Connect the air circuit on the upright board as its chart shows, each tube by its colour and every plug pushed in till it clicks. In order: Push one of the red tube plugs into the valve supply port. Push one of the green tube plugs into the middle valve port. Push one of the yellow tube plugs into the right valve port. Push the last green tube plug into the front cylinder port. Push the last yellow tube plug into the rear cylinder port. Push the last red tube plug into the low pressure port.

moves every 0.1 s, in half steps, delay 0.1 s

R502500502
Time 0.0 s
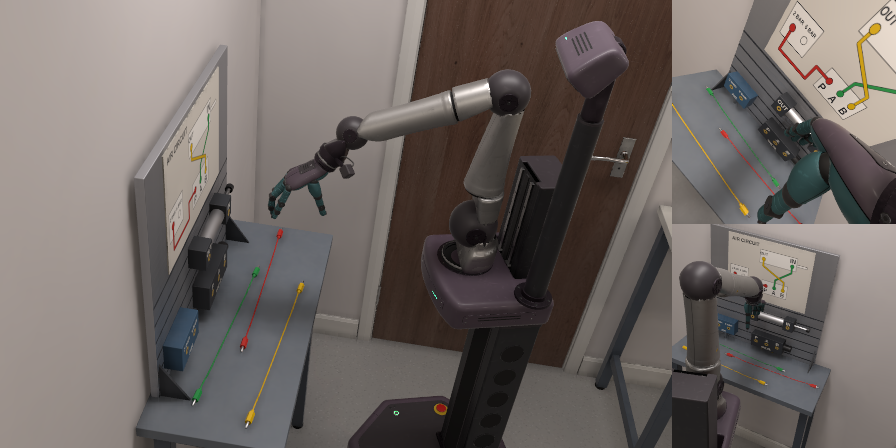C537 R501771617500600500402500481096t515488623i521606624m504606625r487607622l472604602e607683619

Rm500498500
Ri498500500m500481499r500489501l500498501
Ri496500500m500456485r500458494l502476507
Ri495500500m502446462r502437467l506446496
Rm502460457r503451448l507440468
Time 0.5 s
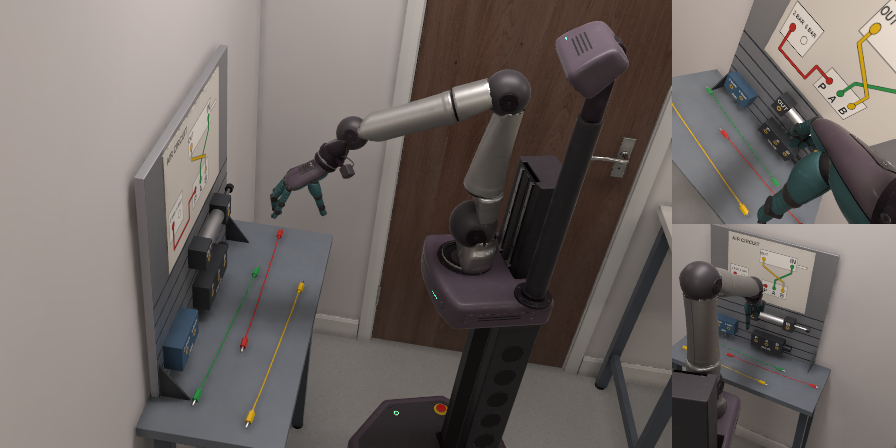C537 R501771617500600500402500481080t515488623i517606624m504560608r488561612l474575609e607683619

Ri498500500m502484470l505463455
Rl501490466
Rm500499494l500500486
Rm500500496r500500498l500502495
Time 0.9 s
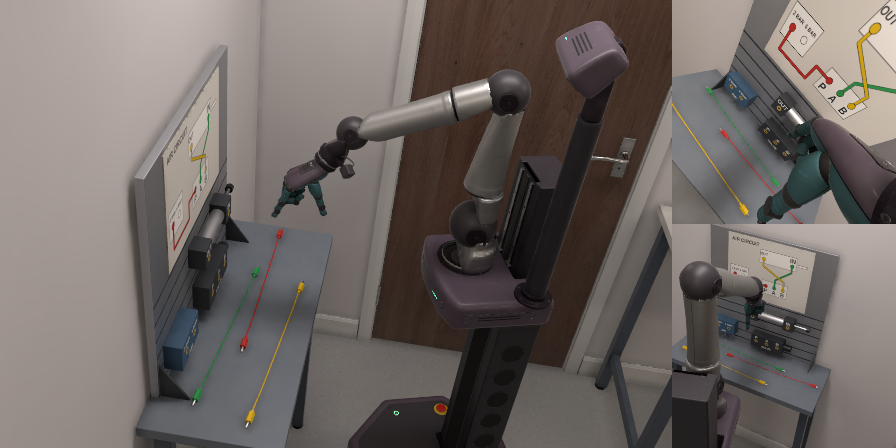C537 R501771617500600500402500481072t515488623i515605624m506544578r490540571l479538564e607683619

Rm500500497r500501496l500501497 B503503495
B510512481
Rr500500498 B519522464
Rr500500499 B528531449
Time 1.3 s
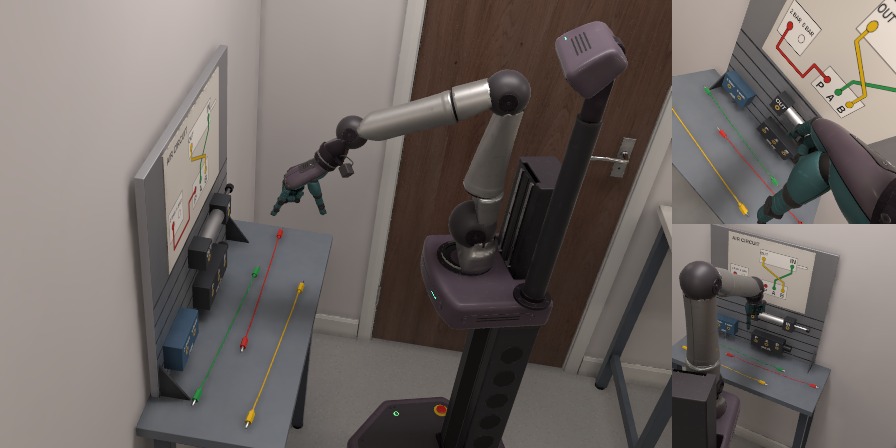C537 R498771619500600500401500487072t515488623i515606624m506544575r490540567l478539560e604683614

B533536440
B535538437
B533536440
B528530449
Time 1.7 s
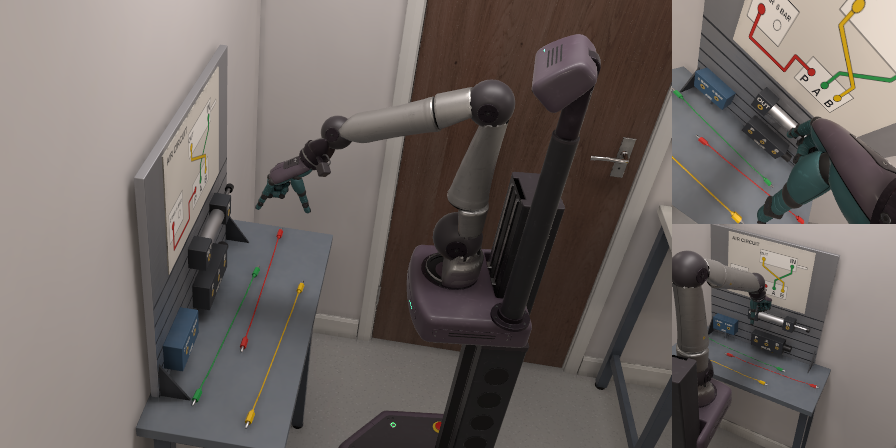C537 R488771622500600500400500503072t515488623i515606624m506544574r490540566l478539560e591683599

R502498504 B520521463
B510511481
hold
hold
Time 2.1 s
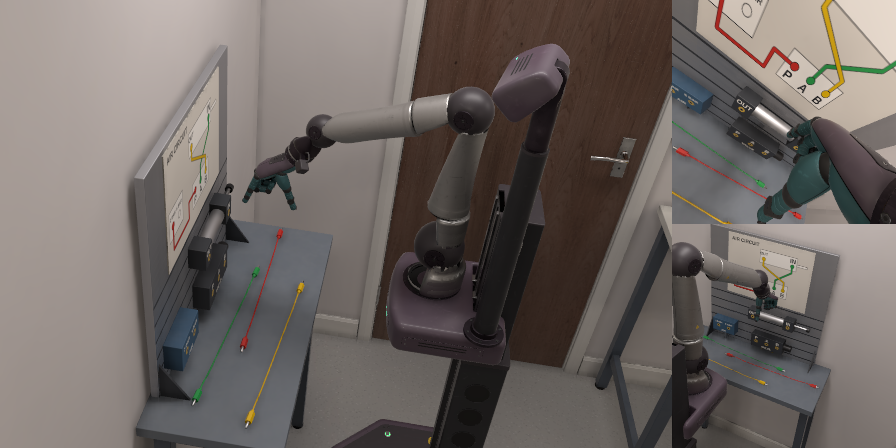C537 R482771625500600500401500512072t515488623i515606624m506544574r490540566l478539560e585683594

hold
hold
hold
hold
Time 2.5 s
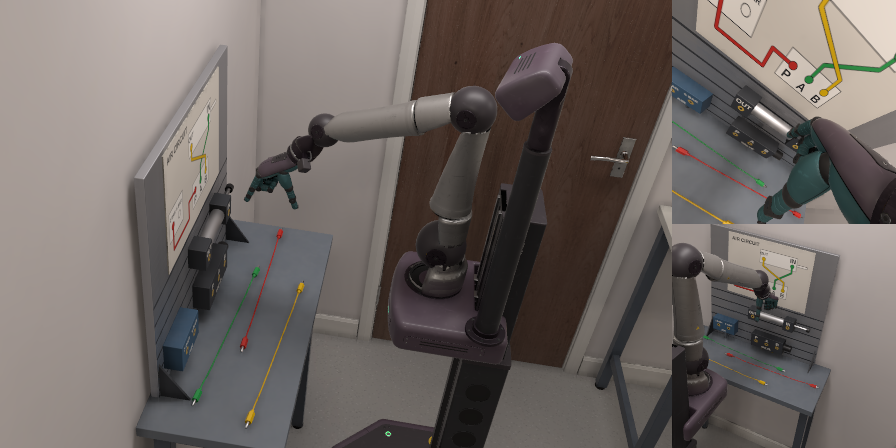C537 R483771625500600500401500512072t515488623i515606624m506544574r490540566l478539560e585683595

hold
R502502506t500501500i500499500
R504514528502500500500t500512501i500489501
R505532556506500500500t500512501i500487501
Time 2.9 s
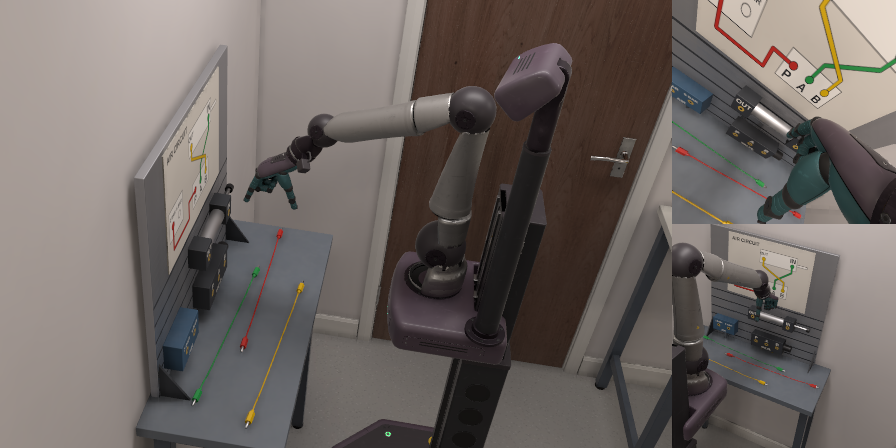C537 R483772627500600500401500512066t515492624i515601625m506544574r490540566l478539560e584683595

R505554586514500499500t500513499i500485495
R506572604524500497500t500511493i500486487
R507584616530502496500t500513485i500487483
R507590616534502496500t501511485i501490489
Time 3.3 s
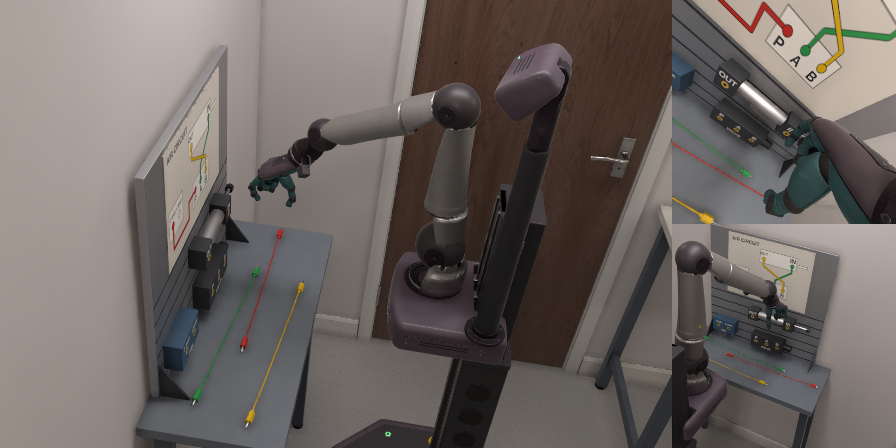C537 R484785646502599514401500512034t516512614i516578610m506544574r490540566l478539560e574684599

R509594616534500496500t501511489i501490495
R509598612534500496500t501511495
R509602612534502496500t501507499i501495500
R508604608534502496500t500503500i500497500
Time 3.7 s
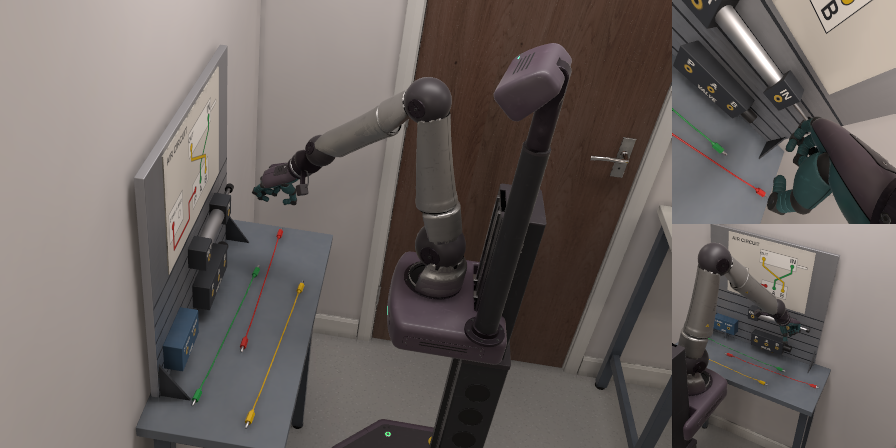C537 R485803667506594534401501513018t517523607i517569608m506544574r490540566l478539560e561688612

R508604606534500498500
R506606602534500498500
R504610596534500498500
R503614588534500498500t501504498i501495498m500500499r500500499l501500499
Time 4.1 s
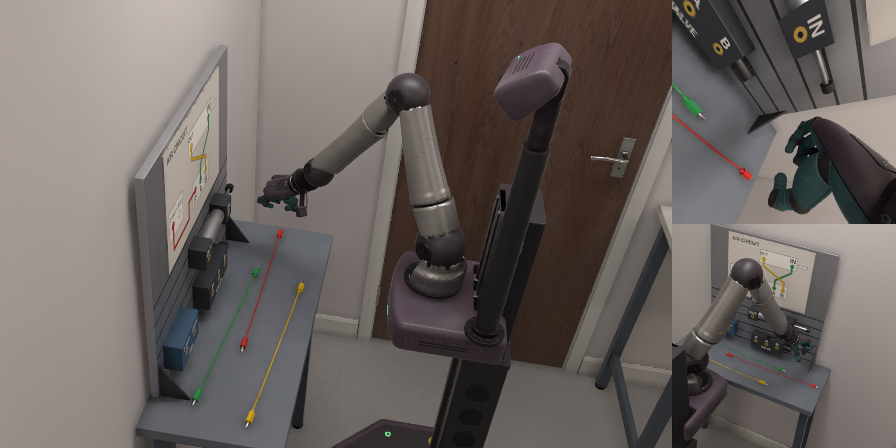C537 R487819684508587549401501514018t516523607i517568608m506544574r490540566l478539560e554699635

R502610572530500498500t501503500i500499500m501500500r499500500l501500500
R503600556526500500500t501505498i501494498m500500499r500500499l500500499
R502582536518500501500t500500501i500502501m500500501r500500501l500500501e466578562
R501562520l501500500
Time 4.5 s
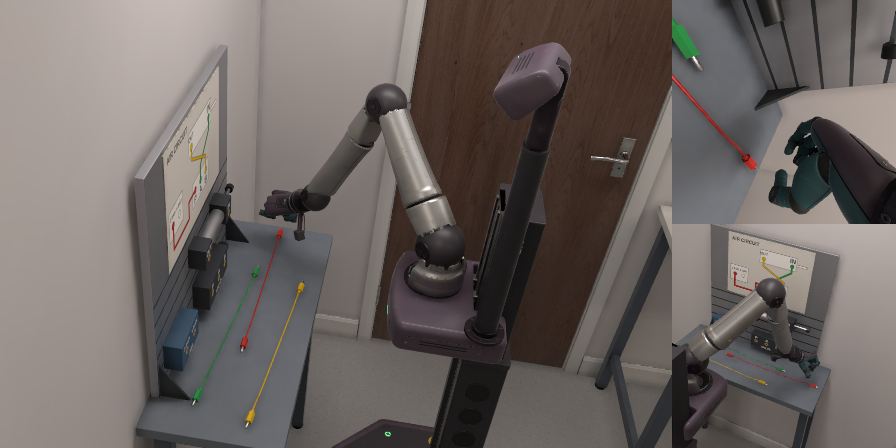C537 R487838696509577563401500514012t517528606i518565607m506543574r490540566l479539560e546715650

R500536508l501500500
hold
Rr500500499
hold
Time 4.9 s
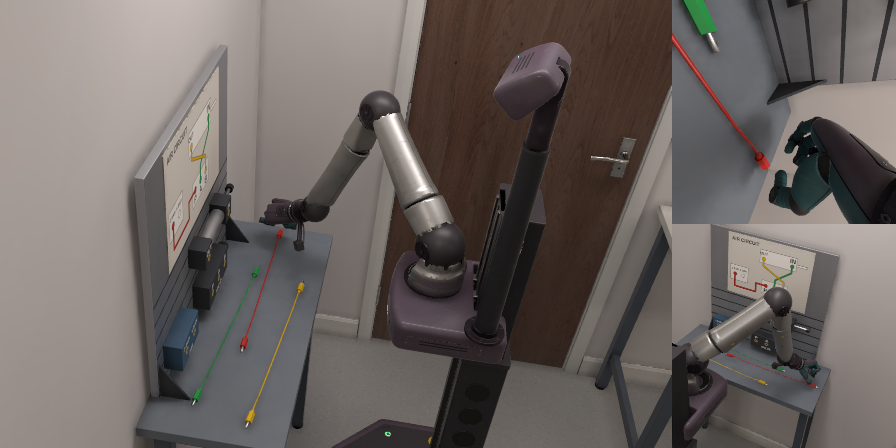C537 R487842696509577563401500514014t517526607i518568608m506544575r490540566l479539559e544719654

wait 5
R502510502
R502524506500498500500
R503538510
R503542510502496500500
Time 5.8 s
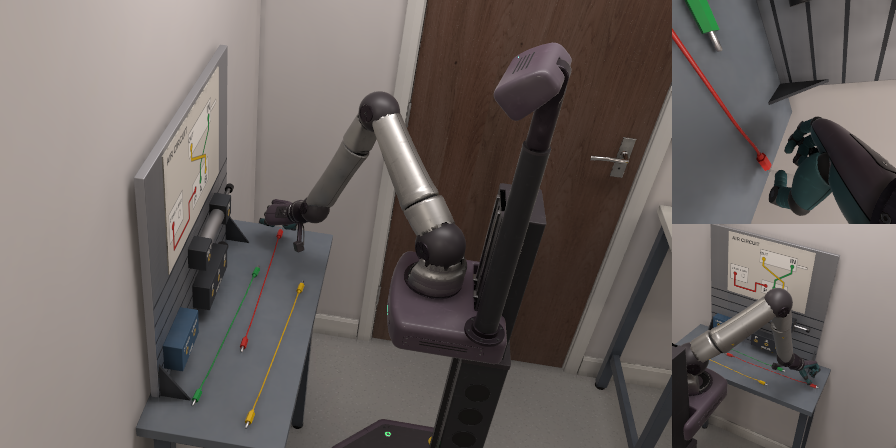C537 R487844697509577563401500513014t517526607i518568608m506544575r490540566l479539559e544722656

R502540506
R502532504
R502524500
R502514500500500500500
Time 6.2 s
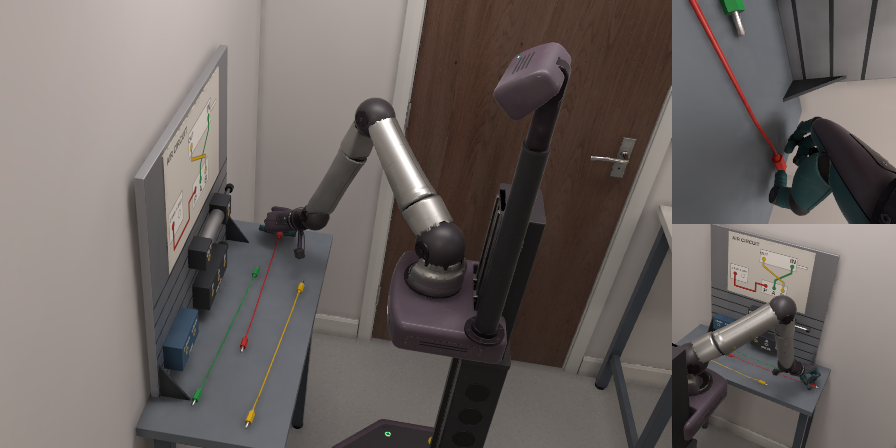C537 R487852698508576564401500512014t517526607i518568608m506544575r490540566l479539559e542728659

R500508500
hold
hold
R502502498
Ri499501501
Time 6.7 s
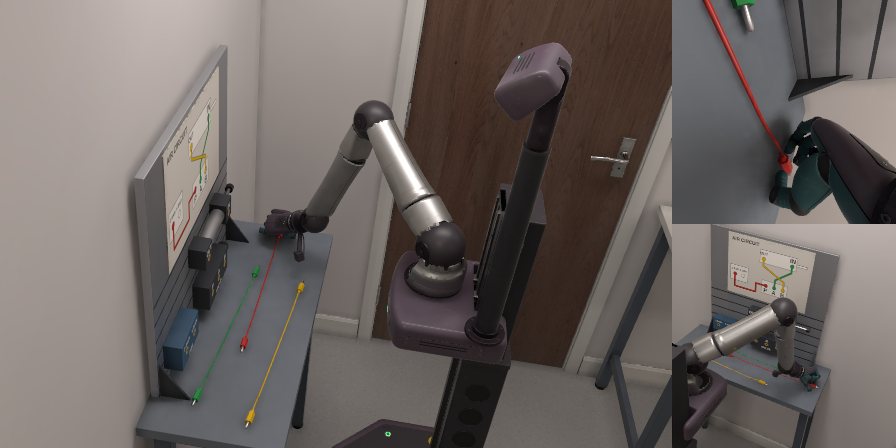C537 R487852699508576564401500512014t517527606i517567607m506544575r490540566l479539559e542728659

Rt501505500i500496501
R502500500
R502500502i501495500
R504500502i501495500
Rt500501500i500495500
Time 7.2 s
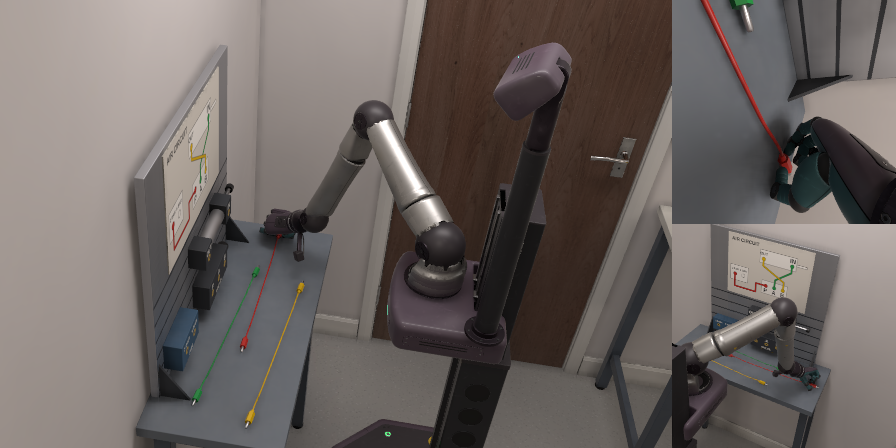C537 R487852699508576564401500512006t517531606i518562607m506544575r490540566l479539559e542728659

Rt500502500i500495500
Rt500499500i499500500
Rt501506496i501493496m500500498r500500499l500500499
R504498500t502515492i503486492m500500497r500500497l500500497
R502488498t502517491i503484490m500500497e508492500
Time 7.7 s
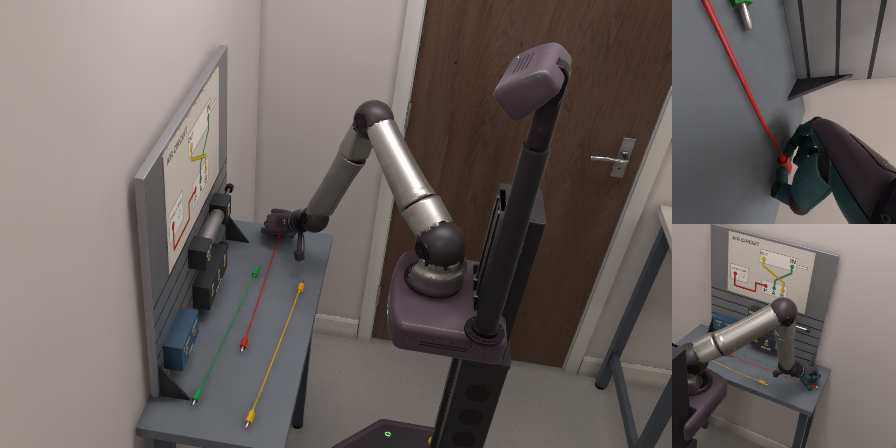C537 R487852699508576564401500512004t518533605i518559607m506544573r490540565l479539559e542728659

R504474494t501512495i502488494m500500497r500500497l501500497
R509450489500496500500t501509496i500491496m500500497r500500497
R519428483498488498500m500500497l501501498
R526406462498472498500m500500497r500500497l500500498
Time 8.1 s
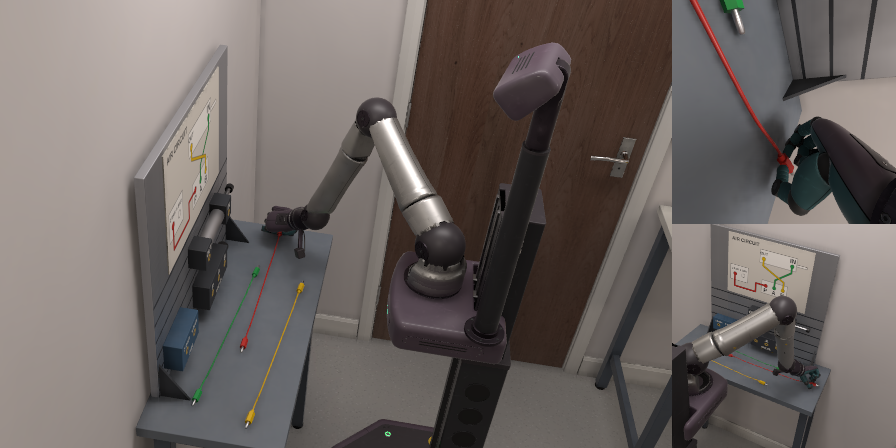C537 R488847698507576564401500511002t518534606i518559607m506544569r490540561l479539555e546722657

R531394440496456496500m500500497l500500498e609410476
R527398414494444494500t501510495i502490495m500500497r500501497l500500498
R522410395494438494500t501512494i503488494m500500497l500501498
R511430379494438494500t501514492i503486492m500500497
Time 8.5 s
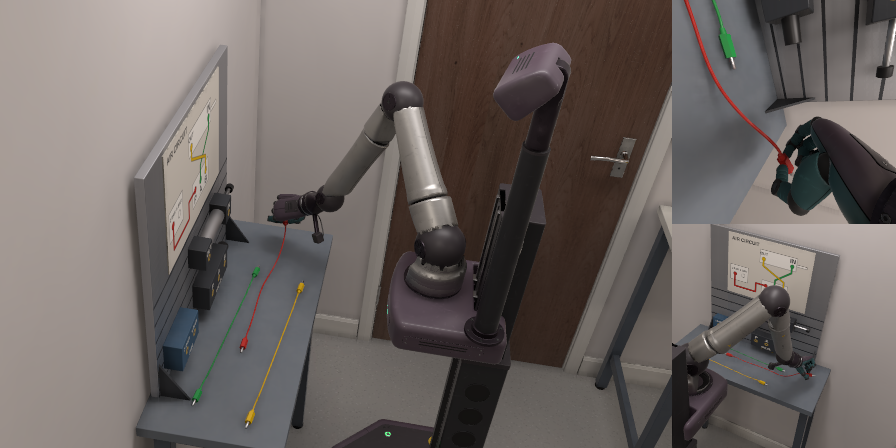C537 R492830687492578562401503485002t518534606i519558607m506544566r490540558l479540553e565707652

R504446370494438494500t501516491i501485491m500501498r499501499l500501499
R496462364492438494500t502518489i500484489l500501499
R490474362492438494500t502520488i503482488m500501499r500501499
R482484363492438496500r500501499
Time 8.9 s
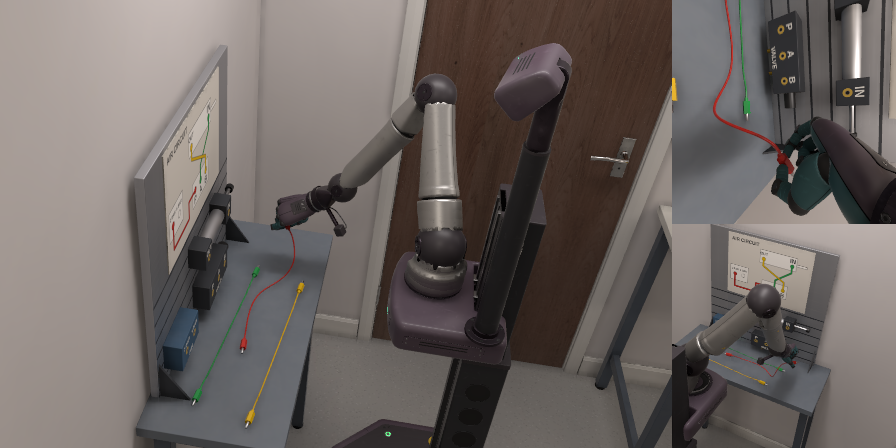C537 R491820661472581551416505446002t518534606i519558607m506545563r490542557l478541551e580705652

R476494363494440496500
R468502366494440496500r500501499
R462512366492440494500
R452522371492438494500
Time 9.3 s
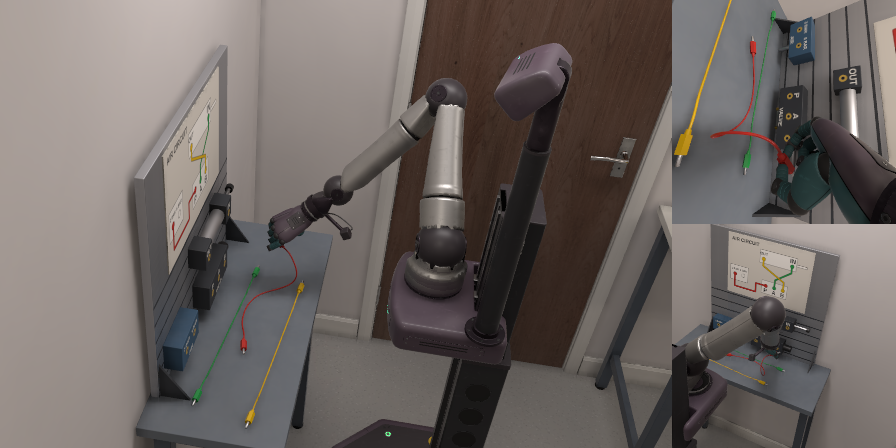C537 R486820640460584538438505422002t518534606i519558607m506545562r490542556l478541551e581713661

R445530377492440494500e432606570
R433540388492440496500e412624563
R426550400492442496500e401638554
R421554424494448496500e402646540
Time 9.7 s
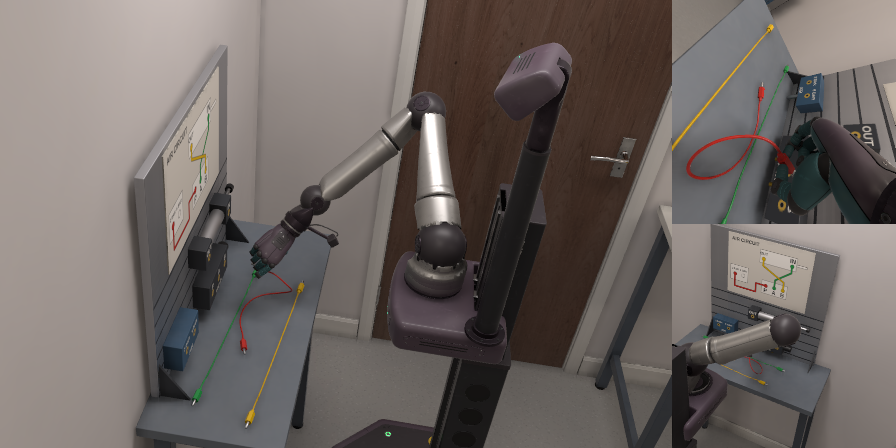C537 R475826618452586517470503405002t518534606i519558607m506545562r490543556l478541551e567733672

R425552448496458496500e411630521
R438544472498474498500
R453534487
R474520496
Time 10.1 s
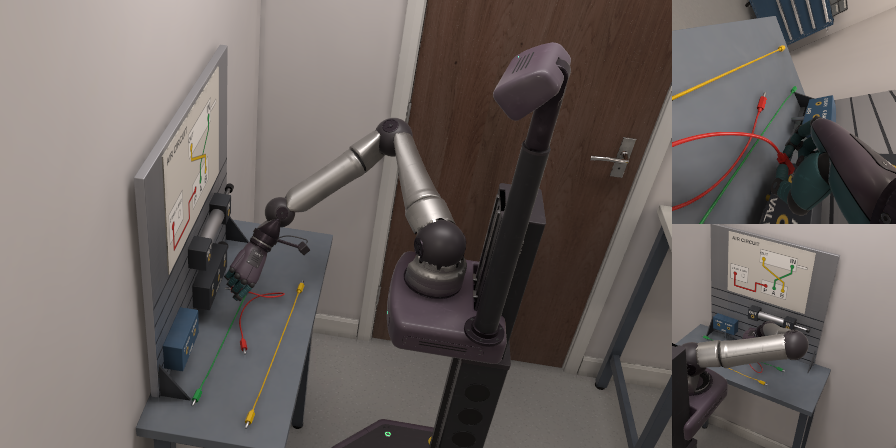C537 R462835609452588504493501400002t518534606i519558607m506545562r490543556l478541551e554752675

R488508499t501516491i503485491l500501500
Rt500512494i502489494m500501499r499501499l500501499
Rt500508496i502492496
hold
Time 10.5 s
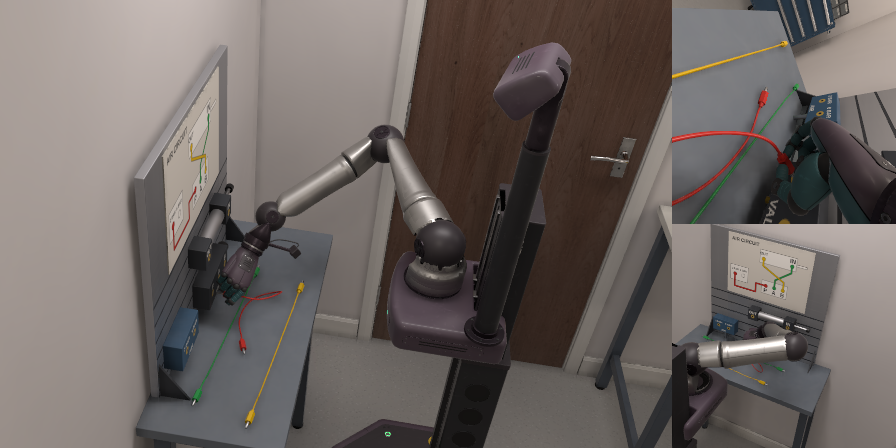C537 R460837609452587504493501400003t518534606i519558607m506546562r490543555l478542550e553753675

Rt500508495m500499500
hold
hold
R498498500498504502500
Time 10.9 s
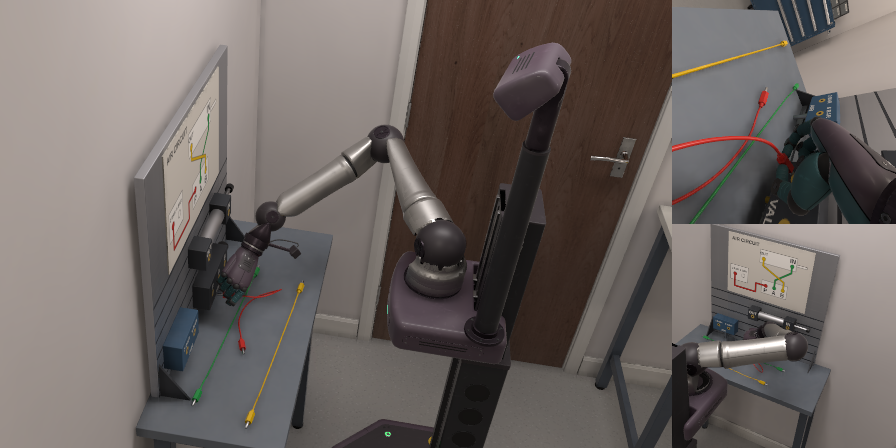C537 R460837609452587504493501400003t518534606i520558607m506545562r489543555l478542550e553753675

R494496500498510504500
R490496501498512504500
R490498499
R490500499
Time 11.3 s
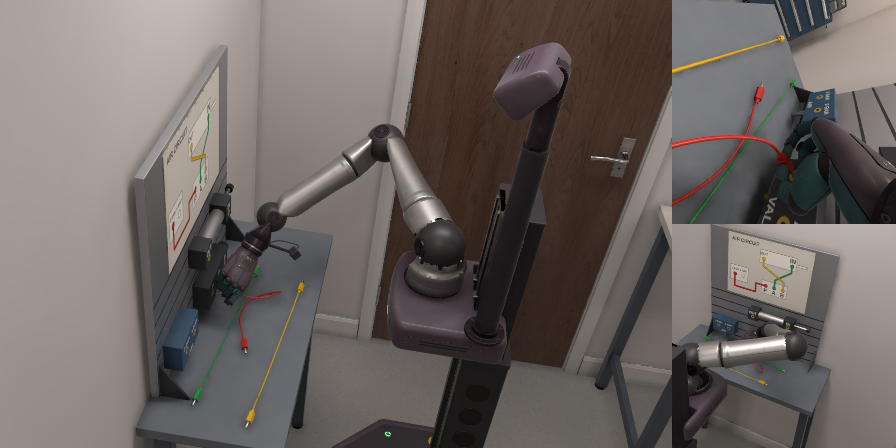C537 R458837609450587505488499401003t518534606i520558607m506545562r489543555l478542550e552752674

R490498501
R492498500
hold
hold
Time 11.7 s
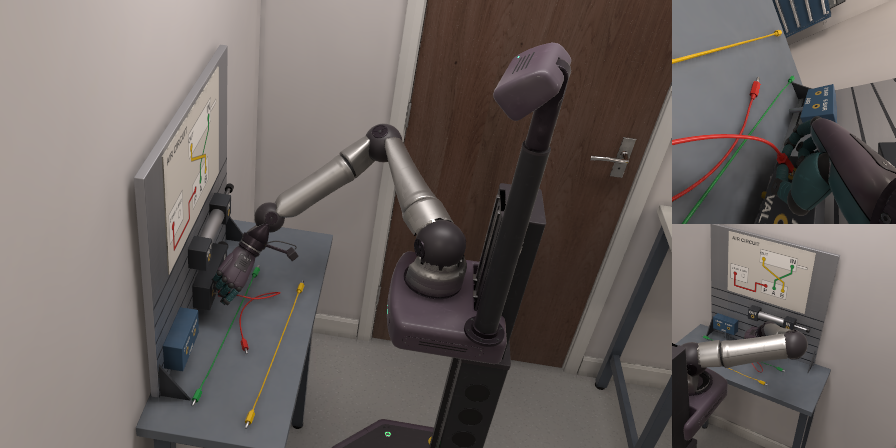C537 R456837610450586506488499401003t518534606i520558607m506545562r489543555l478542550e551752674

hold
R498498500503500510500
R496498500503500518500
R492498502503498524500
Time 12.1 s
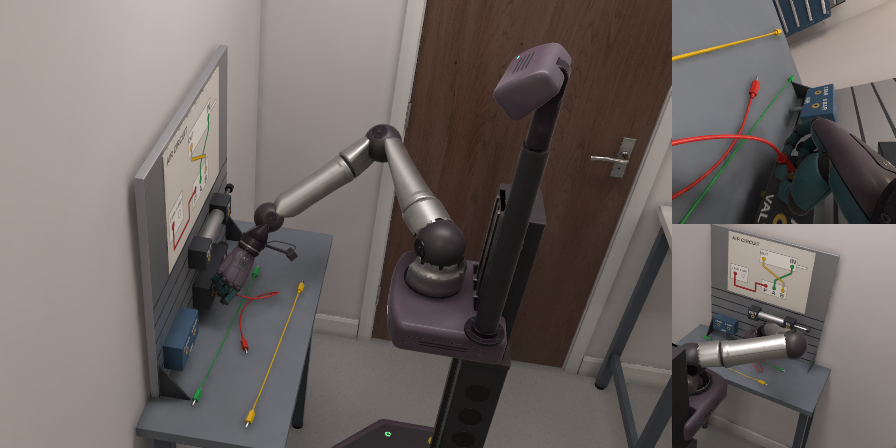C537 R456837610446584506488500401003t518534606i520558607m506545562r489543555l478542550e552752674

R490496505501494524500
R486496505501492520500t501511494i501489494m500500501r500500501l500499501
R484496505501492516500t500513493i501487493
R482498505501494510500t500515492i501485491
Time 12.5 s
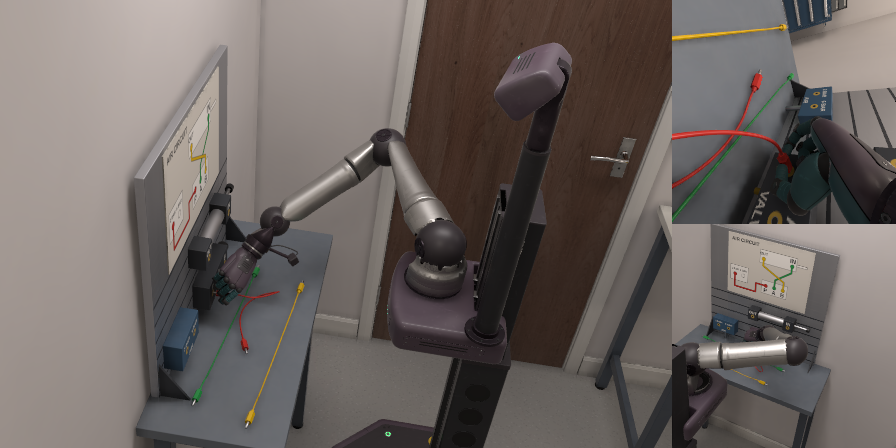C537 R454836610437578505491499400003t519534606i521558607m506545562r490543556l478542551e555759677

R482496505500496506500t500517491i501484490l501500500
R480496505t500519489i501482488
R480496505t500519488i503481487
R482496507500500502500
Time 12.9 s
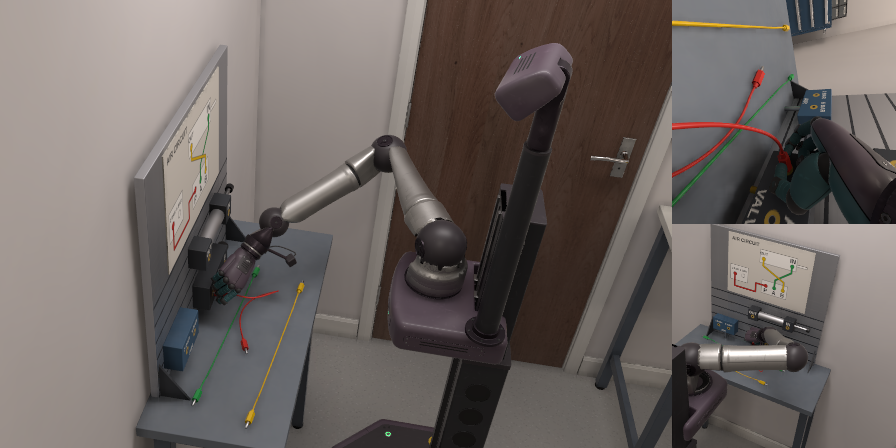C537 R453836610435576503494499400002t521535605i519559607m506545563r490543556l478542551e555762677

hold
hold
hold
R486496507500502504500
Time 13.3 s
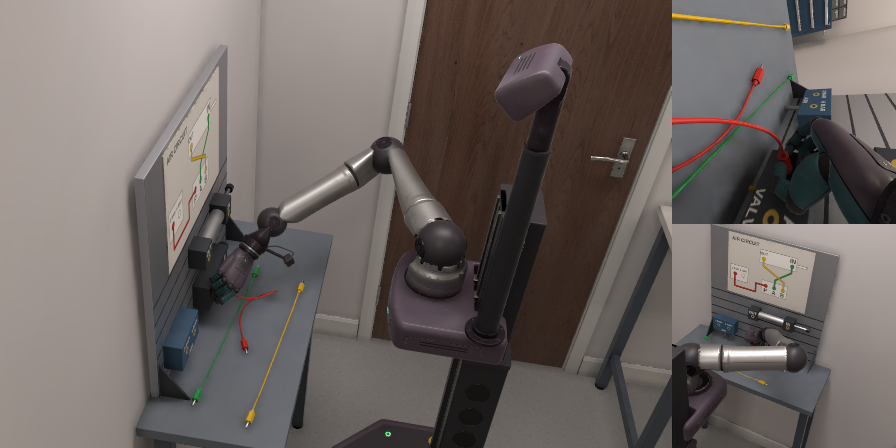C537 R452836610435576503495499400002t522535605i519559607m506545563r490543556l478542551e555763677

R484496507
R484496507500502504500t497518490
hold
Rt498518489
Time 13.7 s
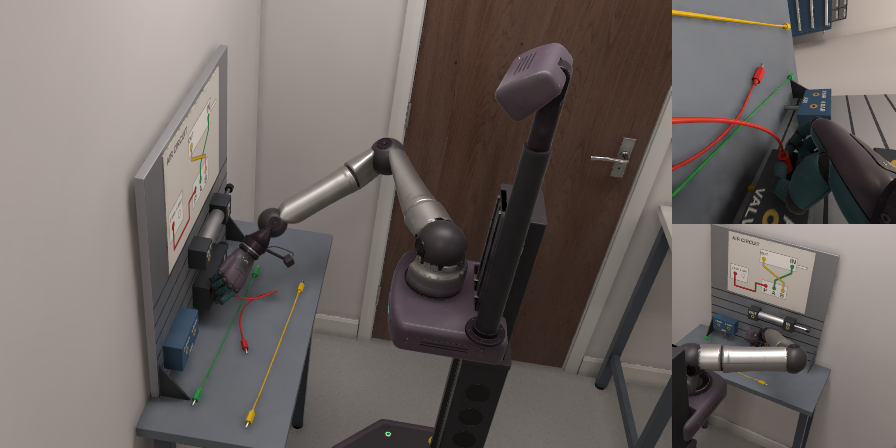C537 R452836610433574503495499400001t522535605i518559607m506545563r489543556l478542551e556764677

hold
hold
R494494506
R502494506
R508496506
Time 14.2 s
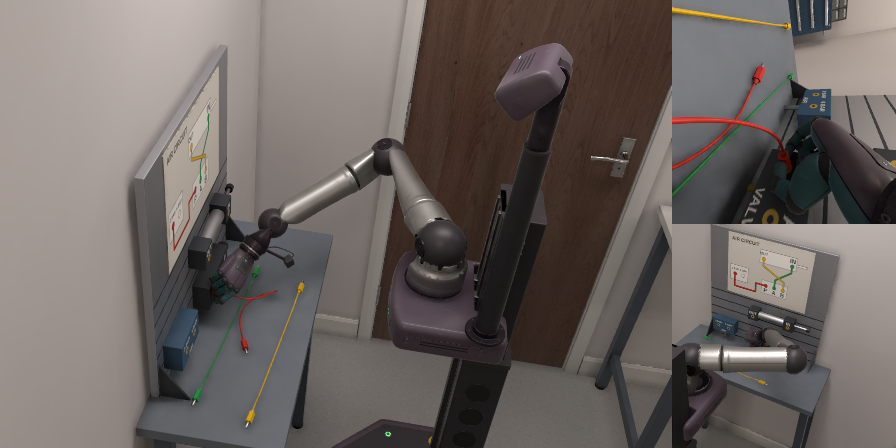C537 R452836610433574503495499400001t522535605i518559608m506545563r490543556l478542551e556764677

R510496503
R510496503
hold
hold
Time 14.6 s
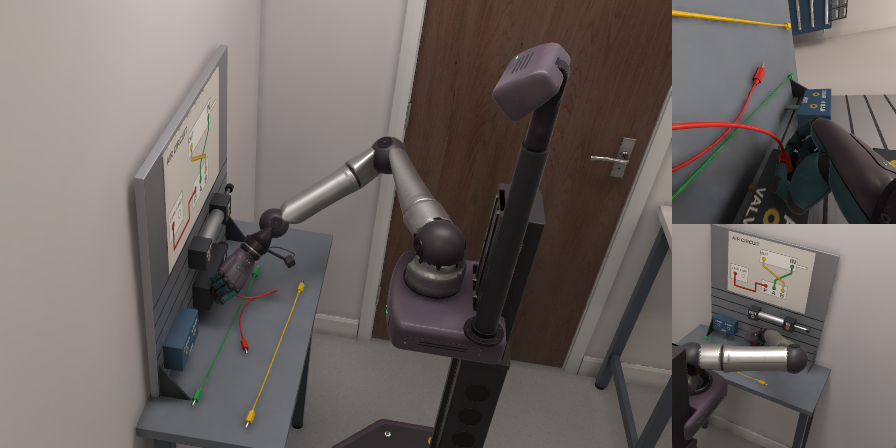C537 R452836610433574503494499400001t521535606i518559608m506545563r490543556l478542551e557763678

hold
Rt500510495i502489494
R504496502t501500500i500499500
R502494502t500498500i500502500
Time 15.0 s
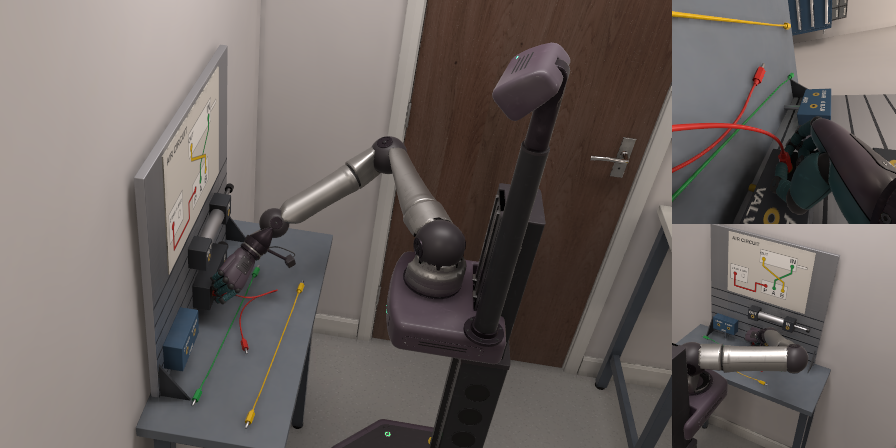C537 R452836610433574503494499400002t520535606i518560609m506545563r490543556l478542551e557763678

R502494502t500496500i499504499
Rt498492499i499508498m500499503r500499502l500499501
Rt498493500i499507498m500499507r500498505l501497503
Rt498496500m500498507r500499504l501498505
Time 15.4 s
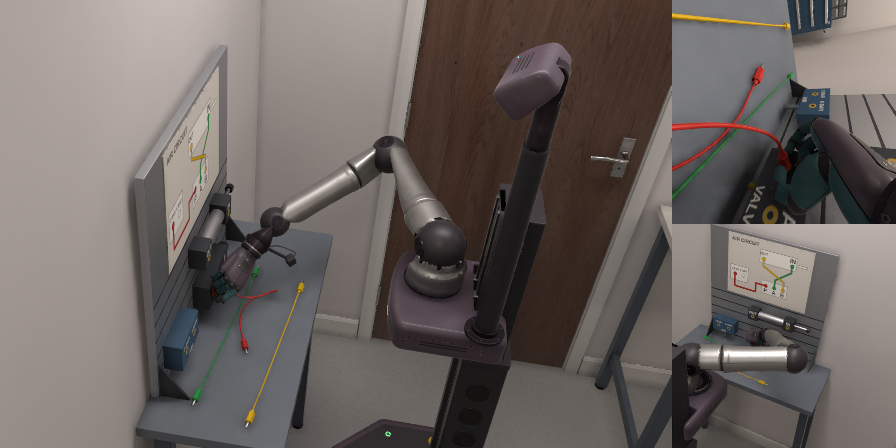C537 R453836611433574503494499400013t519528605i517568607m506544566r490542558l478540552e557762678

Ri500501500m500500506r501497504
Rt499499501i500499501m500500505r500498504l500500502
R504494498l500500502
R512470499i500499500r500500502
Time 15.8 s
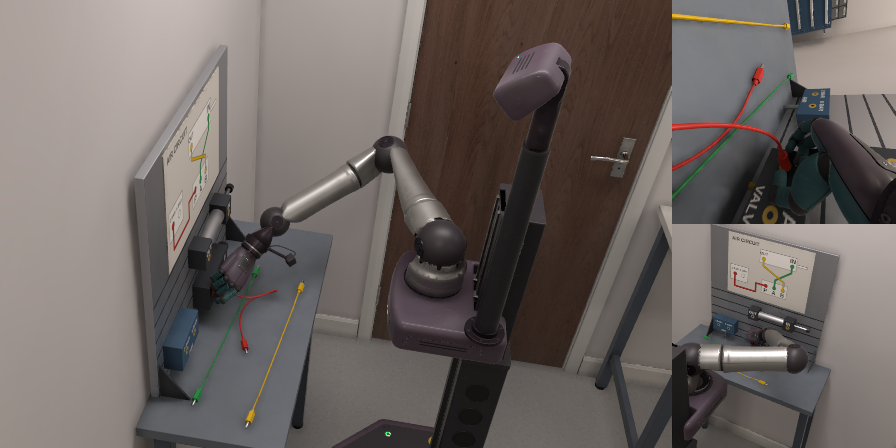C537 R453835611433574503494499400015t518526607i517568608m506543574r490539564l478539557e557762678

R522446503500504500500t499500500r500500502l501500502
R533442514500520500500
R538454526500540500500r500501501l500500502
R536472536500554498500r500501501
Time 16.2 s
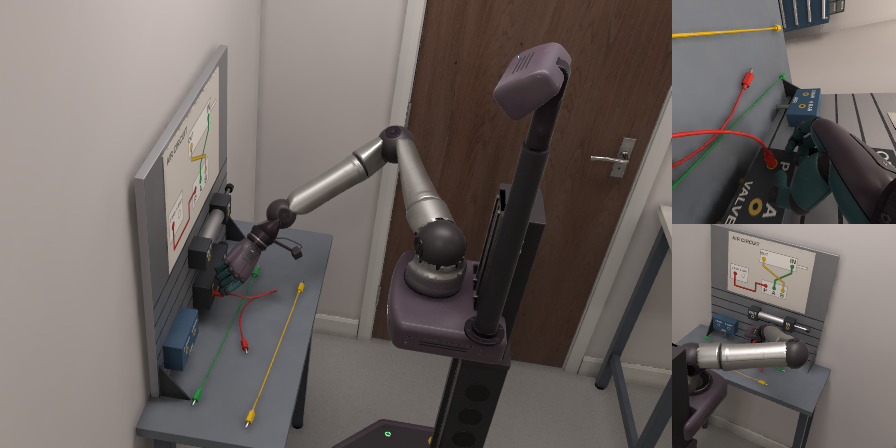C537 R457827613434574510484499401014t517526607i517568608m506543574r490540565l479539558e561747676

R535482542500560498500l500500501
R533490548500564498500
R531494554500564500500
R529496556500566502500e453400387
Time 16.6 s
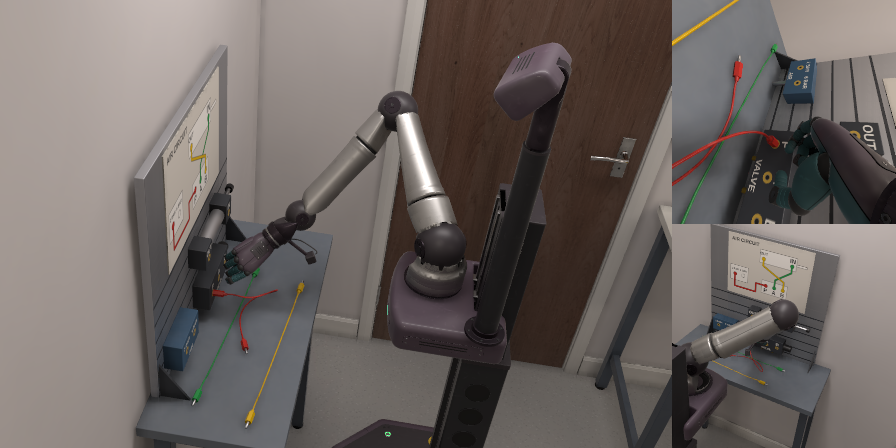C537 R464825623445576535445499417014t517526606i517568608m506543574r490540566l479539559e554717657

R529500558500564500500
R527506556502564500500
R527510554502564498500
R525514553502564498500
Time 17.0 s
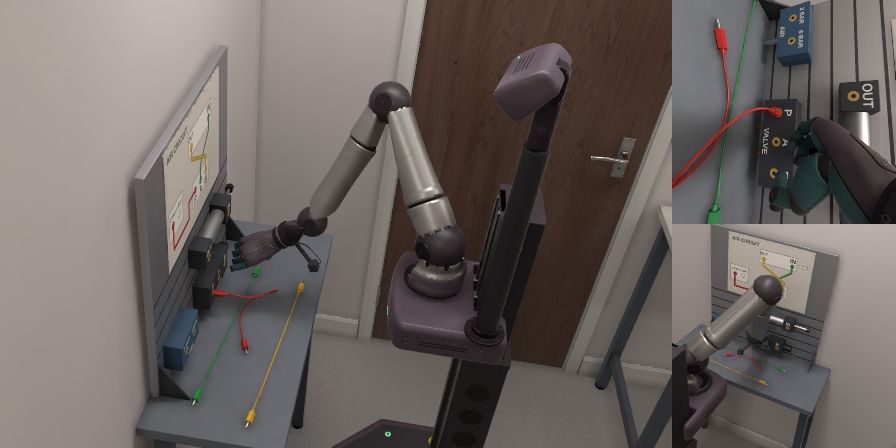C537 R469826634462576553417498444014t517526606i517568608m506543574r490540566l479539559e547707642

R525518553500564498500e451494447
R521522551500564498500e449506457
R519528549500564498500e446516465
R513536545500564496500e442526469
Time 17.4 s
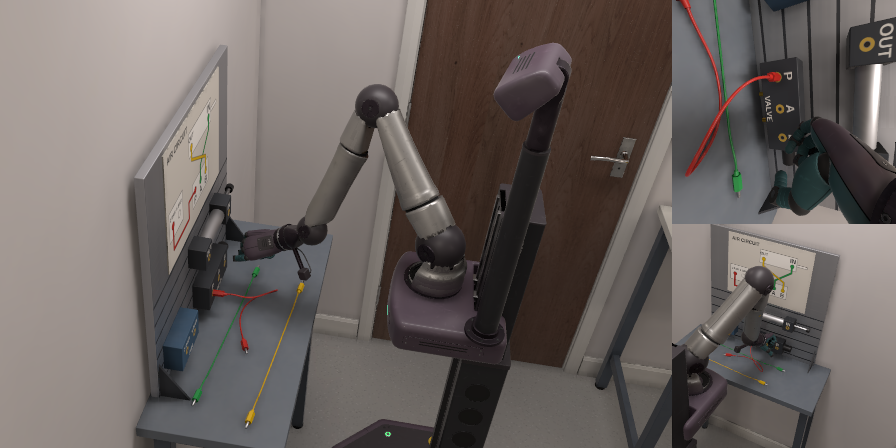C537 R473830644486576563402498480014t517526606i517568608m506543574r490540566l479539559e538707634

R510540541500564496500e440534475
R504542532500558496500
R499542522500548498500
R495542512500534498500
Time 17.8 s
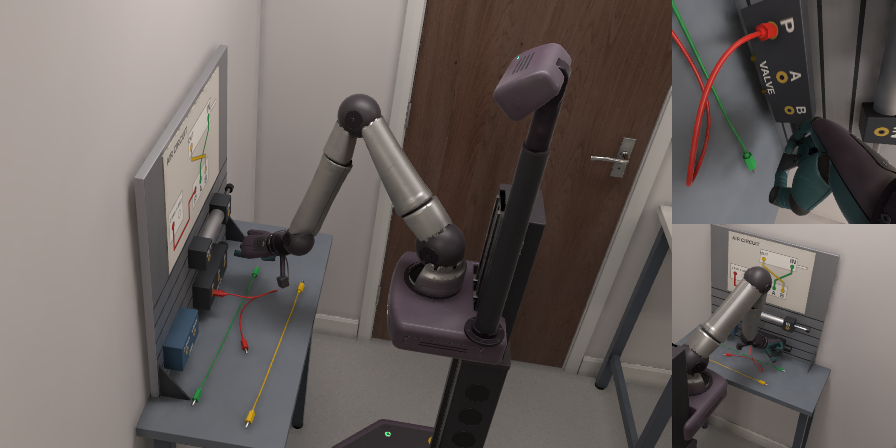C537 R474836649506577564401499510014t517526606i517568608m506543574r490540566l479539559e529713630

R494538508500522498500
R494526504500512498500
hold
hold
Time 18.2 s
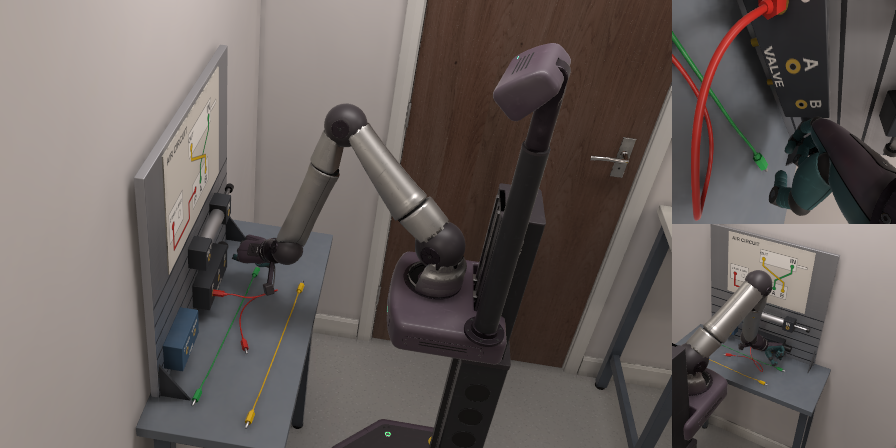C537 R473841650514576563402500521014t517526606i517568608m506543574r490540566l479539559e524718630

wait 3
R502500500
hold
hold
R504514504
R504528506
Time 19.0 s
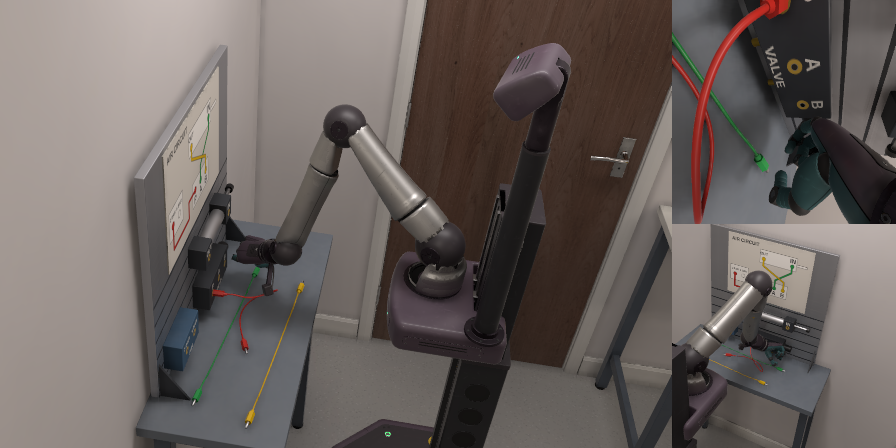C537 R473842650514576563402500520014t517526606i517568608m506543574r490540566l479539559e523718630

R505540510500500502500
R505544510
R504540508
R504532504e487532517
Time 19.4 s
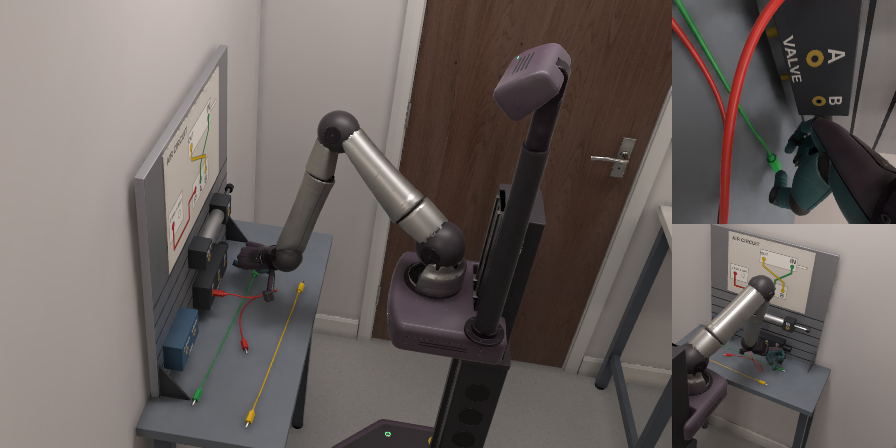C537 R474849652513576563402500521014t517526606i517568608m506543574r490540566l479539559e520725632

R502522500
R502516500
hold
hold
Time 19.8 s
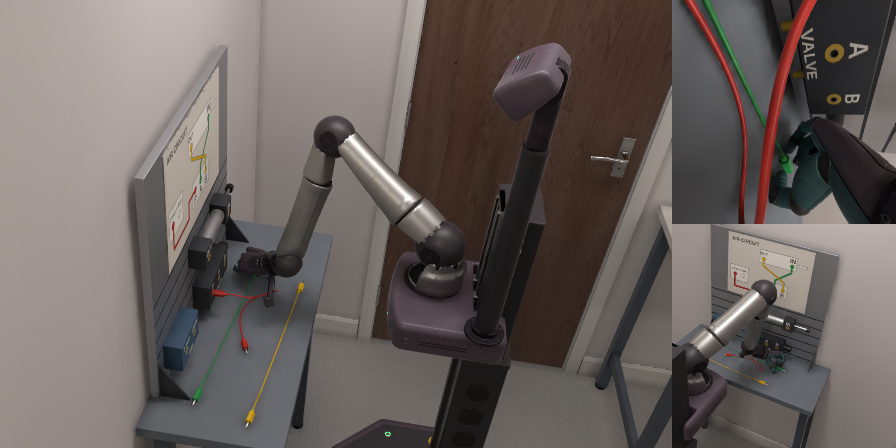C537 R474852652513576563402499520014t517526606i517568607m506543574r490540566l479539559e519728634

hold
R502502502t501505500i501495500
R502502504
hold
Ri500496500
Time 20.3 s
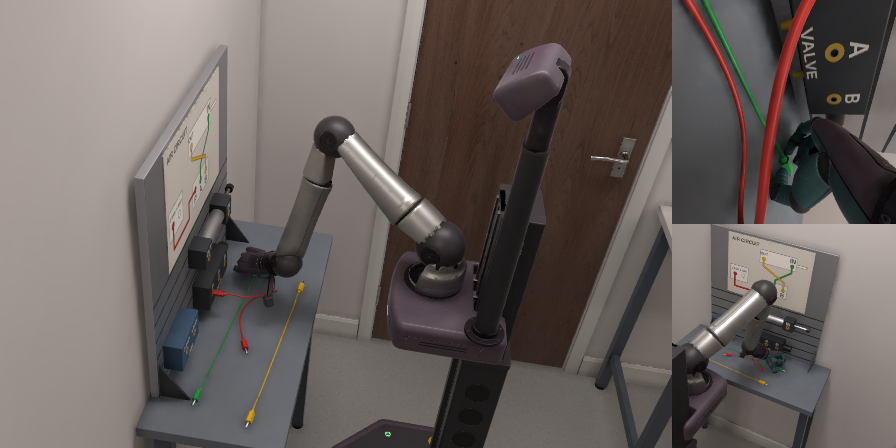C537 R474852652513577563402499520008t517531606i518564607m506543574r490540566l479539559e519728634

Ri500496501
Rt500502501i500496501
Rt500503501i500496501
R504500500t500499500i500499500
R506492500t502507496i502493496m500500499r500500498l500500499
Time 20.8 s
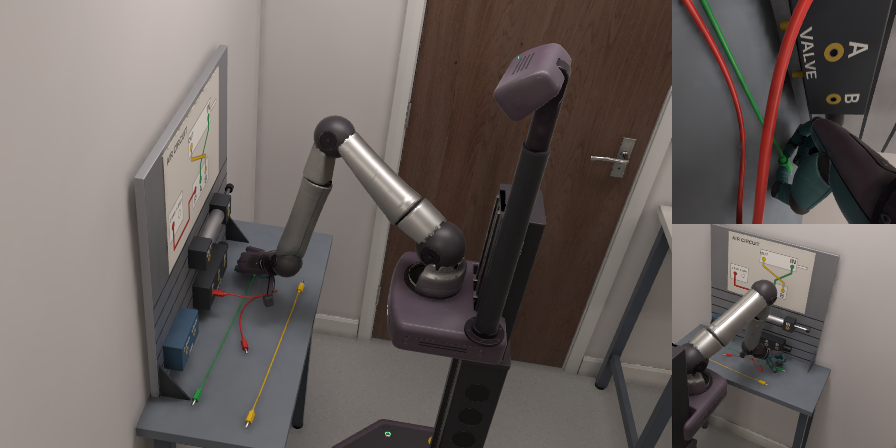C537 R474852652513577563402499520005t517532607i518560608m506543574r490540566l479539559e519728634

R506478498500498500500t502515491i503486491m500500497r500500497l501500497
R506462494498488500500t502518490i503484490r500500497
R505456490498474498500t501512494i502488494m500500497r500500497l501501497
R509454485496458496500t501508496i501491496m500500497r500500497
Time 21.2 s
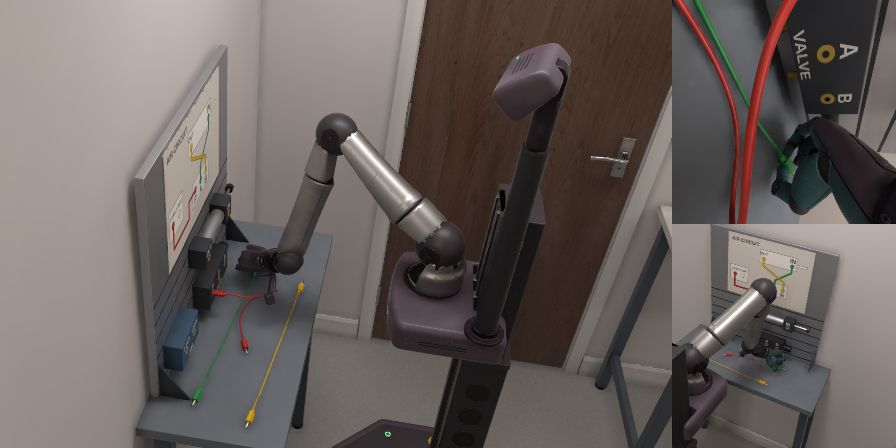C537 R474848652510577563401500516002t518534605i519559607m506543571r490540563l479539557e522722634

R511456479496444496500m500500497r500500497l500500498
R510460471494438496500t501510495i501490495m500500497r500500497l500500498e570454536
R510464465494434494500t501512494i502489494m500500497l500501498e575462544
R510468461494434494500t501514492i502487493m500500497r500501497l500501498
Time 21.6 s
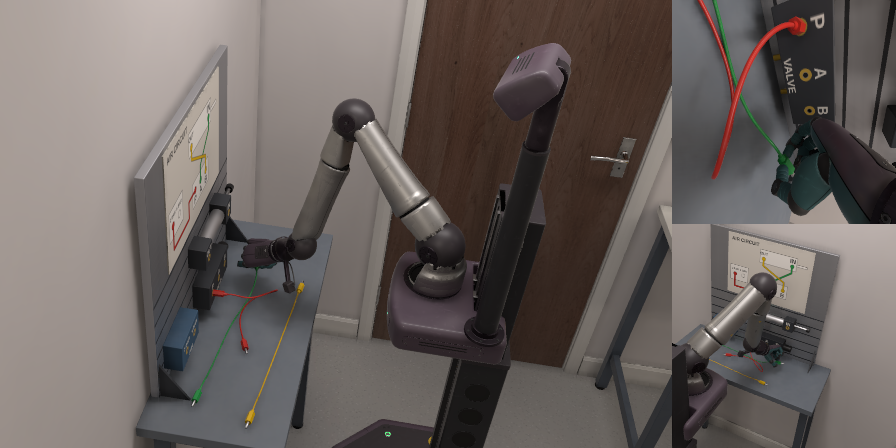C537 R475841648492578561401502484002t518534606i519559607m507543567r490540560l479540554e533714638

R508470457494432496500t501516490i502485491m500500497l500501498
R505476456492434496500t502518489i503483490m500501498
R503480454492434496500t502520488i502481488r500501499l500501499
R499482454492434494500m500501499
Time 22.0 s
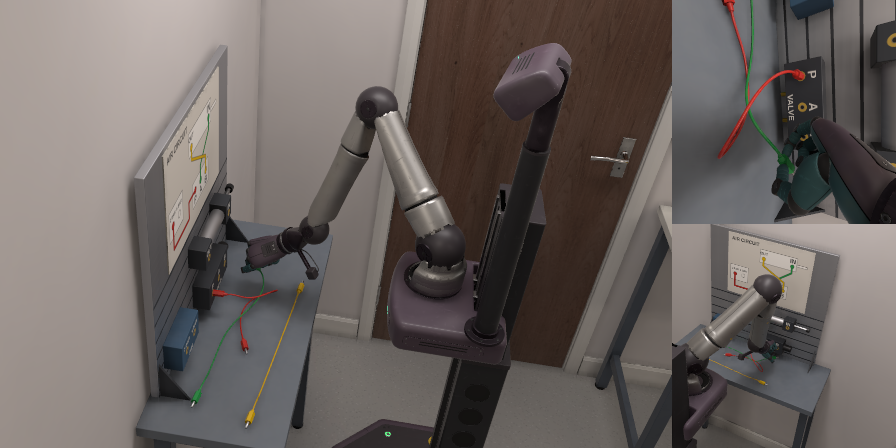C537 R475836640471581551416504446002t518534605i519558607m507544564r490541557l478541552e546711647

R493486452494432494500i503482488r499501499
R487490455494432496500r499501499
R479494457494432496500
R472498466494434496500e582670625
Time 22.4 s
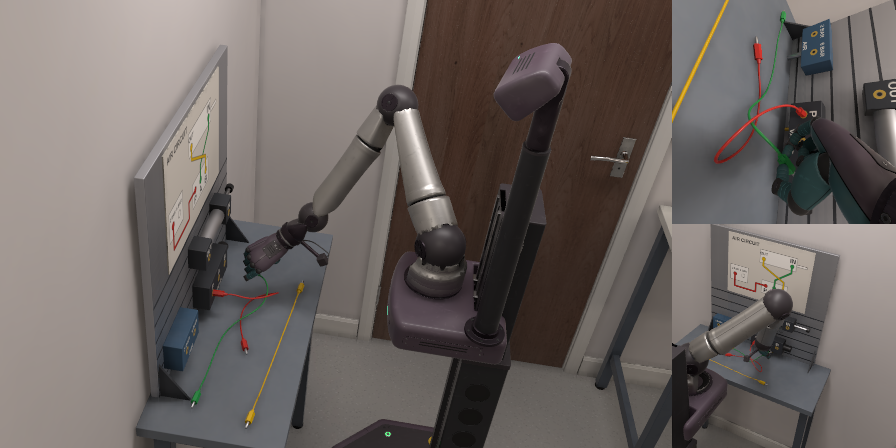C537 R472835629456584530449504414002t518534606i519558607m507545563r490542556l478542551e560723665

R464502474494436498500e556688603
R463504482492442498500
R465508488492450498500
R469510492494462498500
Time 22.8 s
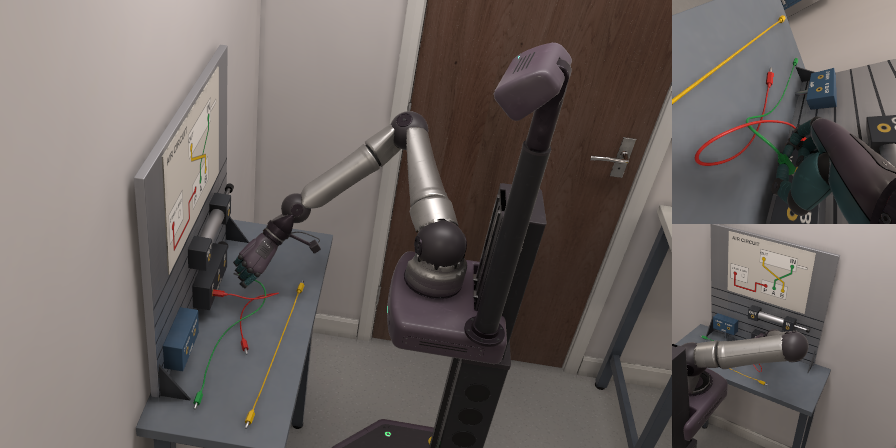C537 R466835625450586512479501402002t518534606i519558607m507545563r490542556l478542551e567752679

R472510496498476498500
R482506495498488498500
R492502496t502516491i503485491m500501499r500501499l500500499
Rt501512494i501489494m500501498l500501499
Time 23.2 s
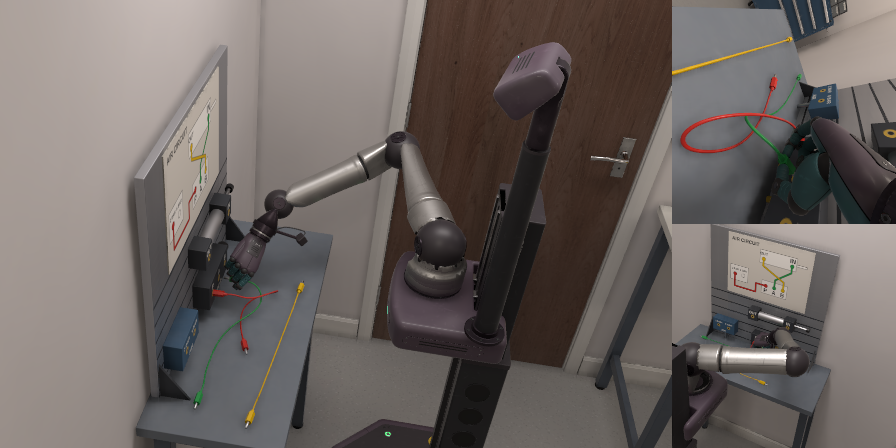C537 R462837624450587503493500400002t518534606i519558607m507545563r490542556l478542551e564760679

Rt501508496i502492496r500501499
Rm500499500
Rt500509495m500500501l500499500
R496498498502500496500
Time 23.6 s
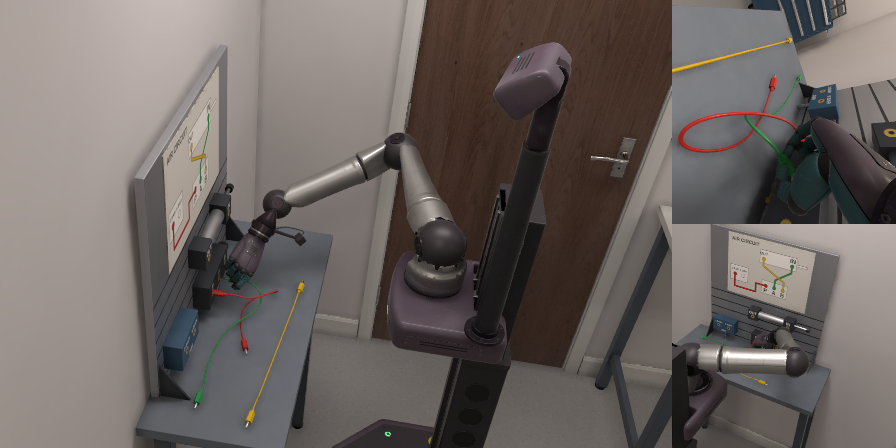C537 R462837624450587503493499400003t519534606i519558607m507545562r490543555l478543550e564761679

R492498498501500490500
R490496499
R490498499
R490498501
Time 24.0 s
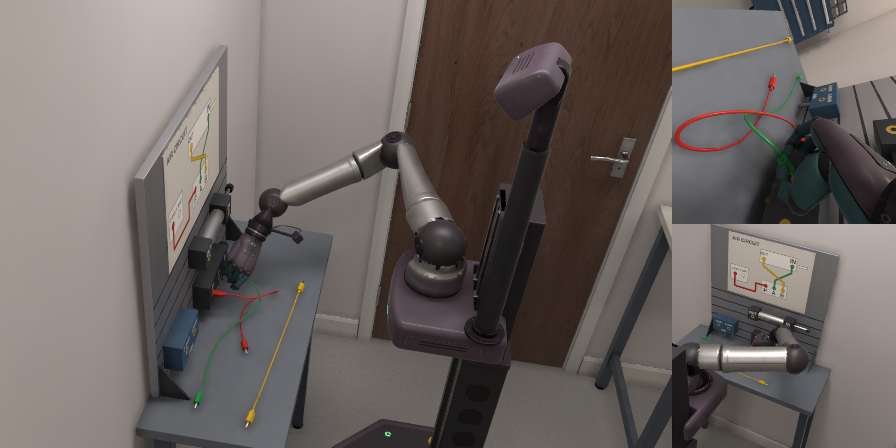C537 R460837624454589503493500400003t518534606i519558607m506546562r490543555l477542550e560759678

R490498499
hold
Rt500510495i501491495r500500501l501500501
R496498500t500512493i501489494
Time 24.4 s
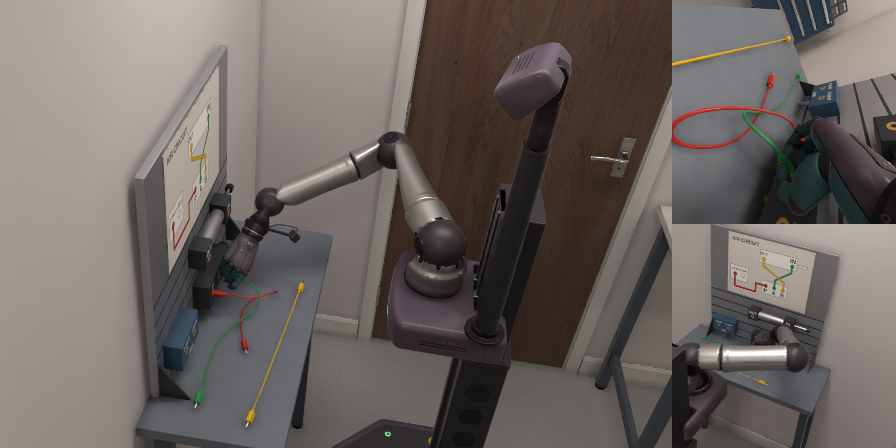C537 R459837624454589503493500400003t519534606i519558607m506546562r490543555l478542550e559759678

Rt501514492i502487493
Rt501516490i503485491
Rt501519488i504483489
R504498502t501520488i504482489
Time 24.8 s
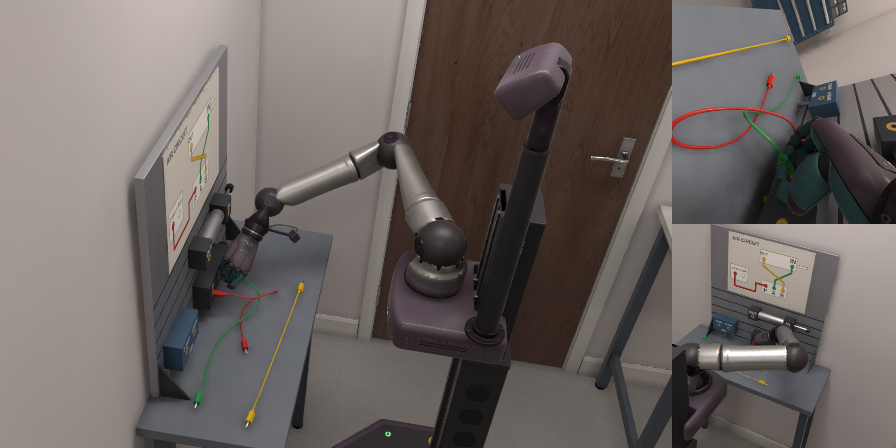C537 R459837624454589503493500400003t519534606i518558607m506546562r490543556l478542551e559759678

R510498501i504482488
R514498499
R514498497t500516491i503485491r500500499l500500499
Rt499511494i502489494m500500499r500501498l500501499
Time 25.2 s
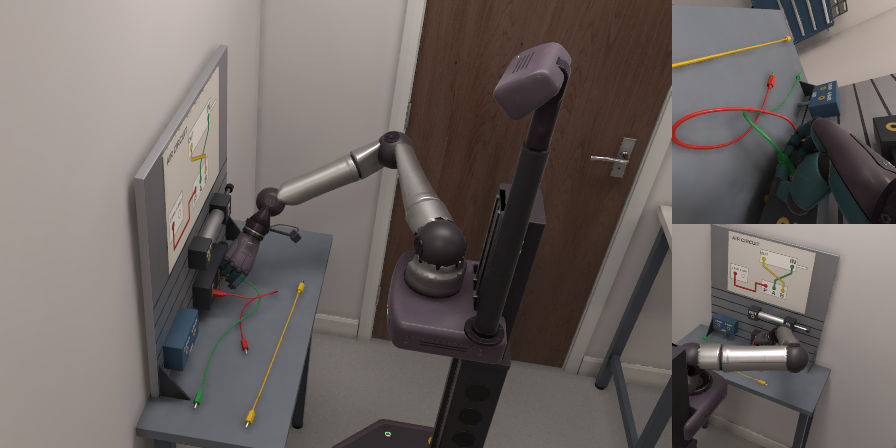C537 R460837624454589503493500400002t519535606i518558607m506546562r490543556l478542551e560759678

Rt498508496i501492496
Rt499508496
Rm500500501r500499500l501499500
hold
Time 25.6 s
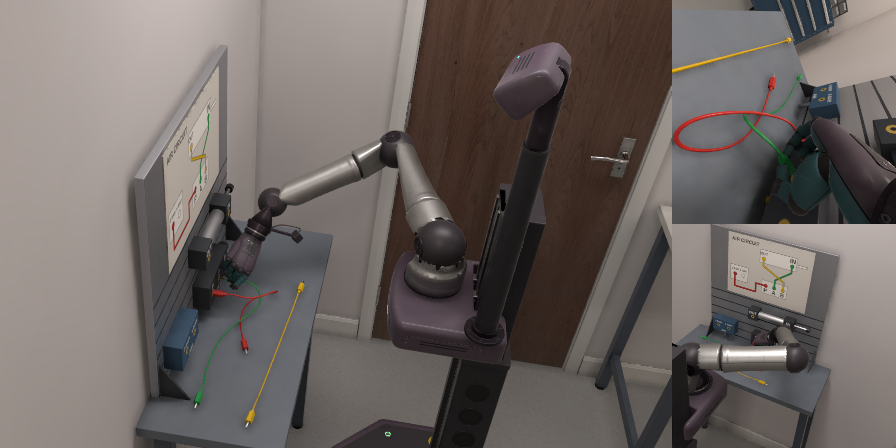C537 R461837624454589503493500400003t518534606i518558607m507546562r490544555l478542550e561759678

hold
R500498500500502498500
R498498500500504496500
R496498500
R496498498
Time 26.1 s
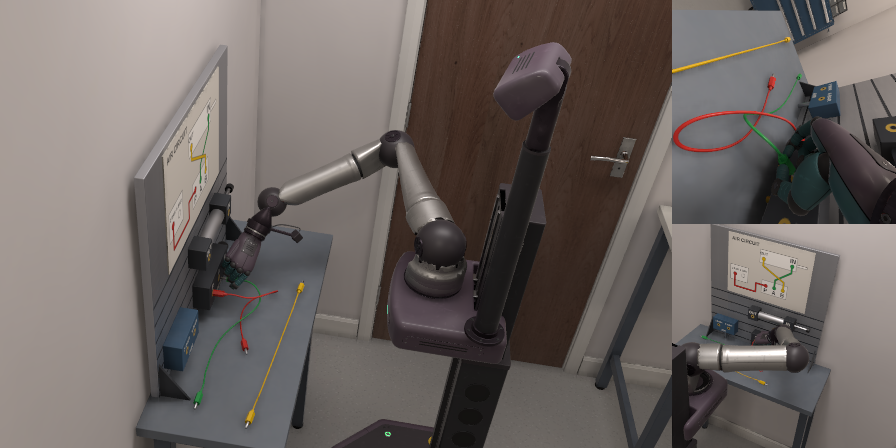C537 R460837624455589504492500400003t518534606i518558607m506546562r490543555l478542550e560758678

R494498498
R492498498
hold
hold
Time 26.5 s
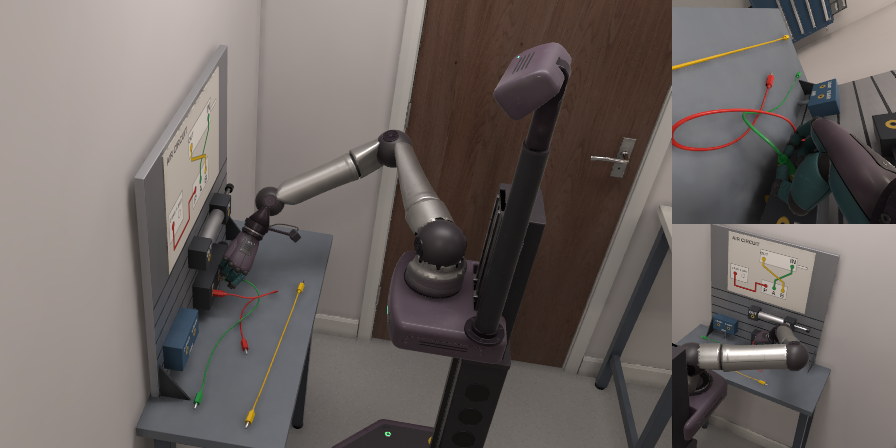C537 R459837624456590504491500400003t518534606i518558607m506546562r490543555l478542550e559758678

hold
hold
R498498500501500510500
R496498500503498520500
R492498502504496526500
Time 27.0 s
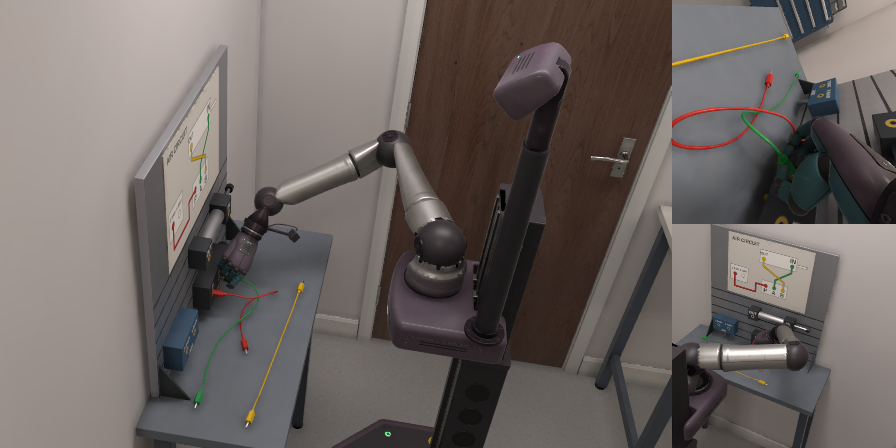C537 R458837624453588504491500400003t518534606i518558607m506546562r490543555l478542550e560759678

R490498503504494528500
R486498503502494526500t500511494i502490494r500500501l500500501
R484496503501494522500t500513493i503488493
R486496503501494514500t500515491i503486491
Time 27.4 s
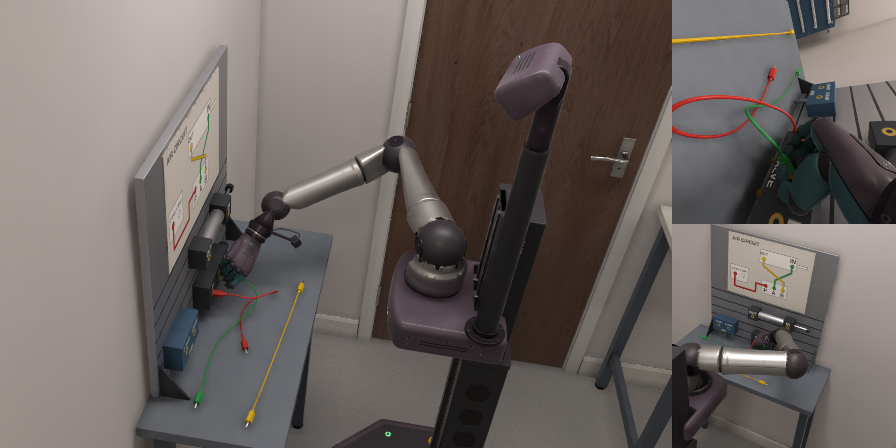C537 R457837625440580504495501400003t519534606i519558607m506546562r490543556l478542550e564766680

R484496503500494508500t499517490i501484490
R484496501t499519489i499483489
R480496503500498502500i502482488
Rt499519488
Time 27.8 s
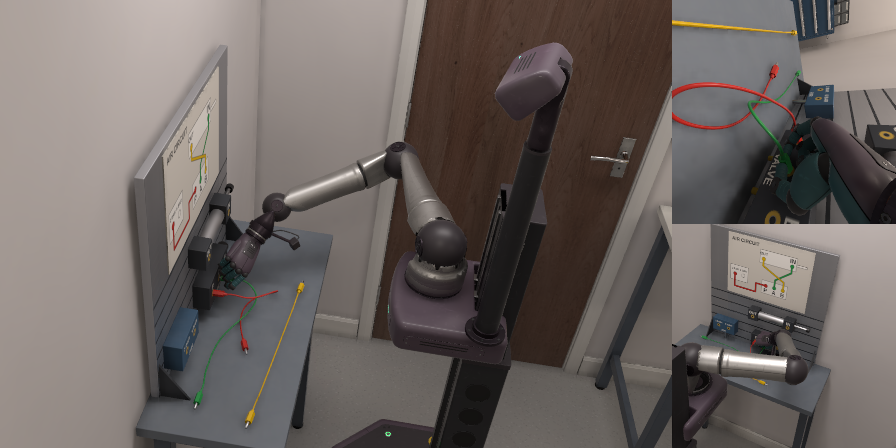C537 R455837625437577502498501400002t521535605i520558607m506546562r490543556l478542551e564768680

hold
hold
hold
hold
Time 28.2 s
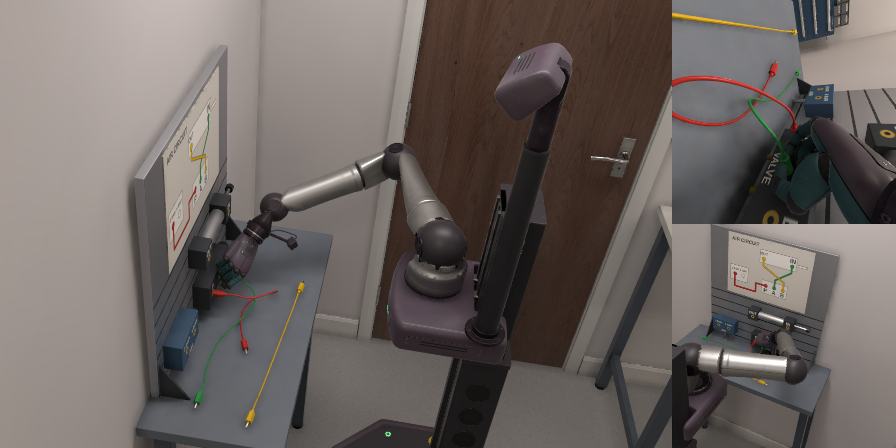C537 R454837625437577501499501400002t521535605i519559607m506546562r490543556l478542551e564769680

R498496504
R504496504
R508496504
R510496501
hold
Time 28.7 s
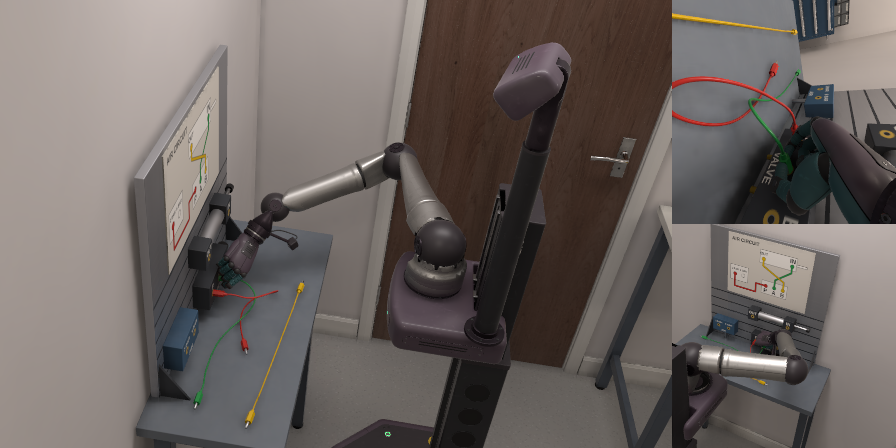C537 R455837625436577502498501400002t520535606i518559608m506546562r490543556l478542551e565768680

Rt499519488i505481486
hold
hold
R504494500t499510495i502489494
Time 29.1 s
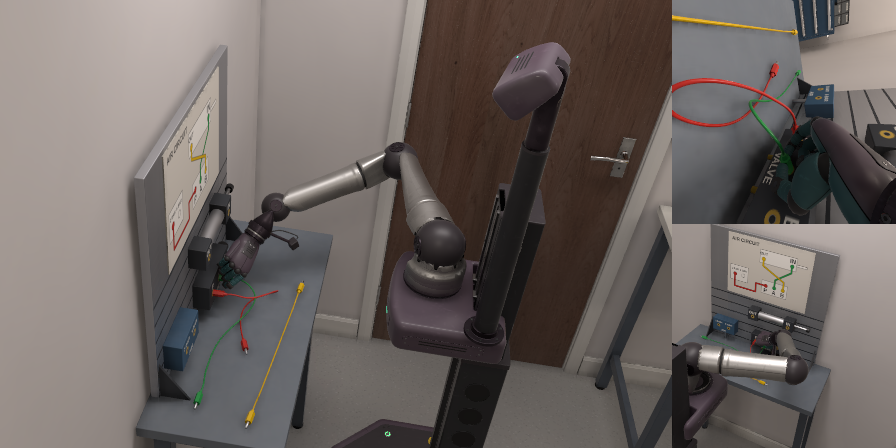C537 R455837625436577502498501400002t519535606i518559608m506546562r490543556l478542551e565768680

R502494500t501500500i500499500
Rt501498500i500502500
R500494500t501496501i500504500
Rt499492500i499508499m500499503r500499502l500499501
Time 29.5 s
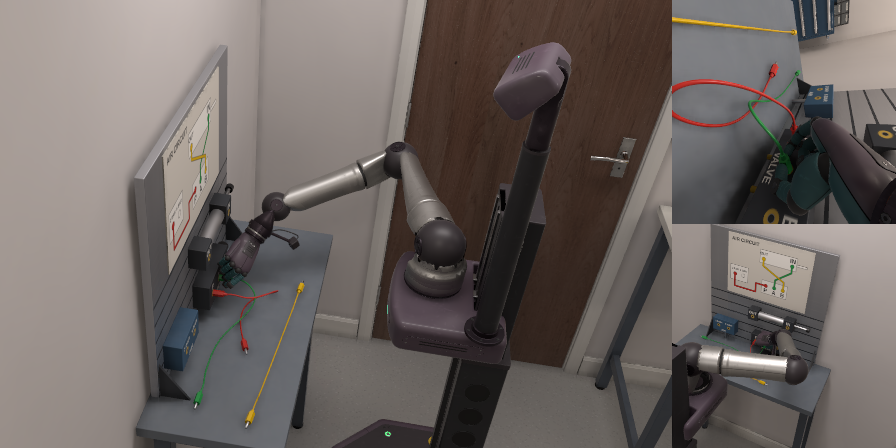C537 R455836625436577502498501400006t520533606i518562608m506546562r490543556l478542551e565768680

Ri499508499m500498507r500500504l501497503
Rt498496500i499505499m500498507r500499504l501498505
Ri500501500m500499507r500497504l501499503
Rt499500500i500499500m500500505r500498504l500500502
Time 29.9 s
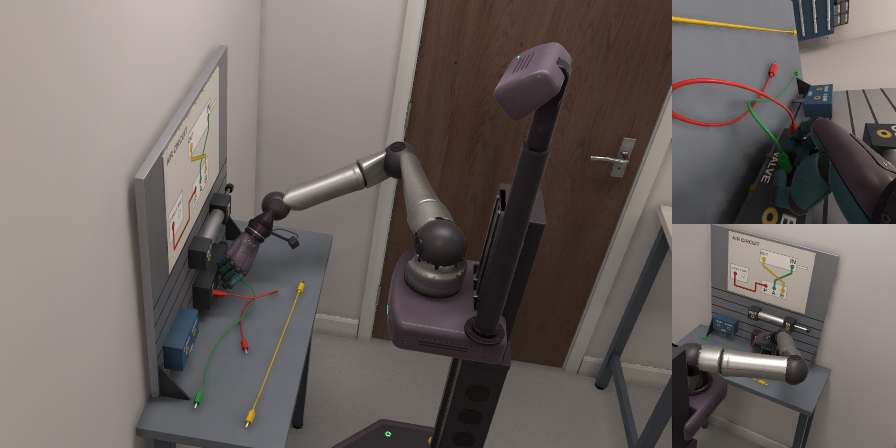C537 R455836625436577502498501400015t518526607i517569607m506543571r490541561l479539555e565768680

Rr500499505l500500502
hold
R508484500m500500501l501500502
R520458499
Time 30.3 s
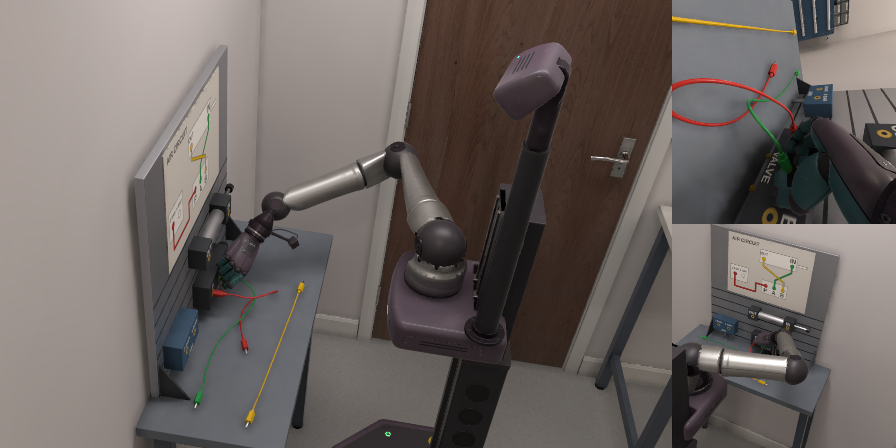C537 R455835625436577502498501400014t517526607i517568608m506543574r490540566l479539558e565768680

R534442500500512500500l500500502
R548446501500532500500
R558460505500550500500
R564476506500558500500
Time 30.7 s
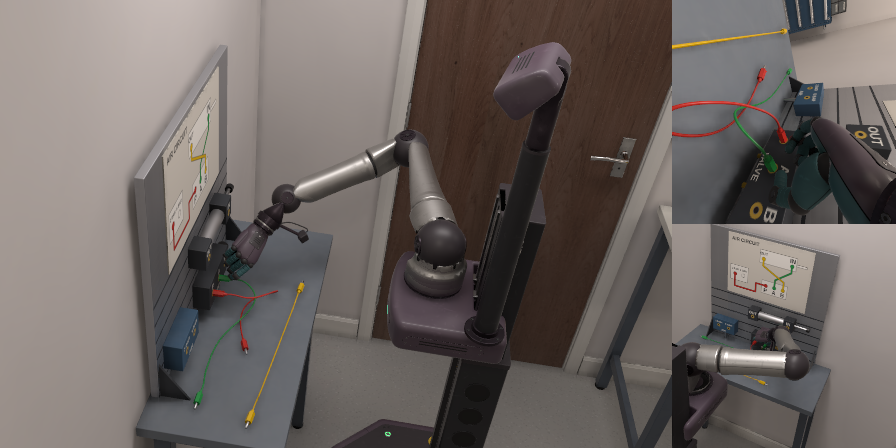C537 R464826626438577515478501402014t517526607i517568608m506543574r490540566l478539559e572752679

R567488508500562500500
R565494510500564500500
R563496512500564502500
R561496516500566502500
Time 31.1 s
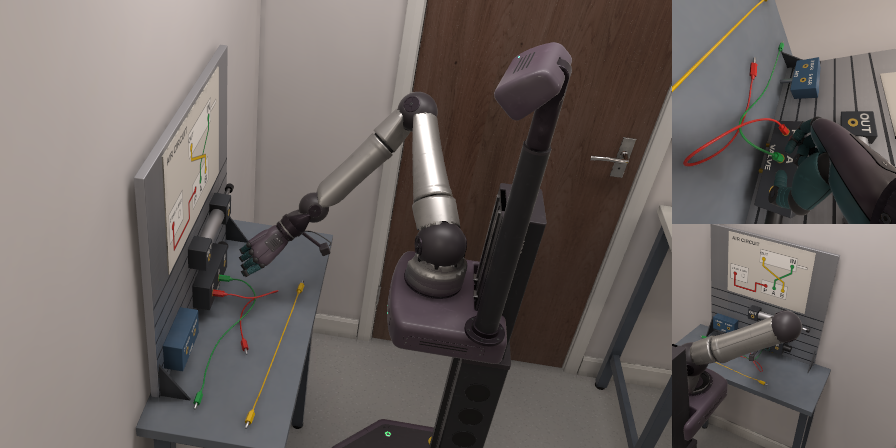C537 R474826628447578533447500415014t517526607i517568608m506543574r490540566l478539559e565717662

R563498518502566502500
R563502520502566502500
R563508518502566500500
R561514516502566500500e445486445
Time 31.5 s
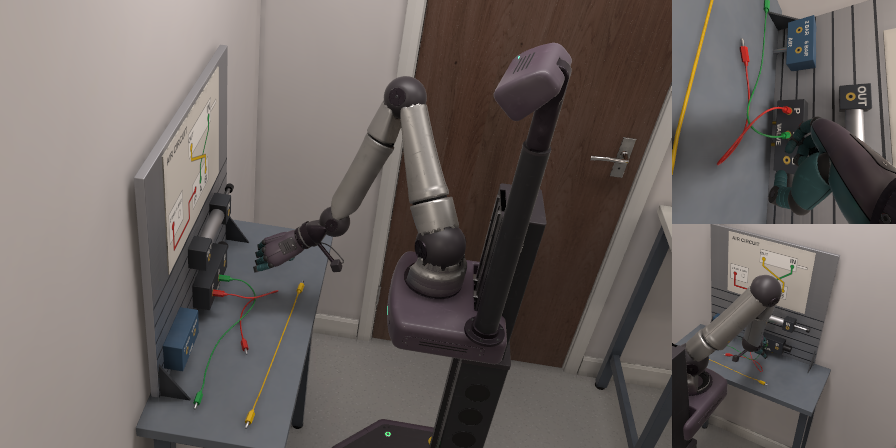C537 R485826632463577551418499442014t517526607i517568608m506543574r490540566l478539559e555704643

R561518514502566500500e442504461
R561524514502566498500e436518476
R559530513502566498500e431530484
R555536511502564498500e425544492
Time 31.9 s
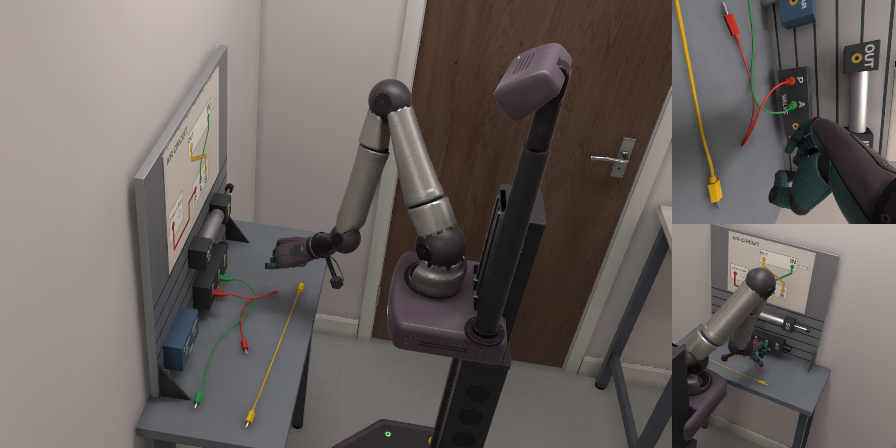C537 R496830635486577562402499479014t517526607i517568608m506543574r490540566l478539559e545705638

R547540507502560498500e424552496
R536542506502554498500e428556500
R526542502500544498500e438558504
R518544499500530498500
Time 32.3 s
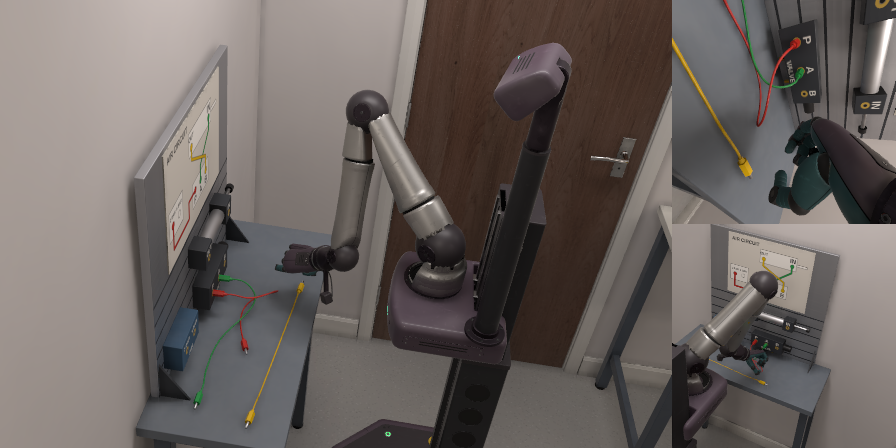C537 R504836637508577563401500512014t517526607i517568608m506543574r490540566l478539559e533714638

R512536497500518498500
R508522498
R504510500
hold
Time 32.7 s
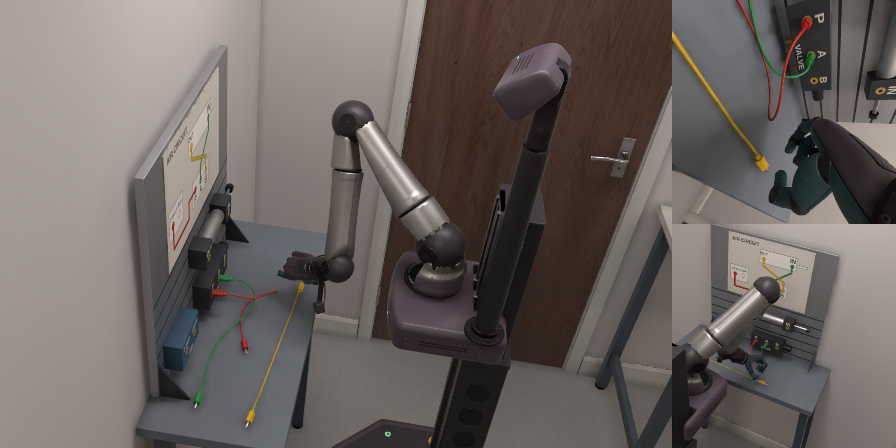C537 R505841637513577563402500520014t517526607i517568608m506543574r490540566l478539559e528720639

hold
hold
R502512502
R502526506
R503540510500498502500
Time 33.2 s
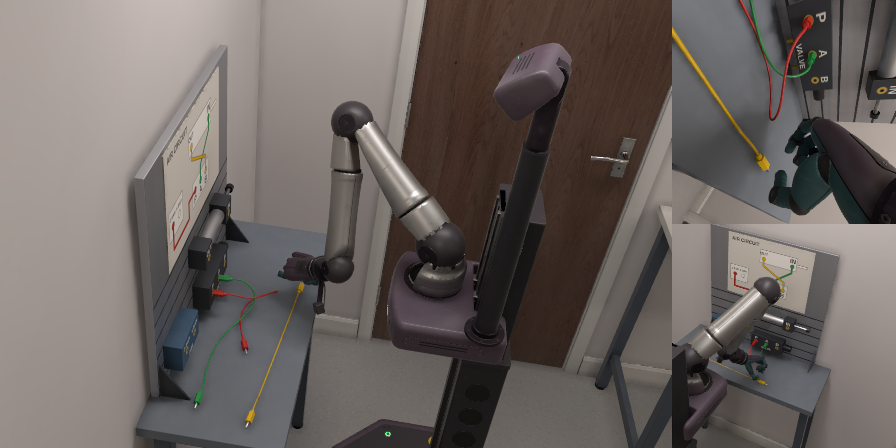C537 R506843637513577563402501520014t517526607i517568608m506543574r490540566l478539559e527722640

R501544510
R502540508e479550517
R502532504
R502524504
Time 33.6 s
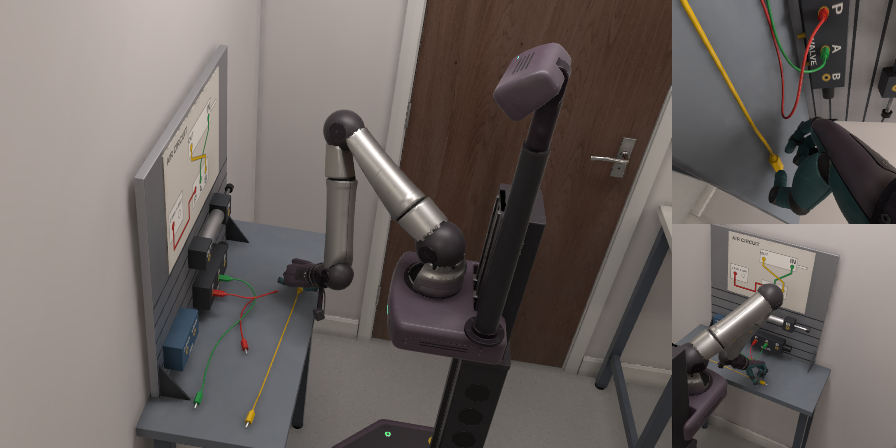C537 R506850639512577563402500519014t517526607i517568608m506543574r490540566l478539559e523730643

R502516502
R502508500
hold
R502502500
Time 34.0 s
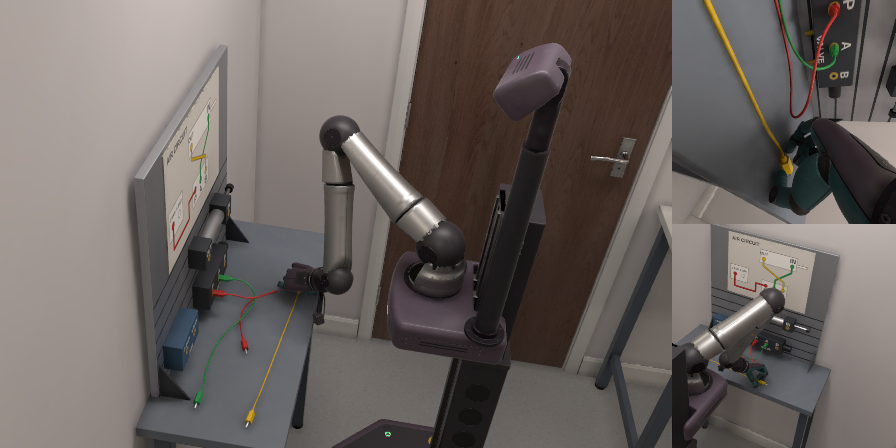C537 R506852639512577563402500519014t517526606i517568607m506543574r490540566l478539559e522732643

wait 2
Rt501505500i501495500
R502500502
hold
Ri500496500
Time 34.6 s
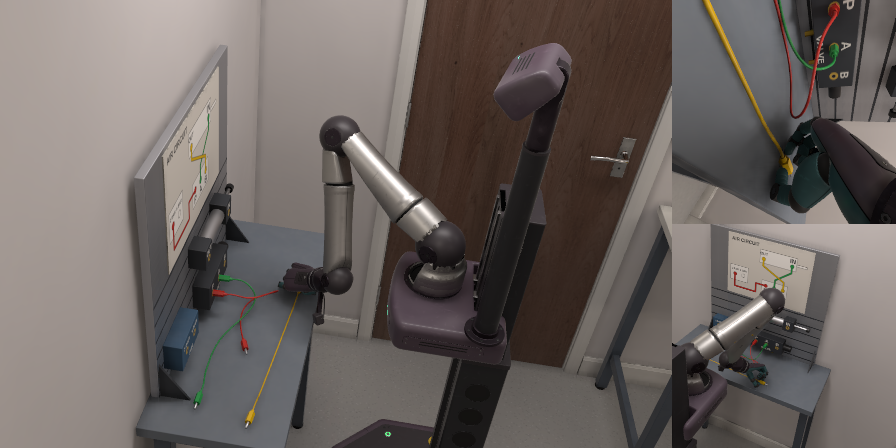C537 R505852639512577563402500519008t517531606i518564607m506543574r490540566l478539559e522732643

Ri500496501
Rt500501501i500496501
Rt500503500i500495500
R504500502t500502499i500497499
R504490500t501510494i502490494m500500498r500500498l501500498
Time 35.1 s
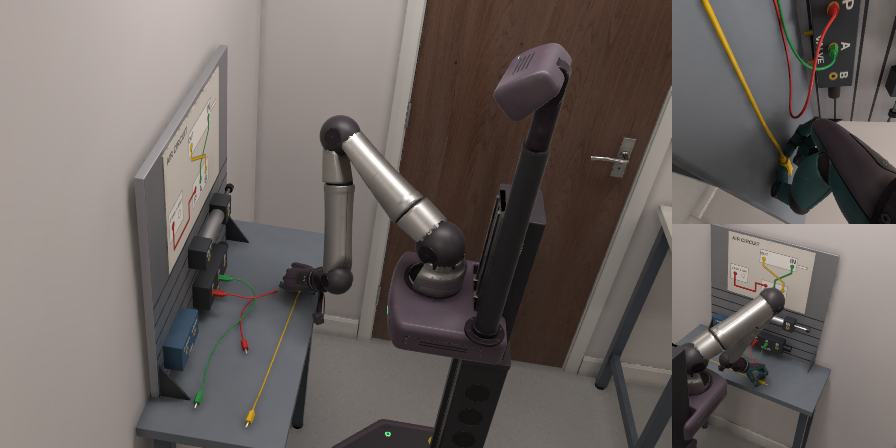C537 R505852639512577563402499519004t517532607i518560608m507543574r490540566l478539559e522732643

R502476498500498500500t503518490i504483489m500500497r500500497
R500458498500488500500t502515492i503486491m500500497r500500497l501501497
R498444498498476498500t501512495i502489495m500500497r500500497e550428495
R494438500496460496500t500509496i501491496m500500497r500500497l501500498e576412500
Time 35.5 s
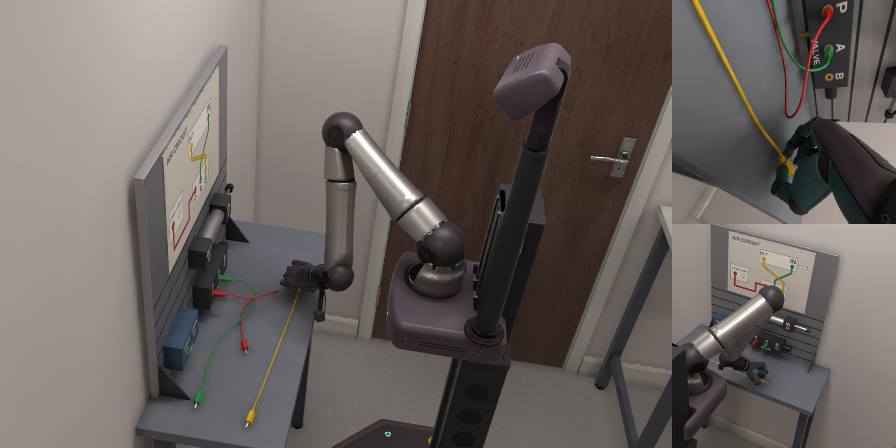C537 R505846639508577563401500513002t518534606i519559607m507543571r490540562l479540556e526724642

R490434501494446496500m500500497r500500497l500500498
R484436501494438496500t501512494i502489494m500500497r500500497l500500498
R476440499494434496500t501514492i503487492m500500497l500500498
R464450500494434494500t501516491i503485491m500500497r500501497l500501498
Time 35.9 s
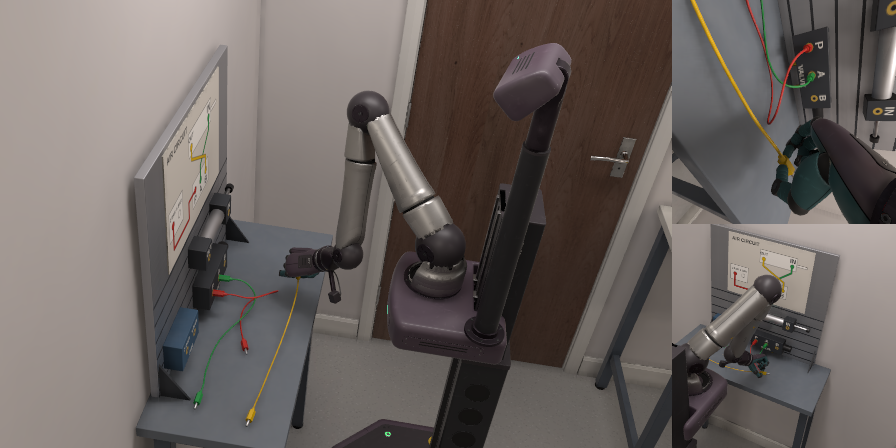C537 R502837639491579561401502484002t518534606i518559607m507543567r490540559l479540554e544708641

R454458501494434494500t502518489i504483489m500500497l500501498e601456514
R446472503492432494500t502520488i504482488m500501498
R442484503492432494500t502521487i504481487m500501498r499501499l500501499
R440496506492432494500i504481488m500501499
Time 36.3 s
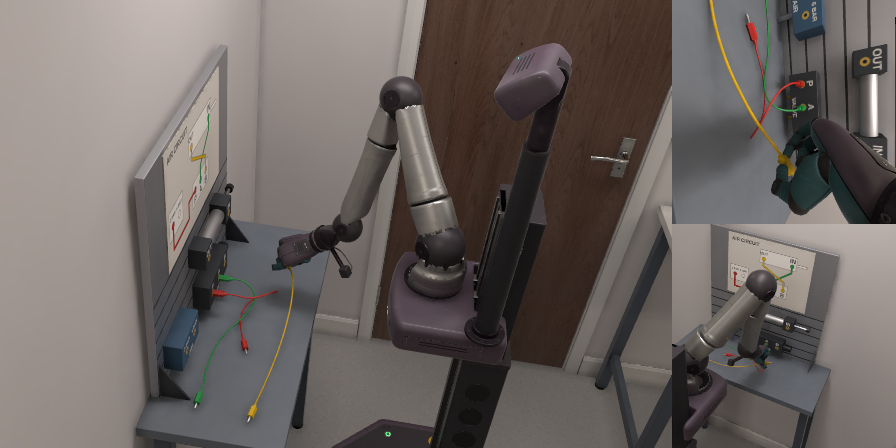C537 R492830638471582550416504446002t518534606i518558607m507544564r490541557l479541552e560704646

R438506504494434494500t502520487r499501499
R438510508494438496500
R441510512496444496500e601700652
R441510516494444498500e577722624
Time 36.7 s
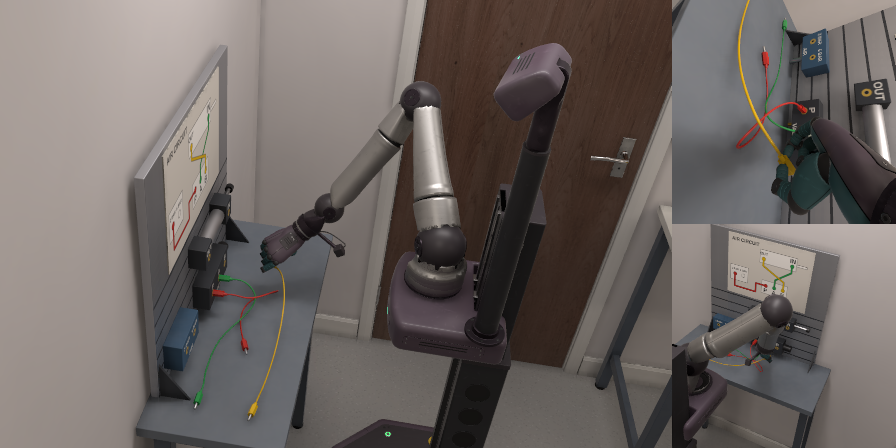C537 R480832638458585531447504415002t519535606i519558607m507545563r490542556l478542551e575726670

R441512512494440498500e537718586
R444516503492440496500
R450516501492446496500
R456516499494458496500
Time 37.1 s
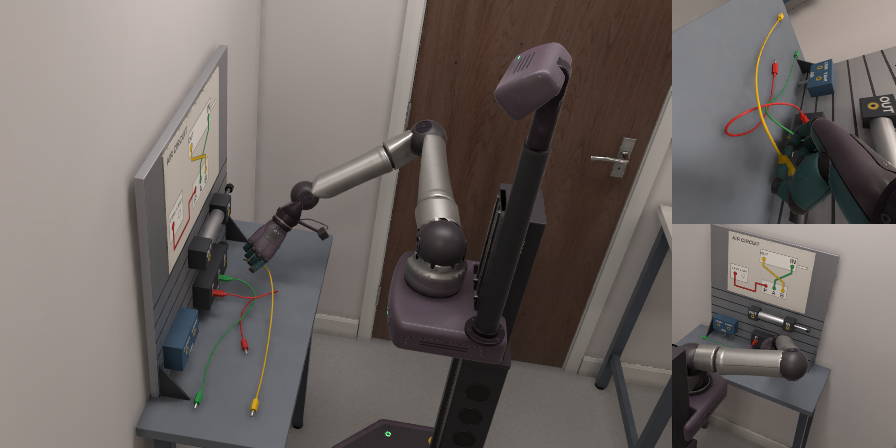C537 R470835639452587511479501402002t519535606i519558607m507545563r490542556l478542551e578759681

R458516500496470498500
R468512500498482498500t501518488i503483489r500501499
Rt500514492i502487493m500501499l500501499
Rt499509495i501491496m500501498r500501499
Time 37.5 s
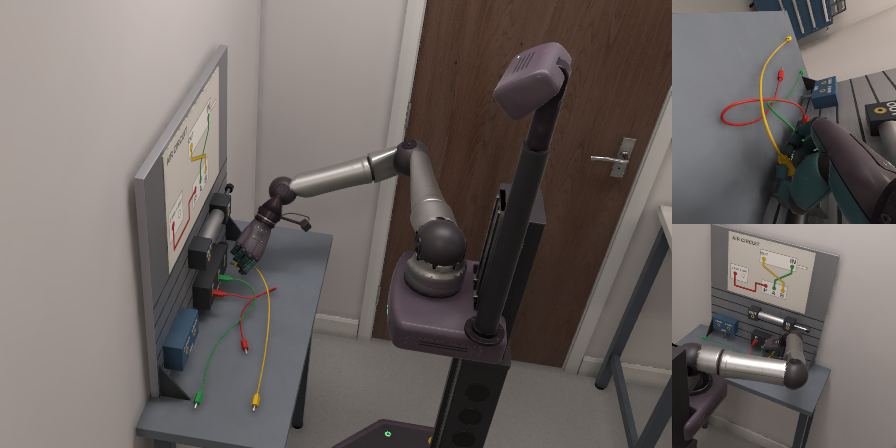C537 R463837639452588503493499400002t519535606i521558607m507545563r490542556l478542551e570767681

Rt500508495m500500499r500501499
Rr500501500
Rm500500501
hold
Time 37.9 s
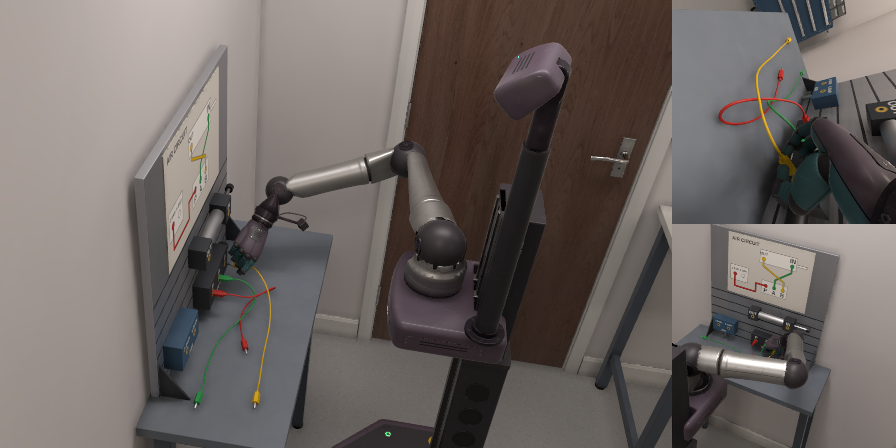C537 R463837639452588503493499400002t518534606i518558608m507545562r490543555l478543550e570767681

R500498498
R496498498502502498500
R494498498502504498500
R492500498
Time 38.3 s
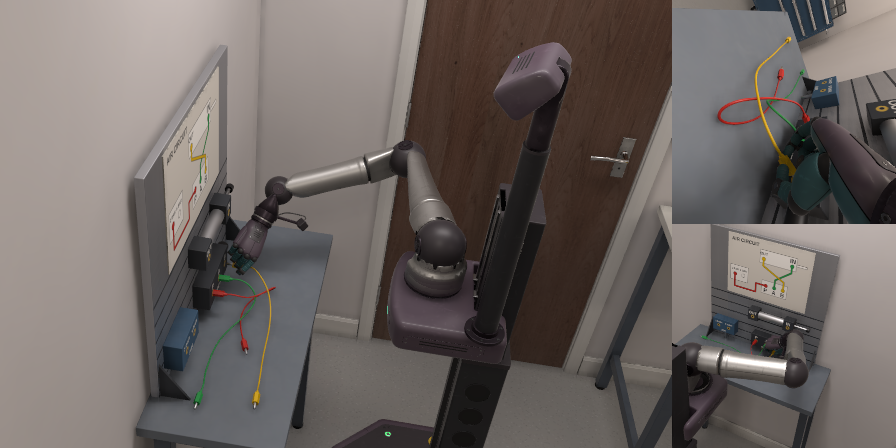C537 R463837639453588504492500400003t518534606i518558608m507546562r490543555l478543550e569766681

R492500500
R490498501
R490498501
R494498498
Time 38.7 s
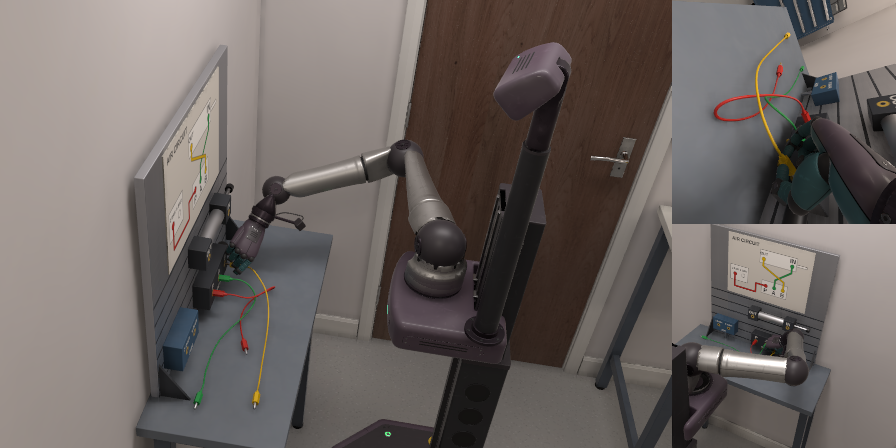C537 R461837639453588504492500400003t518534606i518558608m507546562r490543555l478543550e567766681

hold
Rt501510495i502490494l501499501
Rt501512494i502488493
Rt501514492i503487492
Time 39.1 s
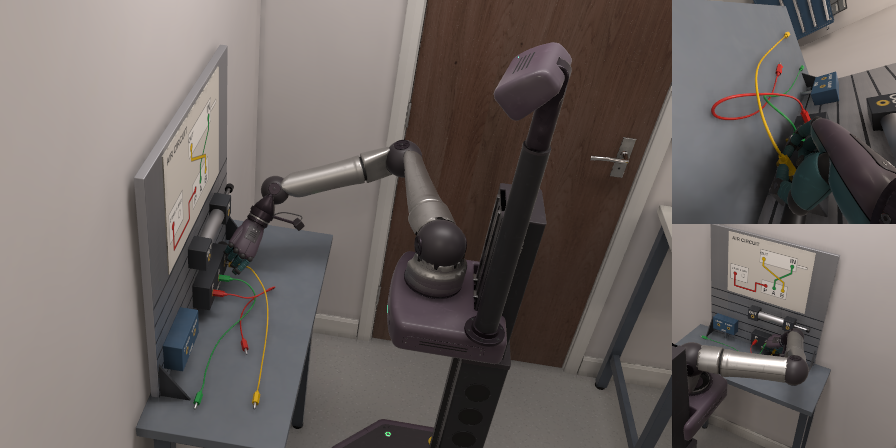C537 R460837639453588504492500400003t518534606i518558607m507546562r490543556l478542551e567767681

R500498500500500504500t502517490i504484490
R496498500503498514500t502519489i504482488
R494498502503496522500t502520488i504481487
R490496503504494526500
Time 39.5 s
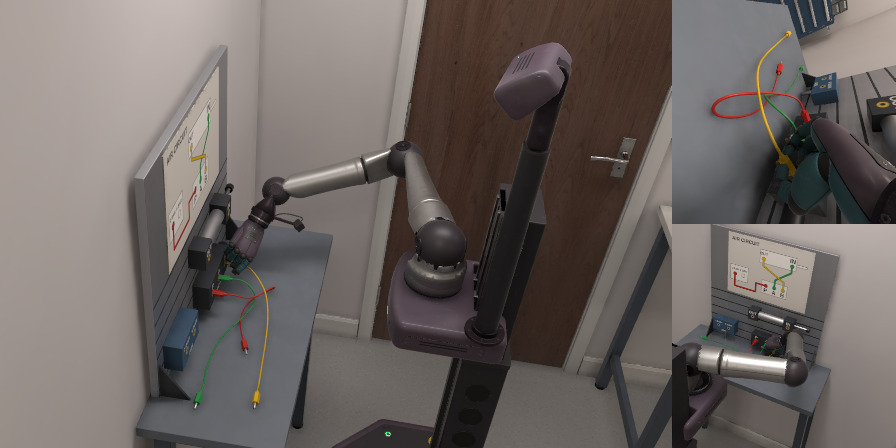C537 R460837639448585504493501400002t519535606i519558607m507546562r490543556l478542551e569769681

R488496505502494526500
R486496505501494524500
R486496503501494520500
R482494505501494514500
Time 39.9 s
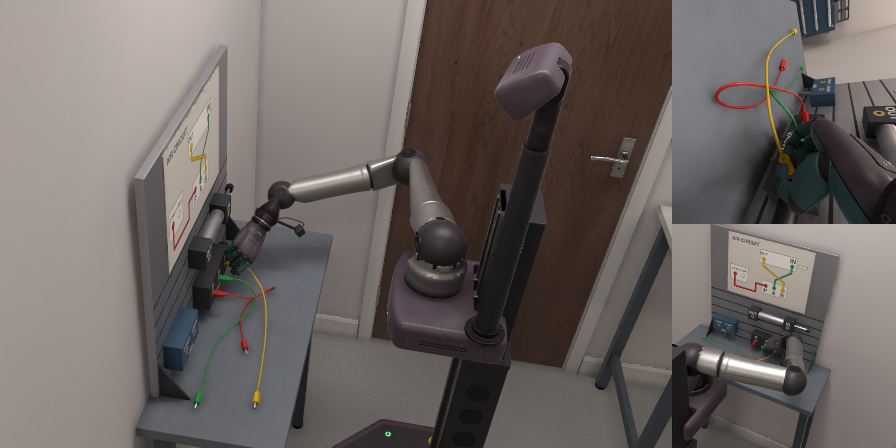C537 R458837639436577502497501400002t520535605i519558607m507546562r490543556l478542551e573775681

R480496505
R478496505500498502500
R480496505
hold
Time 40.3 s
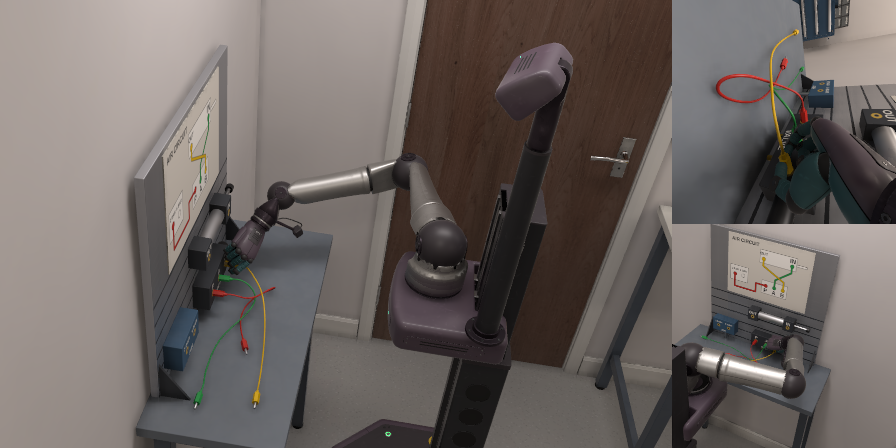C537 R456837640435576501500501400002t521535605i519558607m507546562r490543556l478542551e572777681

hold
R496496502
R502496502
R508496502
R510498501
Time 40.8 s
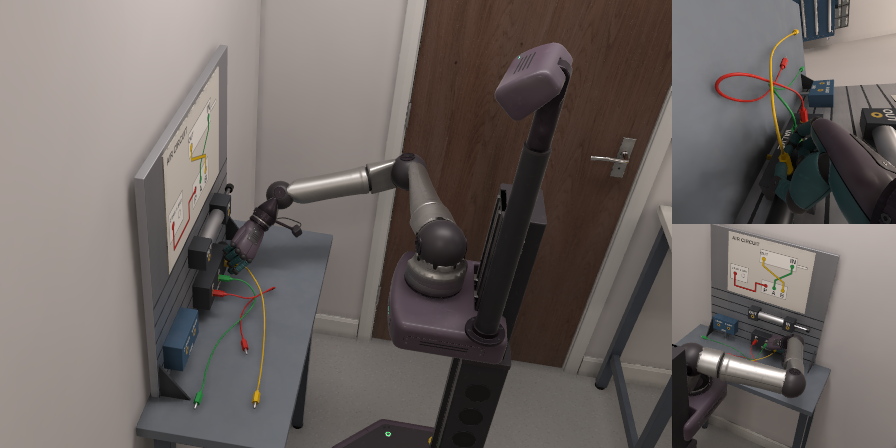C537 R456837640435576501499501400001t521536605i519558608m507546562r490543556l478542551e572777681

R510498501
hold
Rt499518488i504480485
R506496500
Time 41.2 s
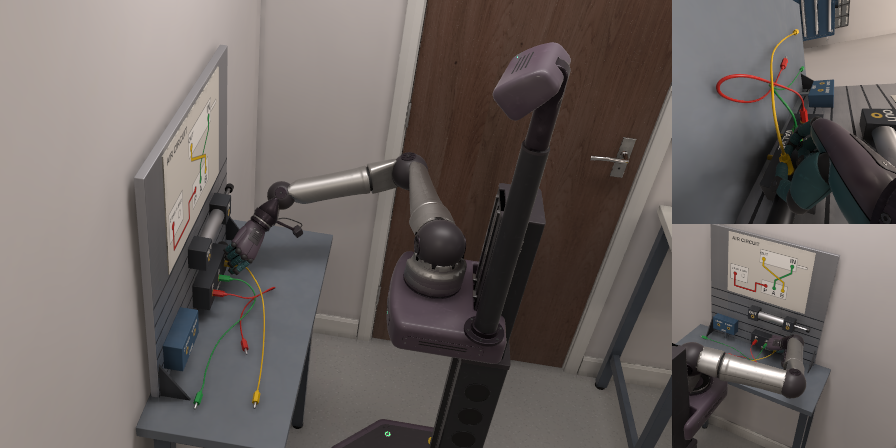C537 R457837640435576501499501400001t520536606i519559608m507546562r490543556l478542551e573777681

hold
Rt499514492i503484489
R504496500t500505498i501494497
Rt500499500i500501500
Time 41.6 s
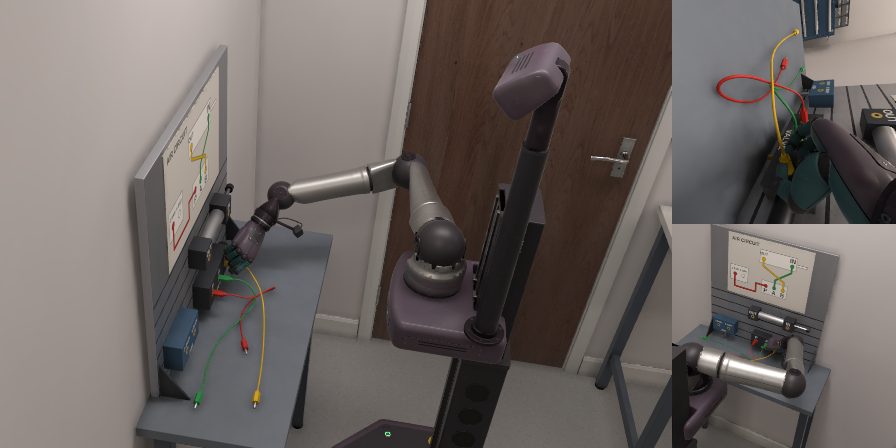C537 R457837640435576501499501400002t519535606i519559609m507546562r490543556l478542551e573776681

R502496500t500497500i499503500
R500496500t500495500i499504500
Rt499491501i499508499m500499505r500498504l501498502
R500496498t499493501i499508498m500499506r500499503l501498505
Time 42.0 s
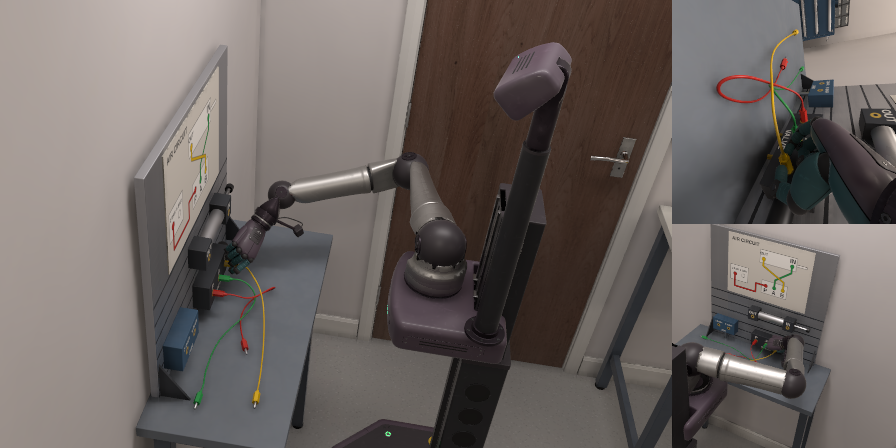C537 R457836640435576501499501400010t519529606i517565609m507545564r490543557l479541552e573776681

Rt499497500i500504499m500500506r500498506l501498505
Rt499500500i500499500m500500506r500499504l500499502
Rm500499505r500500504l500500502
Ri500499500m500499504r500500502l500500502
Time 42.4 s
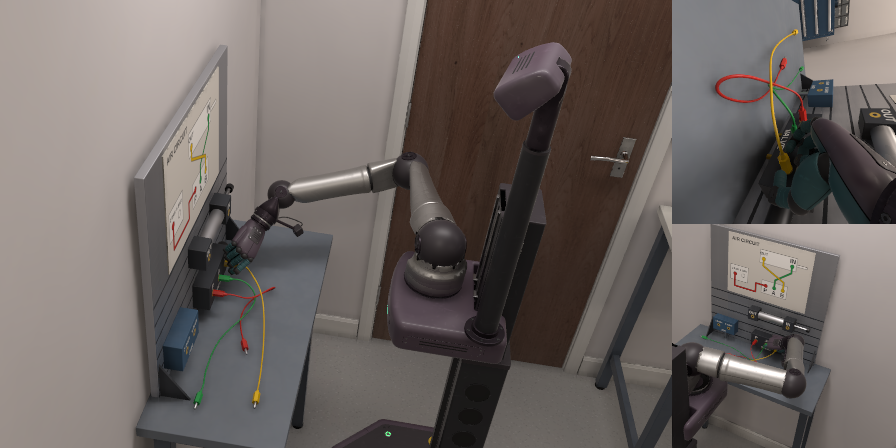C537 R457836640435576501499501400015t518526607i517567608m507544572r490541563l479539556e573776681

Rr500500502
Rr500500502l500500502
R502498498r500500502
Rr500499501
Rr500499501
R502498498
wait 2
R512472493e510492501
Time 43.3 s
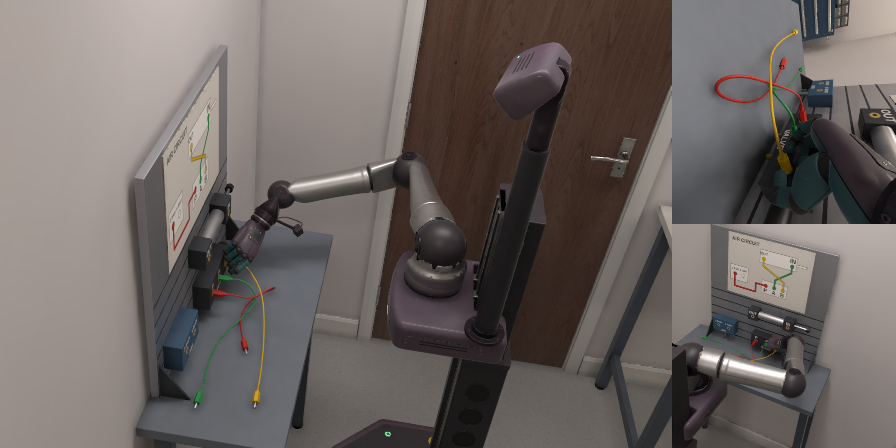C537 R457836640435576501499501400014t517526607i517567608m507544574r490540566l478539559e573776681

R521448481e522470505
R521440441500500502500
R512456397500502502500
R502474366500504504500
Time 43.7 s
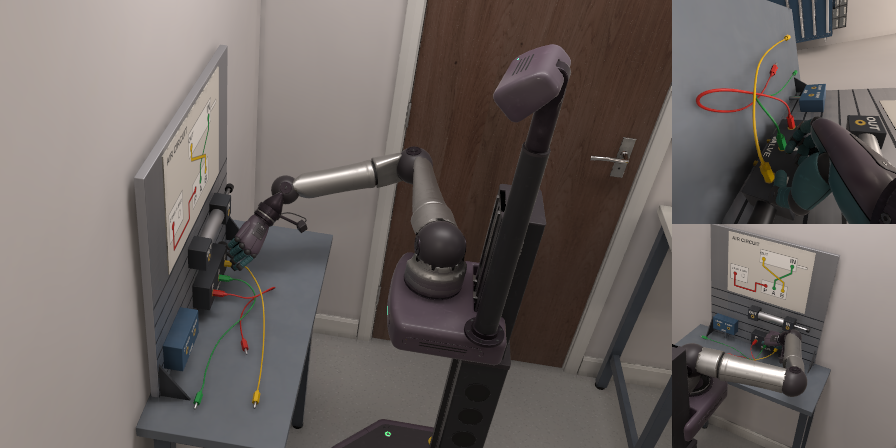C537 R459828632434575502498501400014t517526607i517567608m507544574r490540566l478539559e574769682

R497488354500504504500
R495496352500504504500
R493502352500504504500
R491506350498504506500
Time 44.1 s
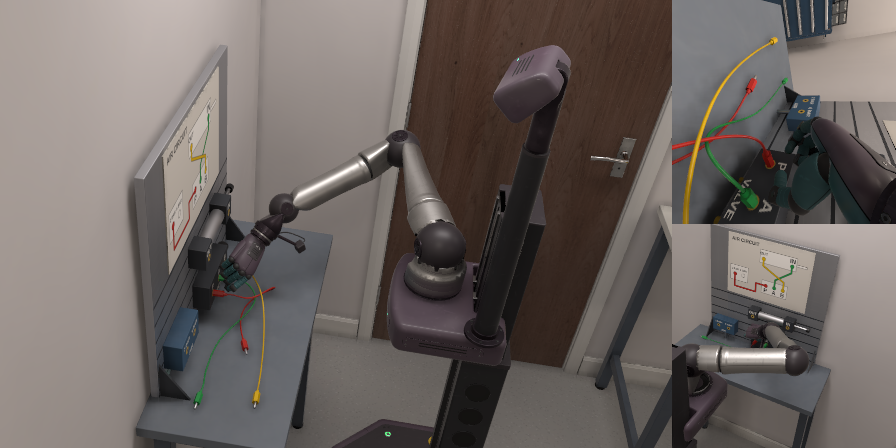C537 R458827606433574504496502400014t517526607i517567608m507544574r490540566l478539559e559753677

R491510350
R489512350498502506500e349354349
R487512352500504506500e353366316
R484512357500504506500e370398305
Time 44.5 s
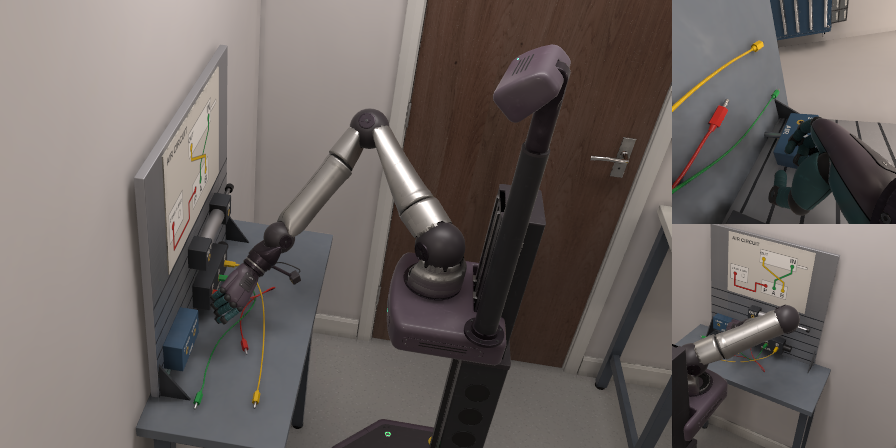C537 R455830577431572505493500400014t517526607i517567608m507544574r490540566l478539559e534730653

R482516359500506506500e393440312
R480520359500504506500
R478526361500504506500
R477530375500504504500
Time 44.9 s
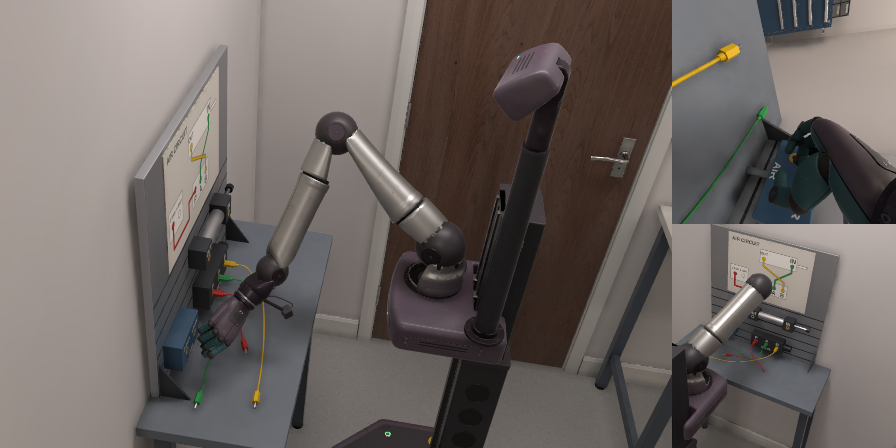C537 R451833555429570507491500400014t517526607i517567608m507544574r490540566l478539559e516722622

R476532393500504504500
R478530425
R481528453
R487520479
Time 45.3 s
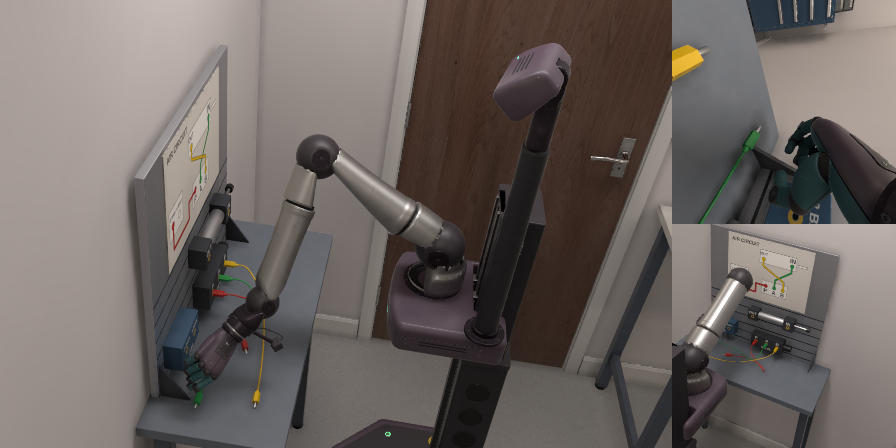C537 R446839540428569508489500401014t517526607i517567608m507544574r490540566l478539559e509726605

hold
hold
R502498500
hold
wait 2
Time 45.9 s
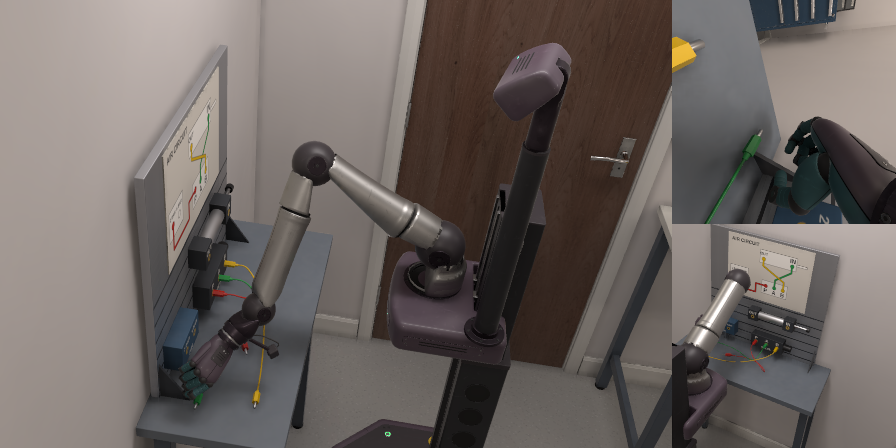C537 R445840539428569508489500401014t517526607i517567608m507544574r490540566l478539559e508728604

R502498504
hold
hold
hold
R502512504
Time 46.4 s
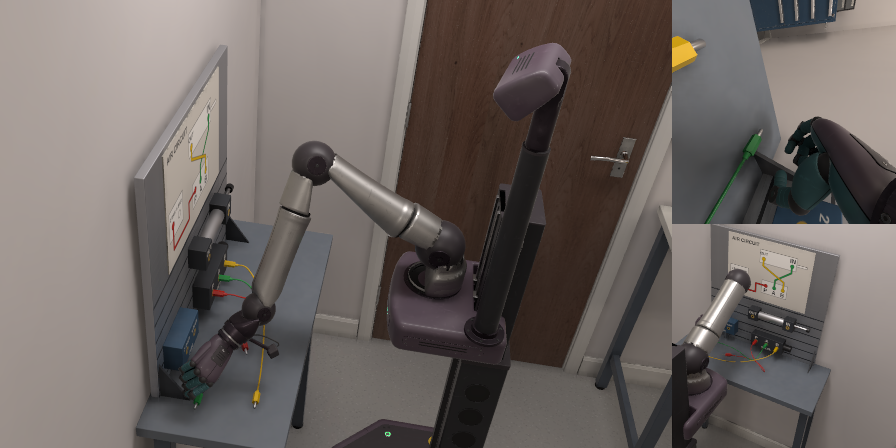C537 R445840539428569508489500401014t517526607i517567608m507544574r490540566l478539559e508728604

R502528504
R502540504
R500540502e482540507
R502536502e484536507
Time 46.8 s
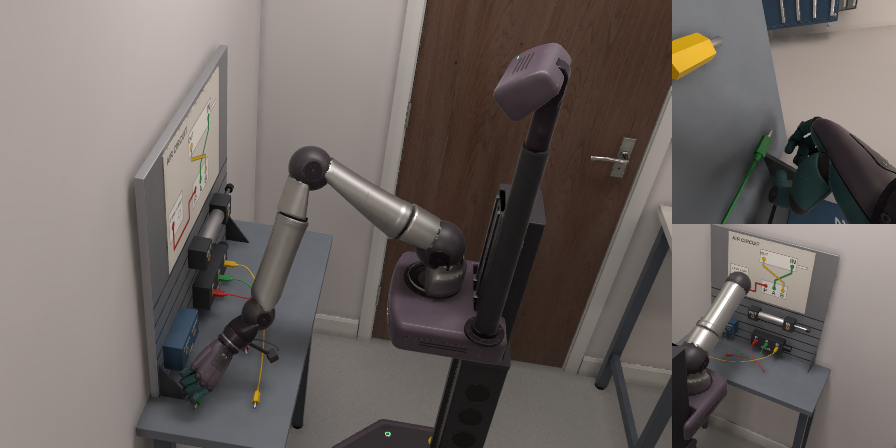C537 R445846539428569508489500401014t517526607i517567608m507544574r490540566l478539559e506733604

R502530502
R502524502
R502518502
R510512501500500498500
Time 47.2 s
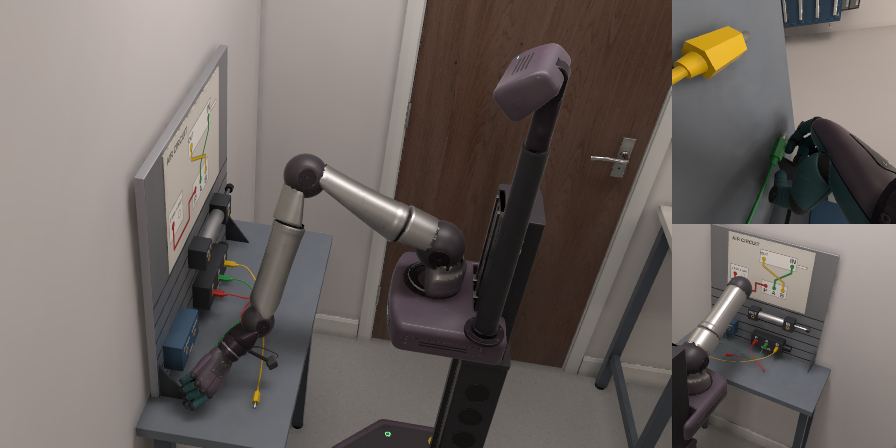C537 R445851539428569508489500401014t517526607i517567608m507544574r490540566l478539559e504738605

R520504499
R538500498
R552498497
R556498497
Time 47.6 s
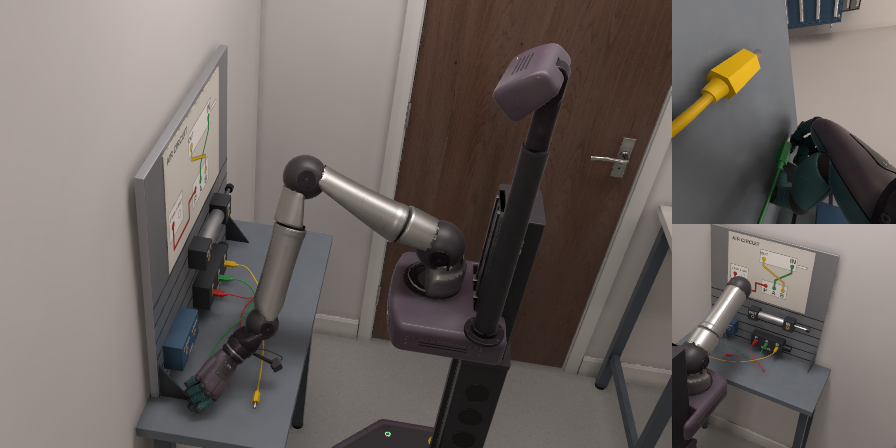C537 R451852539429570508489500401014t517526607i517568608m507544574r490540566l478539559e504737603

R550496497
R534486498498502500500
R520474501494508496500
R510472501483522487500
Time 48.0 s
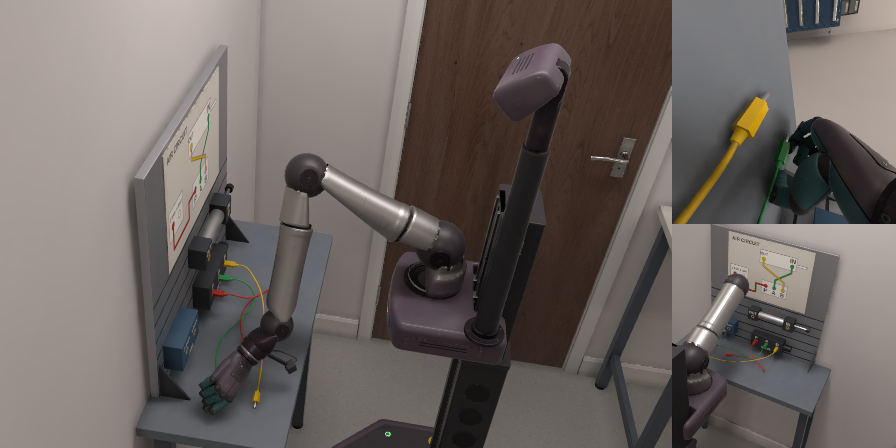C537 R457850538429570508488499401014t517526607i517568608m507544574r490540566l478539559e505734602

R504476504475536479500e507488516
R502480504469546476500e505494518
R502482506468548474500e505496518
R504482506466550474500
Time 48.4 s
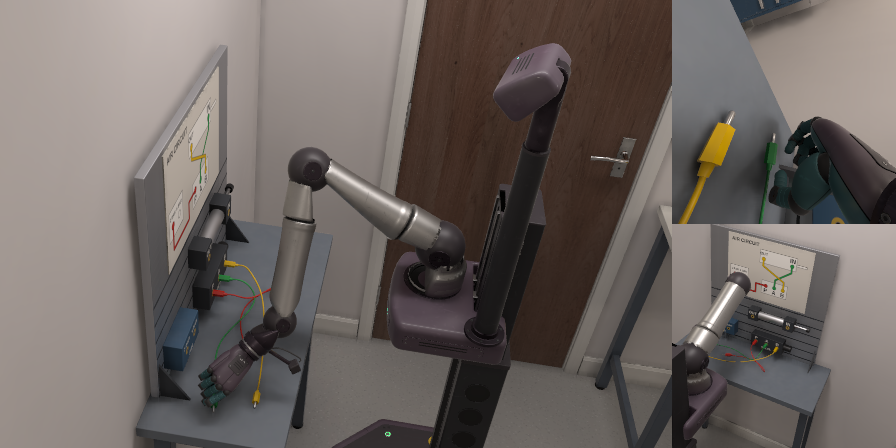C537 R458847539442581511463486408014t517526607i517567608m507544574r490540566l478539559e506732605

R506484506466550472500
R506484508466550472500
R504484508466548472500
R507484510466548474500
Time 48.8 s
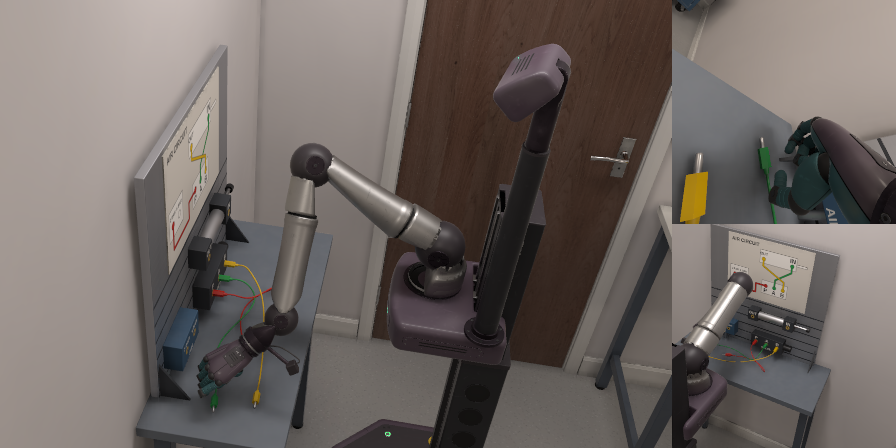C537 R459845540460591508435478428014t517526607i517568608m507544574r490540566l478539559e507730607

R507486510466548474500e503500522
R509490512466550474500e502502526
R509494514466550472500e502506526
R509500516466550472500e502510526
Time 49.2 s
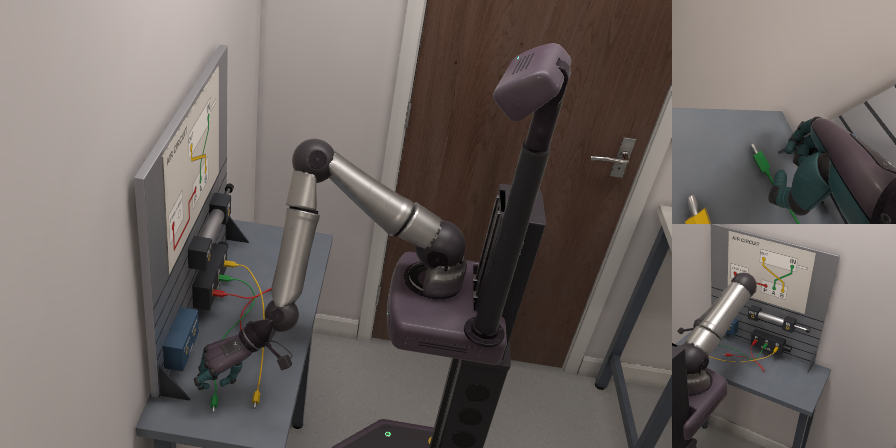C537 R461843541478598496411479459014t517526607i517568608m507544574r490540566l478539559e508731612

R509504514466548472500e500514526
R507510512468548474500e496522526
R507512510468548474500
R504512508471544476500
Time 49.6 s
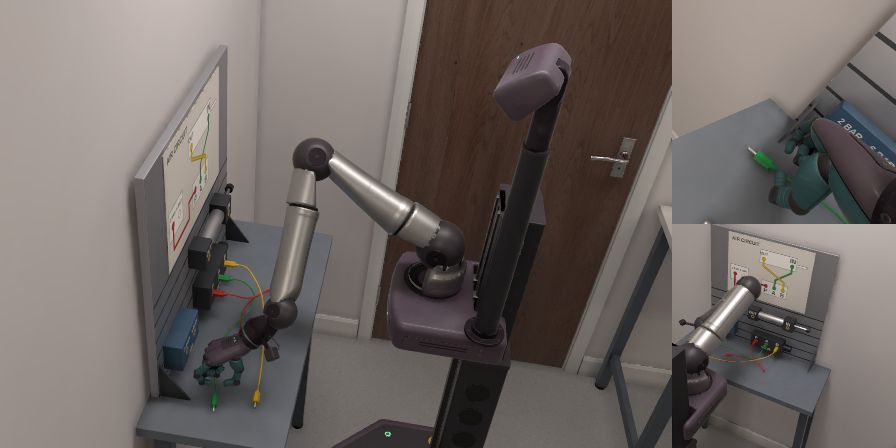C537 R463845542491598481401489491014t517526607i517568608m507544574r490540566l478539559e508734617

R504510506473538480500
R504508504479530483500
R504506502485522487500
R502504502492514492500
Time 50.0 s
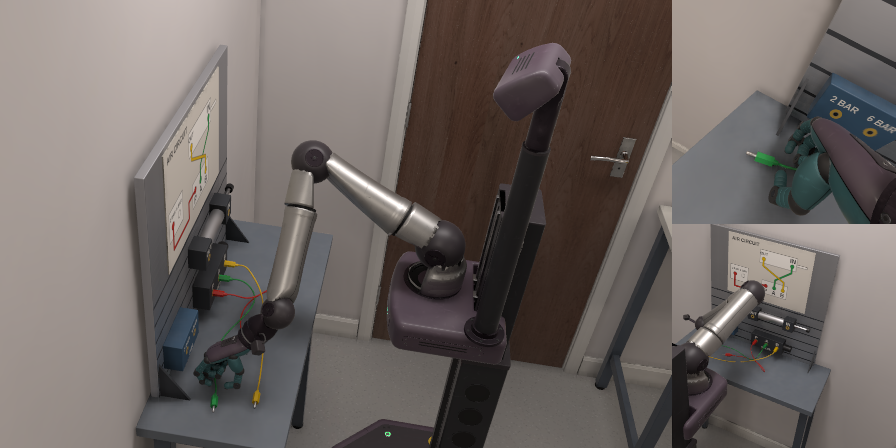C537 R463847542497595470400499509014t517526607i517568608m507544574r490540566l478539559e507737620

hold
hold
hold
R497508488500488500500
R495518478500476500500
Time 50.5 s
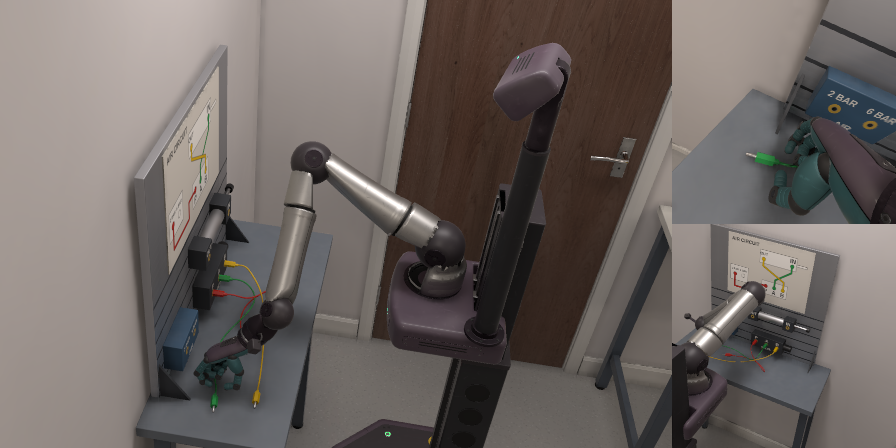C537 R463847542497595469401500511014t517526607i517568608m507544574r490540566l478539559e507738620

R493526478500472500500
R495528484500476502500
R498524492500484502500
R500518498
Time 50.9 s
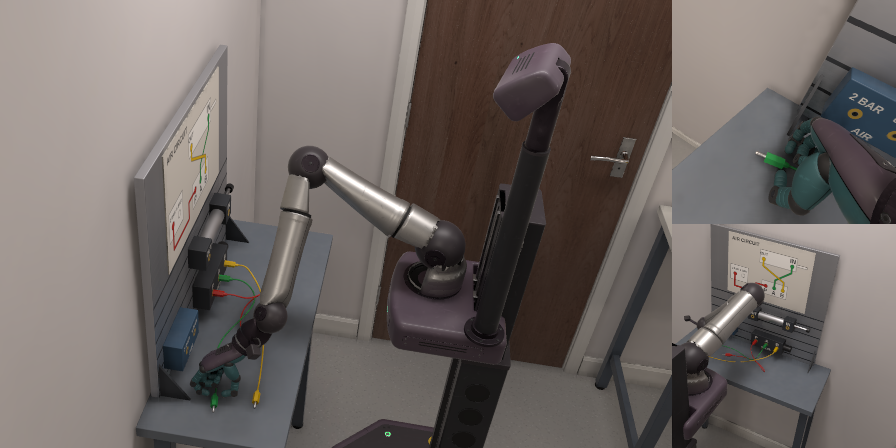C537 R462852538501595469400500496014t517526607i517568608m507544574r490540566l478539559e505742619

R502510500
hold
hold
Rt500505500i500495500
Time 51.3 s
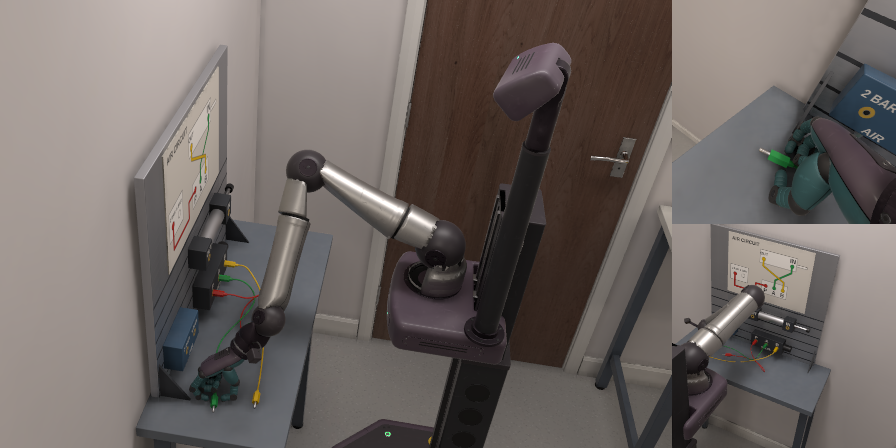C537 R462853538502595470400500493014t517527606i517567608m507544574r490540566l478539559e505743619

R502500498
Ri501495500
Ri501495500
Ri501495500
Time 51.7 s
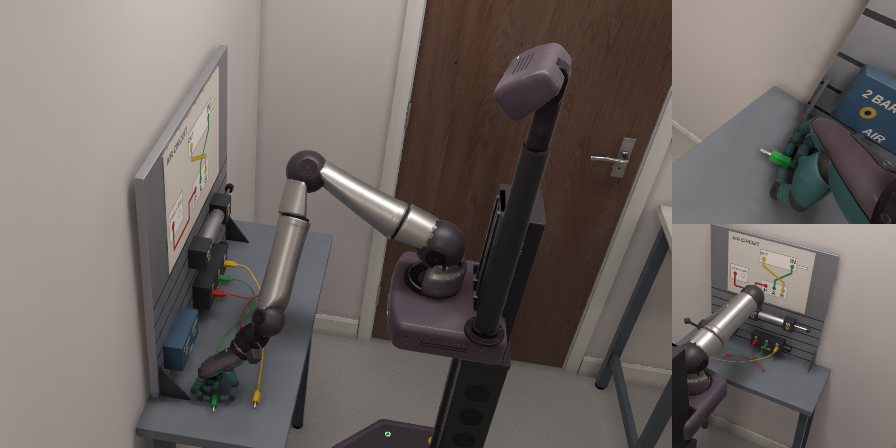C537 R462853538502595470400500493006t518531606i518561608m507544574r490540566l478539559e505743618

Rt500502500i500495500
Rt500502499i500497498
R502498502t501511495i502490494m500500498r500500497l501500498
R504488504t502518490i504484489m500500497
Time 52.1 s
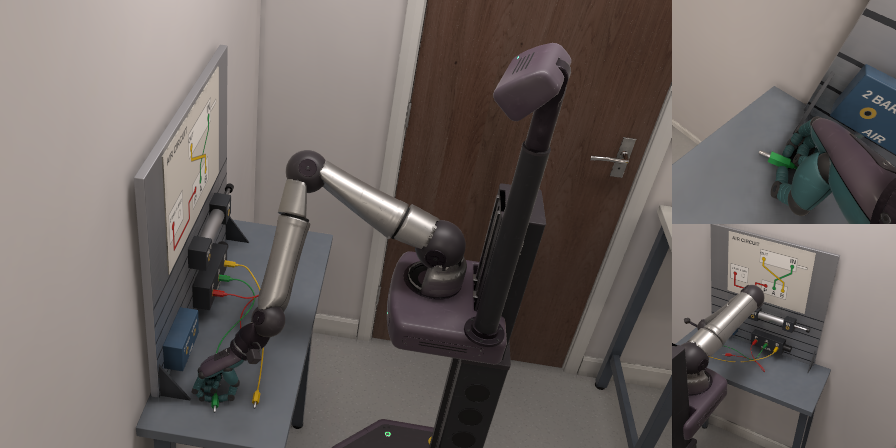C537 R462854538502595470400500493003t518533606i518558607m507544573r490540565l479539559e504743618

R503472510500502500500m500500497r500500497l501501497e511478509
R506454530498506500500t502515493i503487494m500500497r500500497
R511440553500514500500t501510496i501491497m500500497r500500497l500500498
R515432583500530500500t501509496m500500497r500500497l500500498
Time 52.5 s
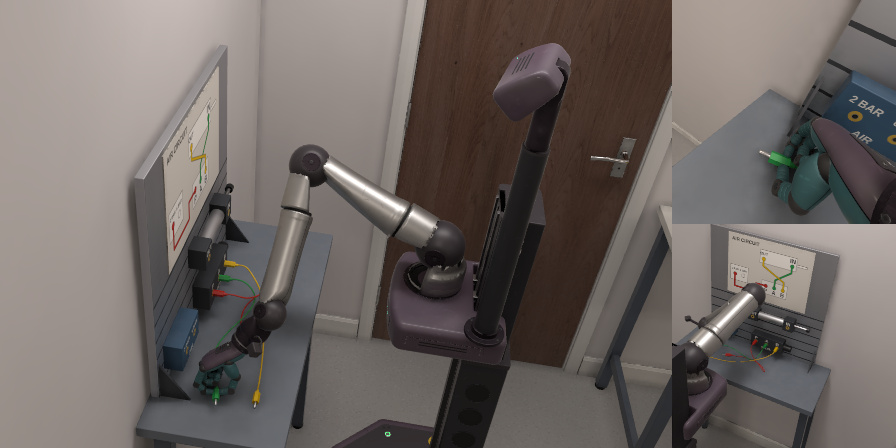C537 R462847542501595469400500497002t517534606i518557607m507544569r490540561l479540555e508737622

R520428605500548500500m500500497r500500497l500500498
R523432621500560498500t501512493i502489494m500500497l500501498e563428544
R523434627500566498500t502514492i503487493m500500497r500501497l500501498e566428538
R524436629502566498500t502516490i503486492m500500497l500501498e568430530
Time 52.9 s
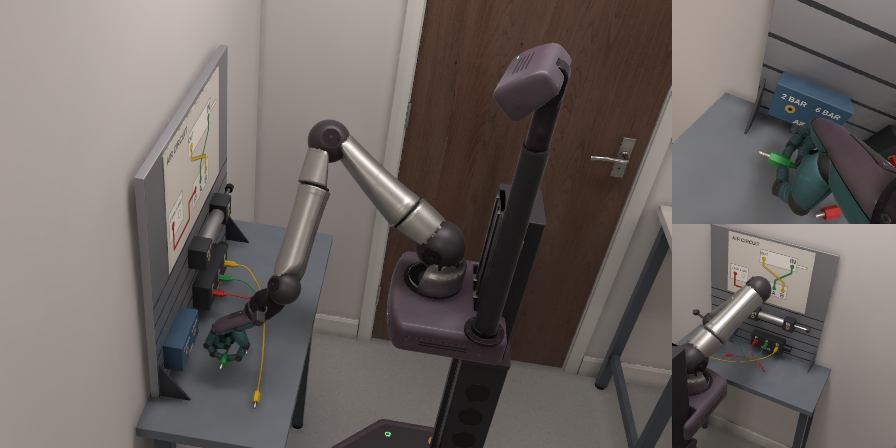C537 R466834564490595471406500534002t517534606i518557607m507544565r490541558l478541552e519724629

R522438629502568500500t503518489i504484490m500501498e569430522
R522440631502568500500t503520488i504482489r500501499l500501499e573434516
R520442631502568500500t503520487i504481488m500501499e573436512
R520444631500566498500r499502499
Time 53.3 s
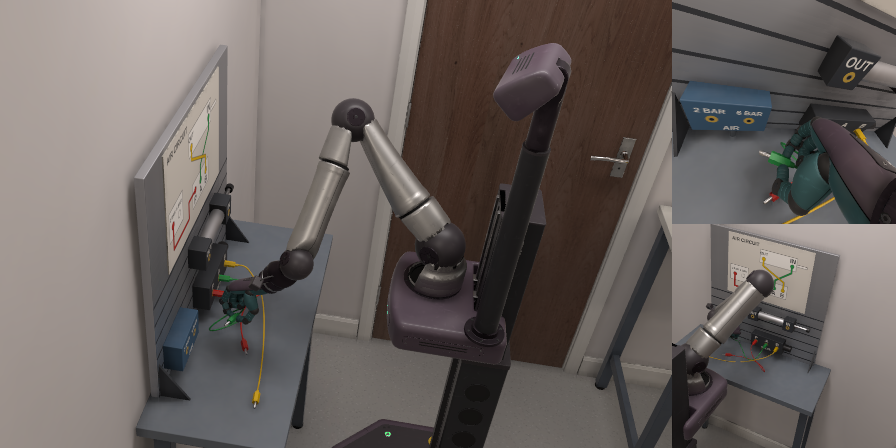C537 R469825584480595477424500565002t518534606i519557607m507545563r490542556l478542551e531712633

R518444633500566498500
R516446633500568498500
R514446631502568500500e560462500
R510446632502568500500e550472503
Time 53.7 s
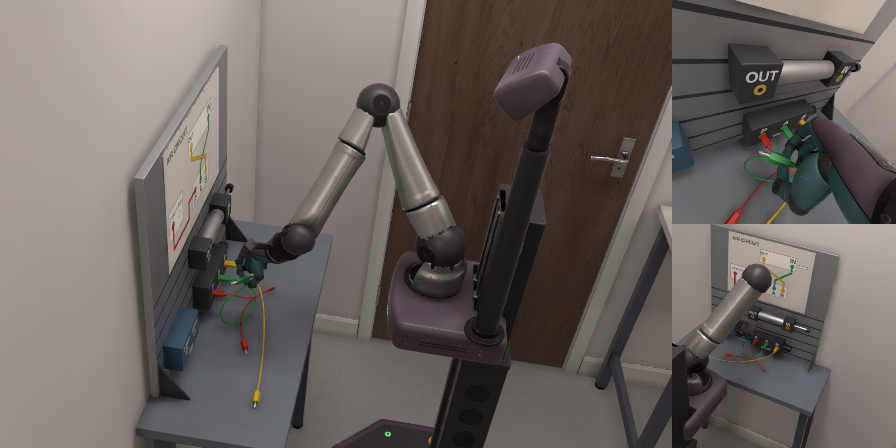C537 R471815608473595486456501590001t518535606i519557607m507545563r490543556l478542551e544703633

R508448634502568498500
R504450634502568498500
R500454632502564498500
R491460621500556500500
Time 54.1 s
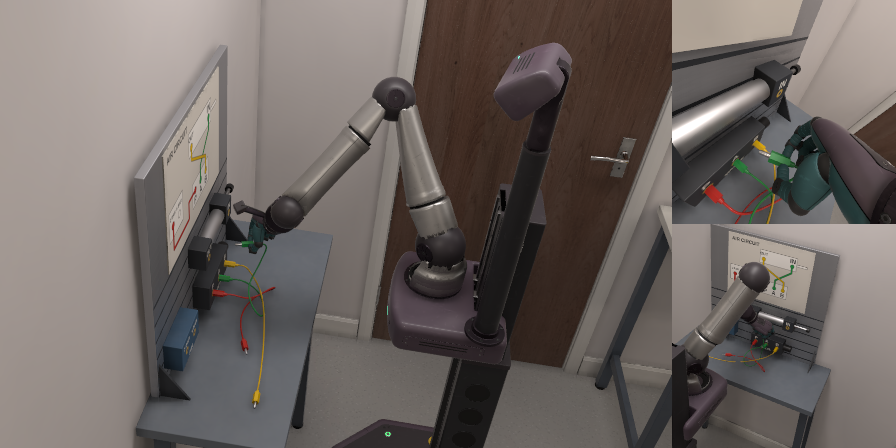C537 R472807632471596498495500600001t518535606i519557607m507545563r490543556l478542551e550700634

R484470605500546500500t503518489i504483489
R477482580502530500500t502514492i503486492m500500499r500501499l500500499
R473492554t501509494i502491495
R480496527t501508495i502492496
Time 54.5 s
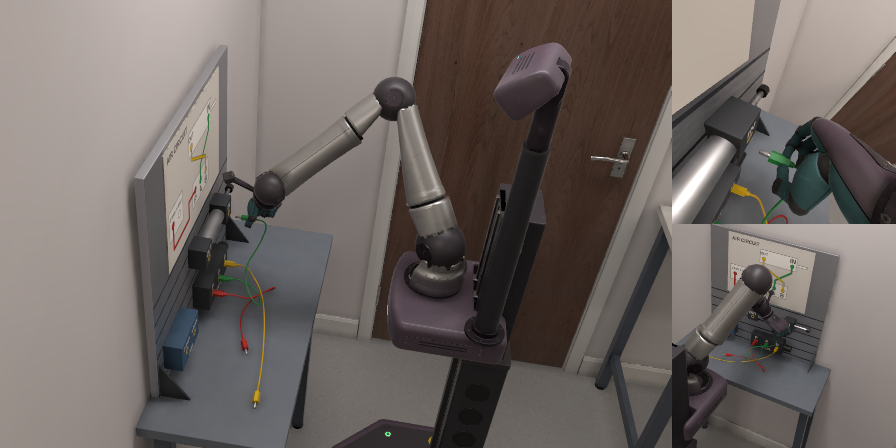C537 R468803648471596505516500599002t518534606i518558607m507545562r490543555l478542550e549702637

hold
hold
hold
R502500500
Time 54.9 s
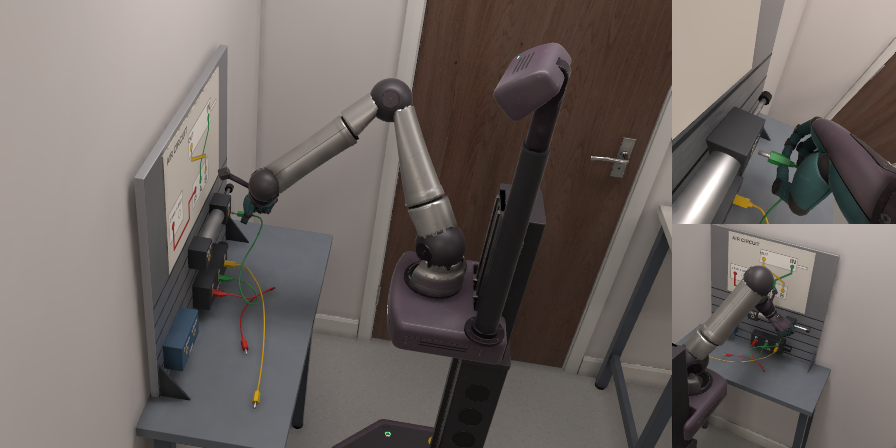C537 R466803649471596505516499599002t518534606i520558608m507545562r490544555l478542550e548703637

hold
hold
R502500498
hold
hold
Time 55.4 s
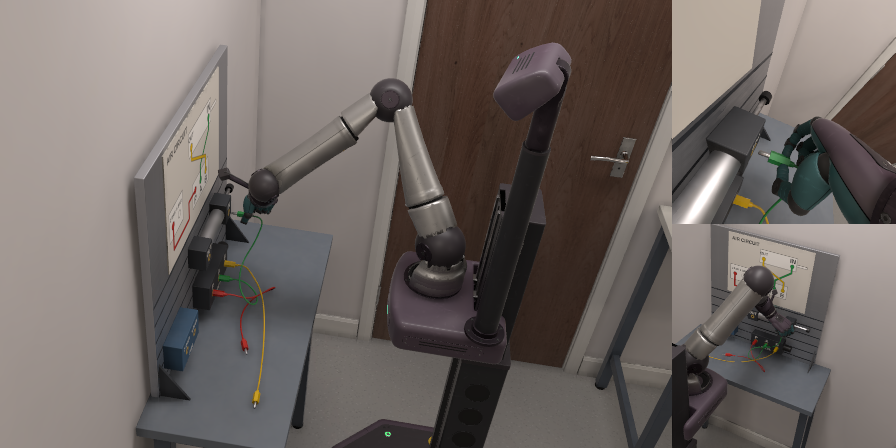C537 R466803649471596505516499599002t518534606i520558608m507545562r490544555l478542550e548703637

hold
R500500500498506500500
R496500500498510502500
R494500500
R492498500
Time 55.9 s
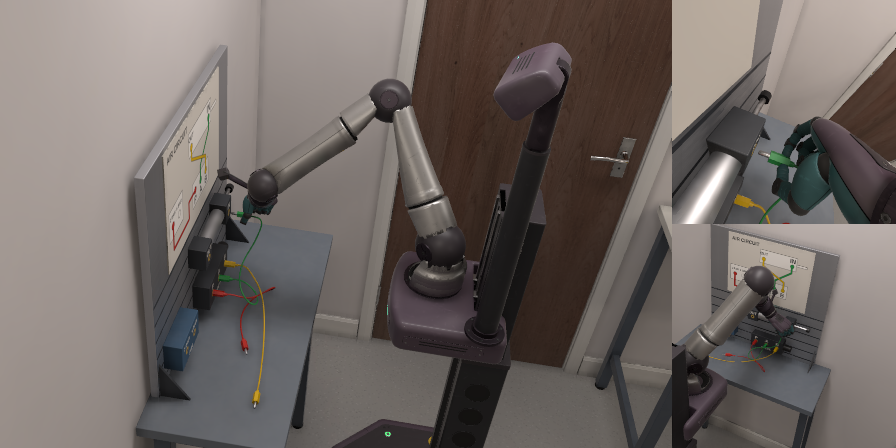C537 R466803649471596506520500598002t518534606i520558608m507545562r490544555l478542550e547703637

R492498500500502500500e492510508
R492498500
R494500500
hold
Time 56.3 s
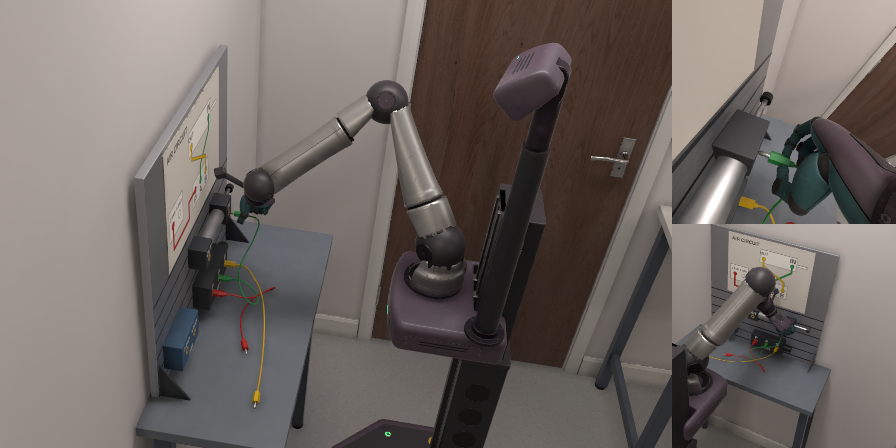C537 R464803649471596506521500598002t518534606i520558608m507545562r490544555l478542550e546705638

hold
hold
R498498500500502502500
R494500500500504504500
R490500499500506506500
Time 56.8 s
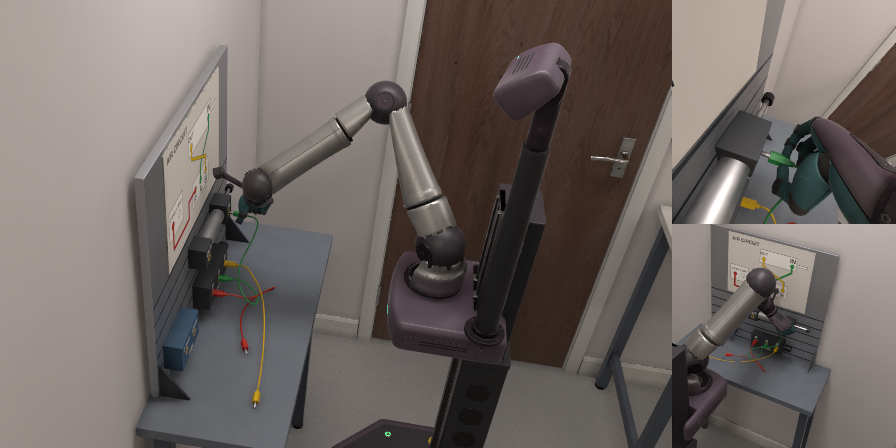C537 R464803649471595506522500598002t518534606i520558608m507545562r490544555l478542550e545705638

R488500499500506506500t503510495i501490495m500500501r500500501l501500501
R486500499500506506500t503512494i501488494
R484498499500508504500t503514492i502486492
R484498501t503516491i503484491
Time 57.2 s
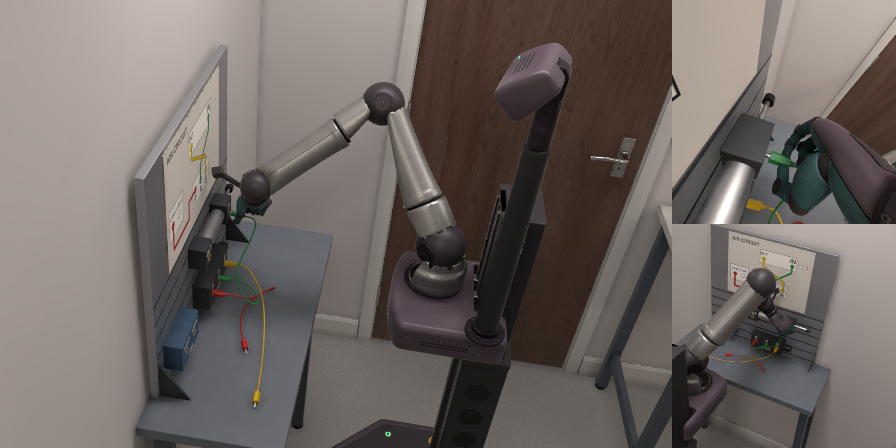C537 R462803649468594508526501597002t517535605i518558607m507545563r490543556l478542551e543706638

R482498499500506502500t505518490i504483490
R480500499t505519488i504481488
R480500499
R480500501
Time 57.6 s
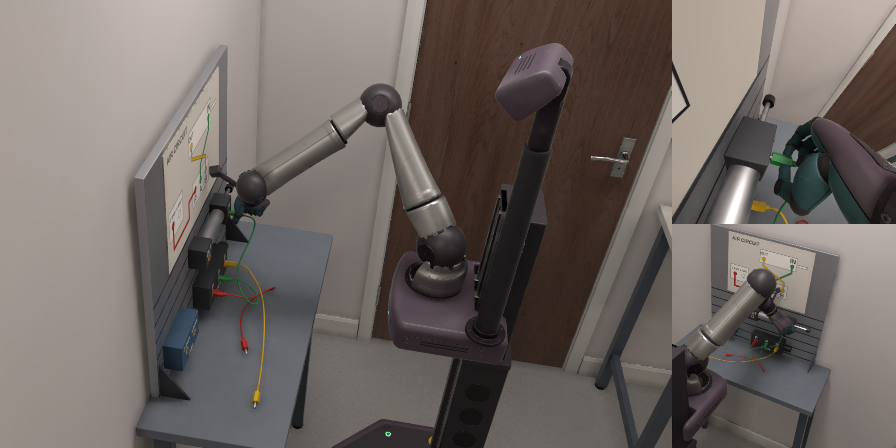C537 R460803649467594509529501596001t515536604i519558607m507545563r490544556l478542551e542707638

hold
hold
R490498499
hold
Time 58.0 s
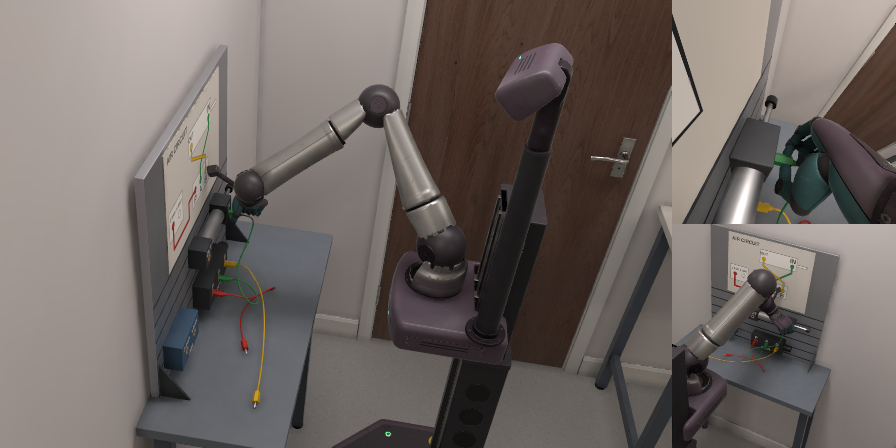C537 R460803649467594509529501596001t515536604i519558607m507545563r490544556l478542551e541708638

hold
R496500498
R504500498
R506500498
R508500498
R508498498
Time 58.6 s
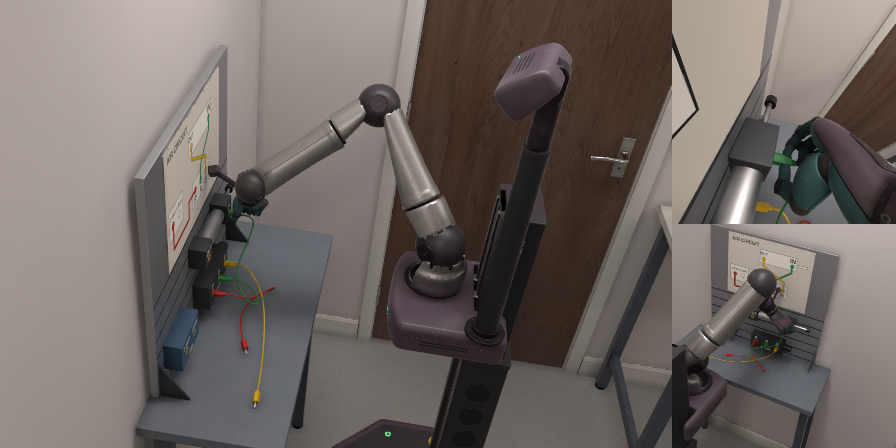C537 R460803649467594509529501596001t516536605i519558607m507545563r490544556l478542551e542707638

Rt506518489
R506498498
hold
hold
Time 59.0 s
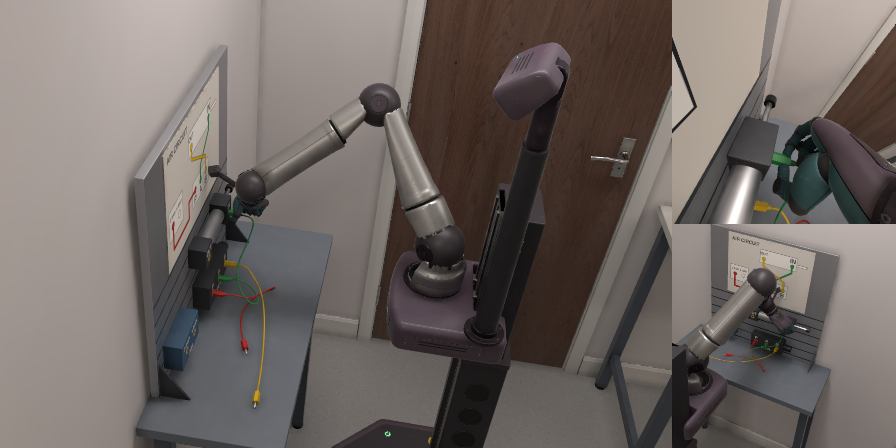C537 R460803649467594509528501596001t518535605i519558607m507545563r490544556l478542551e542707638

Rt502510495i501490495
R502498500t499500500i500499500
Rt500498500i500502500
R502498500t500496500i500503500
Rt500492501i499508499m500499503r500499502l500499501
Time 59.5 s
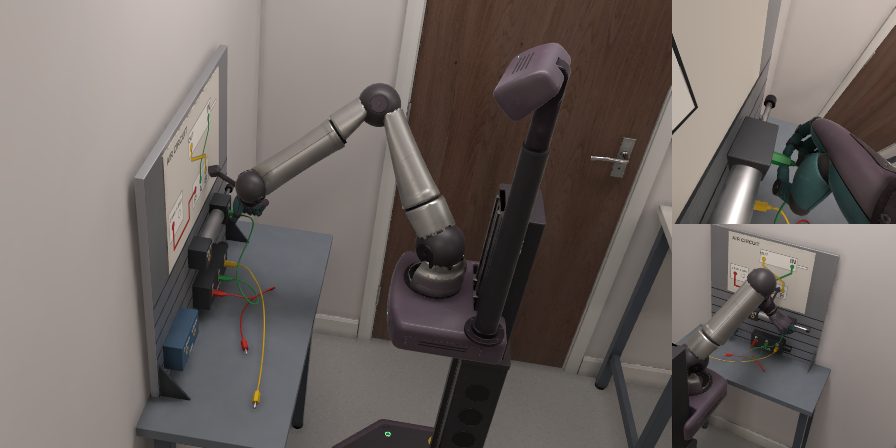C537 R460803649467594509529501596005t517533605i518561608m507545563r490544556l478542551e542707638

Rt500491502i499508499m500499507r500498506l501498505
Rt500496500i499505500m500498507r500499504l500499503
Rm499500506r500497504l501498503
Rm499500505r500498504l501498503
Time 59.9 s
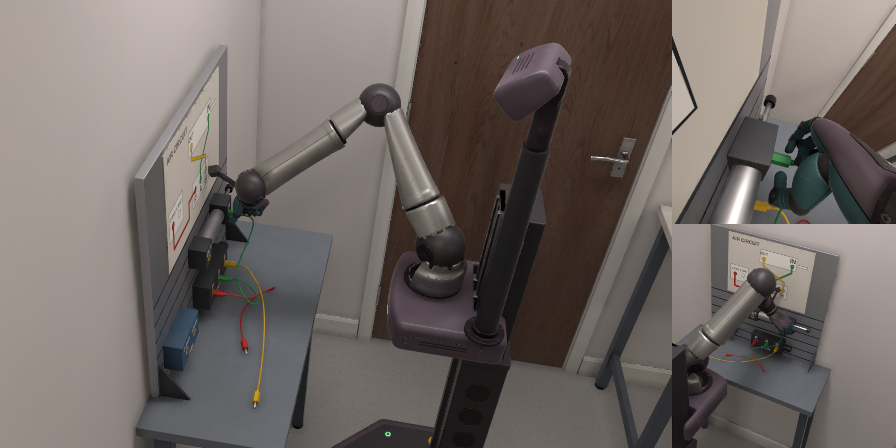C537 R460803649467594509529501596015t517526606i517568607m507543570r490541561l478540555e542707638

hold
Rm500500502l500500502
R502498500r500500502l500500501
R502496500l500500501
Rl500500501
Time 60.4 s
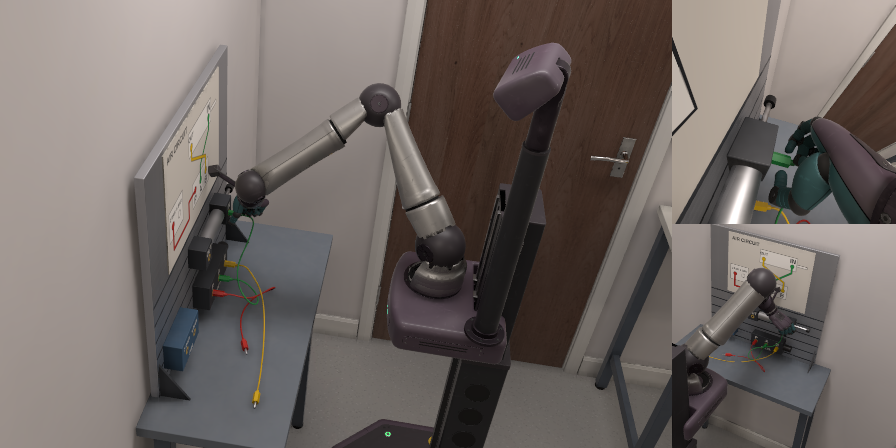C537 R460803649467594509529501596015t517526606i517568607m506543574r490540566l479538558e542707638

hold
Rl500501501
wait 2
R512474495
R523452483500498500500
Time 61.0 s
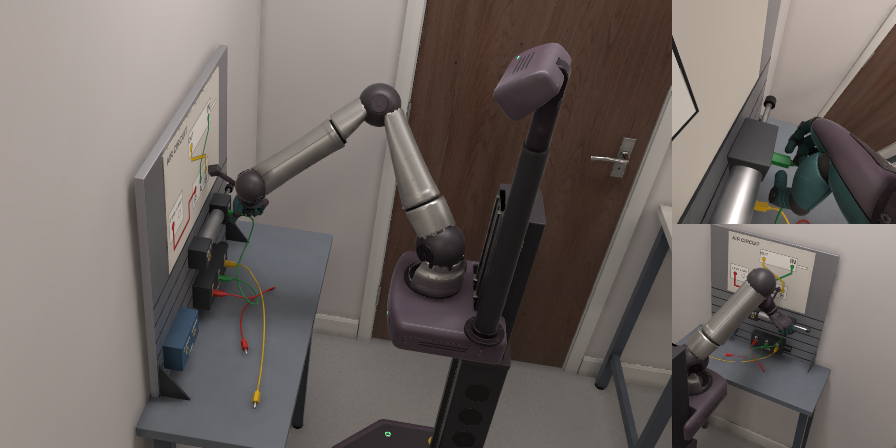C537 R461801649467594509529501596015t517526606i517568607m506543574r490540566l478539560e543706638

R535452446500486500500
R541474407500470500500
R541500381502454500500
R537518374502444500500e525474475
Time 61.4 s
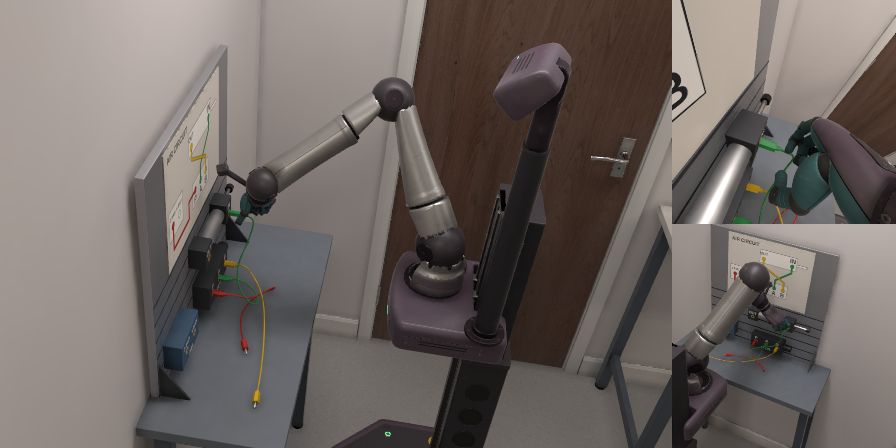C537 R466796636466594504514501599015t517526606i517568607m506543574r490540566l478539560e550699632

R535528372502438498500
R533534374500436498500
R533538376500436498500
R531540376500436498500
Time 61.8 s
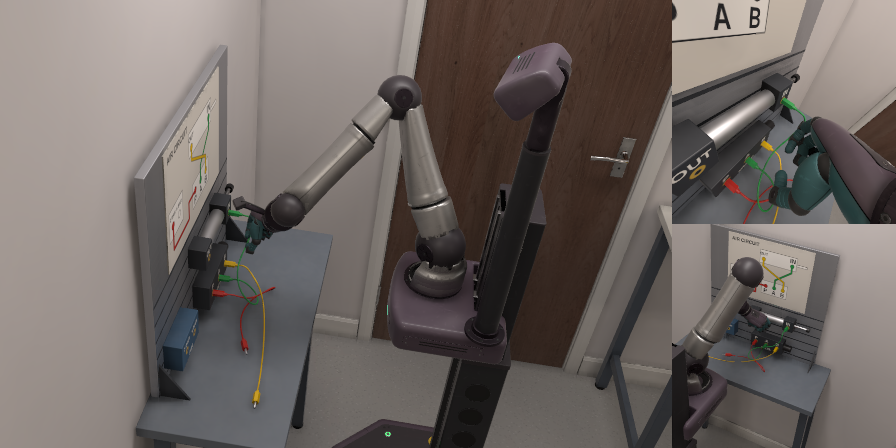C537 R472803610468594491472499596015t517526606i517568607m506543574r490540566l478539560e552696628

R531542376500436500500e478510495
R529546378500436500500e466518500
R529550380500436500500e452526503
R527554380500436498500e440534502
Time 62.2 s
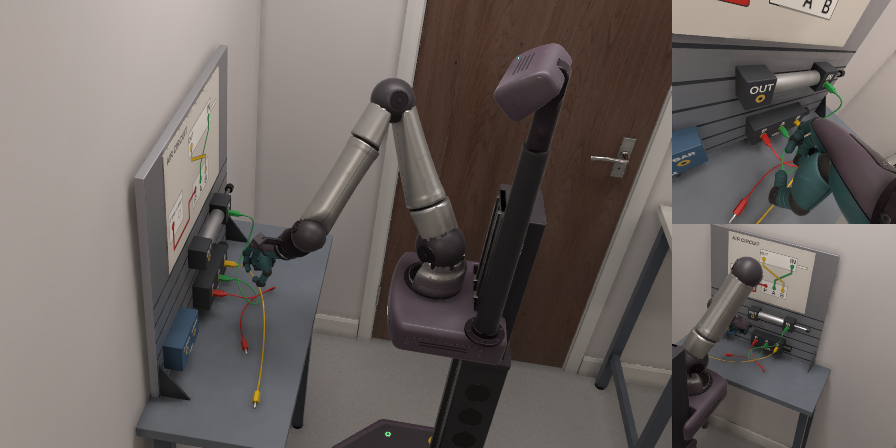C537 R477811588474595481437499578015t517526606i517568607m506543574r490540566l478539560e546699627

R527558382500436498500e430544502
R525560384500436498500e422552501
R525564386500436500500e416562497
R523570388500436500500e413572493
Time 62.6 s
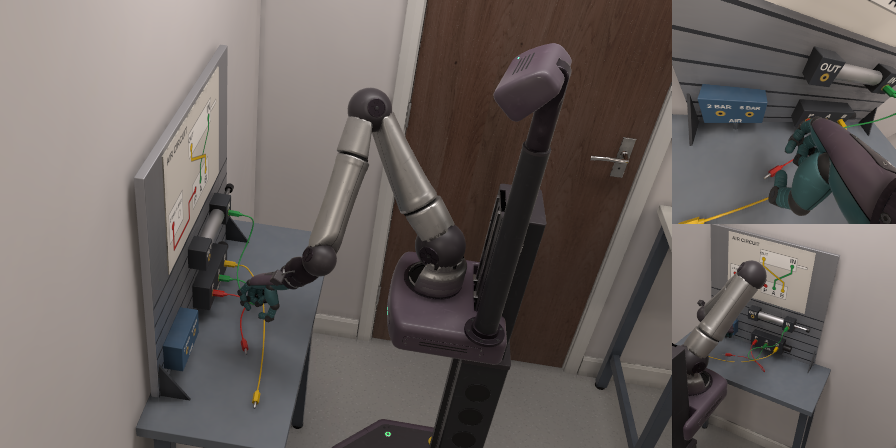C537 R481822567485595473412499548015t517526606i517568607m506543574r490540566l478539560e532707627

R524580394500436500500e411584491
R522586403500438500500e413590491
R517586421500446500500e421596493
R513582441500456500500e436590494
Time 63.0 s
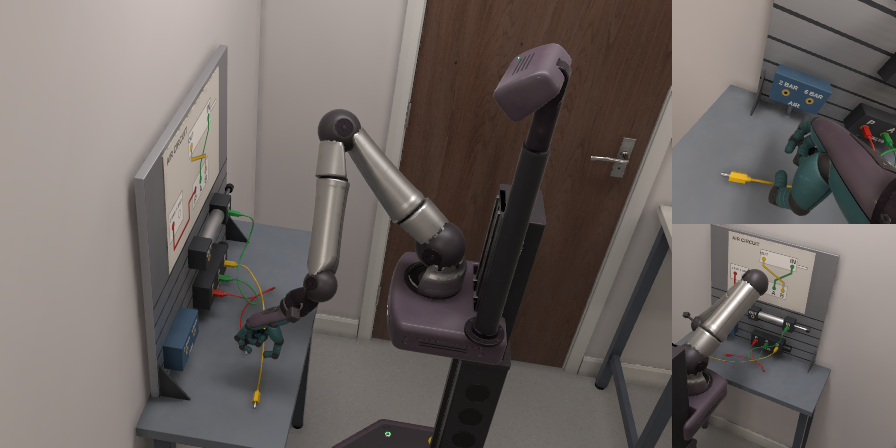C537 R485836552495595470402500517015t517526606i517568607m506543574r490540566l478539560e517723625

R508572463498472500500
R507558480
R504536494
hold
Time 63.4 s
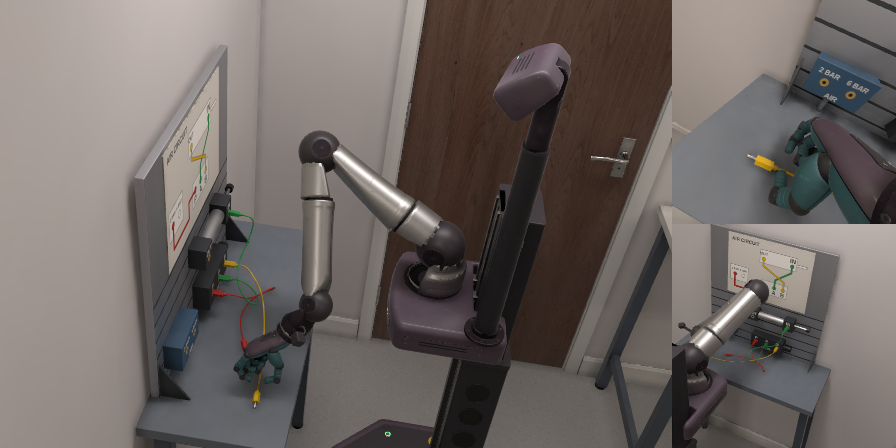C537 R486847547499595469400500505015t517526606i517568607m506543574r490540566l478539560e510734624

hold
hold
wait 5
R502508492
R501520482502498500500
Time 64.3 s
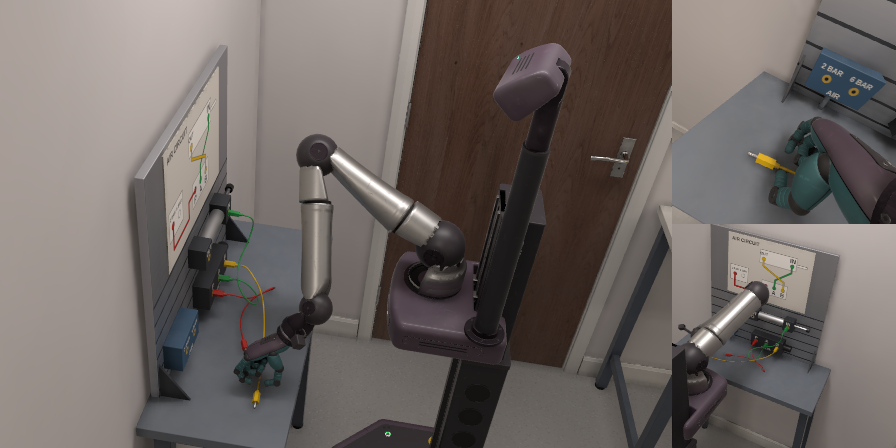C537 R486847546498595469400500505015t517526606i517568607m506543574r490540566l478539560e509736624

R501528480
R501528486
R502522492
R502516498
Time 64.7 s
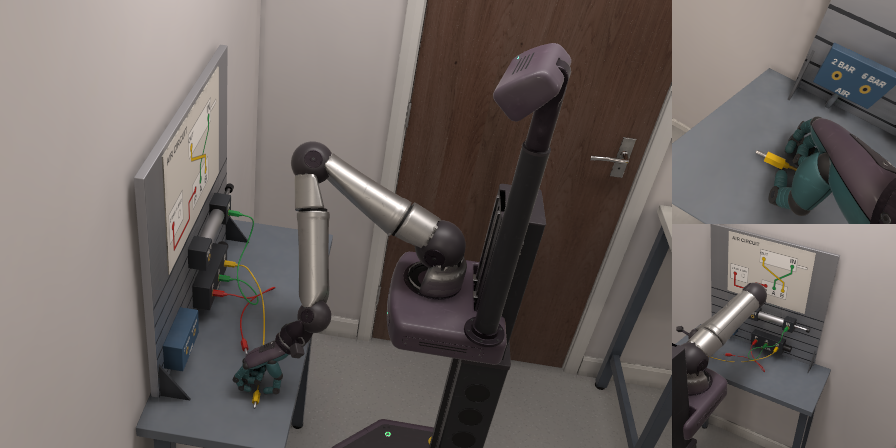C537 R485852544499595470400500504015t517526606i517568607m506543574r490540566l478539560e506740621

R502510500
hold
hold
R502500500t500504501i500495501
R502500498
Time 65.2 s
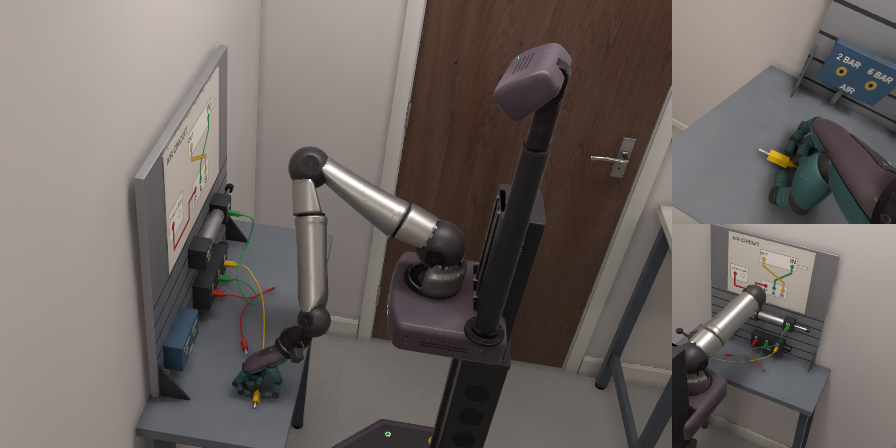C537 R485854543499595470400500504014t517526606i517568607m506543574r490540566l478539560e506742621

Ri500495500
Rt500502500i501495500
Rt500502500i501495500
Rt500502500i501495500
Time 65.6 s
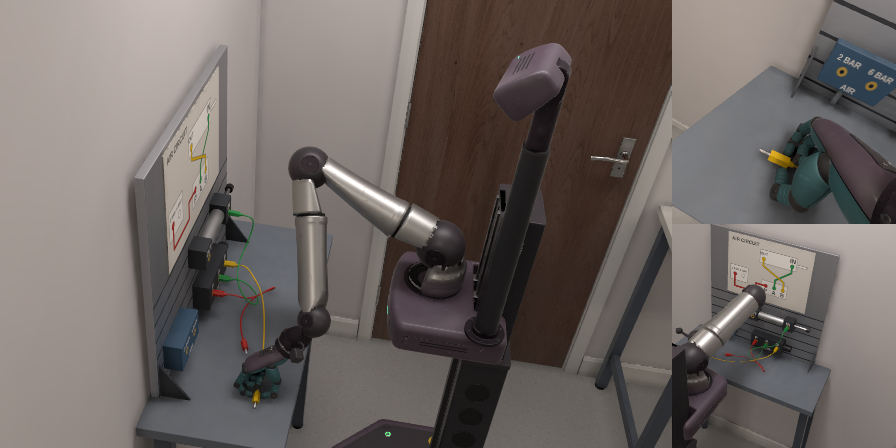C537 R485853543499595470400500504007t517530606i518561608m506543574r490540566l478539560e506741620

Rt500503500i500497500
R502500502t501506497i501493496m500500499r500501499l500500499
R502488502t502514492i503486491m500500497r500500497l501500497
R502472506500502500500t502517490i503484489
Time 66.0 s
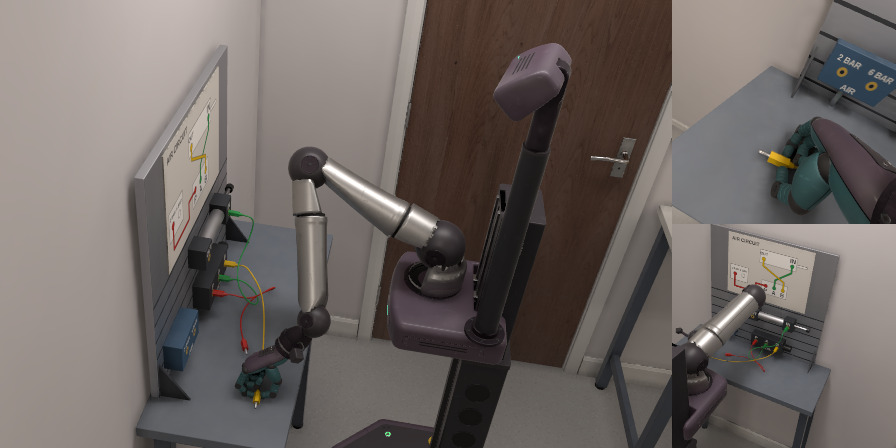C537 R485853543499595470400500504002t518533606i519557606m506543572r490540565l479539558e506741620

R499450518500510500500t501512494i502489494m500500497r500500497l501501497e523456513
R498436532500520500500t501509497i502492497m500500497r500500497
R493428549500538500500m500500497r500500497l500500498
R492426561500552500500m500500497r500500497l500500498
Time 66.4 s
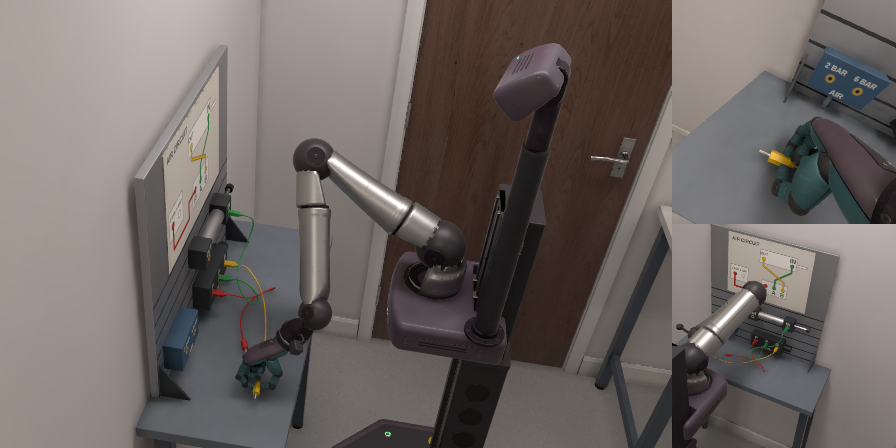C537 R485845546496595470401500512002t518534606i519557607m506543569r490540561l479540555e511732622

R488426571500562500500t501510494i501490495m500500497r500500497l500500498
R486428575502566500500t502513493i501488494m500500497r500501497l500501498e544436503
R486430577502568500500t502515491i501486492m500500497l500501498e544442503
R484432577502568498500t502517490i500485491m500501498l500501498e544446503
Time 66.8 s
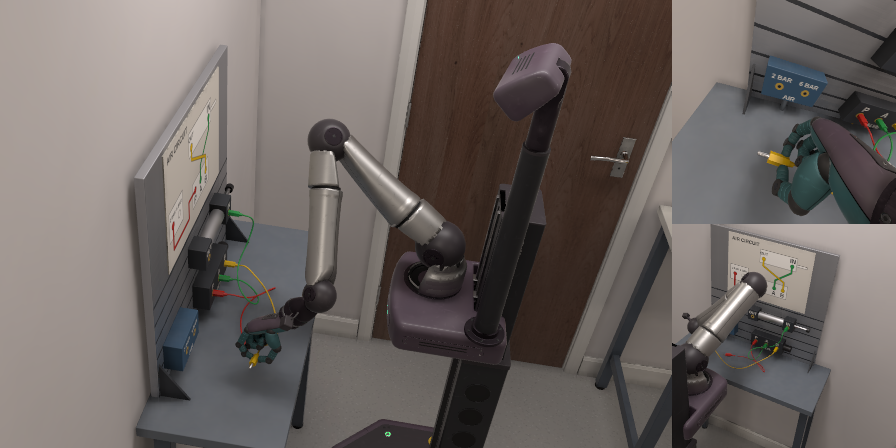C537 R482832559486595473412500547001t517534606i523557607m506544565r490540558l479541553e518720623

R482432577502568498500t504518488i500483489m500501498r500501499e544450503
R481434579500570500500t504520487i502481488m500501499l500501499
R479436579500570500500r499501499
R477438580502568500500r499501499
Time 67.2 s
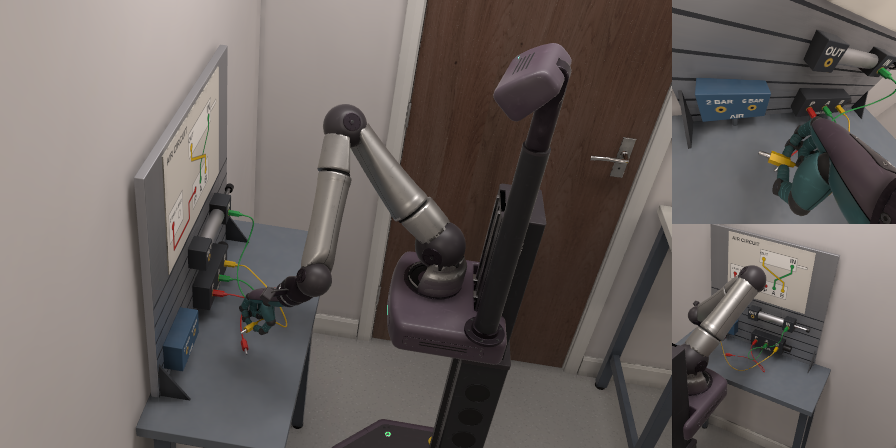C537 R478821572477595481439500579001t517535606i519557607m506545563r490541557l478542551e526712624

R473438580502568498500r500502499
R471440578502568498500
R467444578500568498500e512492507
R464448576500566500500e504500508
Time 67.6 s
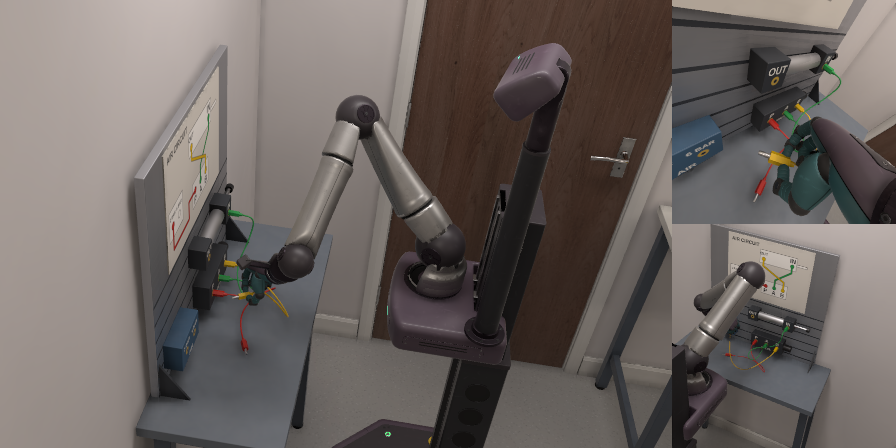C537 R473810587472596493476500597001t517535606i519557607m506545563r490543556l478542551e531708625

R460456570502560500500
R457466561502552500500t504515491i503484491m500501499
R455480545502536500500t503512493i502487493
R458492533500520500500t502508495i501491496r499500499l500500499
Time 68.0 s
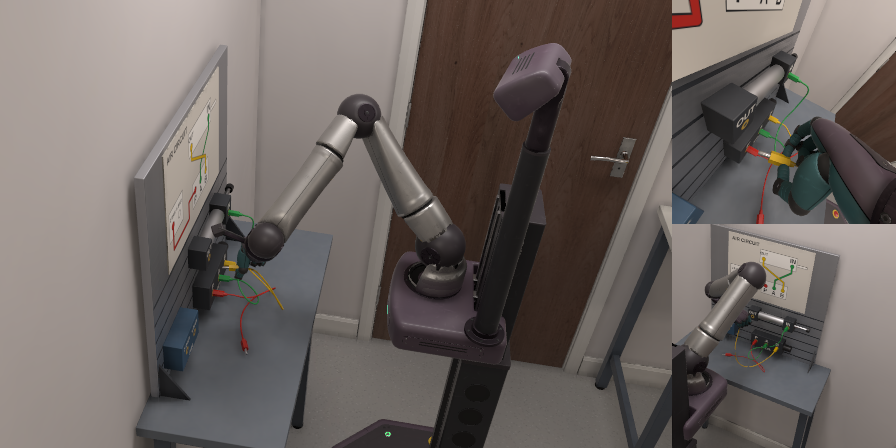C537 R465803600472596504513500599002t518535606i518557607m506546562r490543556l478542551e529709625

R471498518500508500500
hold
R498498502l501500501
hold
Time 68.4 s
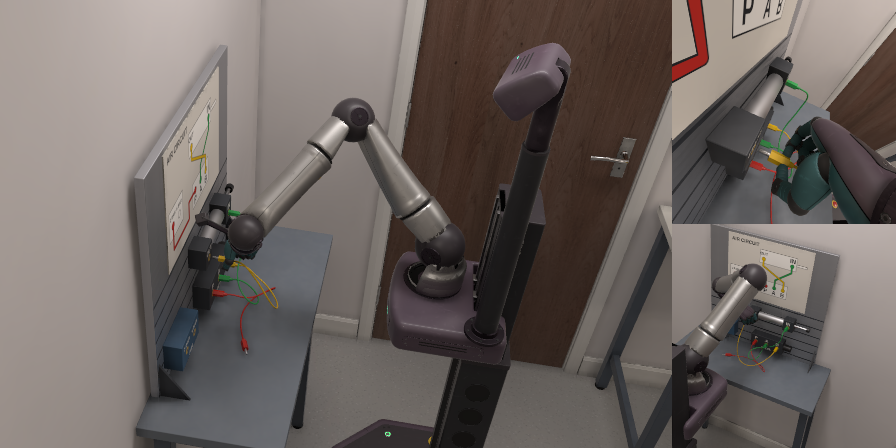C537 R461803602472596505517500599003t518534606i518557608m506546562r490543555l478542550e528711625

hold
hold
R498500502500494502500
R496500500500488504500
R494500502
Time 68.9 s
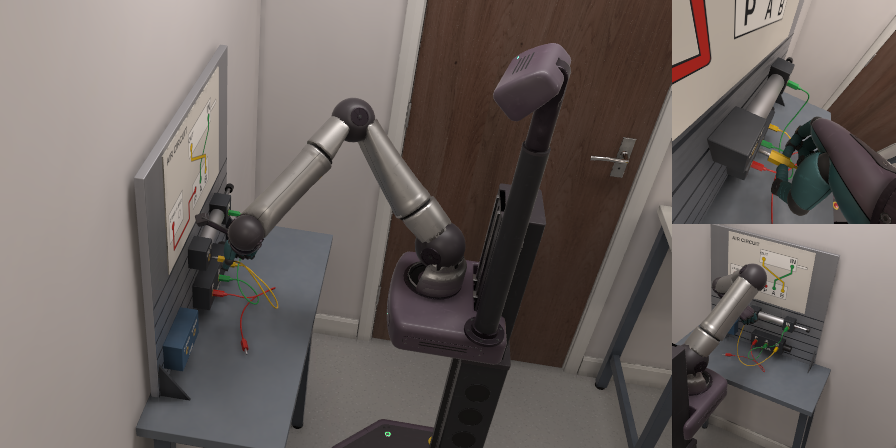C537 R460803602471596504514500599003t518534606i518557608m506546562r490543555l478542551e528711626

R494498502
R492498502
R490498503
hold
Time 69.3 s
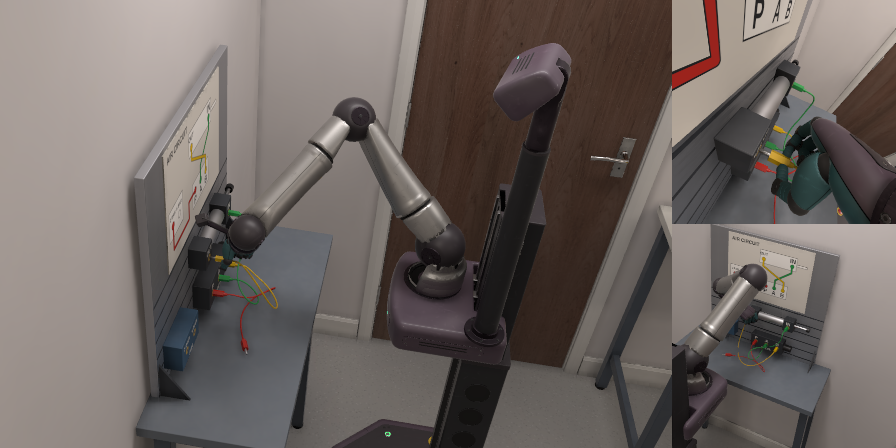C537 R458803602470595503512500599003t518534606i518557608m506546562r490543555l478542551e528711626

hold
hold
R496500500500502502500
R492500500500504506500
R490500501500506506500t501510495i502490495m500499501r500500501
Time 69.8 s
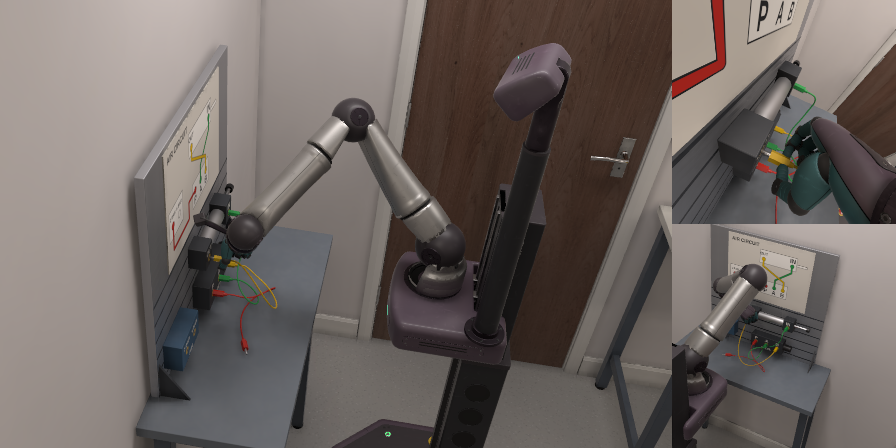C537 R458803602469595504512500599002t518534606i518558608m506546562r490543555l478542551e527711626

R488500501500506506500t502512493i503488493
R486500501500508506500t502514492i503486491
R484500501500508506500t502516491i501484490
R482498497500506504500t503517490i499482487
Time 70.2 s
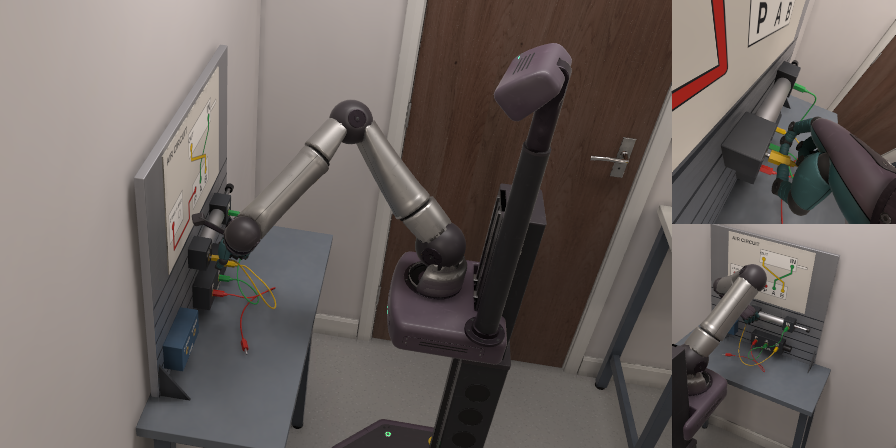C537 R456803603466594506517500599001t517535605i522558608m506545563r490543556l478542551e526712625

R482498499500504502500t505518489i503480486
R482498501t506518490i505480487
R482498503
R484500503500502500500
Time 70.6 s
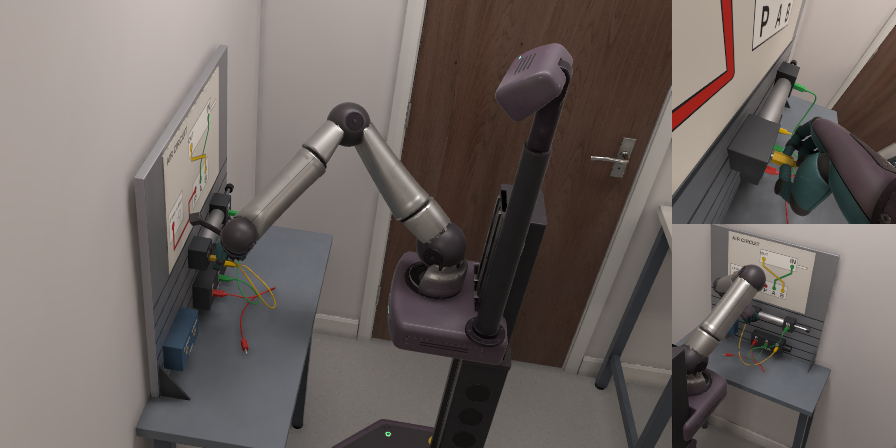C537 R454803602465594507519500598000t515536604i518558607m506545563r490543556l478542551e524713624

hold
hold
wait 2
R498498500
R504498500
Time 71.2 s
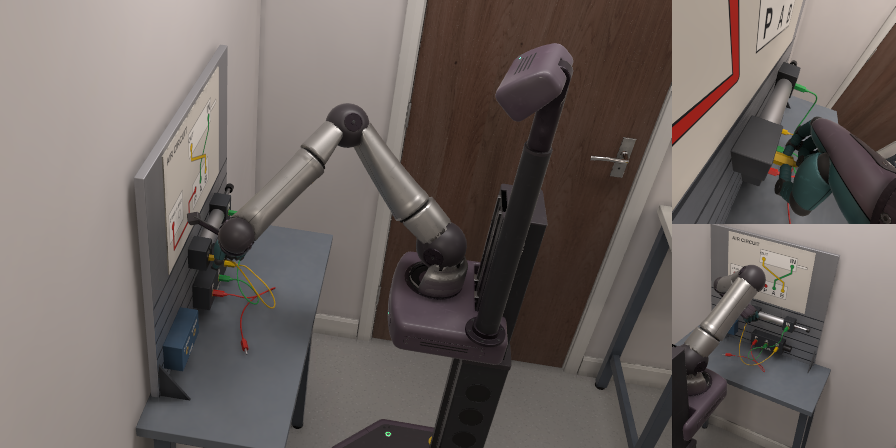C537 R454803602465594507520500598000t515536604i518558607m506545563r490543556l478542551e524714624

R508498500
R510498499
hold
R508498500
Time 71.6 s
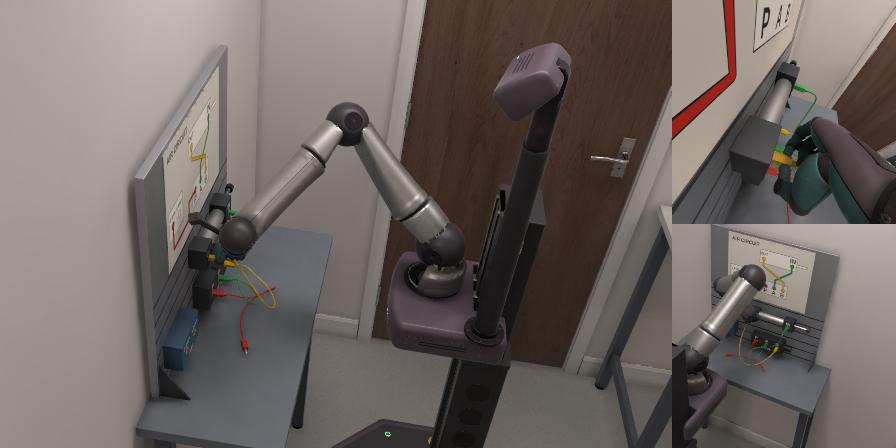C537 R454803602465594507520500598001t517536605i518558608m506545563r490543556l478542551e525713624

hold
hold
R504498500t502509495i502489494
Rt499500500i500499500
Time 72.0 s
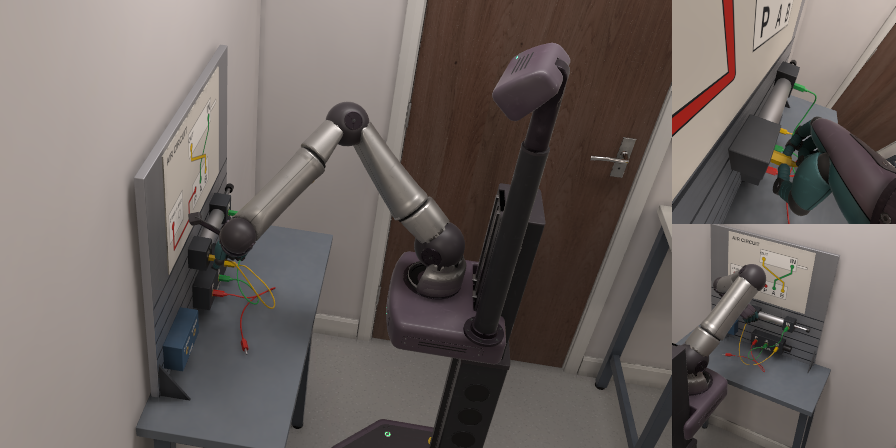C537 R454803602465594507519500598001t517535605i518558608m506545563r490543556l478542551e525713624

R502498500t500498500i500502500
R502496502t500495501i500503499
Rt500491501i499508499m500499503r500499502l500499501
Rt500491502i499509499m500500506r500500504l501498505
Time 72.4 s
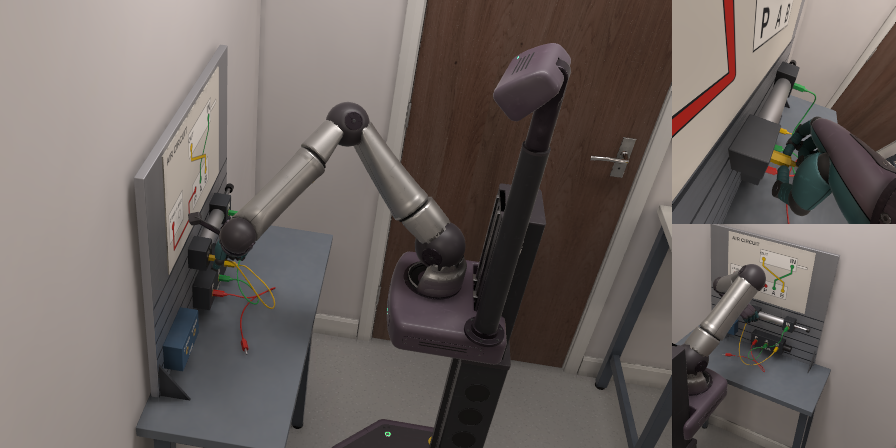C537 R454803602466594507520500598009t517530606i518563608m506544564r490543557l478542551e525713624

Rt500496500i499506500m500500506r500499504l500499503
Rt501500500i500501500m500500506l501497503
Rm500499505r500497504l501498503
R506496500m500499504
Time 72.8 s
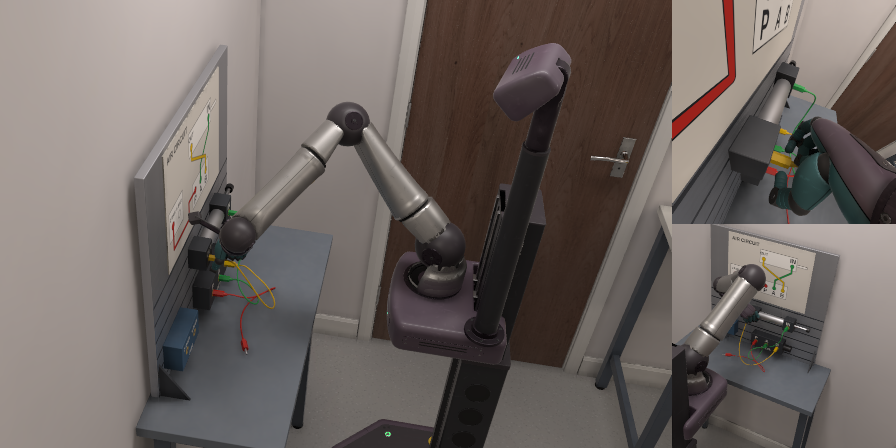C537 R454803602466594507520500598015t517526606i517568608m506544572r490541562l479539556e525713624

R518476499r500499503
R536456496500496500500r500500502l500500501
R560454494500480500500l500500501e561454514
R580470491500462500500r500500502l500500501
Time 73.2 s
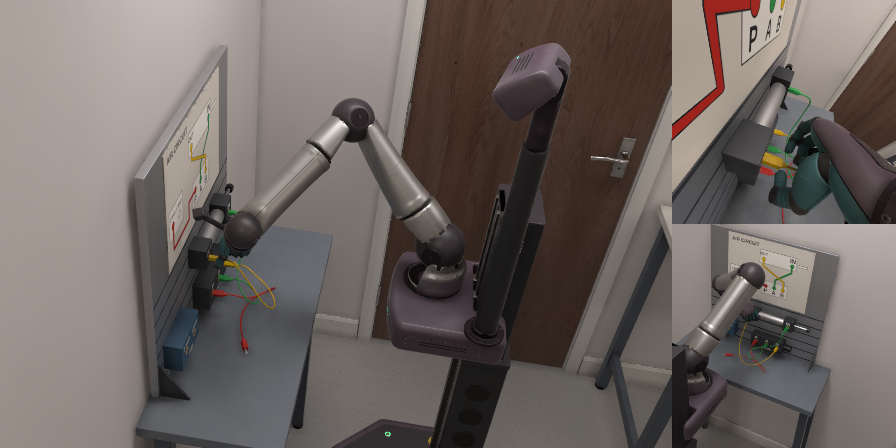C537 R461797601465594505513500599014t517526606i517568608m506543574r490540565l479538558e531708624

R588488491502446500500l500501501
R585502487502438498500
R581516483502434498500
R575528482502434498500e575470520
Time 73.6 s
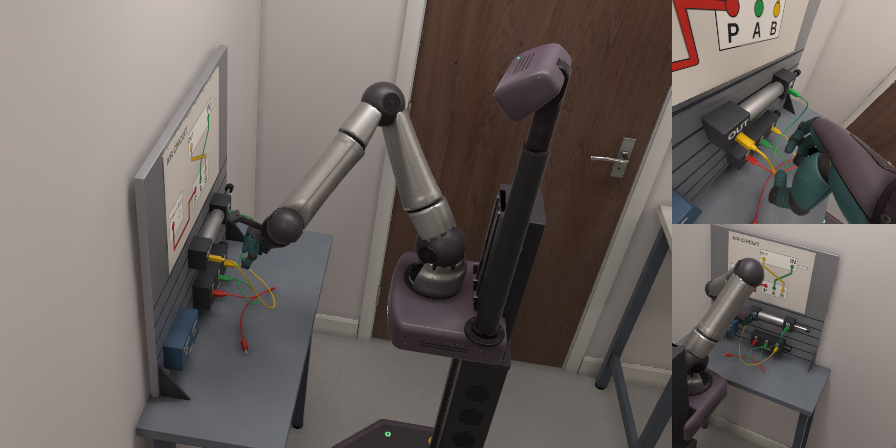C537 R474797599466594495481499598014t517526606i517568608m506543574r490540566l478539559e547698628

R567542478500434498500
R557552477500434498500
R545562477500434498500
R535570478500434498500
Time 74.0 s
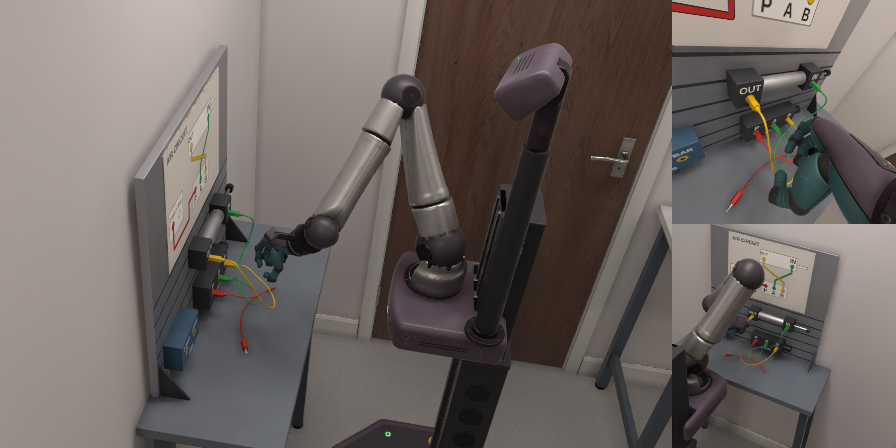C537 R484806594471594482444498583014t517526606i517568608m506543574r490540566l478539559e554697632

R523576479500434498500e472548562
R511578479500434498500e462564572
R501578480500434500500e458576577
R491578483500436500500e462582574
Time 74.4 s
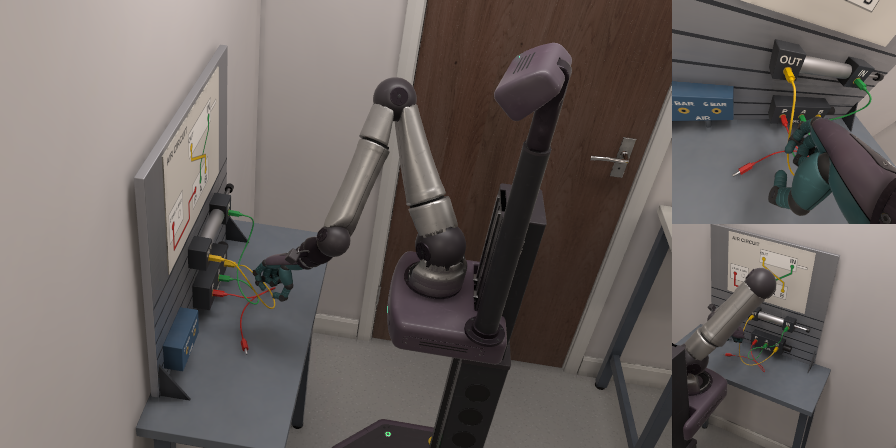C537 R487821589483595472413499550014t517526606i517568608m506543574r490540566l478539559e549707643

R483578485502436500500e466586568
R475578489502434500500e469584560
R467576492502434500500
R464574496500436500500
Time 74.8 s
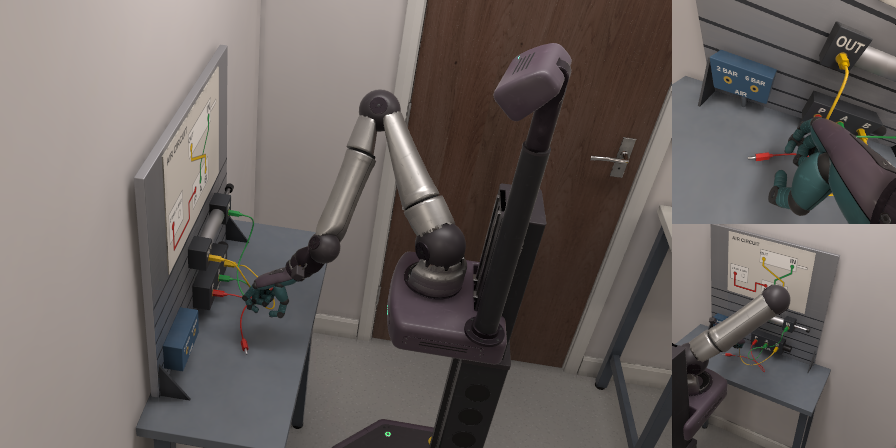C537 R483833587494595469401500517014t517526606i517568608m506543574r490540566l478539559e543721654

R460566498500442500500
R460558500500450500500
R460546502502464500500
R466538502500480500500
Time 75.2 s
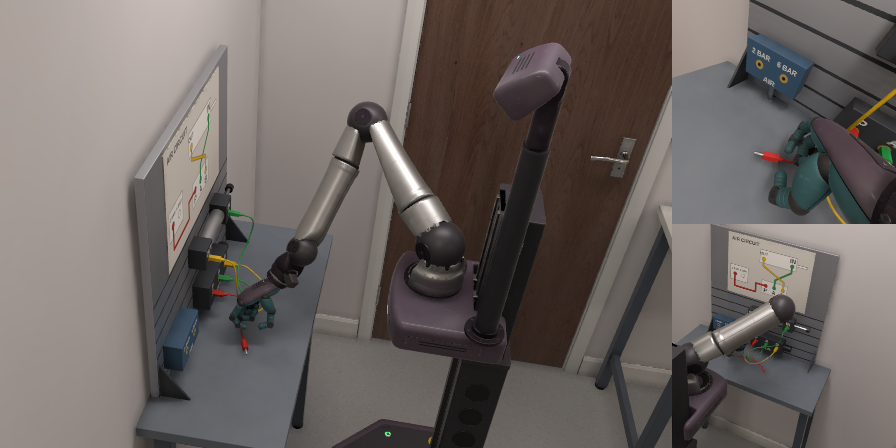C537 R476845587506595469401500484014t517526606i517568608m506543574r490540566l478539559e537730656

R478522501
R490510503500498502500
hold
hold
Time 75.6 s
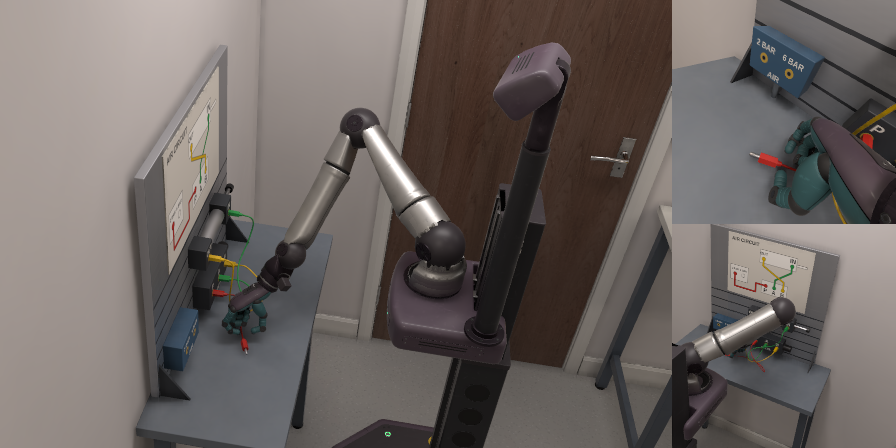C537 R474847587506595470402500482014t517526606i517568608m506543574r490540566l478539559e534733656

R500498500500500500500
hold
hold
R501510490500494500500
R501522482500488500500
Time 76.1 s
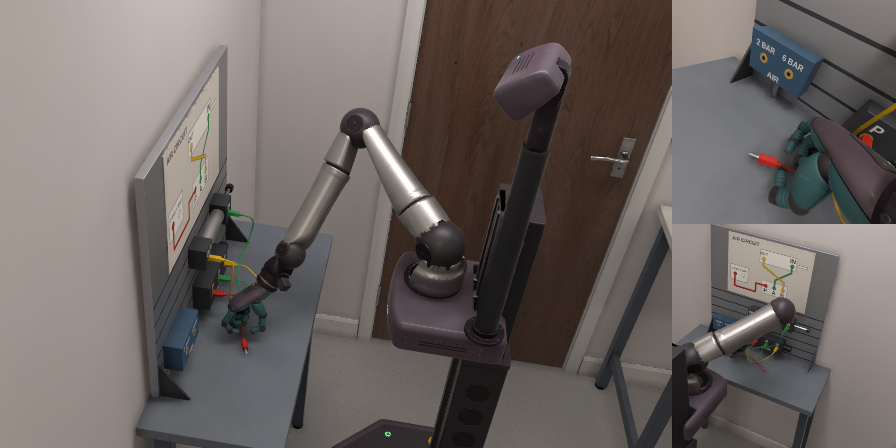C537 R473847587506595469402500481014t517526606i517568608m506543574r490540566l478539559e534733656

R501530480500486500500
R501528484500488500500
R502522494500492500500
R502518498
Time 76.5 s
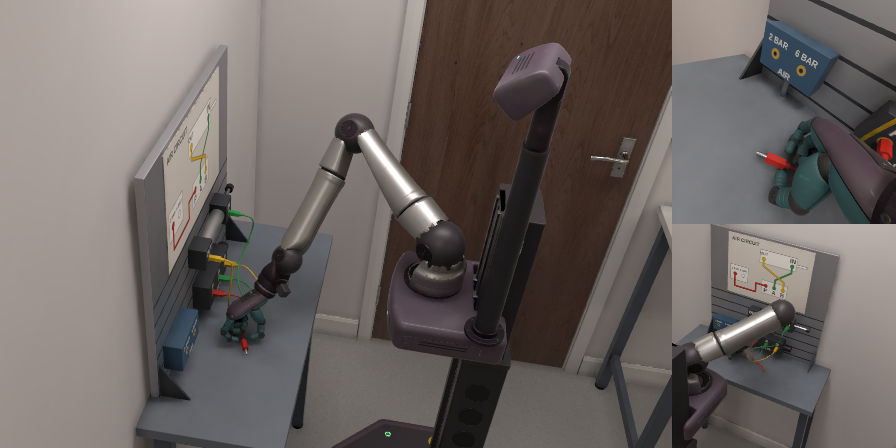C537 R473852584508595470403500474014t517526606i517568608m506543574r490540566l478539559e531738656

hold
hold
hold
R502502496t500505500i500495500
hold
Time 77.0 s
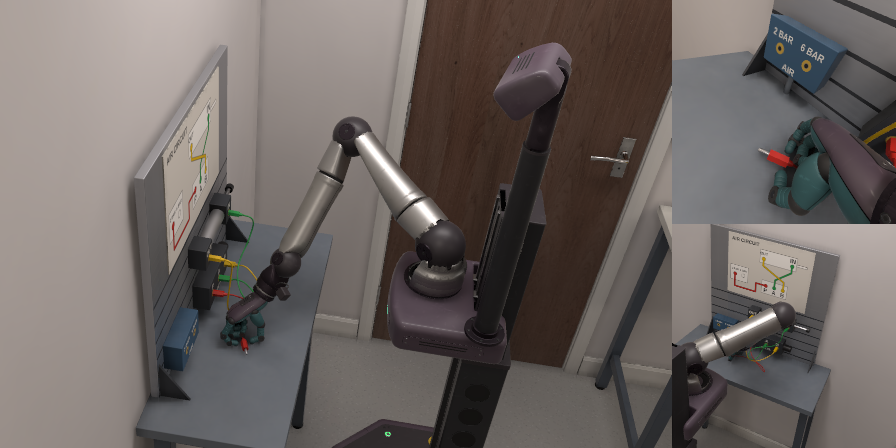C537 R473854584509595470404500473014t518526606i517567607m506543574r490540566l478539559e530739656

Ri501495500
Ri501495500
hold
Rt499502500i500496500
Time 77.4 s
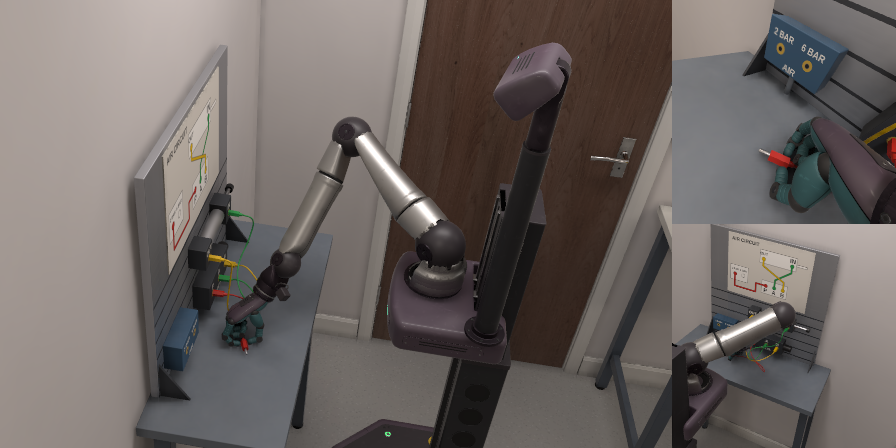C537 R473854584509595470404500473006t518531606i518560608m506543574r490540566l478539559e530739656

Rt500499500i499500500
R504498498t500507497i501492496m500500499r500501498l501500499
R502488500t502516492i503485491m500500497r500500497l501500497
R502476502500502500500t502521489i504481488m500500497r500500497
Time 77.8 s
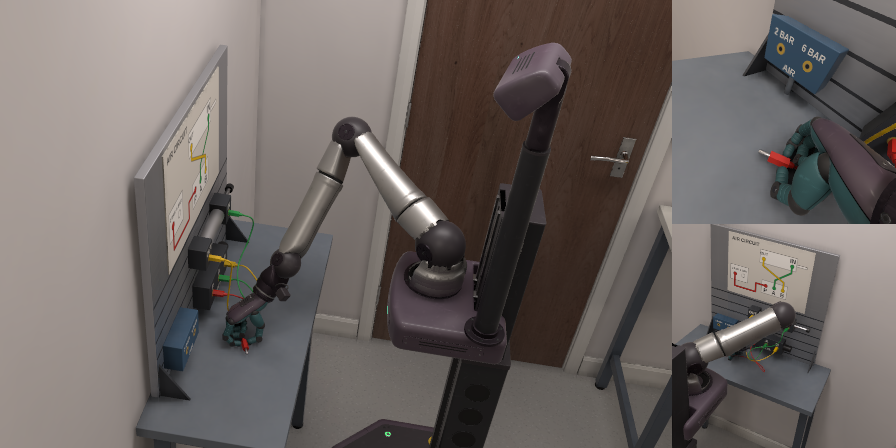C537 R473854584509595470404500473003t518532605i518558607m506543573r490540565l479539559e530739656

R502464498500510500500t502517492i503485492m500500497r500500497l501500497
R501458490500522500500t501512494i501489495m500500497r500500497
R501460480500538500500t501509496i501491496m500500497r500500497l500500498e497468478
R498462472500552500500t501510495m500500497r500500497l500500498e488476475
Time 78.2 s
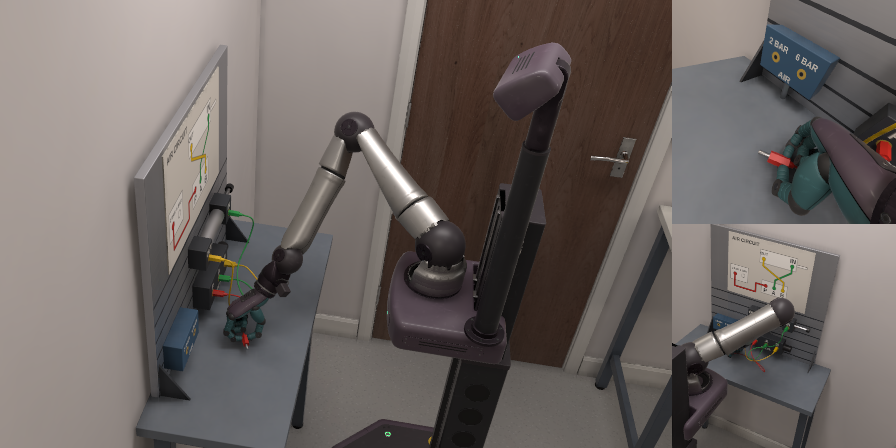C537 R473847582505595469401500484002t517534606i518557607m506543568r490540561l479539555e531733653

R498466468502560500500i502490496m500500497l500500498
R498470466502562500500t502513493i503488494m500500497r500501497l500501498
R498472464502564500500t502515492i503486493m500500497
R498474464502564500500t503517490i500484491m500501498l500501499
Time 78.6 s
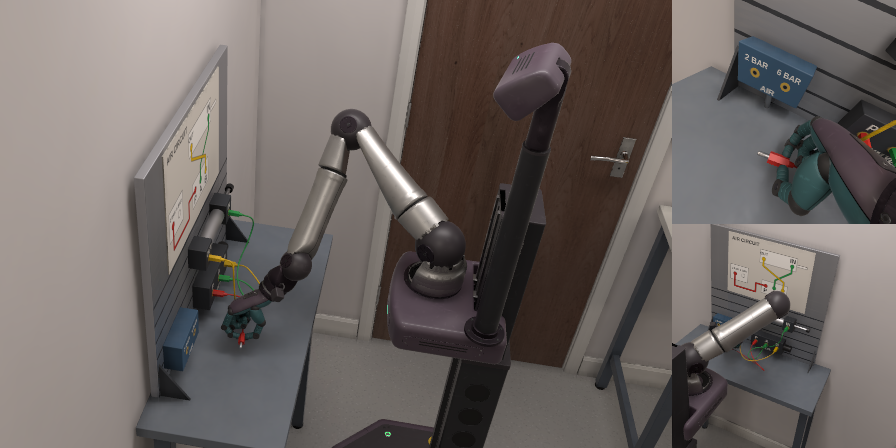C537 R472842577495595469401501516001t516534606i525556607m506543565r490540558l479540552e526730646

R498476462502564500500t504519489i498484490r500501499l500501499e448502433
R496476460502562500500t504521487i503481487m500502499
R494478460500564500500t504522486i505480486r500501499l500501499
R492480458500564500500r499501499
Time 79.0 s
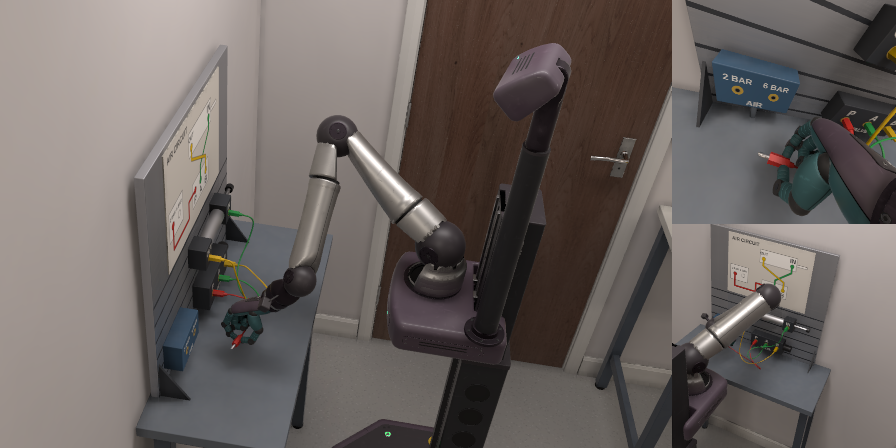C537 R470838571484595474415500552002t516534606i519557608m506545563r490541557l478541551e517730634

R490480459502564500500r499501499
R490482459502562500500e453524421
R488482459502562500500
R486486459500564500500
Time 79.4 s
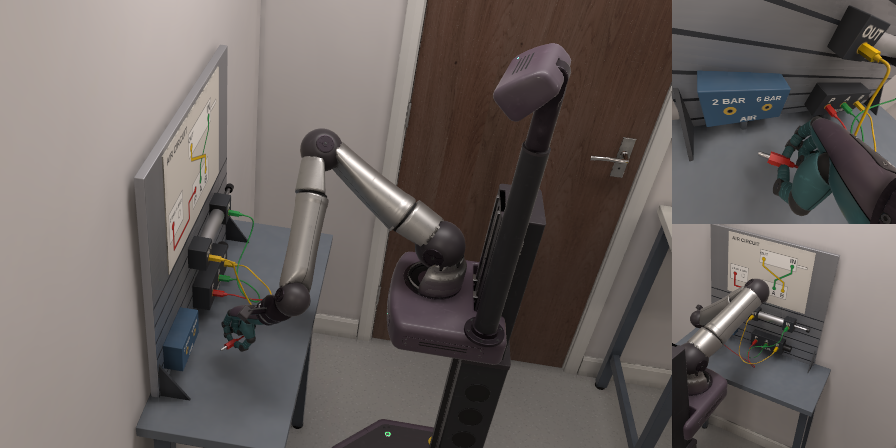C537 R468834564476595482441500581002t517535606i518557608m506545563r490542556l478542551e509734620

R482486459500564500500
R478488461500564498500t503517490i504483489r500501499
R474490465502562498500t503513493i503487492m500500499
R472494470502562498500t503515492i503485491
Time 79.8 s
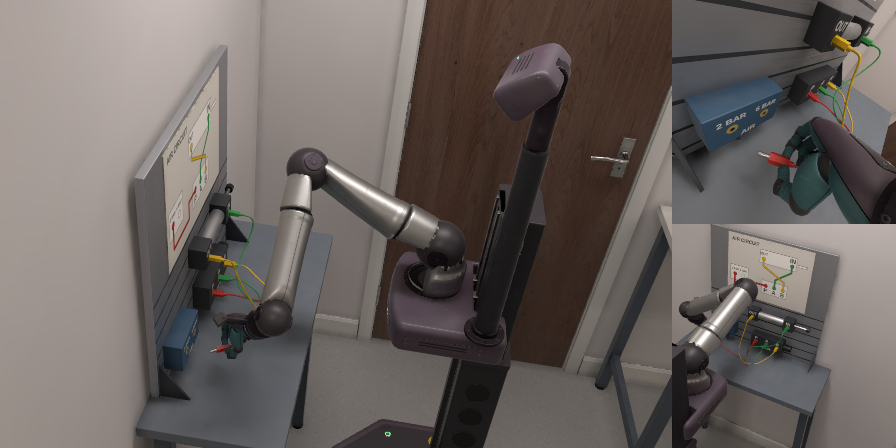C537 R464832557471595493476500597002t517534606i518557608m506545563r490543556l478542551e503739607

R473498476500556500500t503517490i504483489e479546441
R471500482500548500500t502516491i503485490
R471504492500536500500t503518490i504483489m500500501
R472504496500524500500t503517491
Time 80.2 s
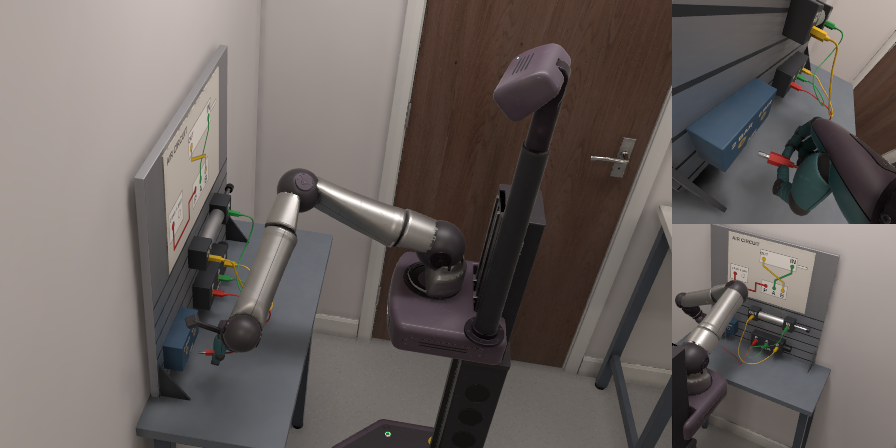C537 R459832553471596503509500600002t517534606i519557608m506545562r490543555l478542551e500746598

R480504501500512502500t502513493i502487492
Rt502510495i502490495m500500499
hold
hold
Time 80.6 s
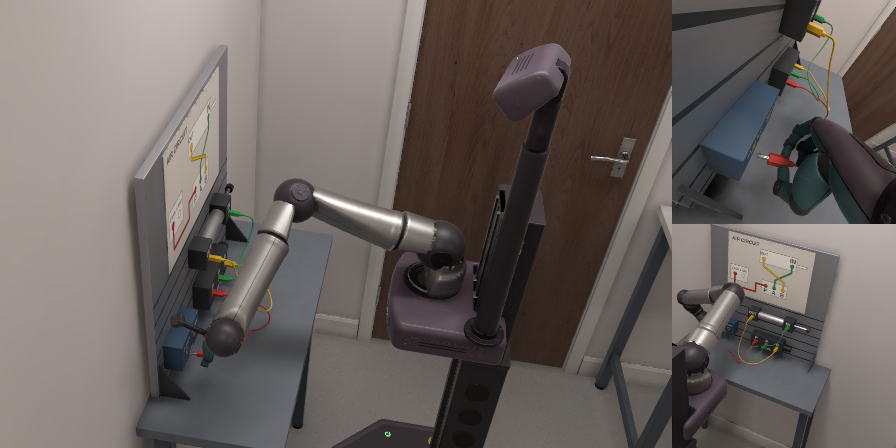C537 R455833553471596505517500599002t516534606i519557608m506545562r490543555l478542551e500748596

Rm500500501
R502498502500502500500
R500496502500510500500
R498496502500518500500
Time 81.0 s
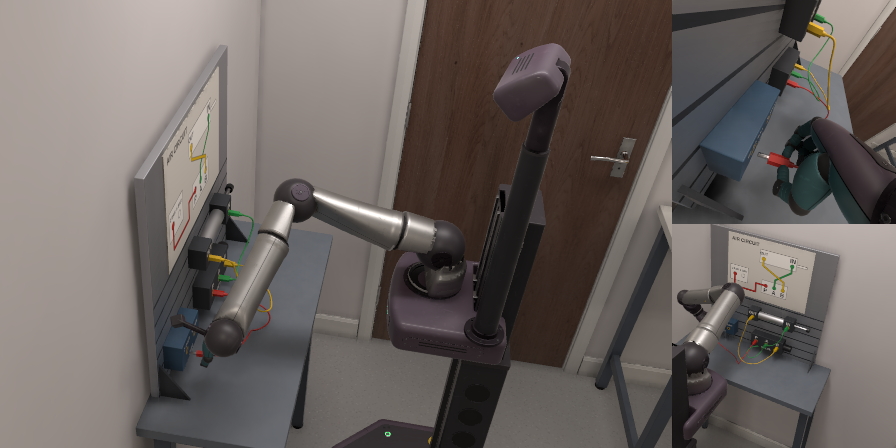C537 R455833553471596505518500598003t517534607i519557608m506545563r490543555l478542551e500748596

R498496502500516502500
hold
hold
hold
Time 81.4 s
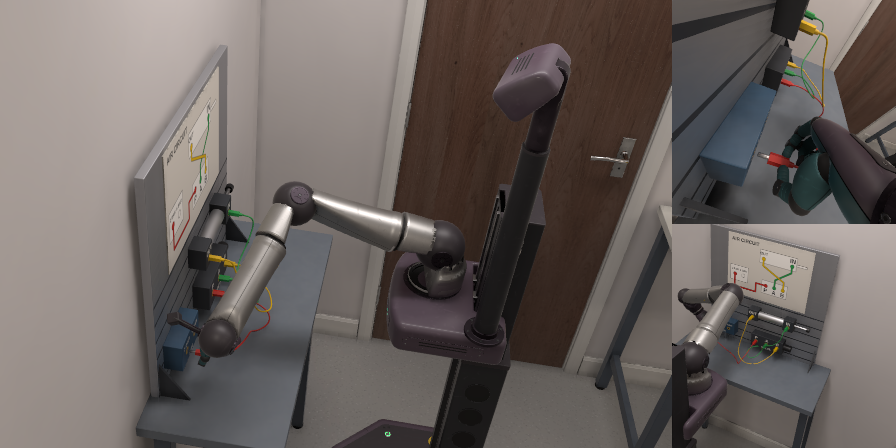C537 R455833554471595508525500597003t517534607i519557608m506545563r490543555l478542551e499749595

R498498502500498500500
R496500504498496500500
R496500504
R496498504
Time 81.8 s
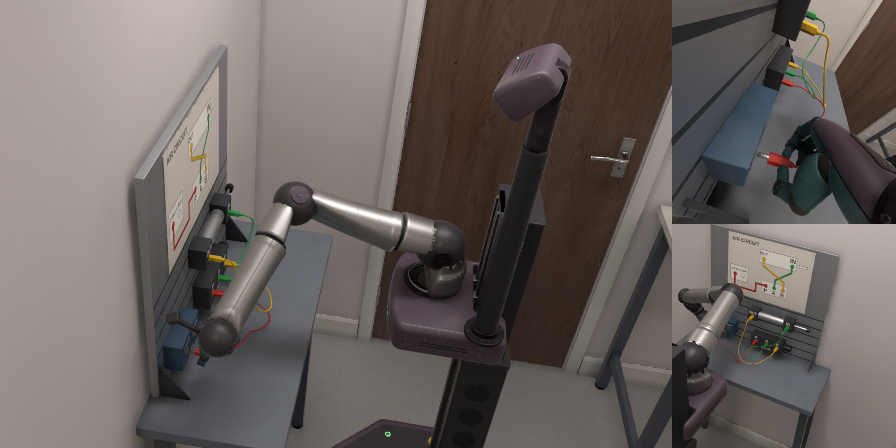C537 R454833554471595507524500597003t517534607i519557608m506545563r490543555l478542551e499749595

R494498502500500500500
R492498502
R494498502
hold
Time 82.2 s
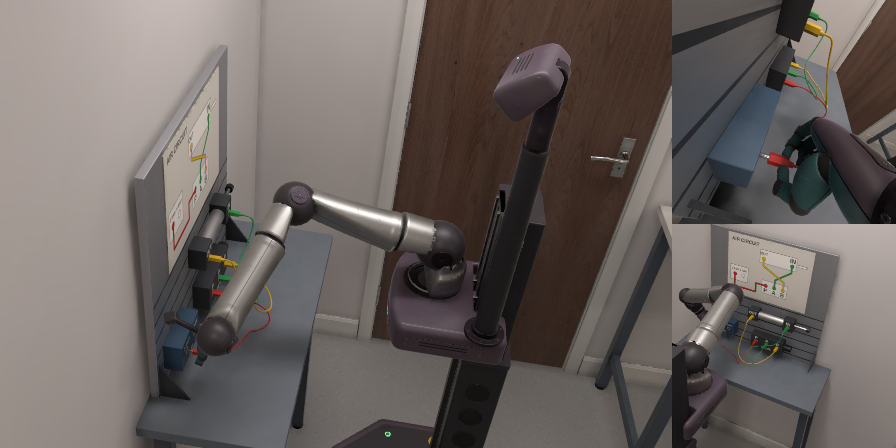C537 R452833554471595507524500597003t516534607i519557608m506545563r490543555l478542551e499749595

hold
hold
R498500502500502502500t503512494i502489494
R494500502500504502500t503514492i503487492
R490500503500506504500t503516491i503485491
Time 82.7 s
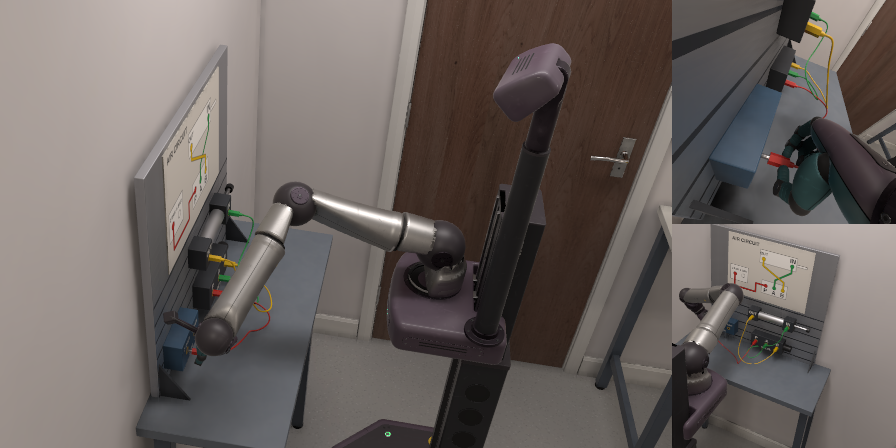C537 R452833554470595507525500597002t516534606i518557608m506545563r490543555l478542551e499749594

R488500503500506506500t504518489i504483489
R486500503500508506500t504520488i504482488
R486500503500508504500t505522486i505480486
R484498503500508504500
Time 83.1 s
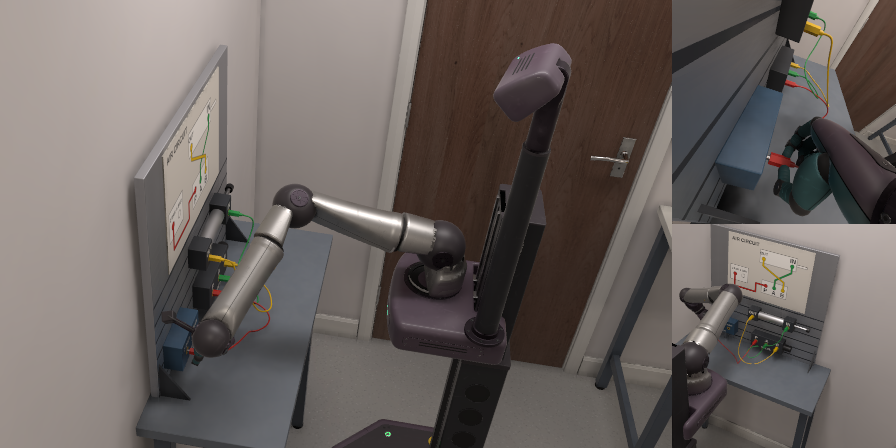C537 R450833554468594509529501596001t515535606i518557608m506545563r490543555l478542551e499750593

R482498503500506502500t506521487
R480498503
R480498503
hold
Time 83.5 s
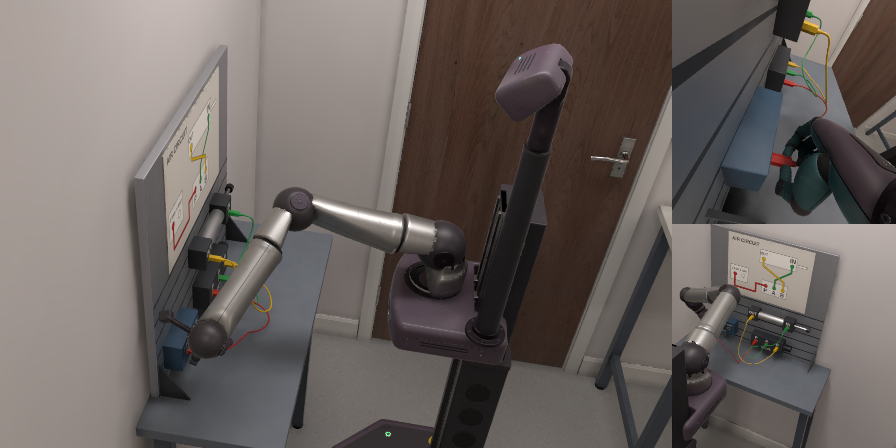C537 R449833554468594510531501595001t514536605i518557608m506545563r490543555l478542551e499751592

R488498503
hold
hold
R496498502
R504498502
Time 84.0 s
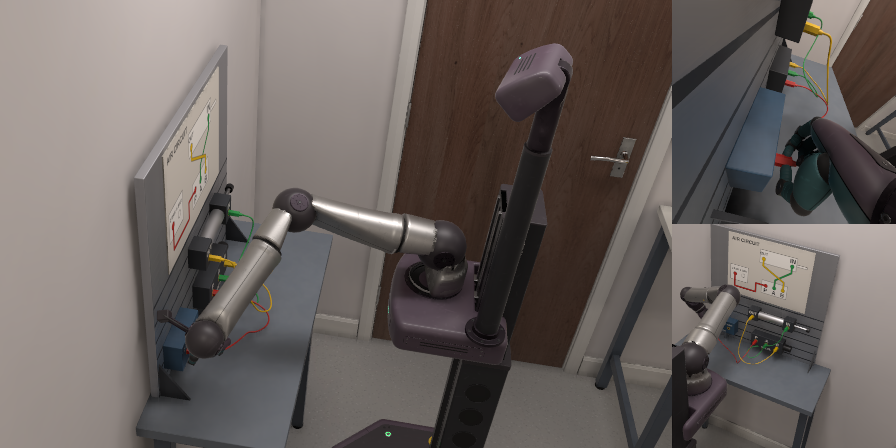C537 R449833554468594510531501595001t514536605i518557608m506545563r490543555l478542551e499751592

R508498502
R510498501
hold
R508498502
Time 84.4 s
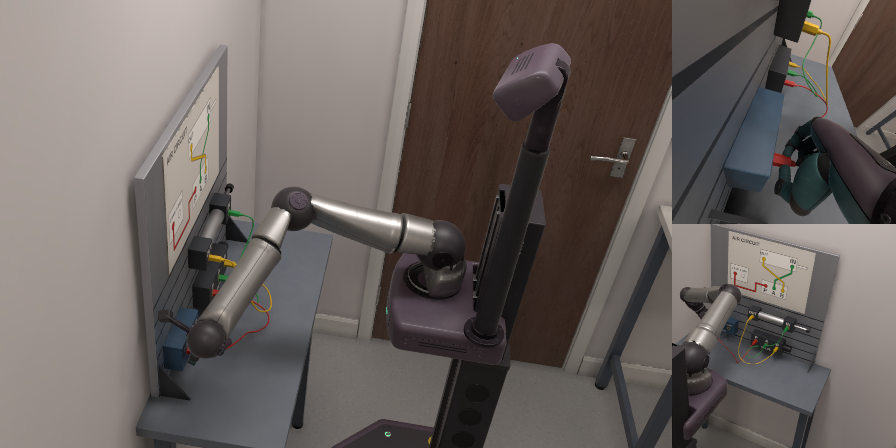C537 R449833554467594510531501595001t515535606i518557608m506545563r490543555l478542551e499751592

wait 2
R504498502t502511494i502489494
Rt499500500i500499500
Rt500498500i500502500
R502498502t501496500i500503500
R502498502t501491499i499509499m500499503r500499502l500499501
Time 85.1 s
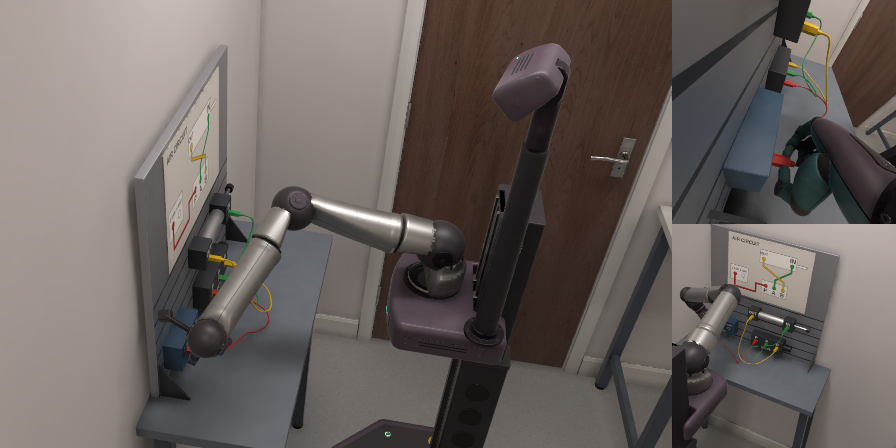C537 R449833554468594510531501595005t515532606i518560608m506545563r490543555l478542551e499751592

Rt501490500i499510499m500499506r500498506l501497503
Rt501496500i499506499m500500506r500499504l500499504
Ri500501500m500500506r500498504l501499503
Rm500499505r500499505l501499505
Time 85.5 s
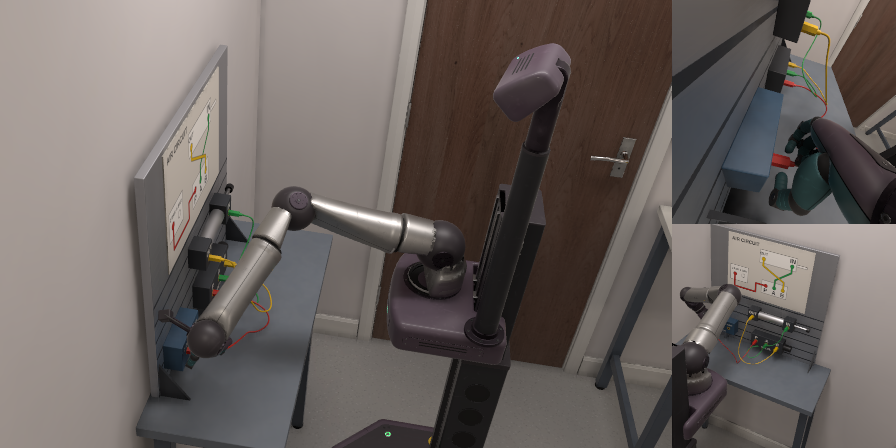C537 R449833554468594510531501595017t516525606i517568607m506545569r490541560l478540554e499751592

R506494500t500494500i499507500m500499504
R518472499t498486508i497517511r500501503l500500504e508470496
R536446498t499484515i498520517r500500502e518438499
R572428494t499485515i499513513m500500501e530408496
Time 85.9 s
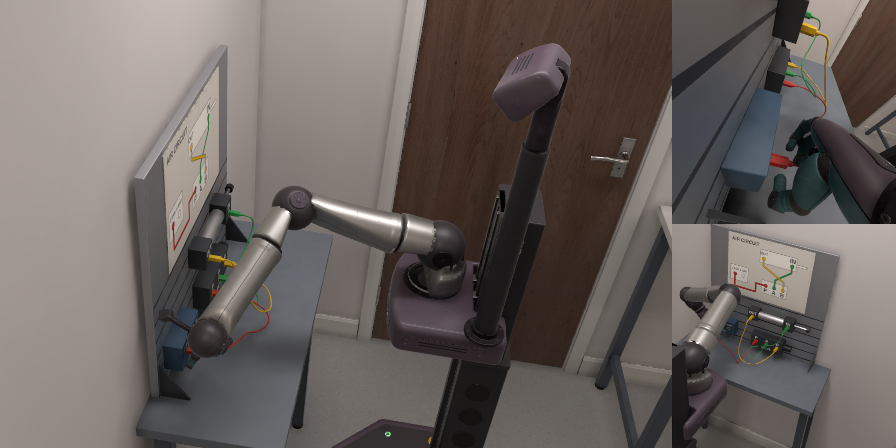C537 R451830554468594510531501595031t516516611i515581616m506544574r490540565l479539559e500746592

R604422490e538398502
R626422489e548392495
R632424488e550402499
R624430489
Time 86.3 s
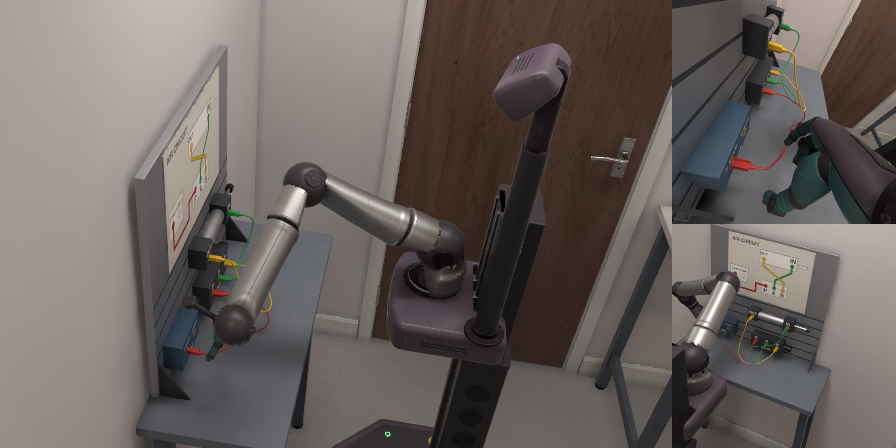C537 R468817551467594510531501595047t515504623i515589624m506544574r490540566l478539560e508727592

R608440492e546432495
R582452493e543438489
R560464494e535452488
R536476498
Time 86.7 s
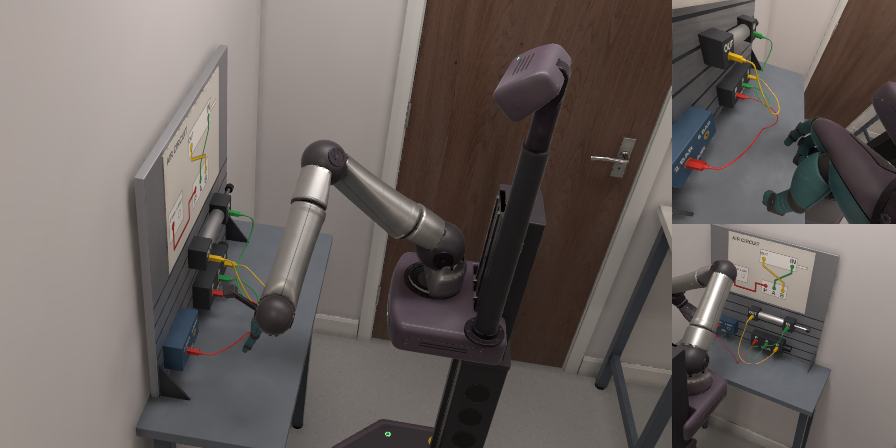C537 R485807550467594510531501595047t515504623i515589624m506544574r490540566l478539560e516716591

hold
hold
hold
hold
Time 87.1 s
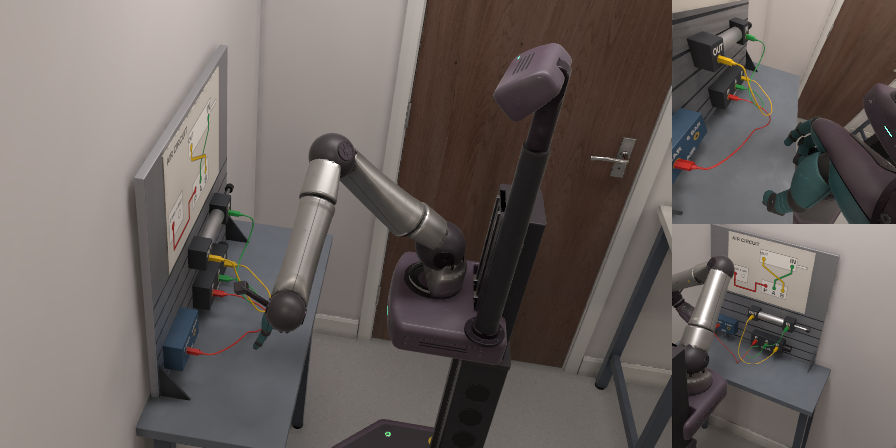C537 R488805549468594510531501595047t515504623i515589624m506544574r490540566l478539560e517714591

hold
hold
hold
hold
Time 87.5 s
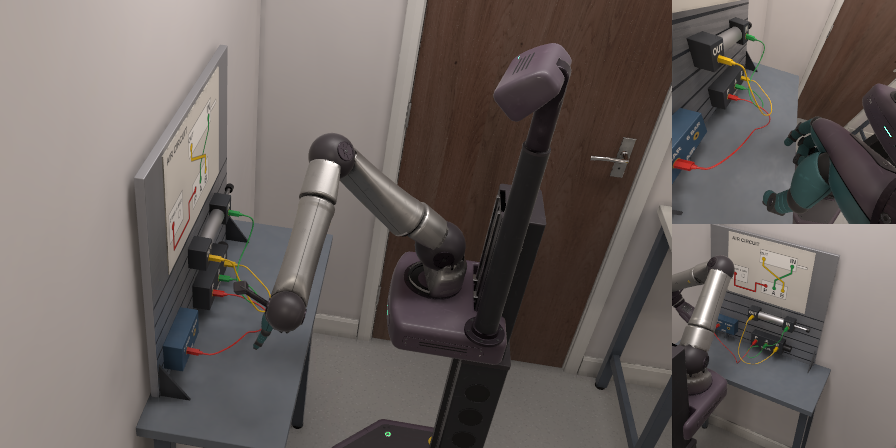C537 R488805549468594510531501595047t515504623i515589624m506544574r490540566l478539560e517714591

hold
hold
hold
hold
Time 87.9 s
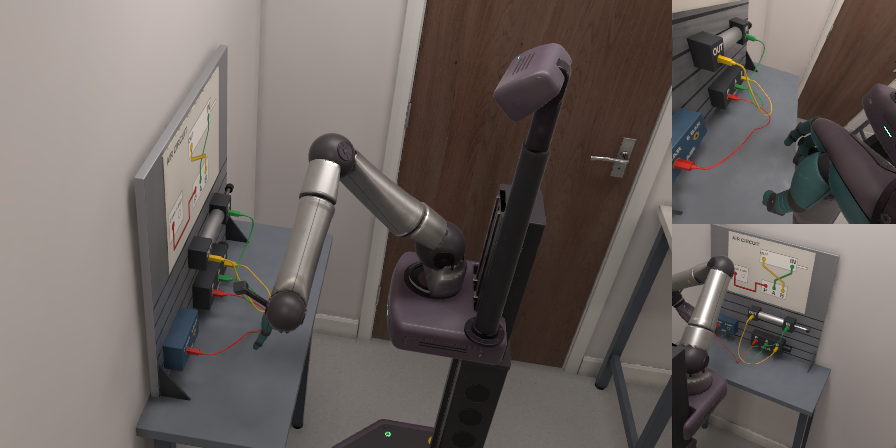C537 R488805549468594510531501595047t515504623i515589624m506544574r490540566l478539560e517714591

done
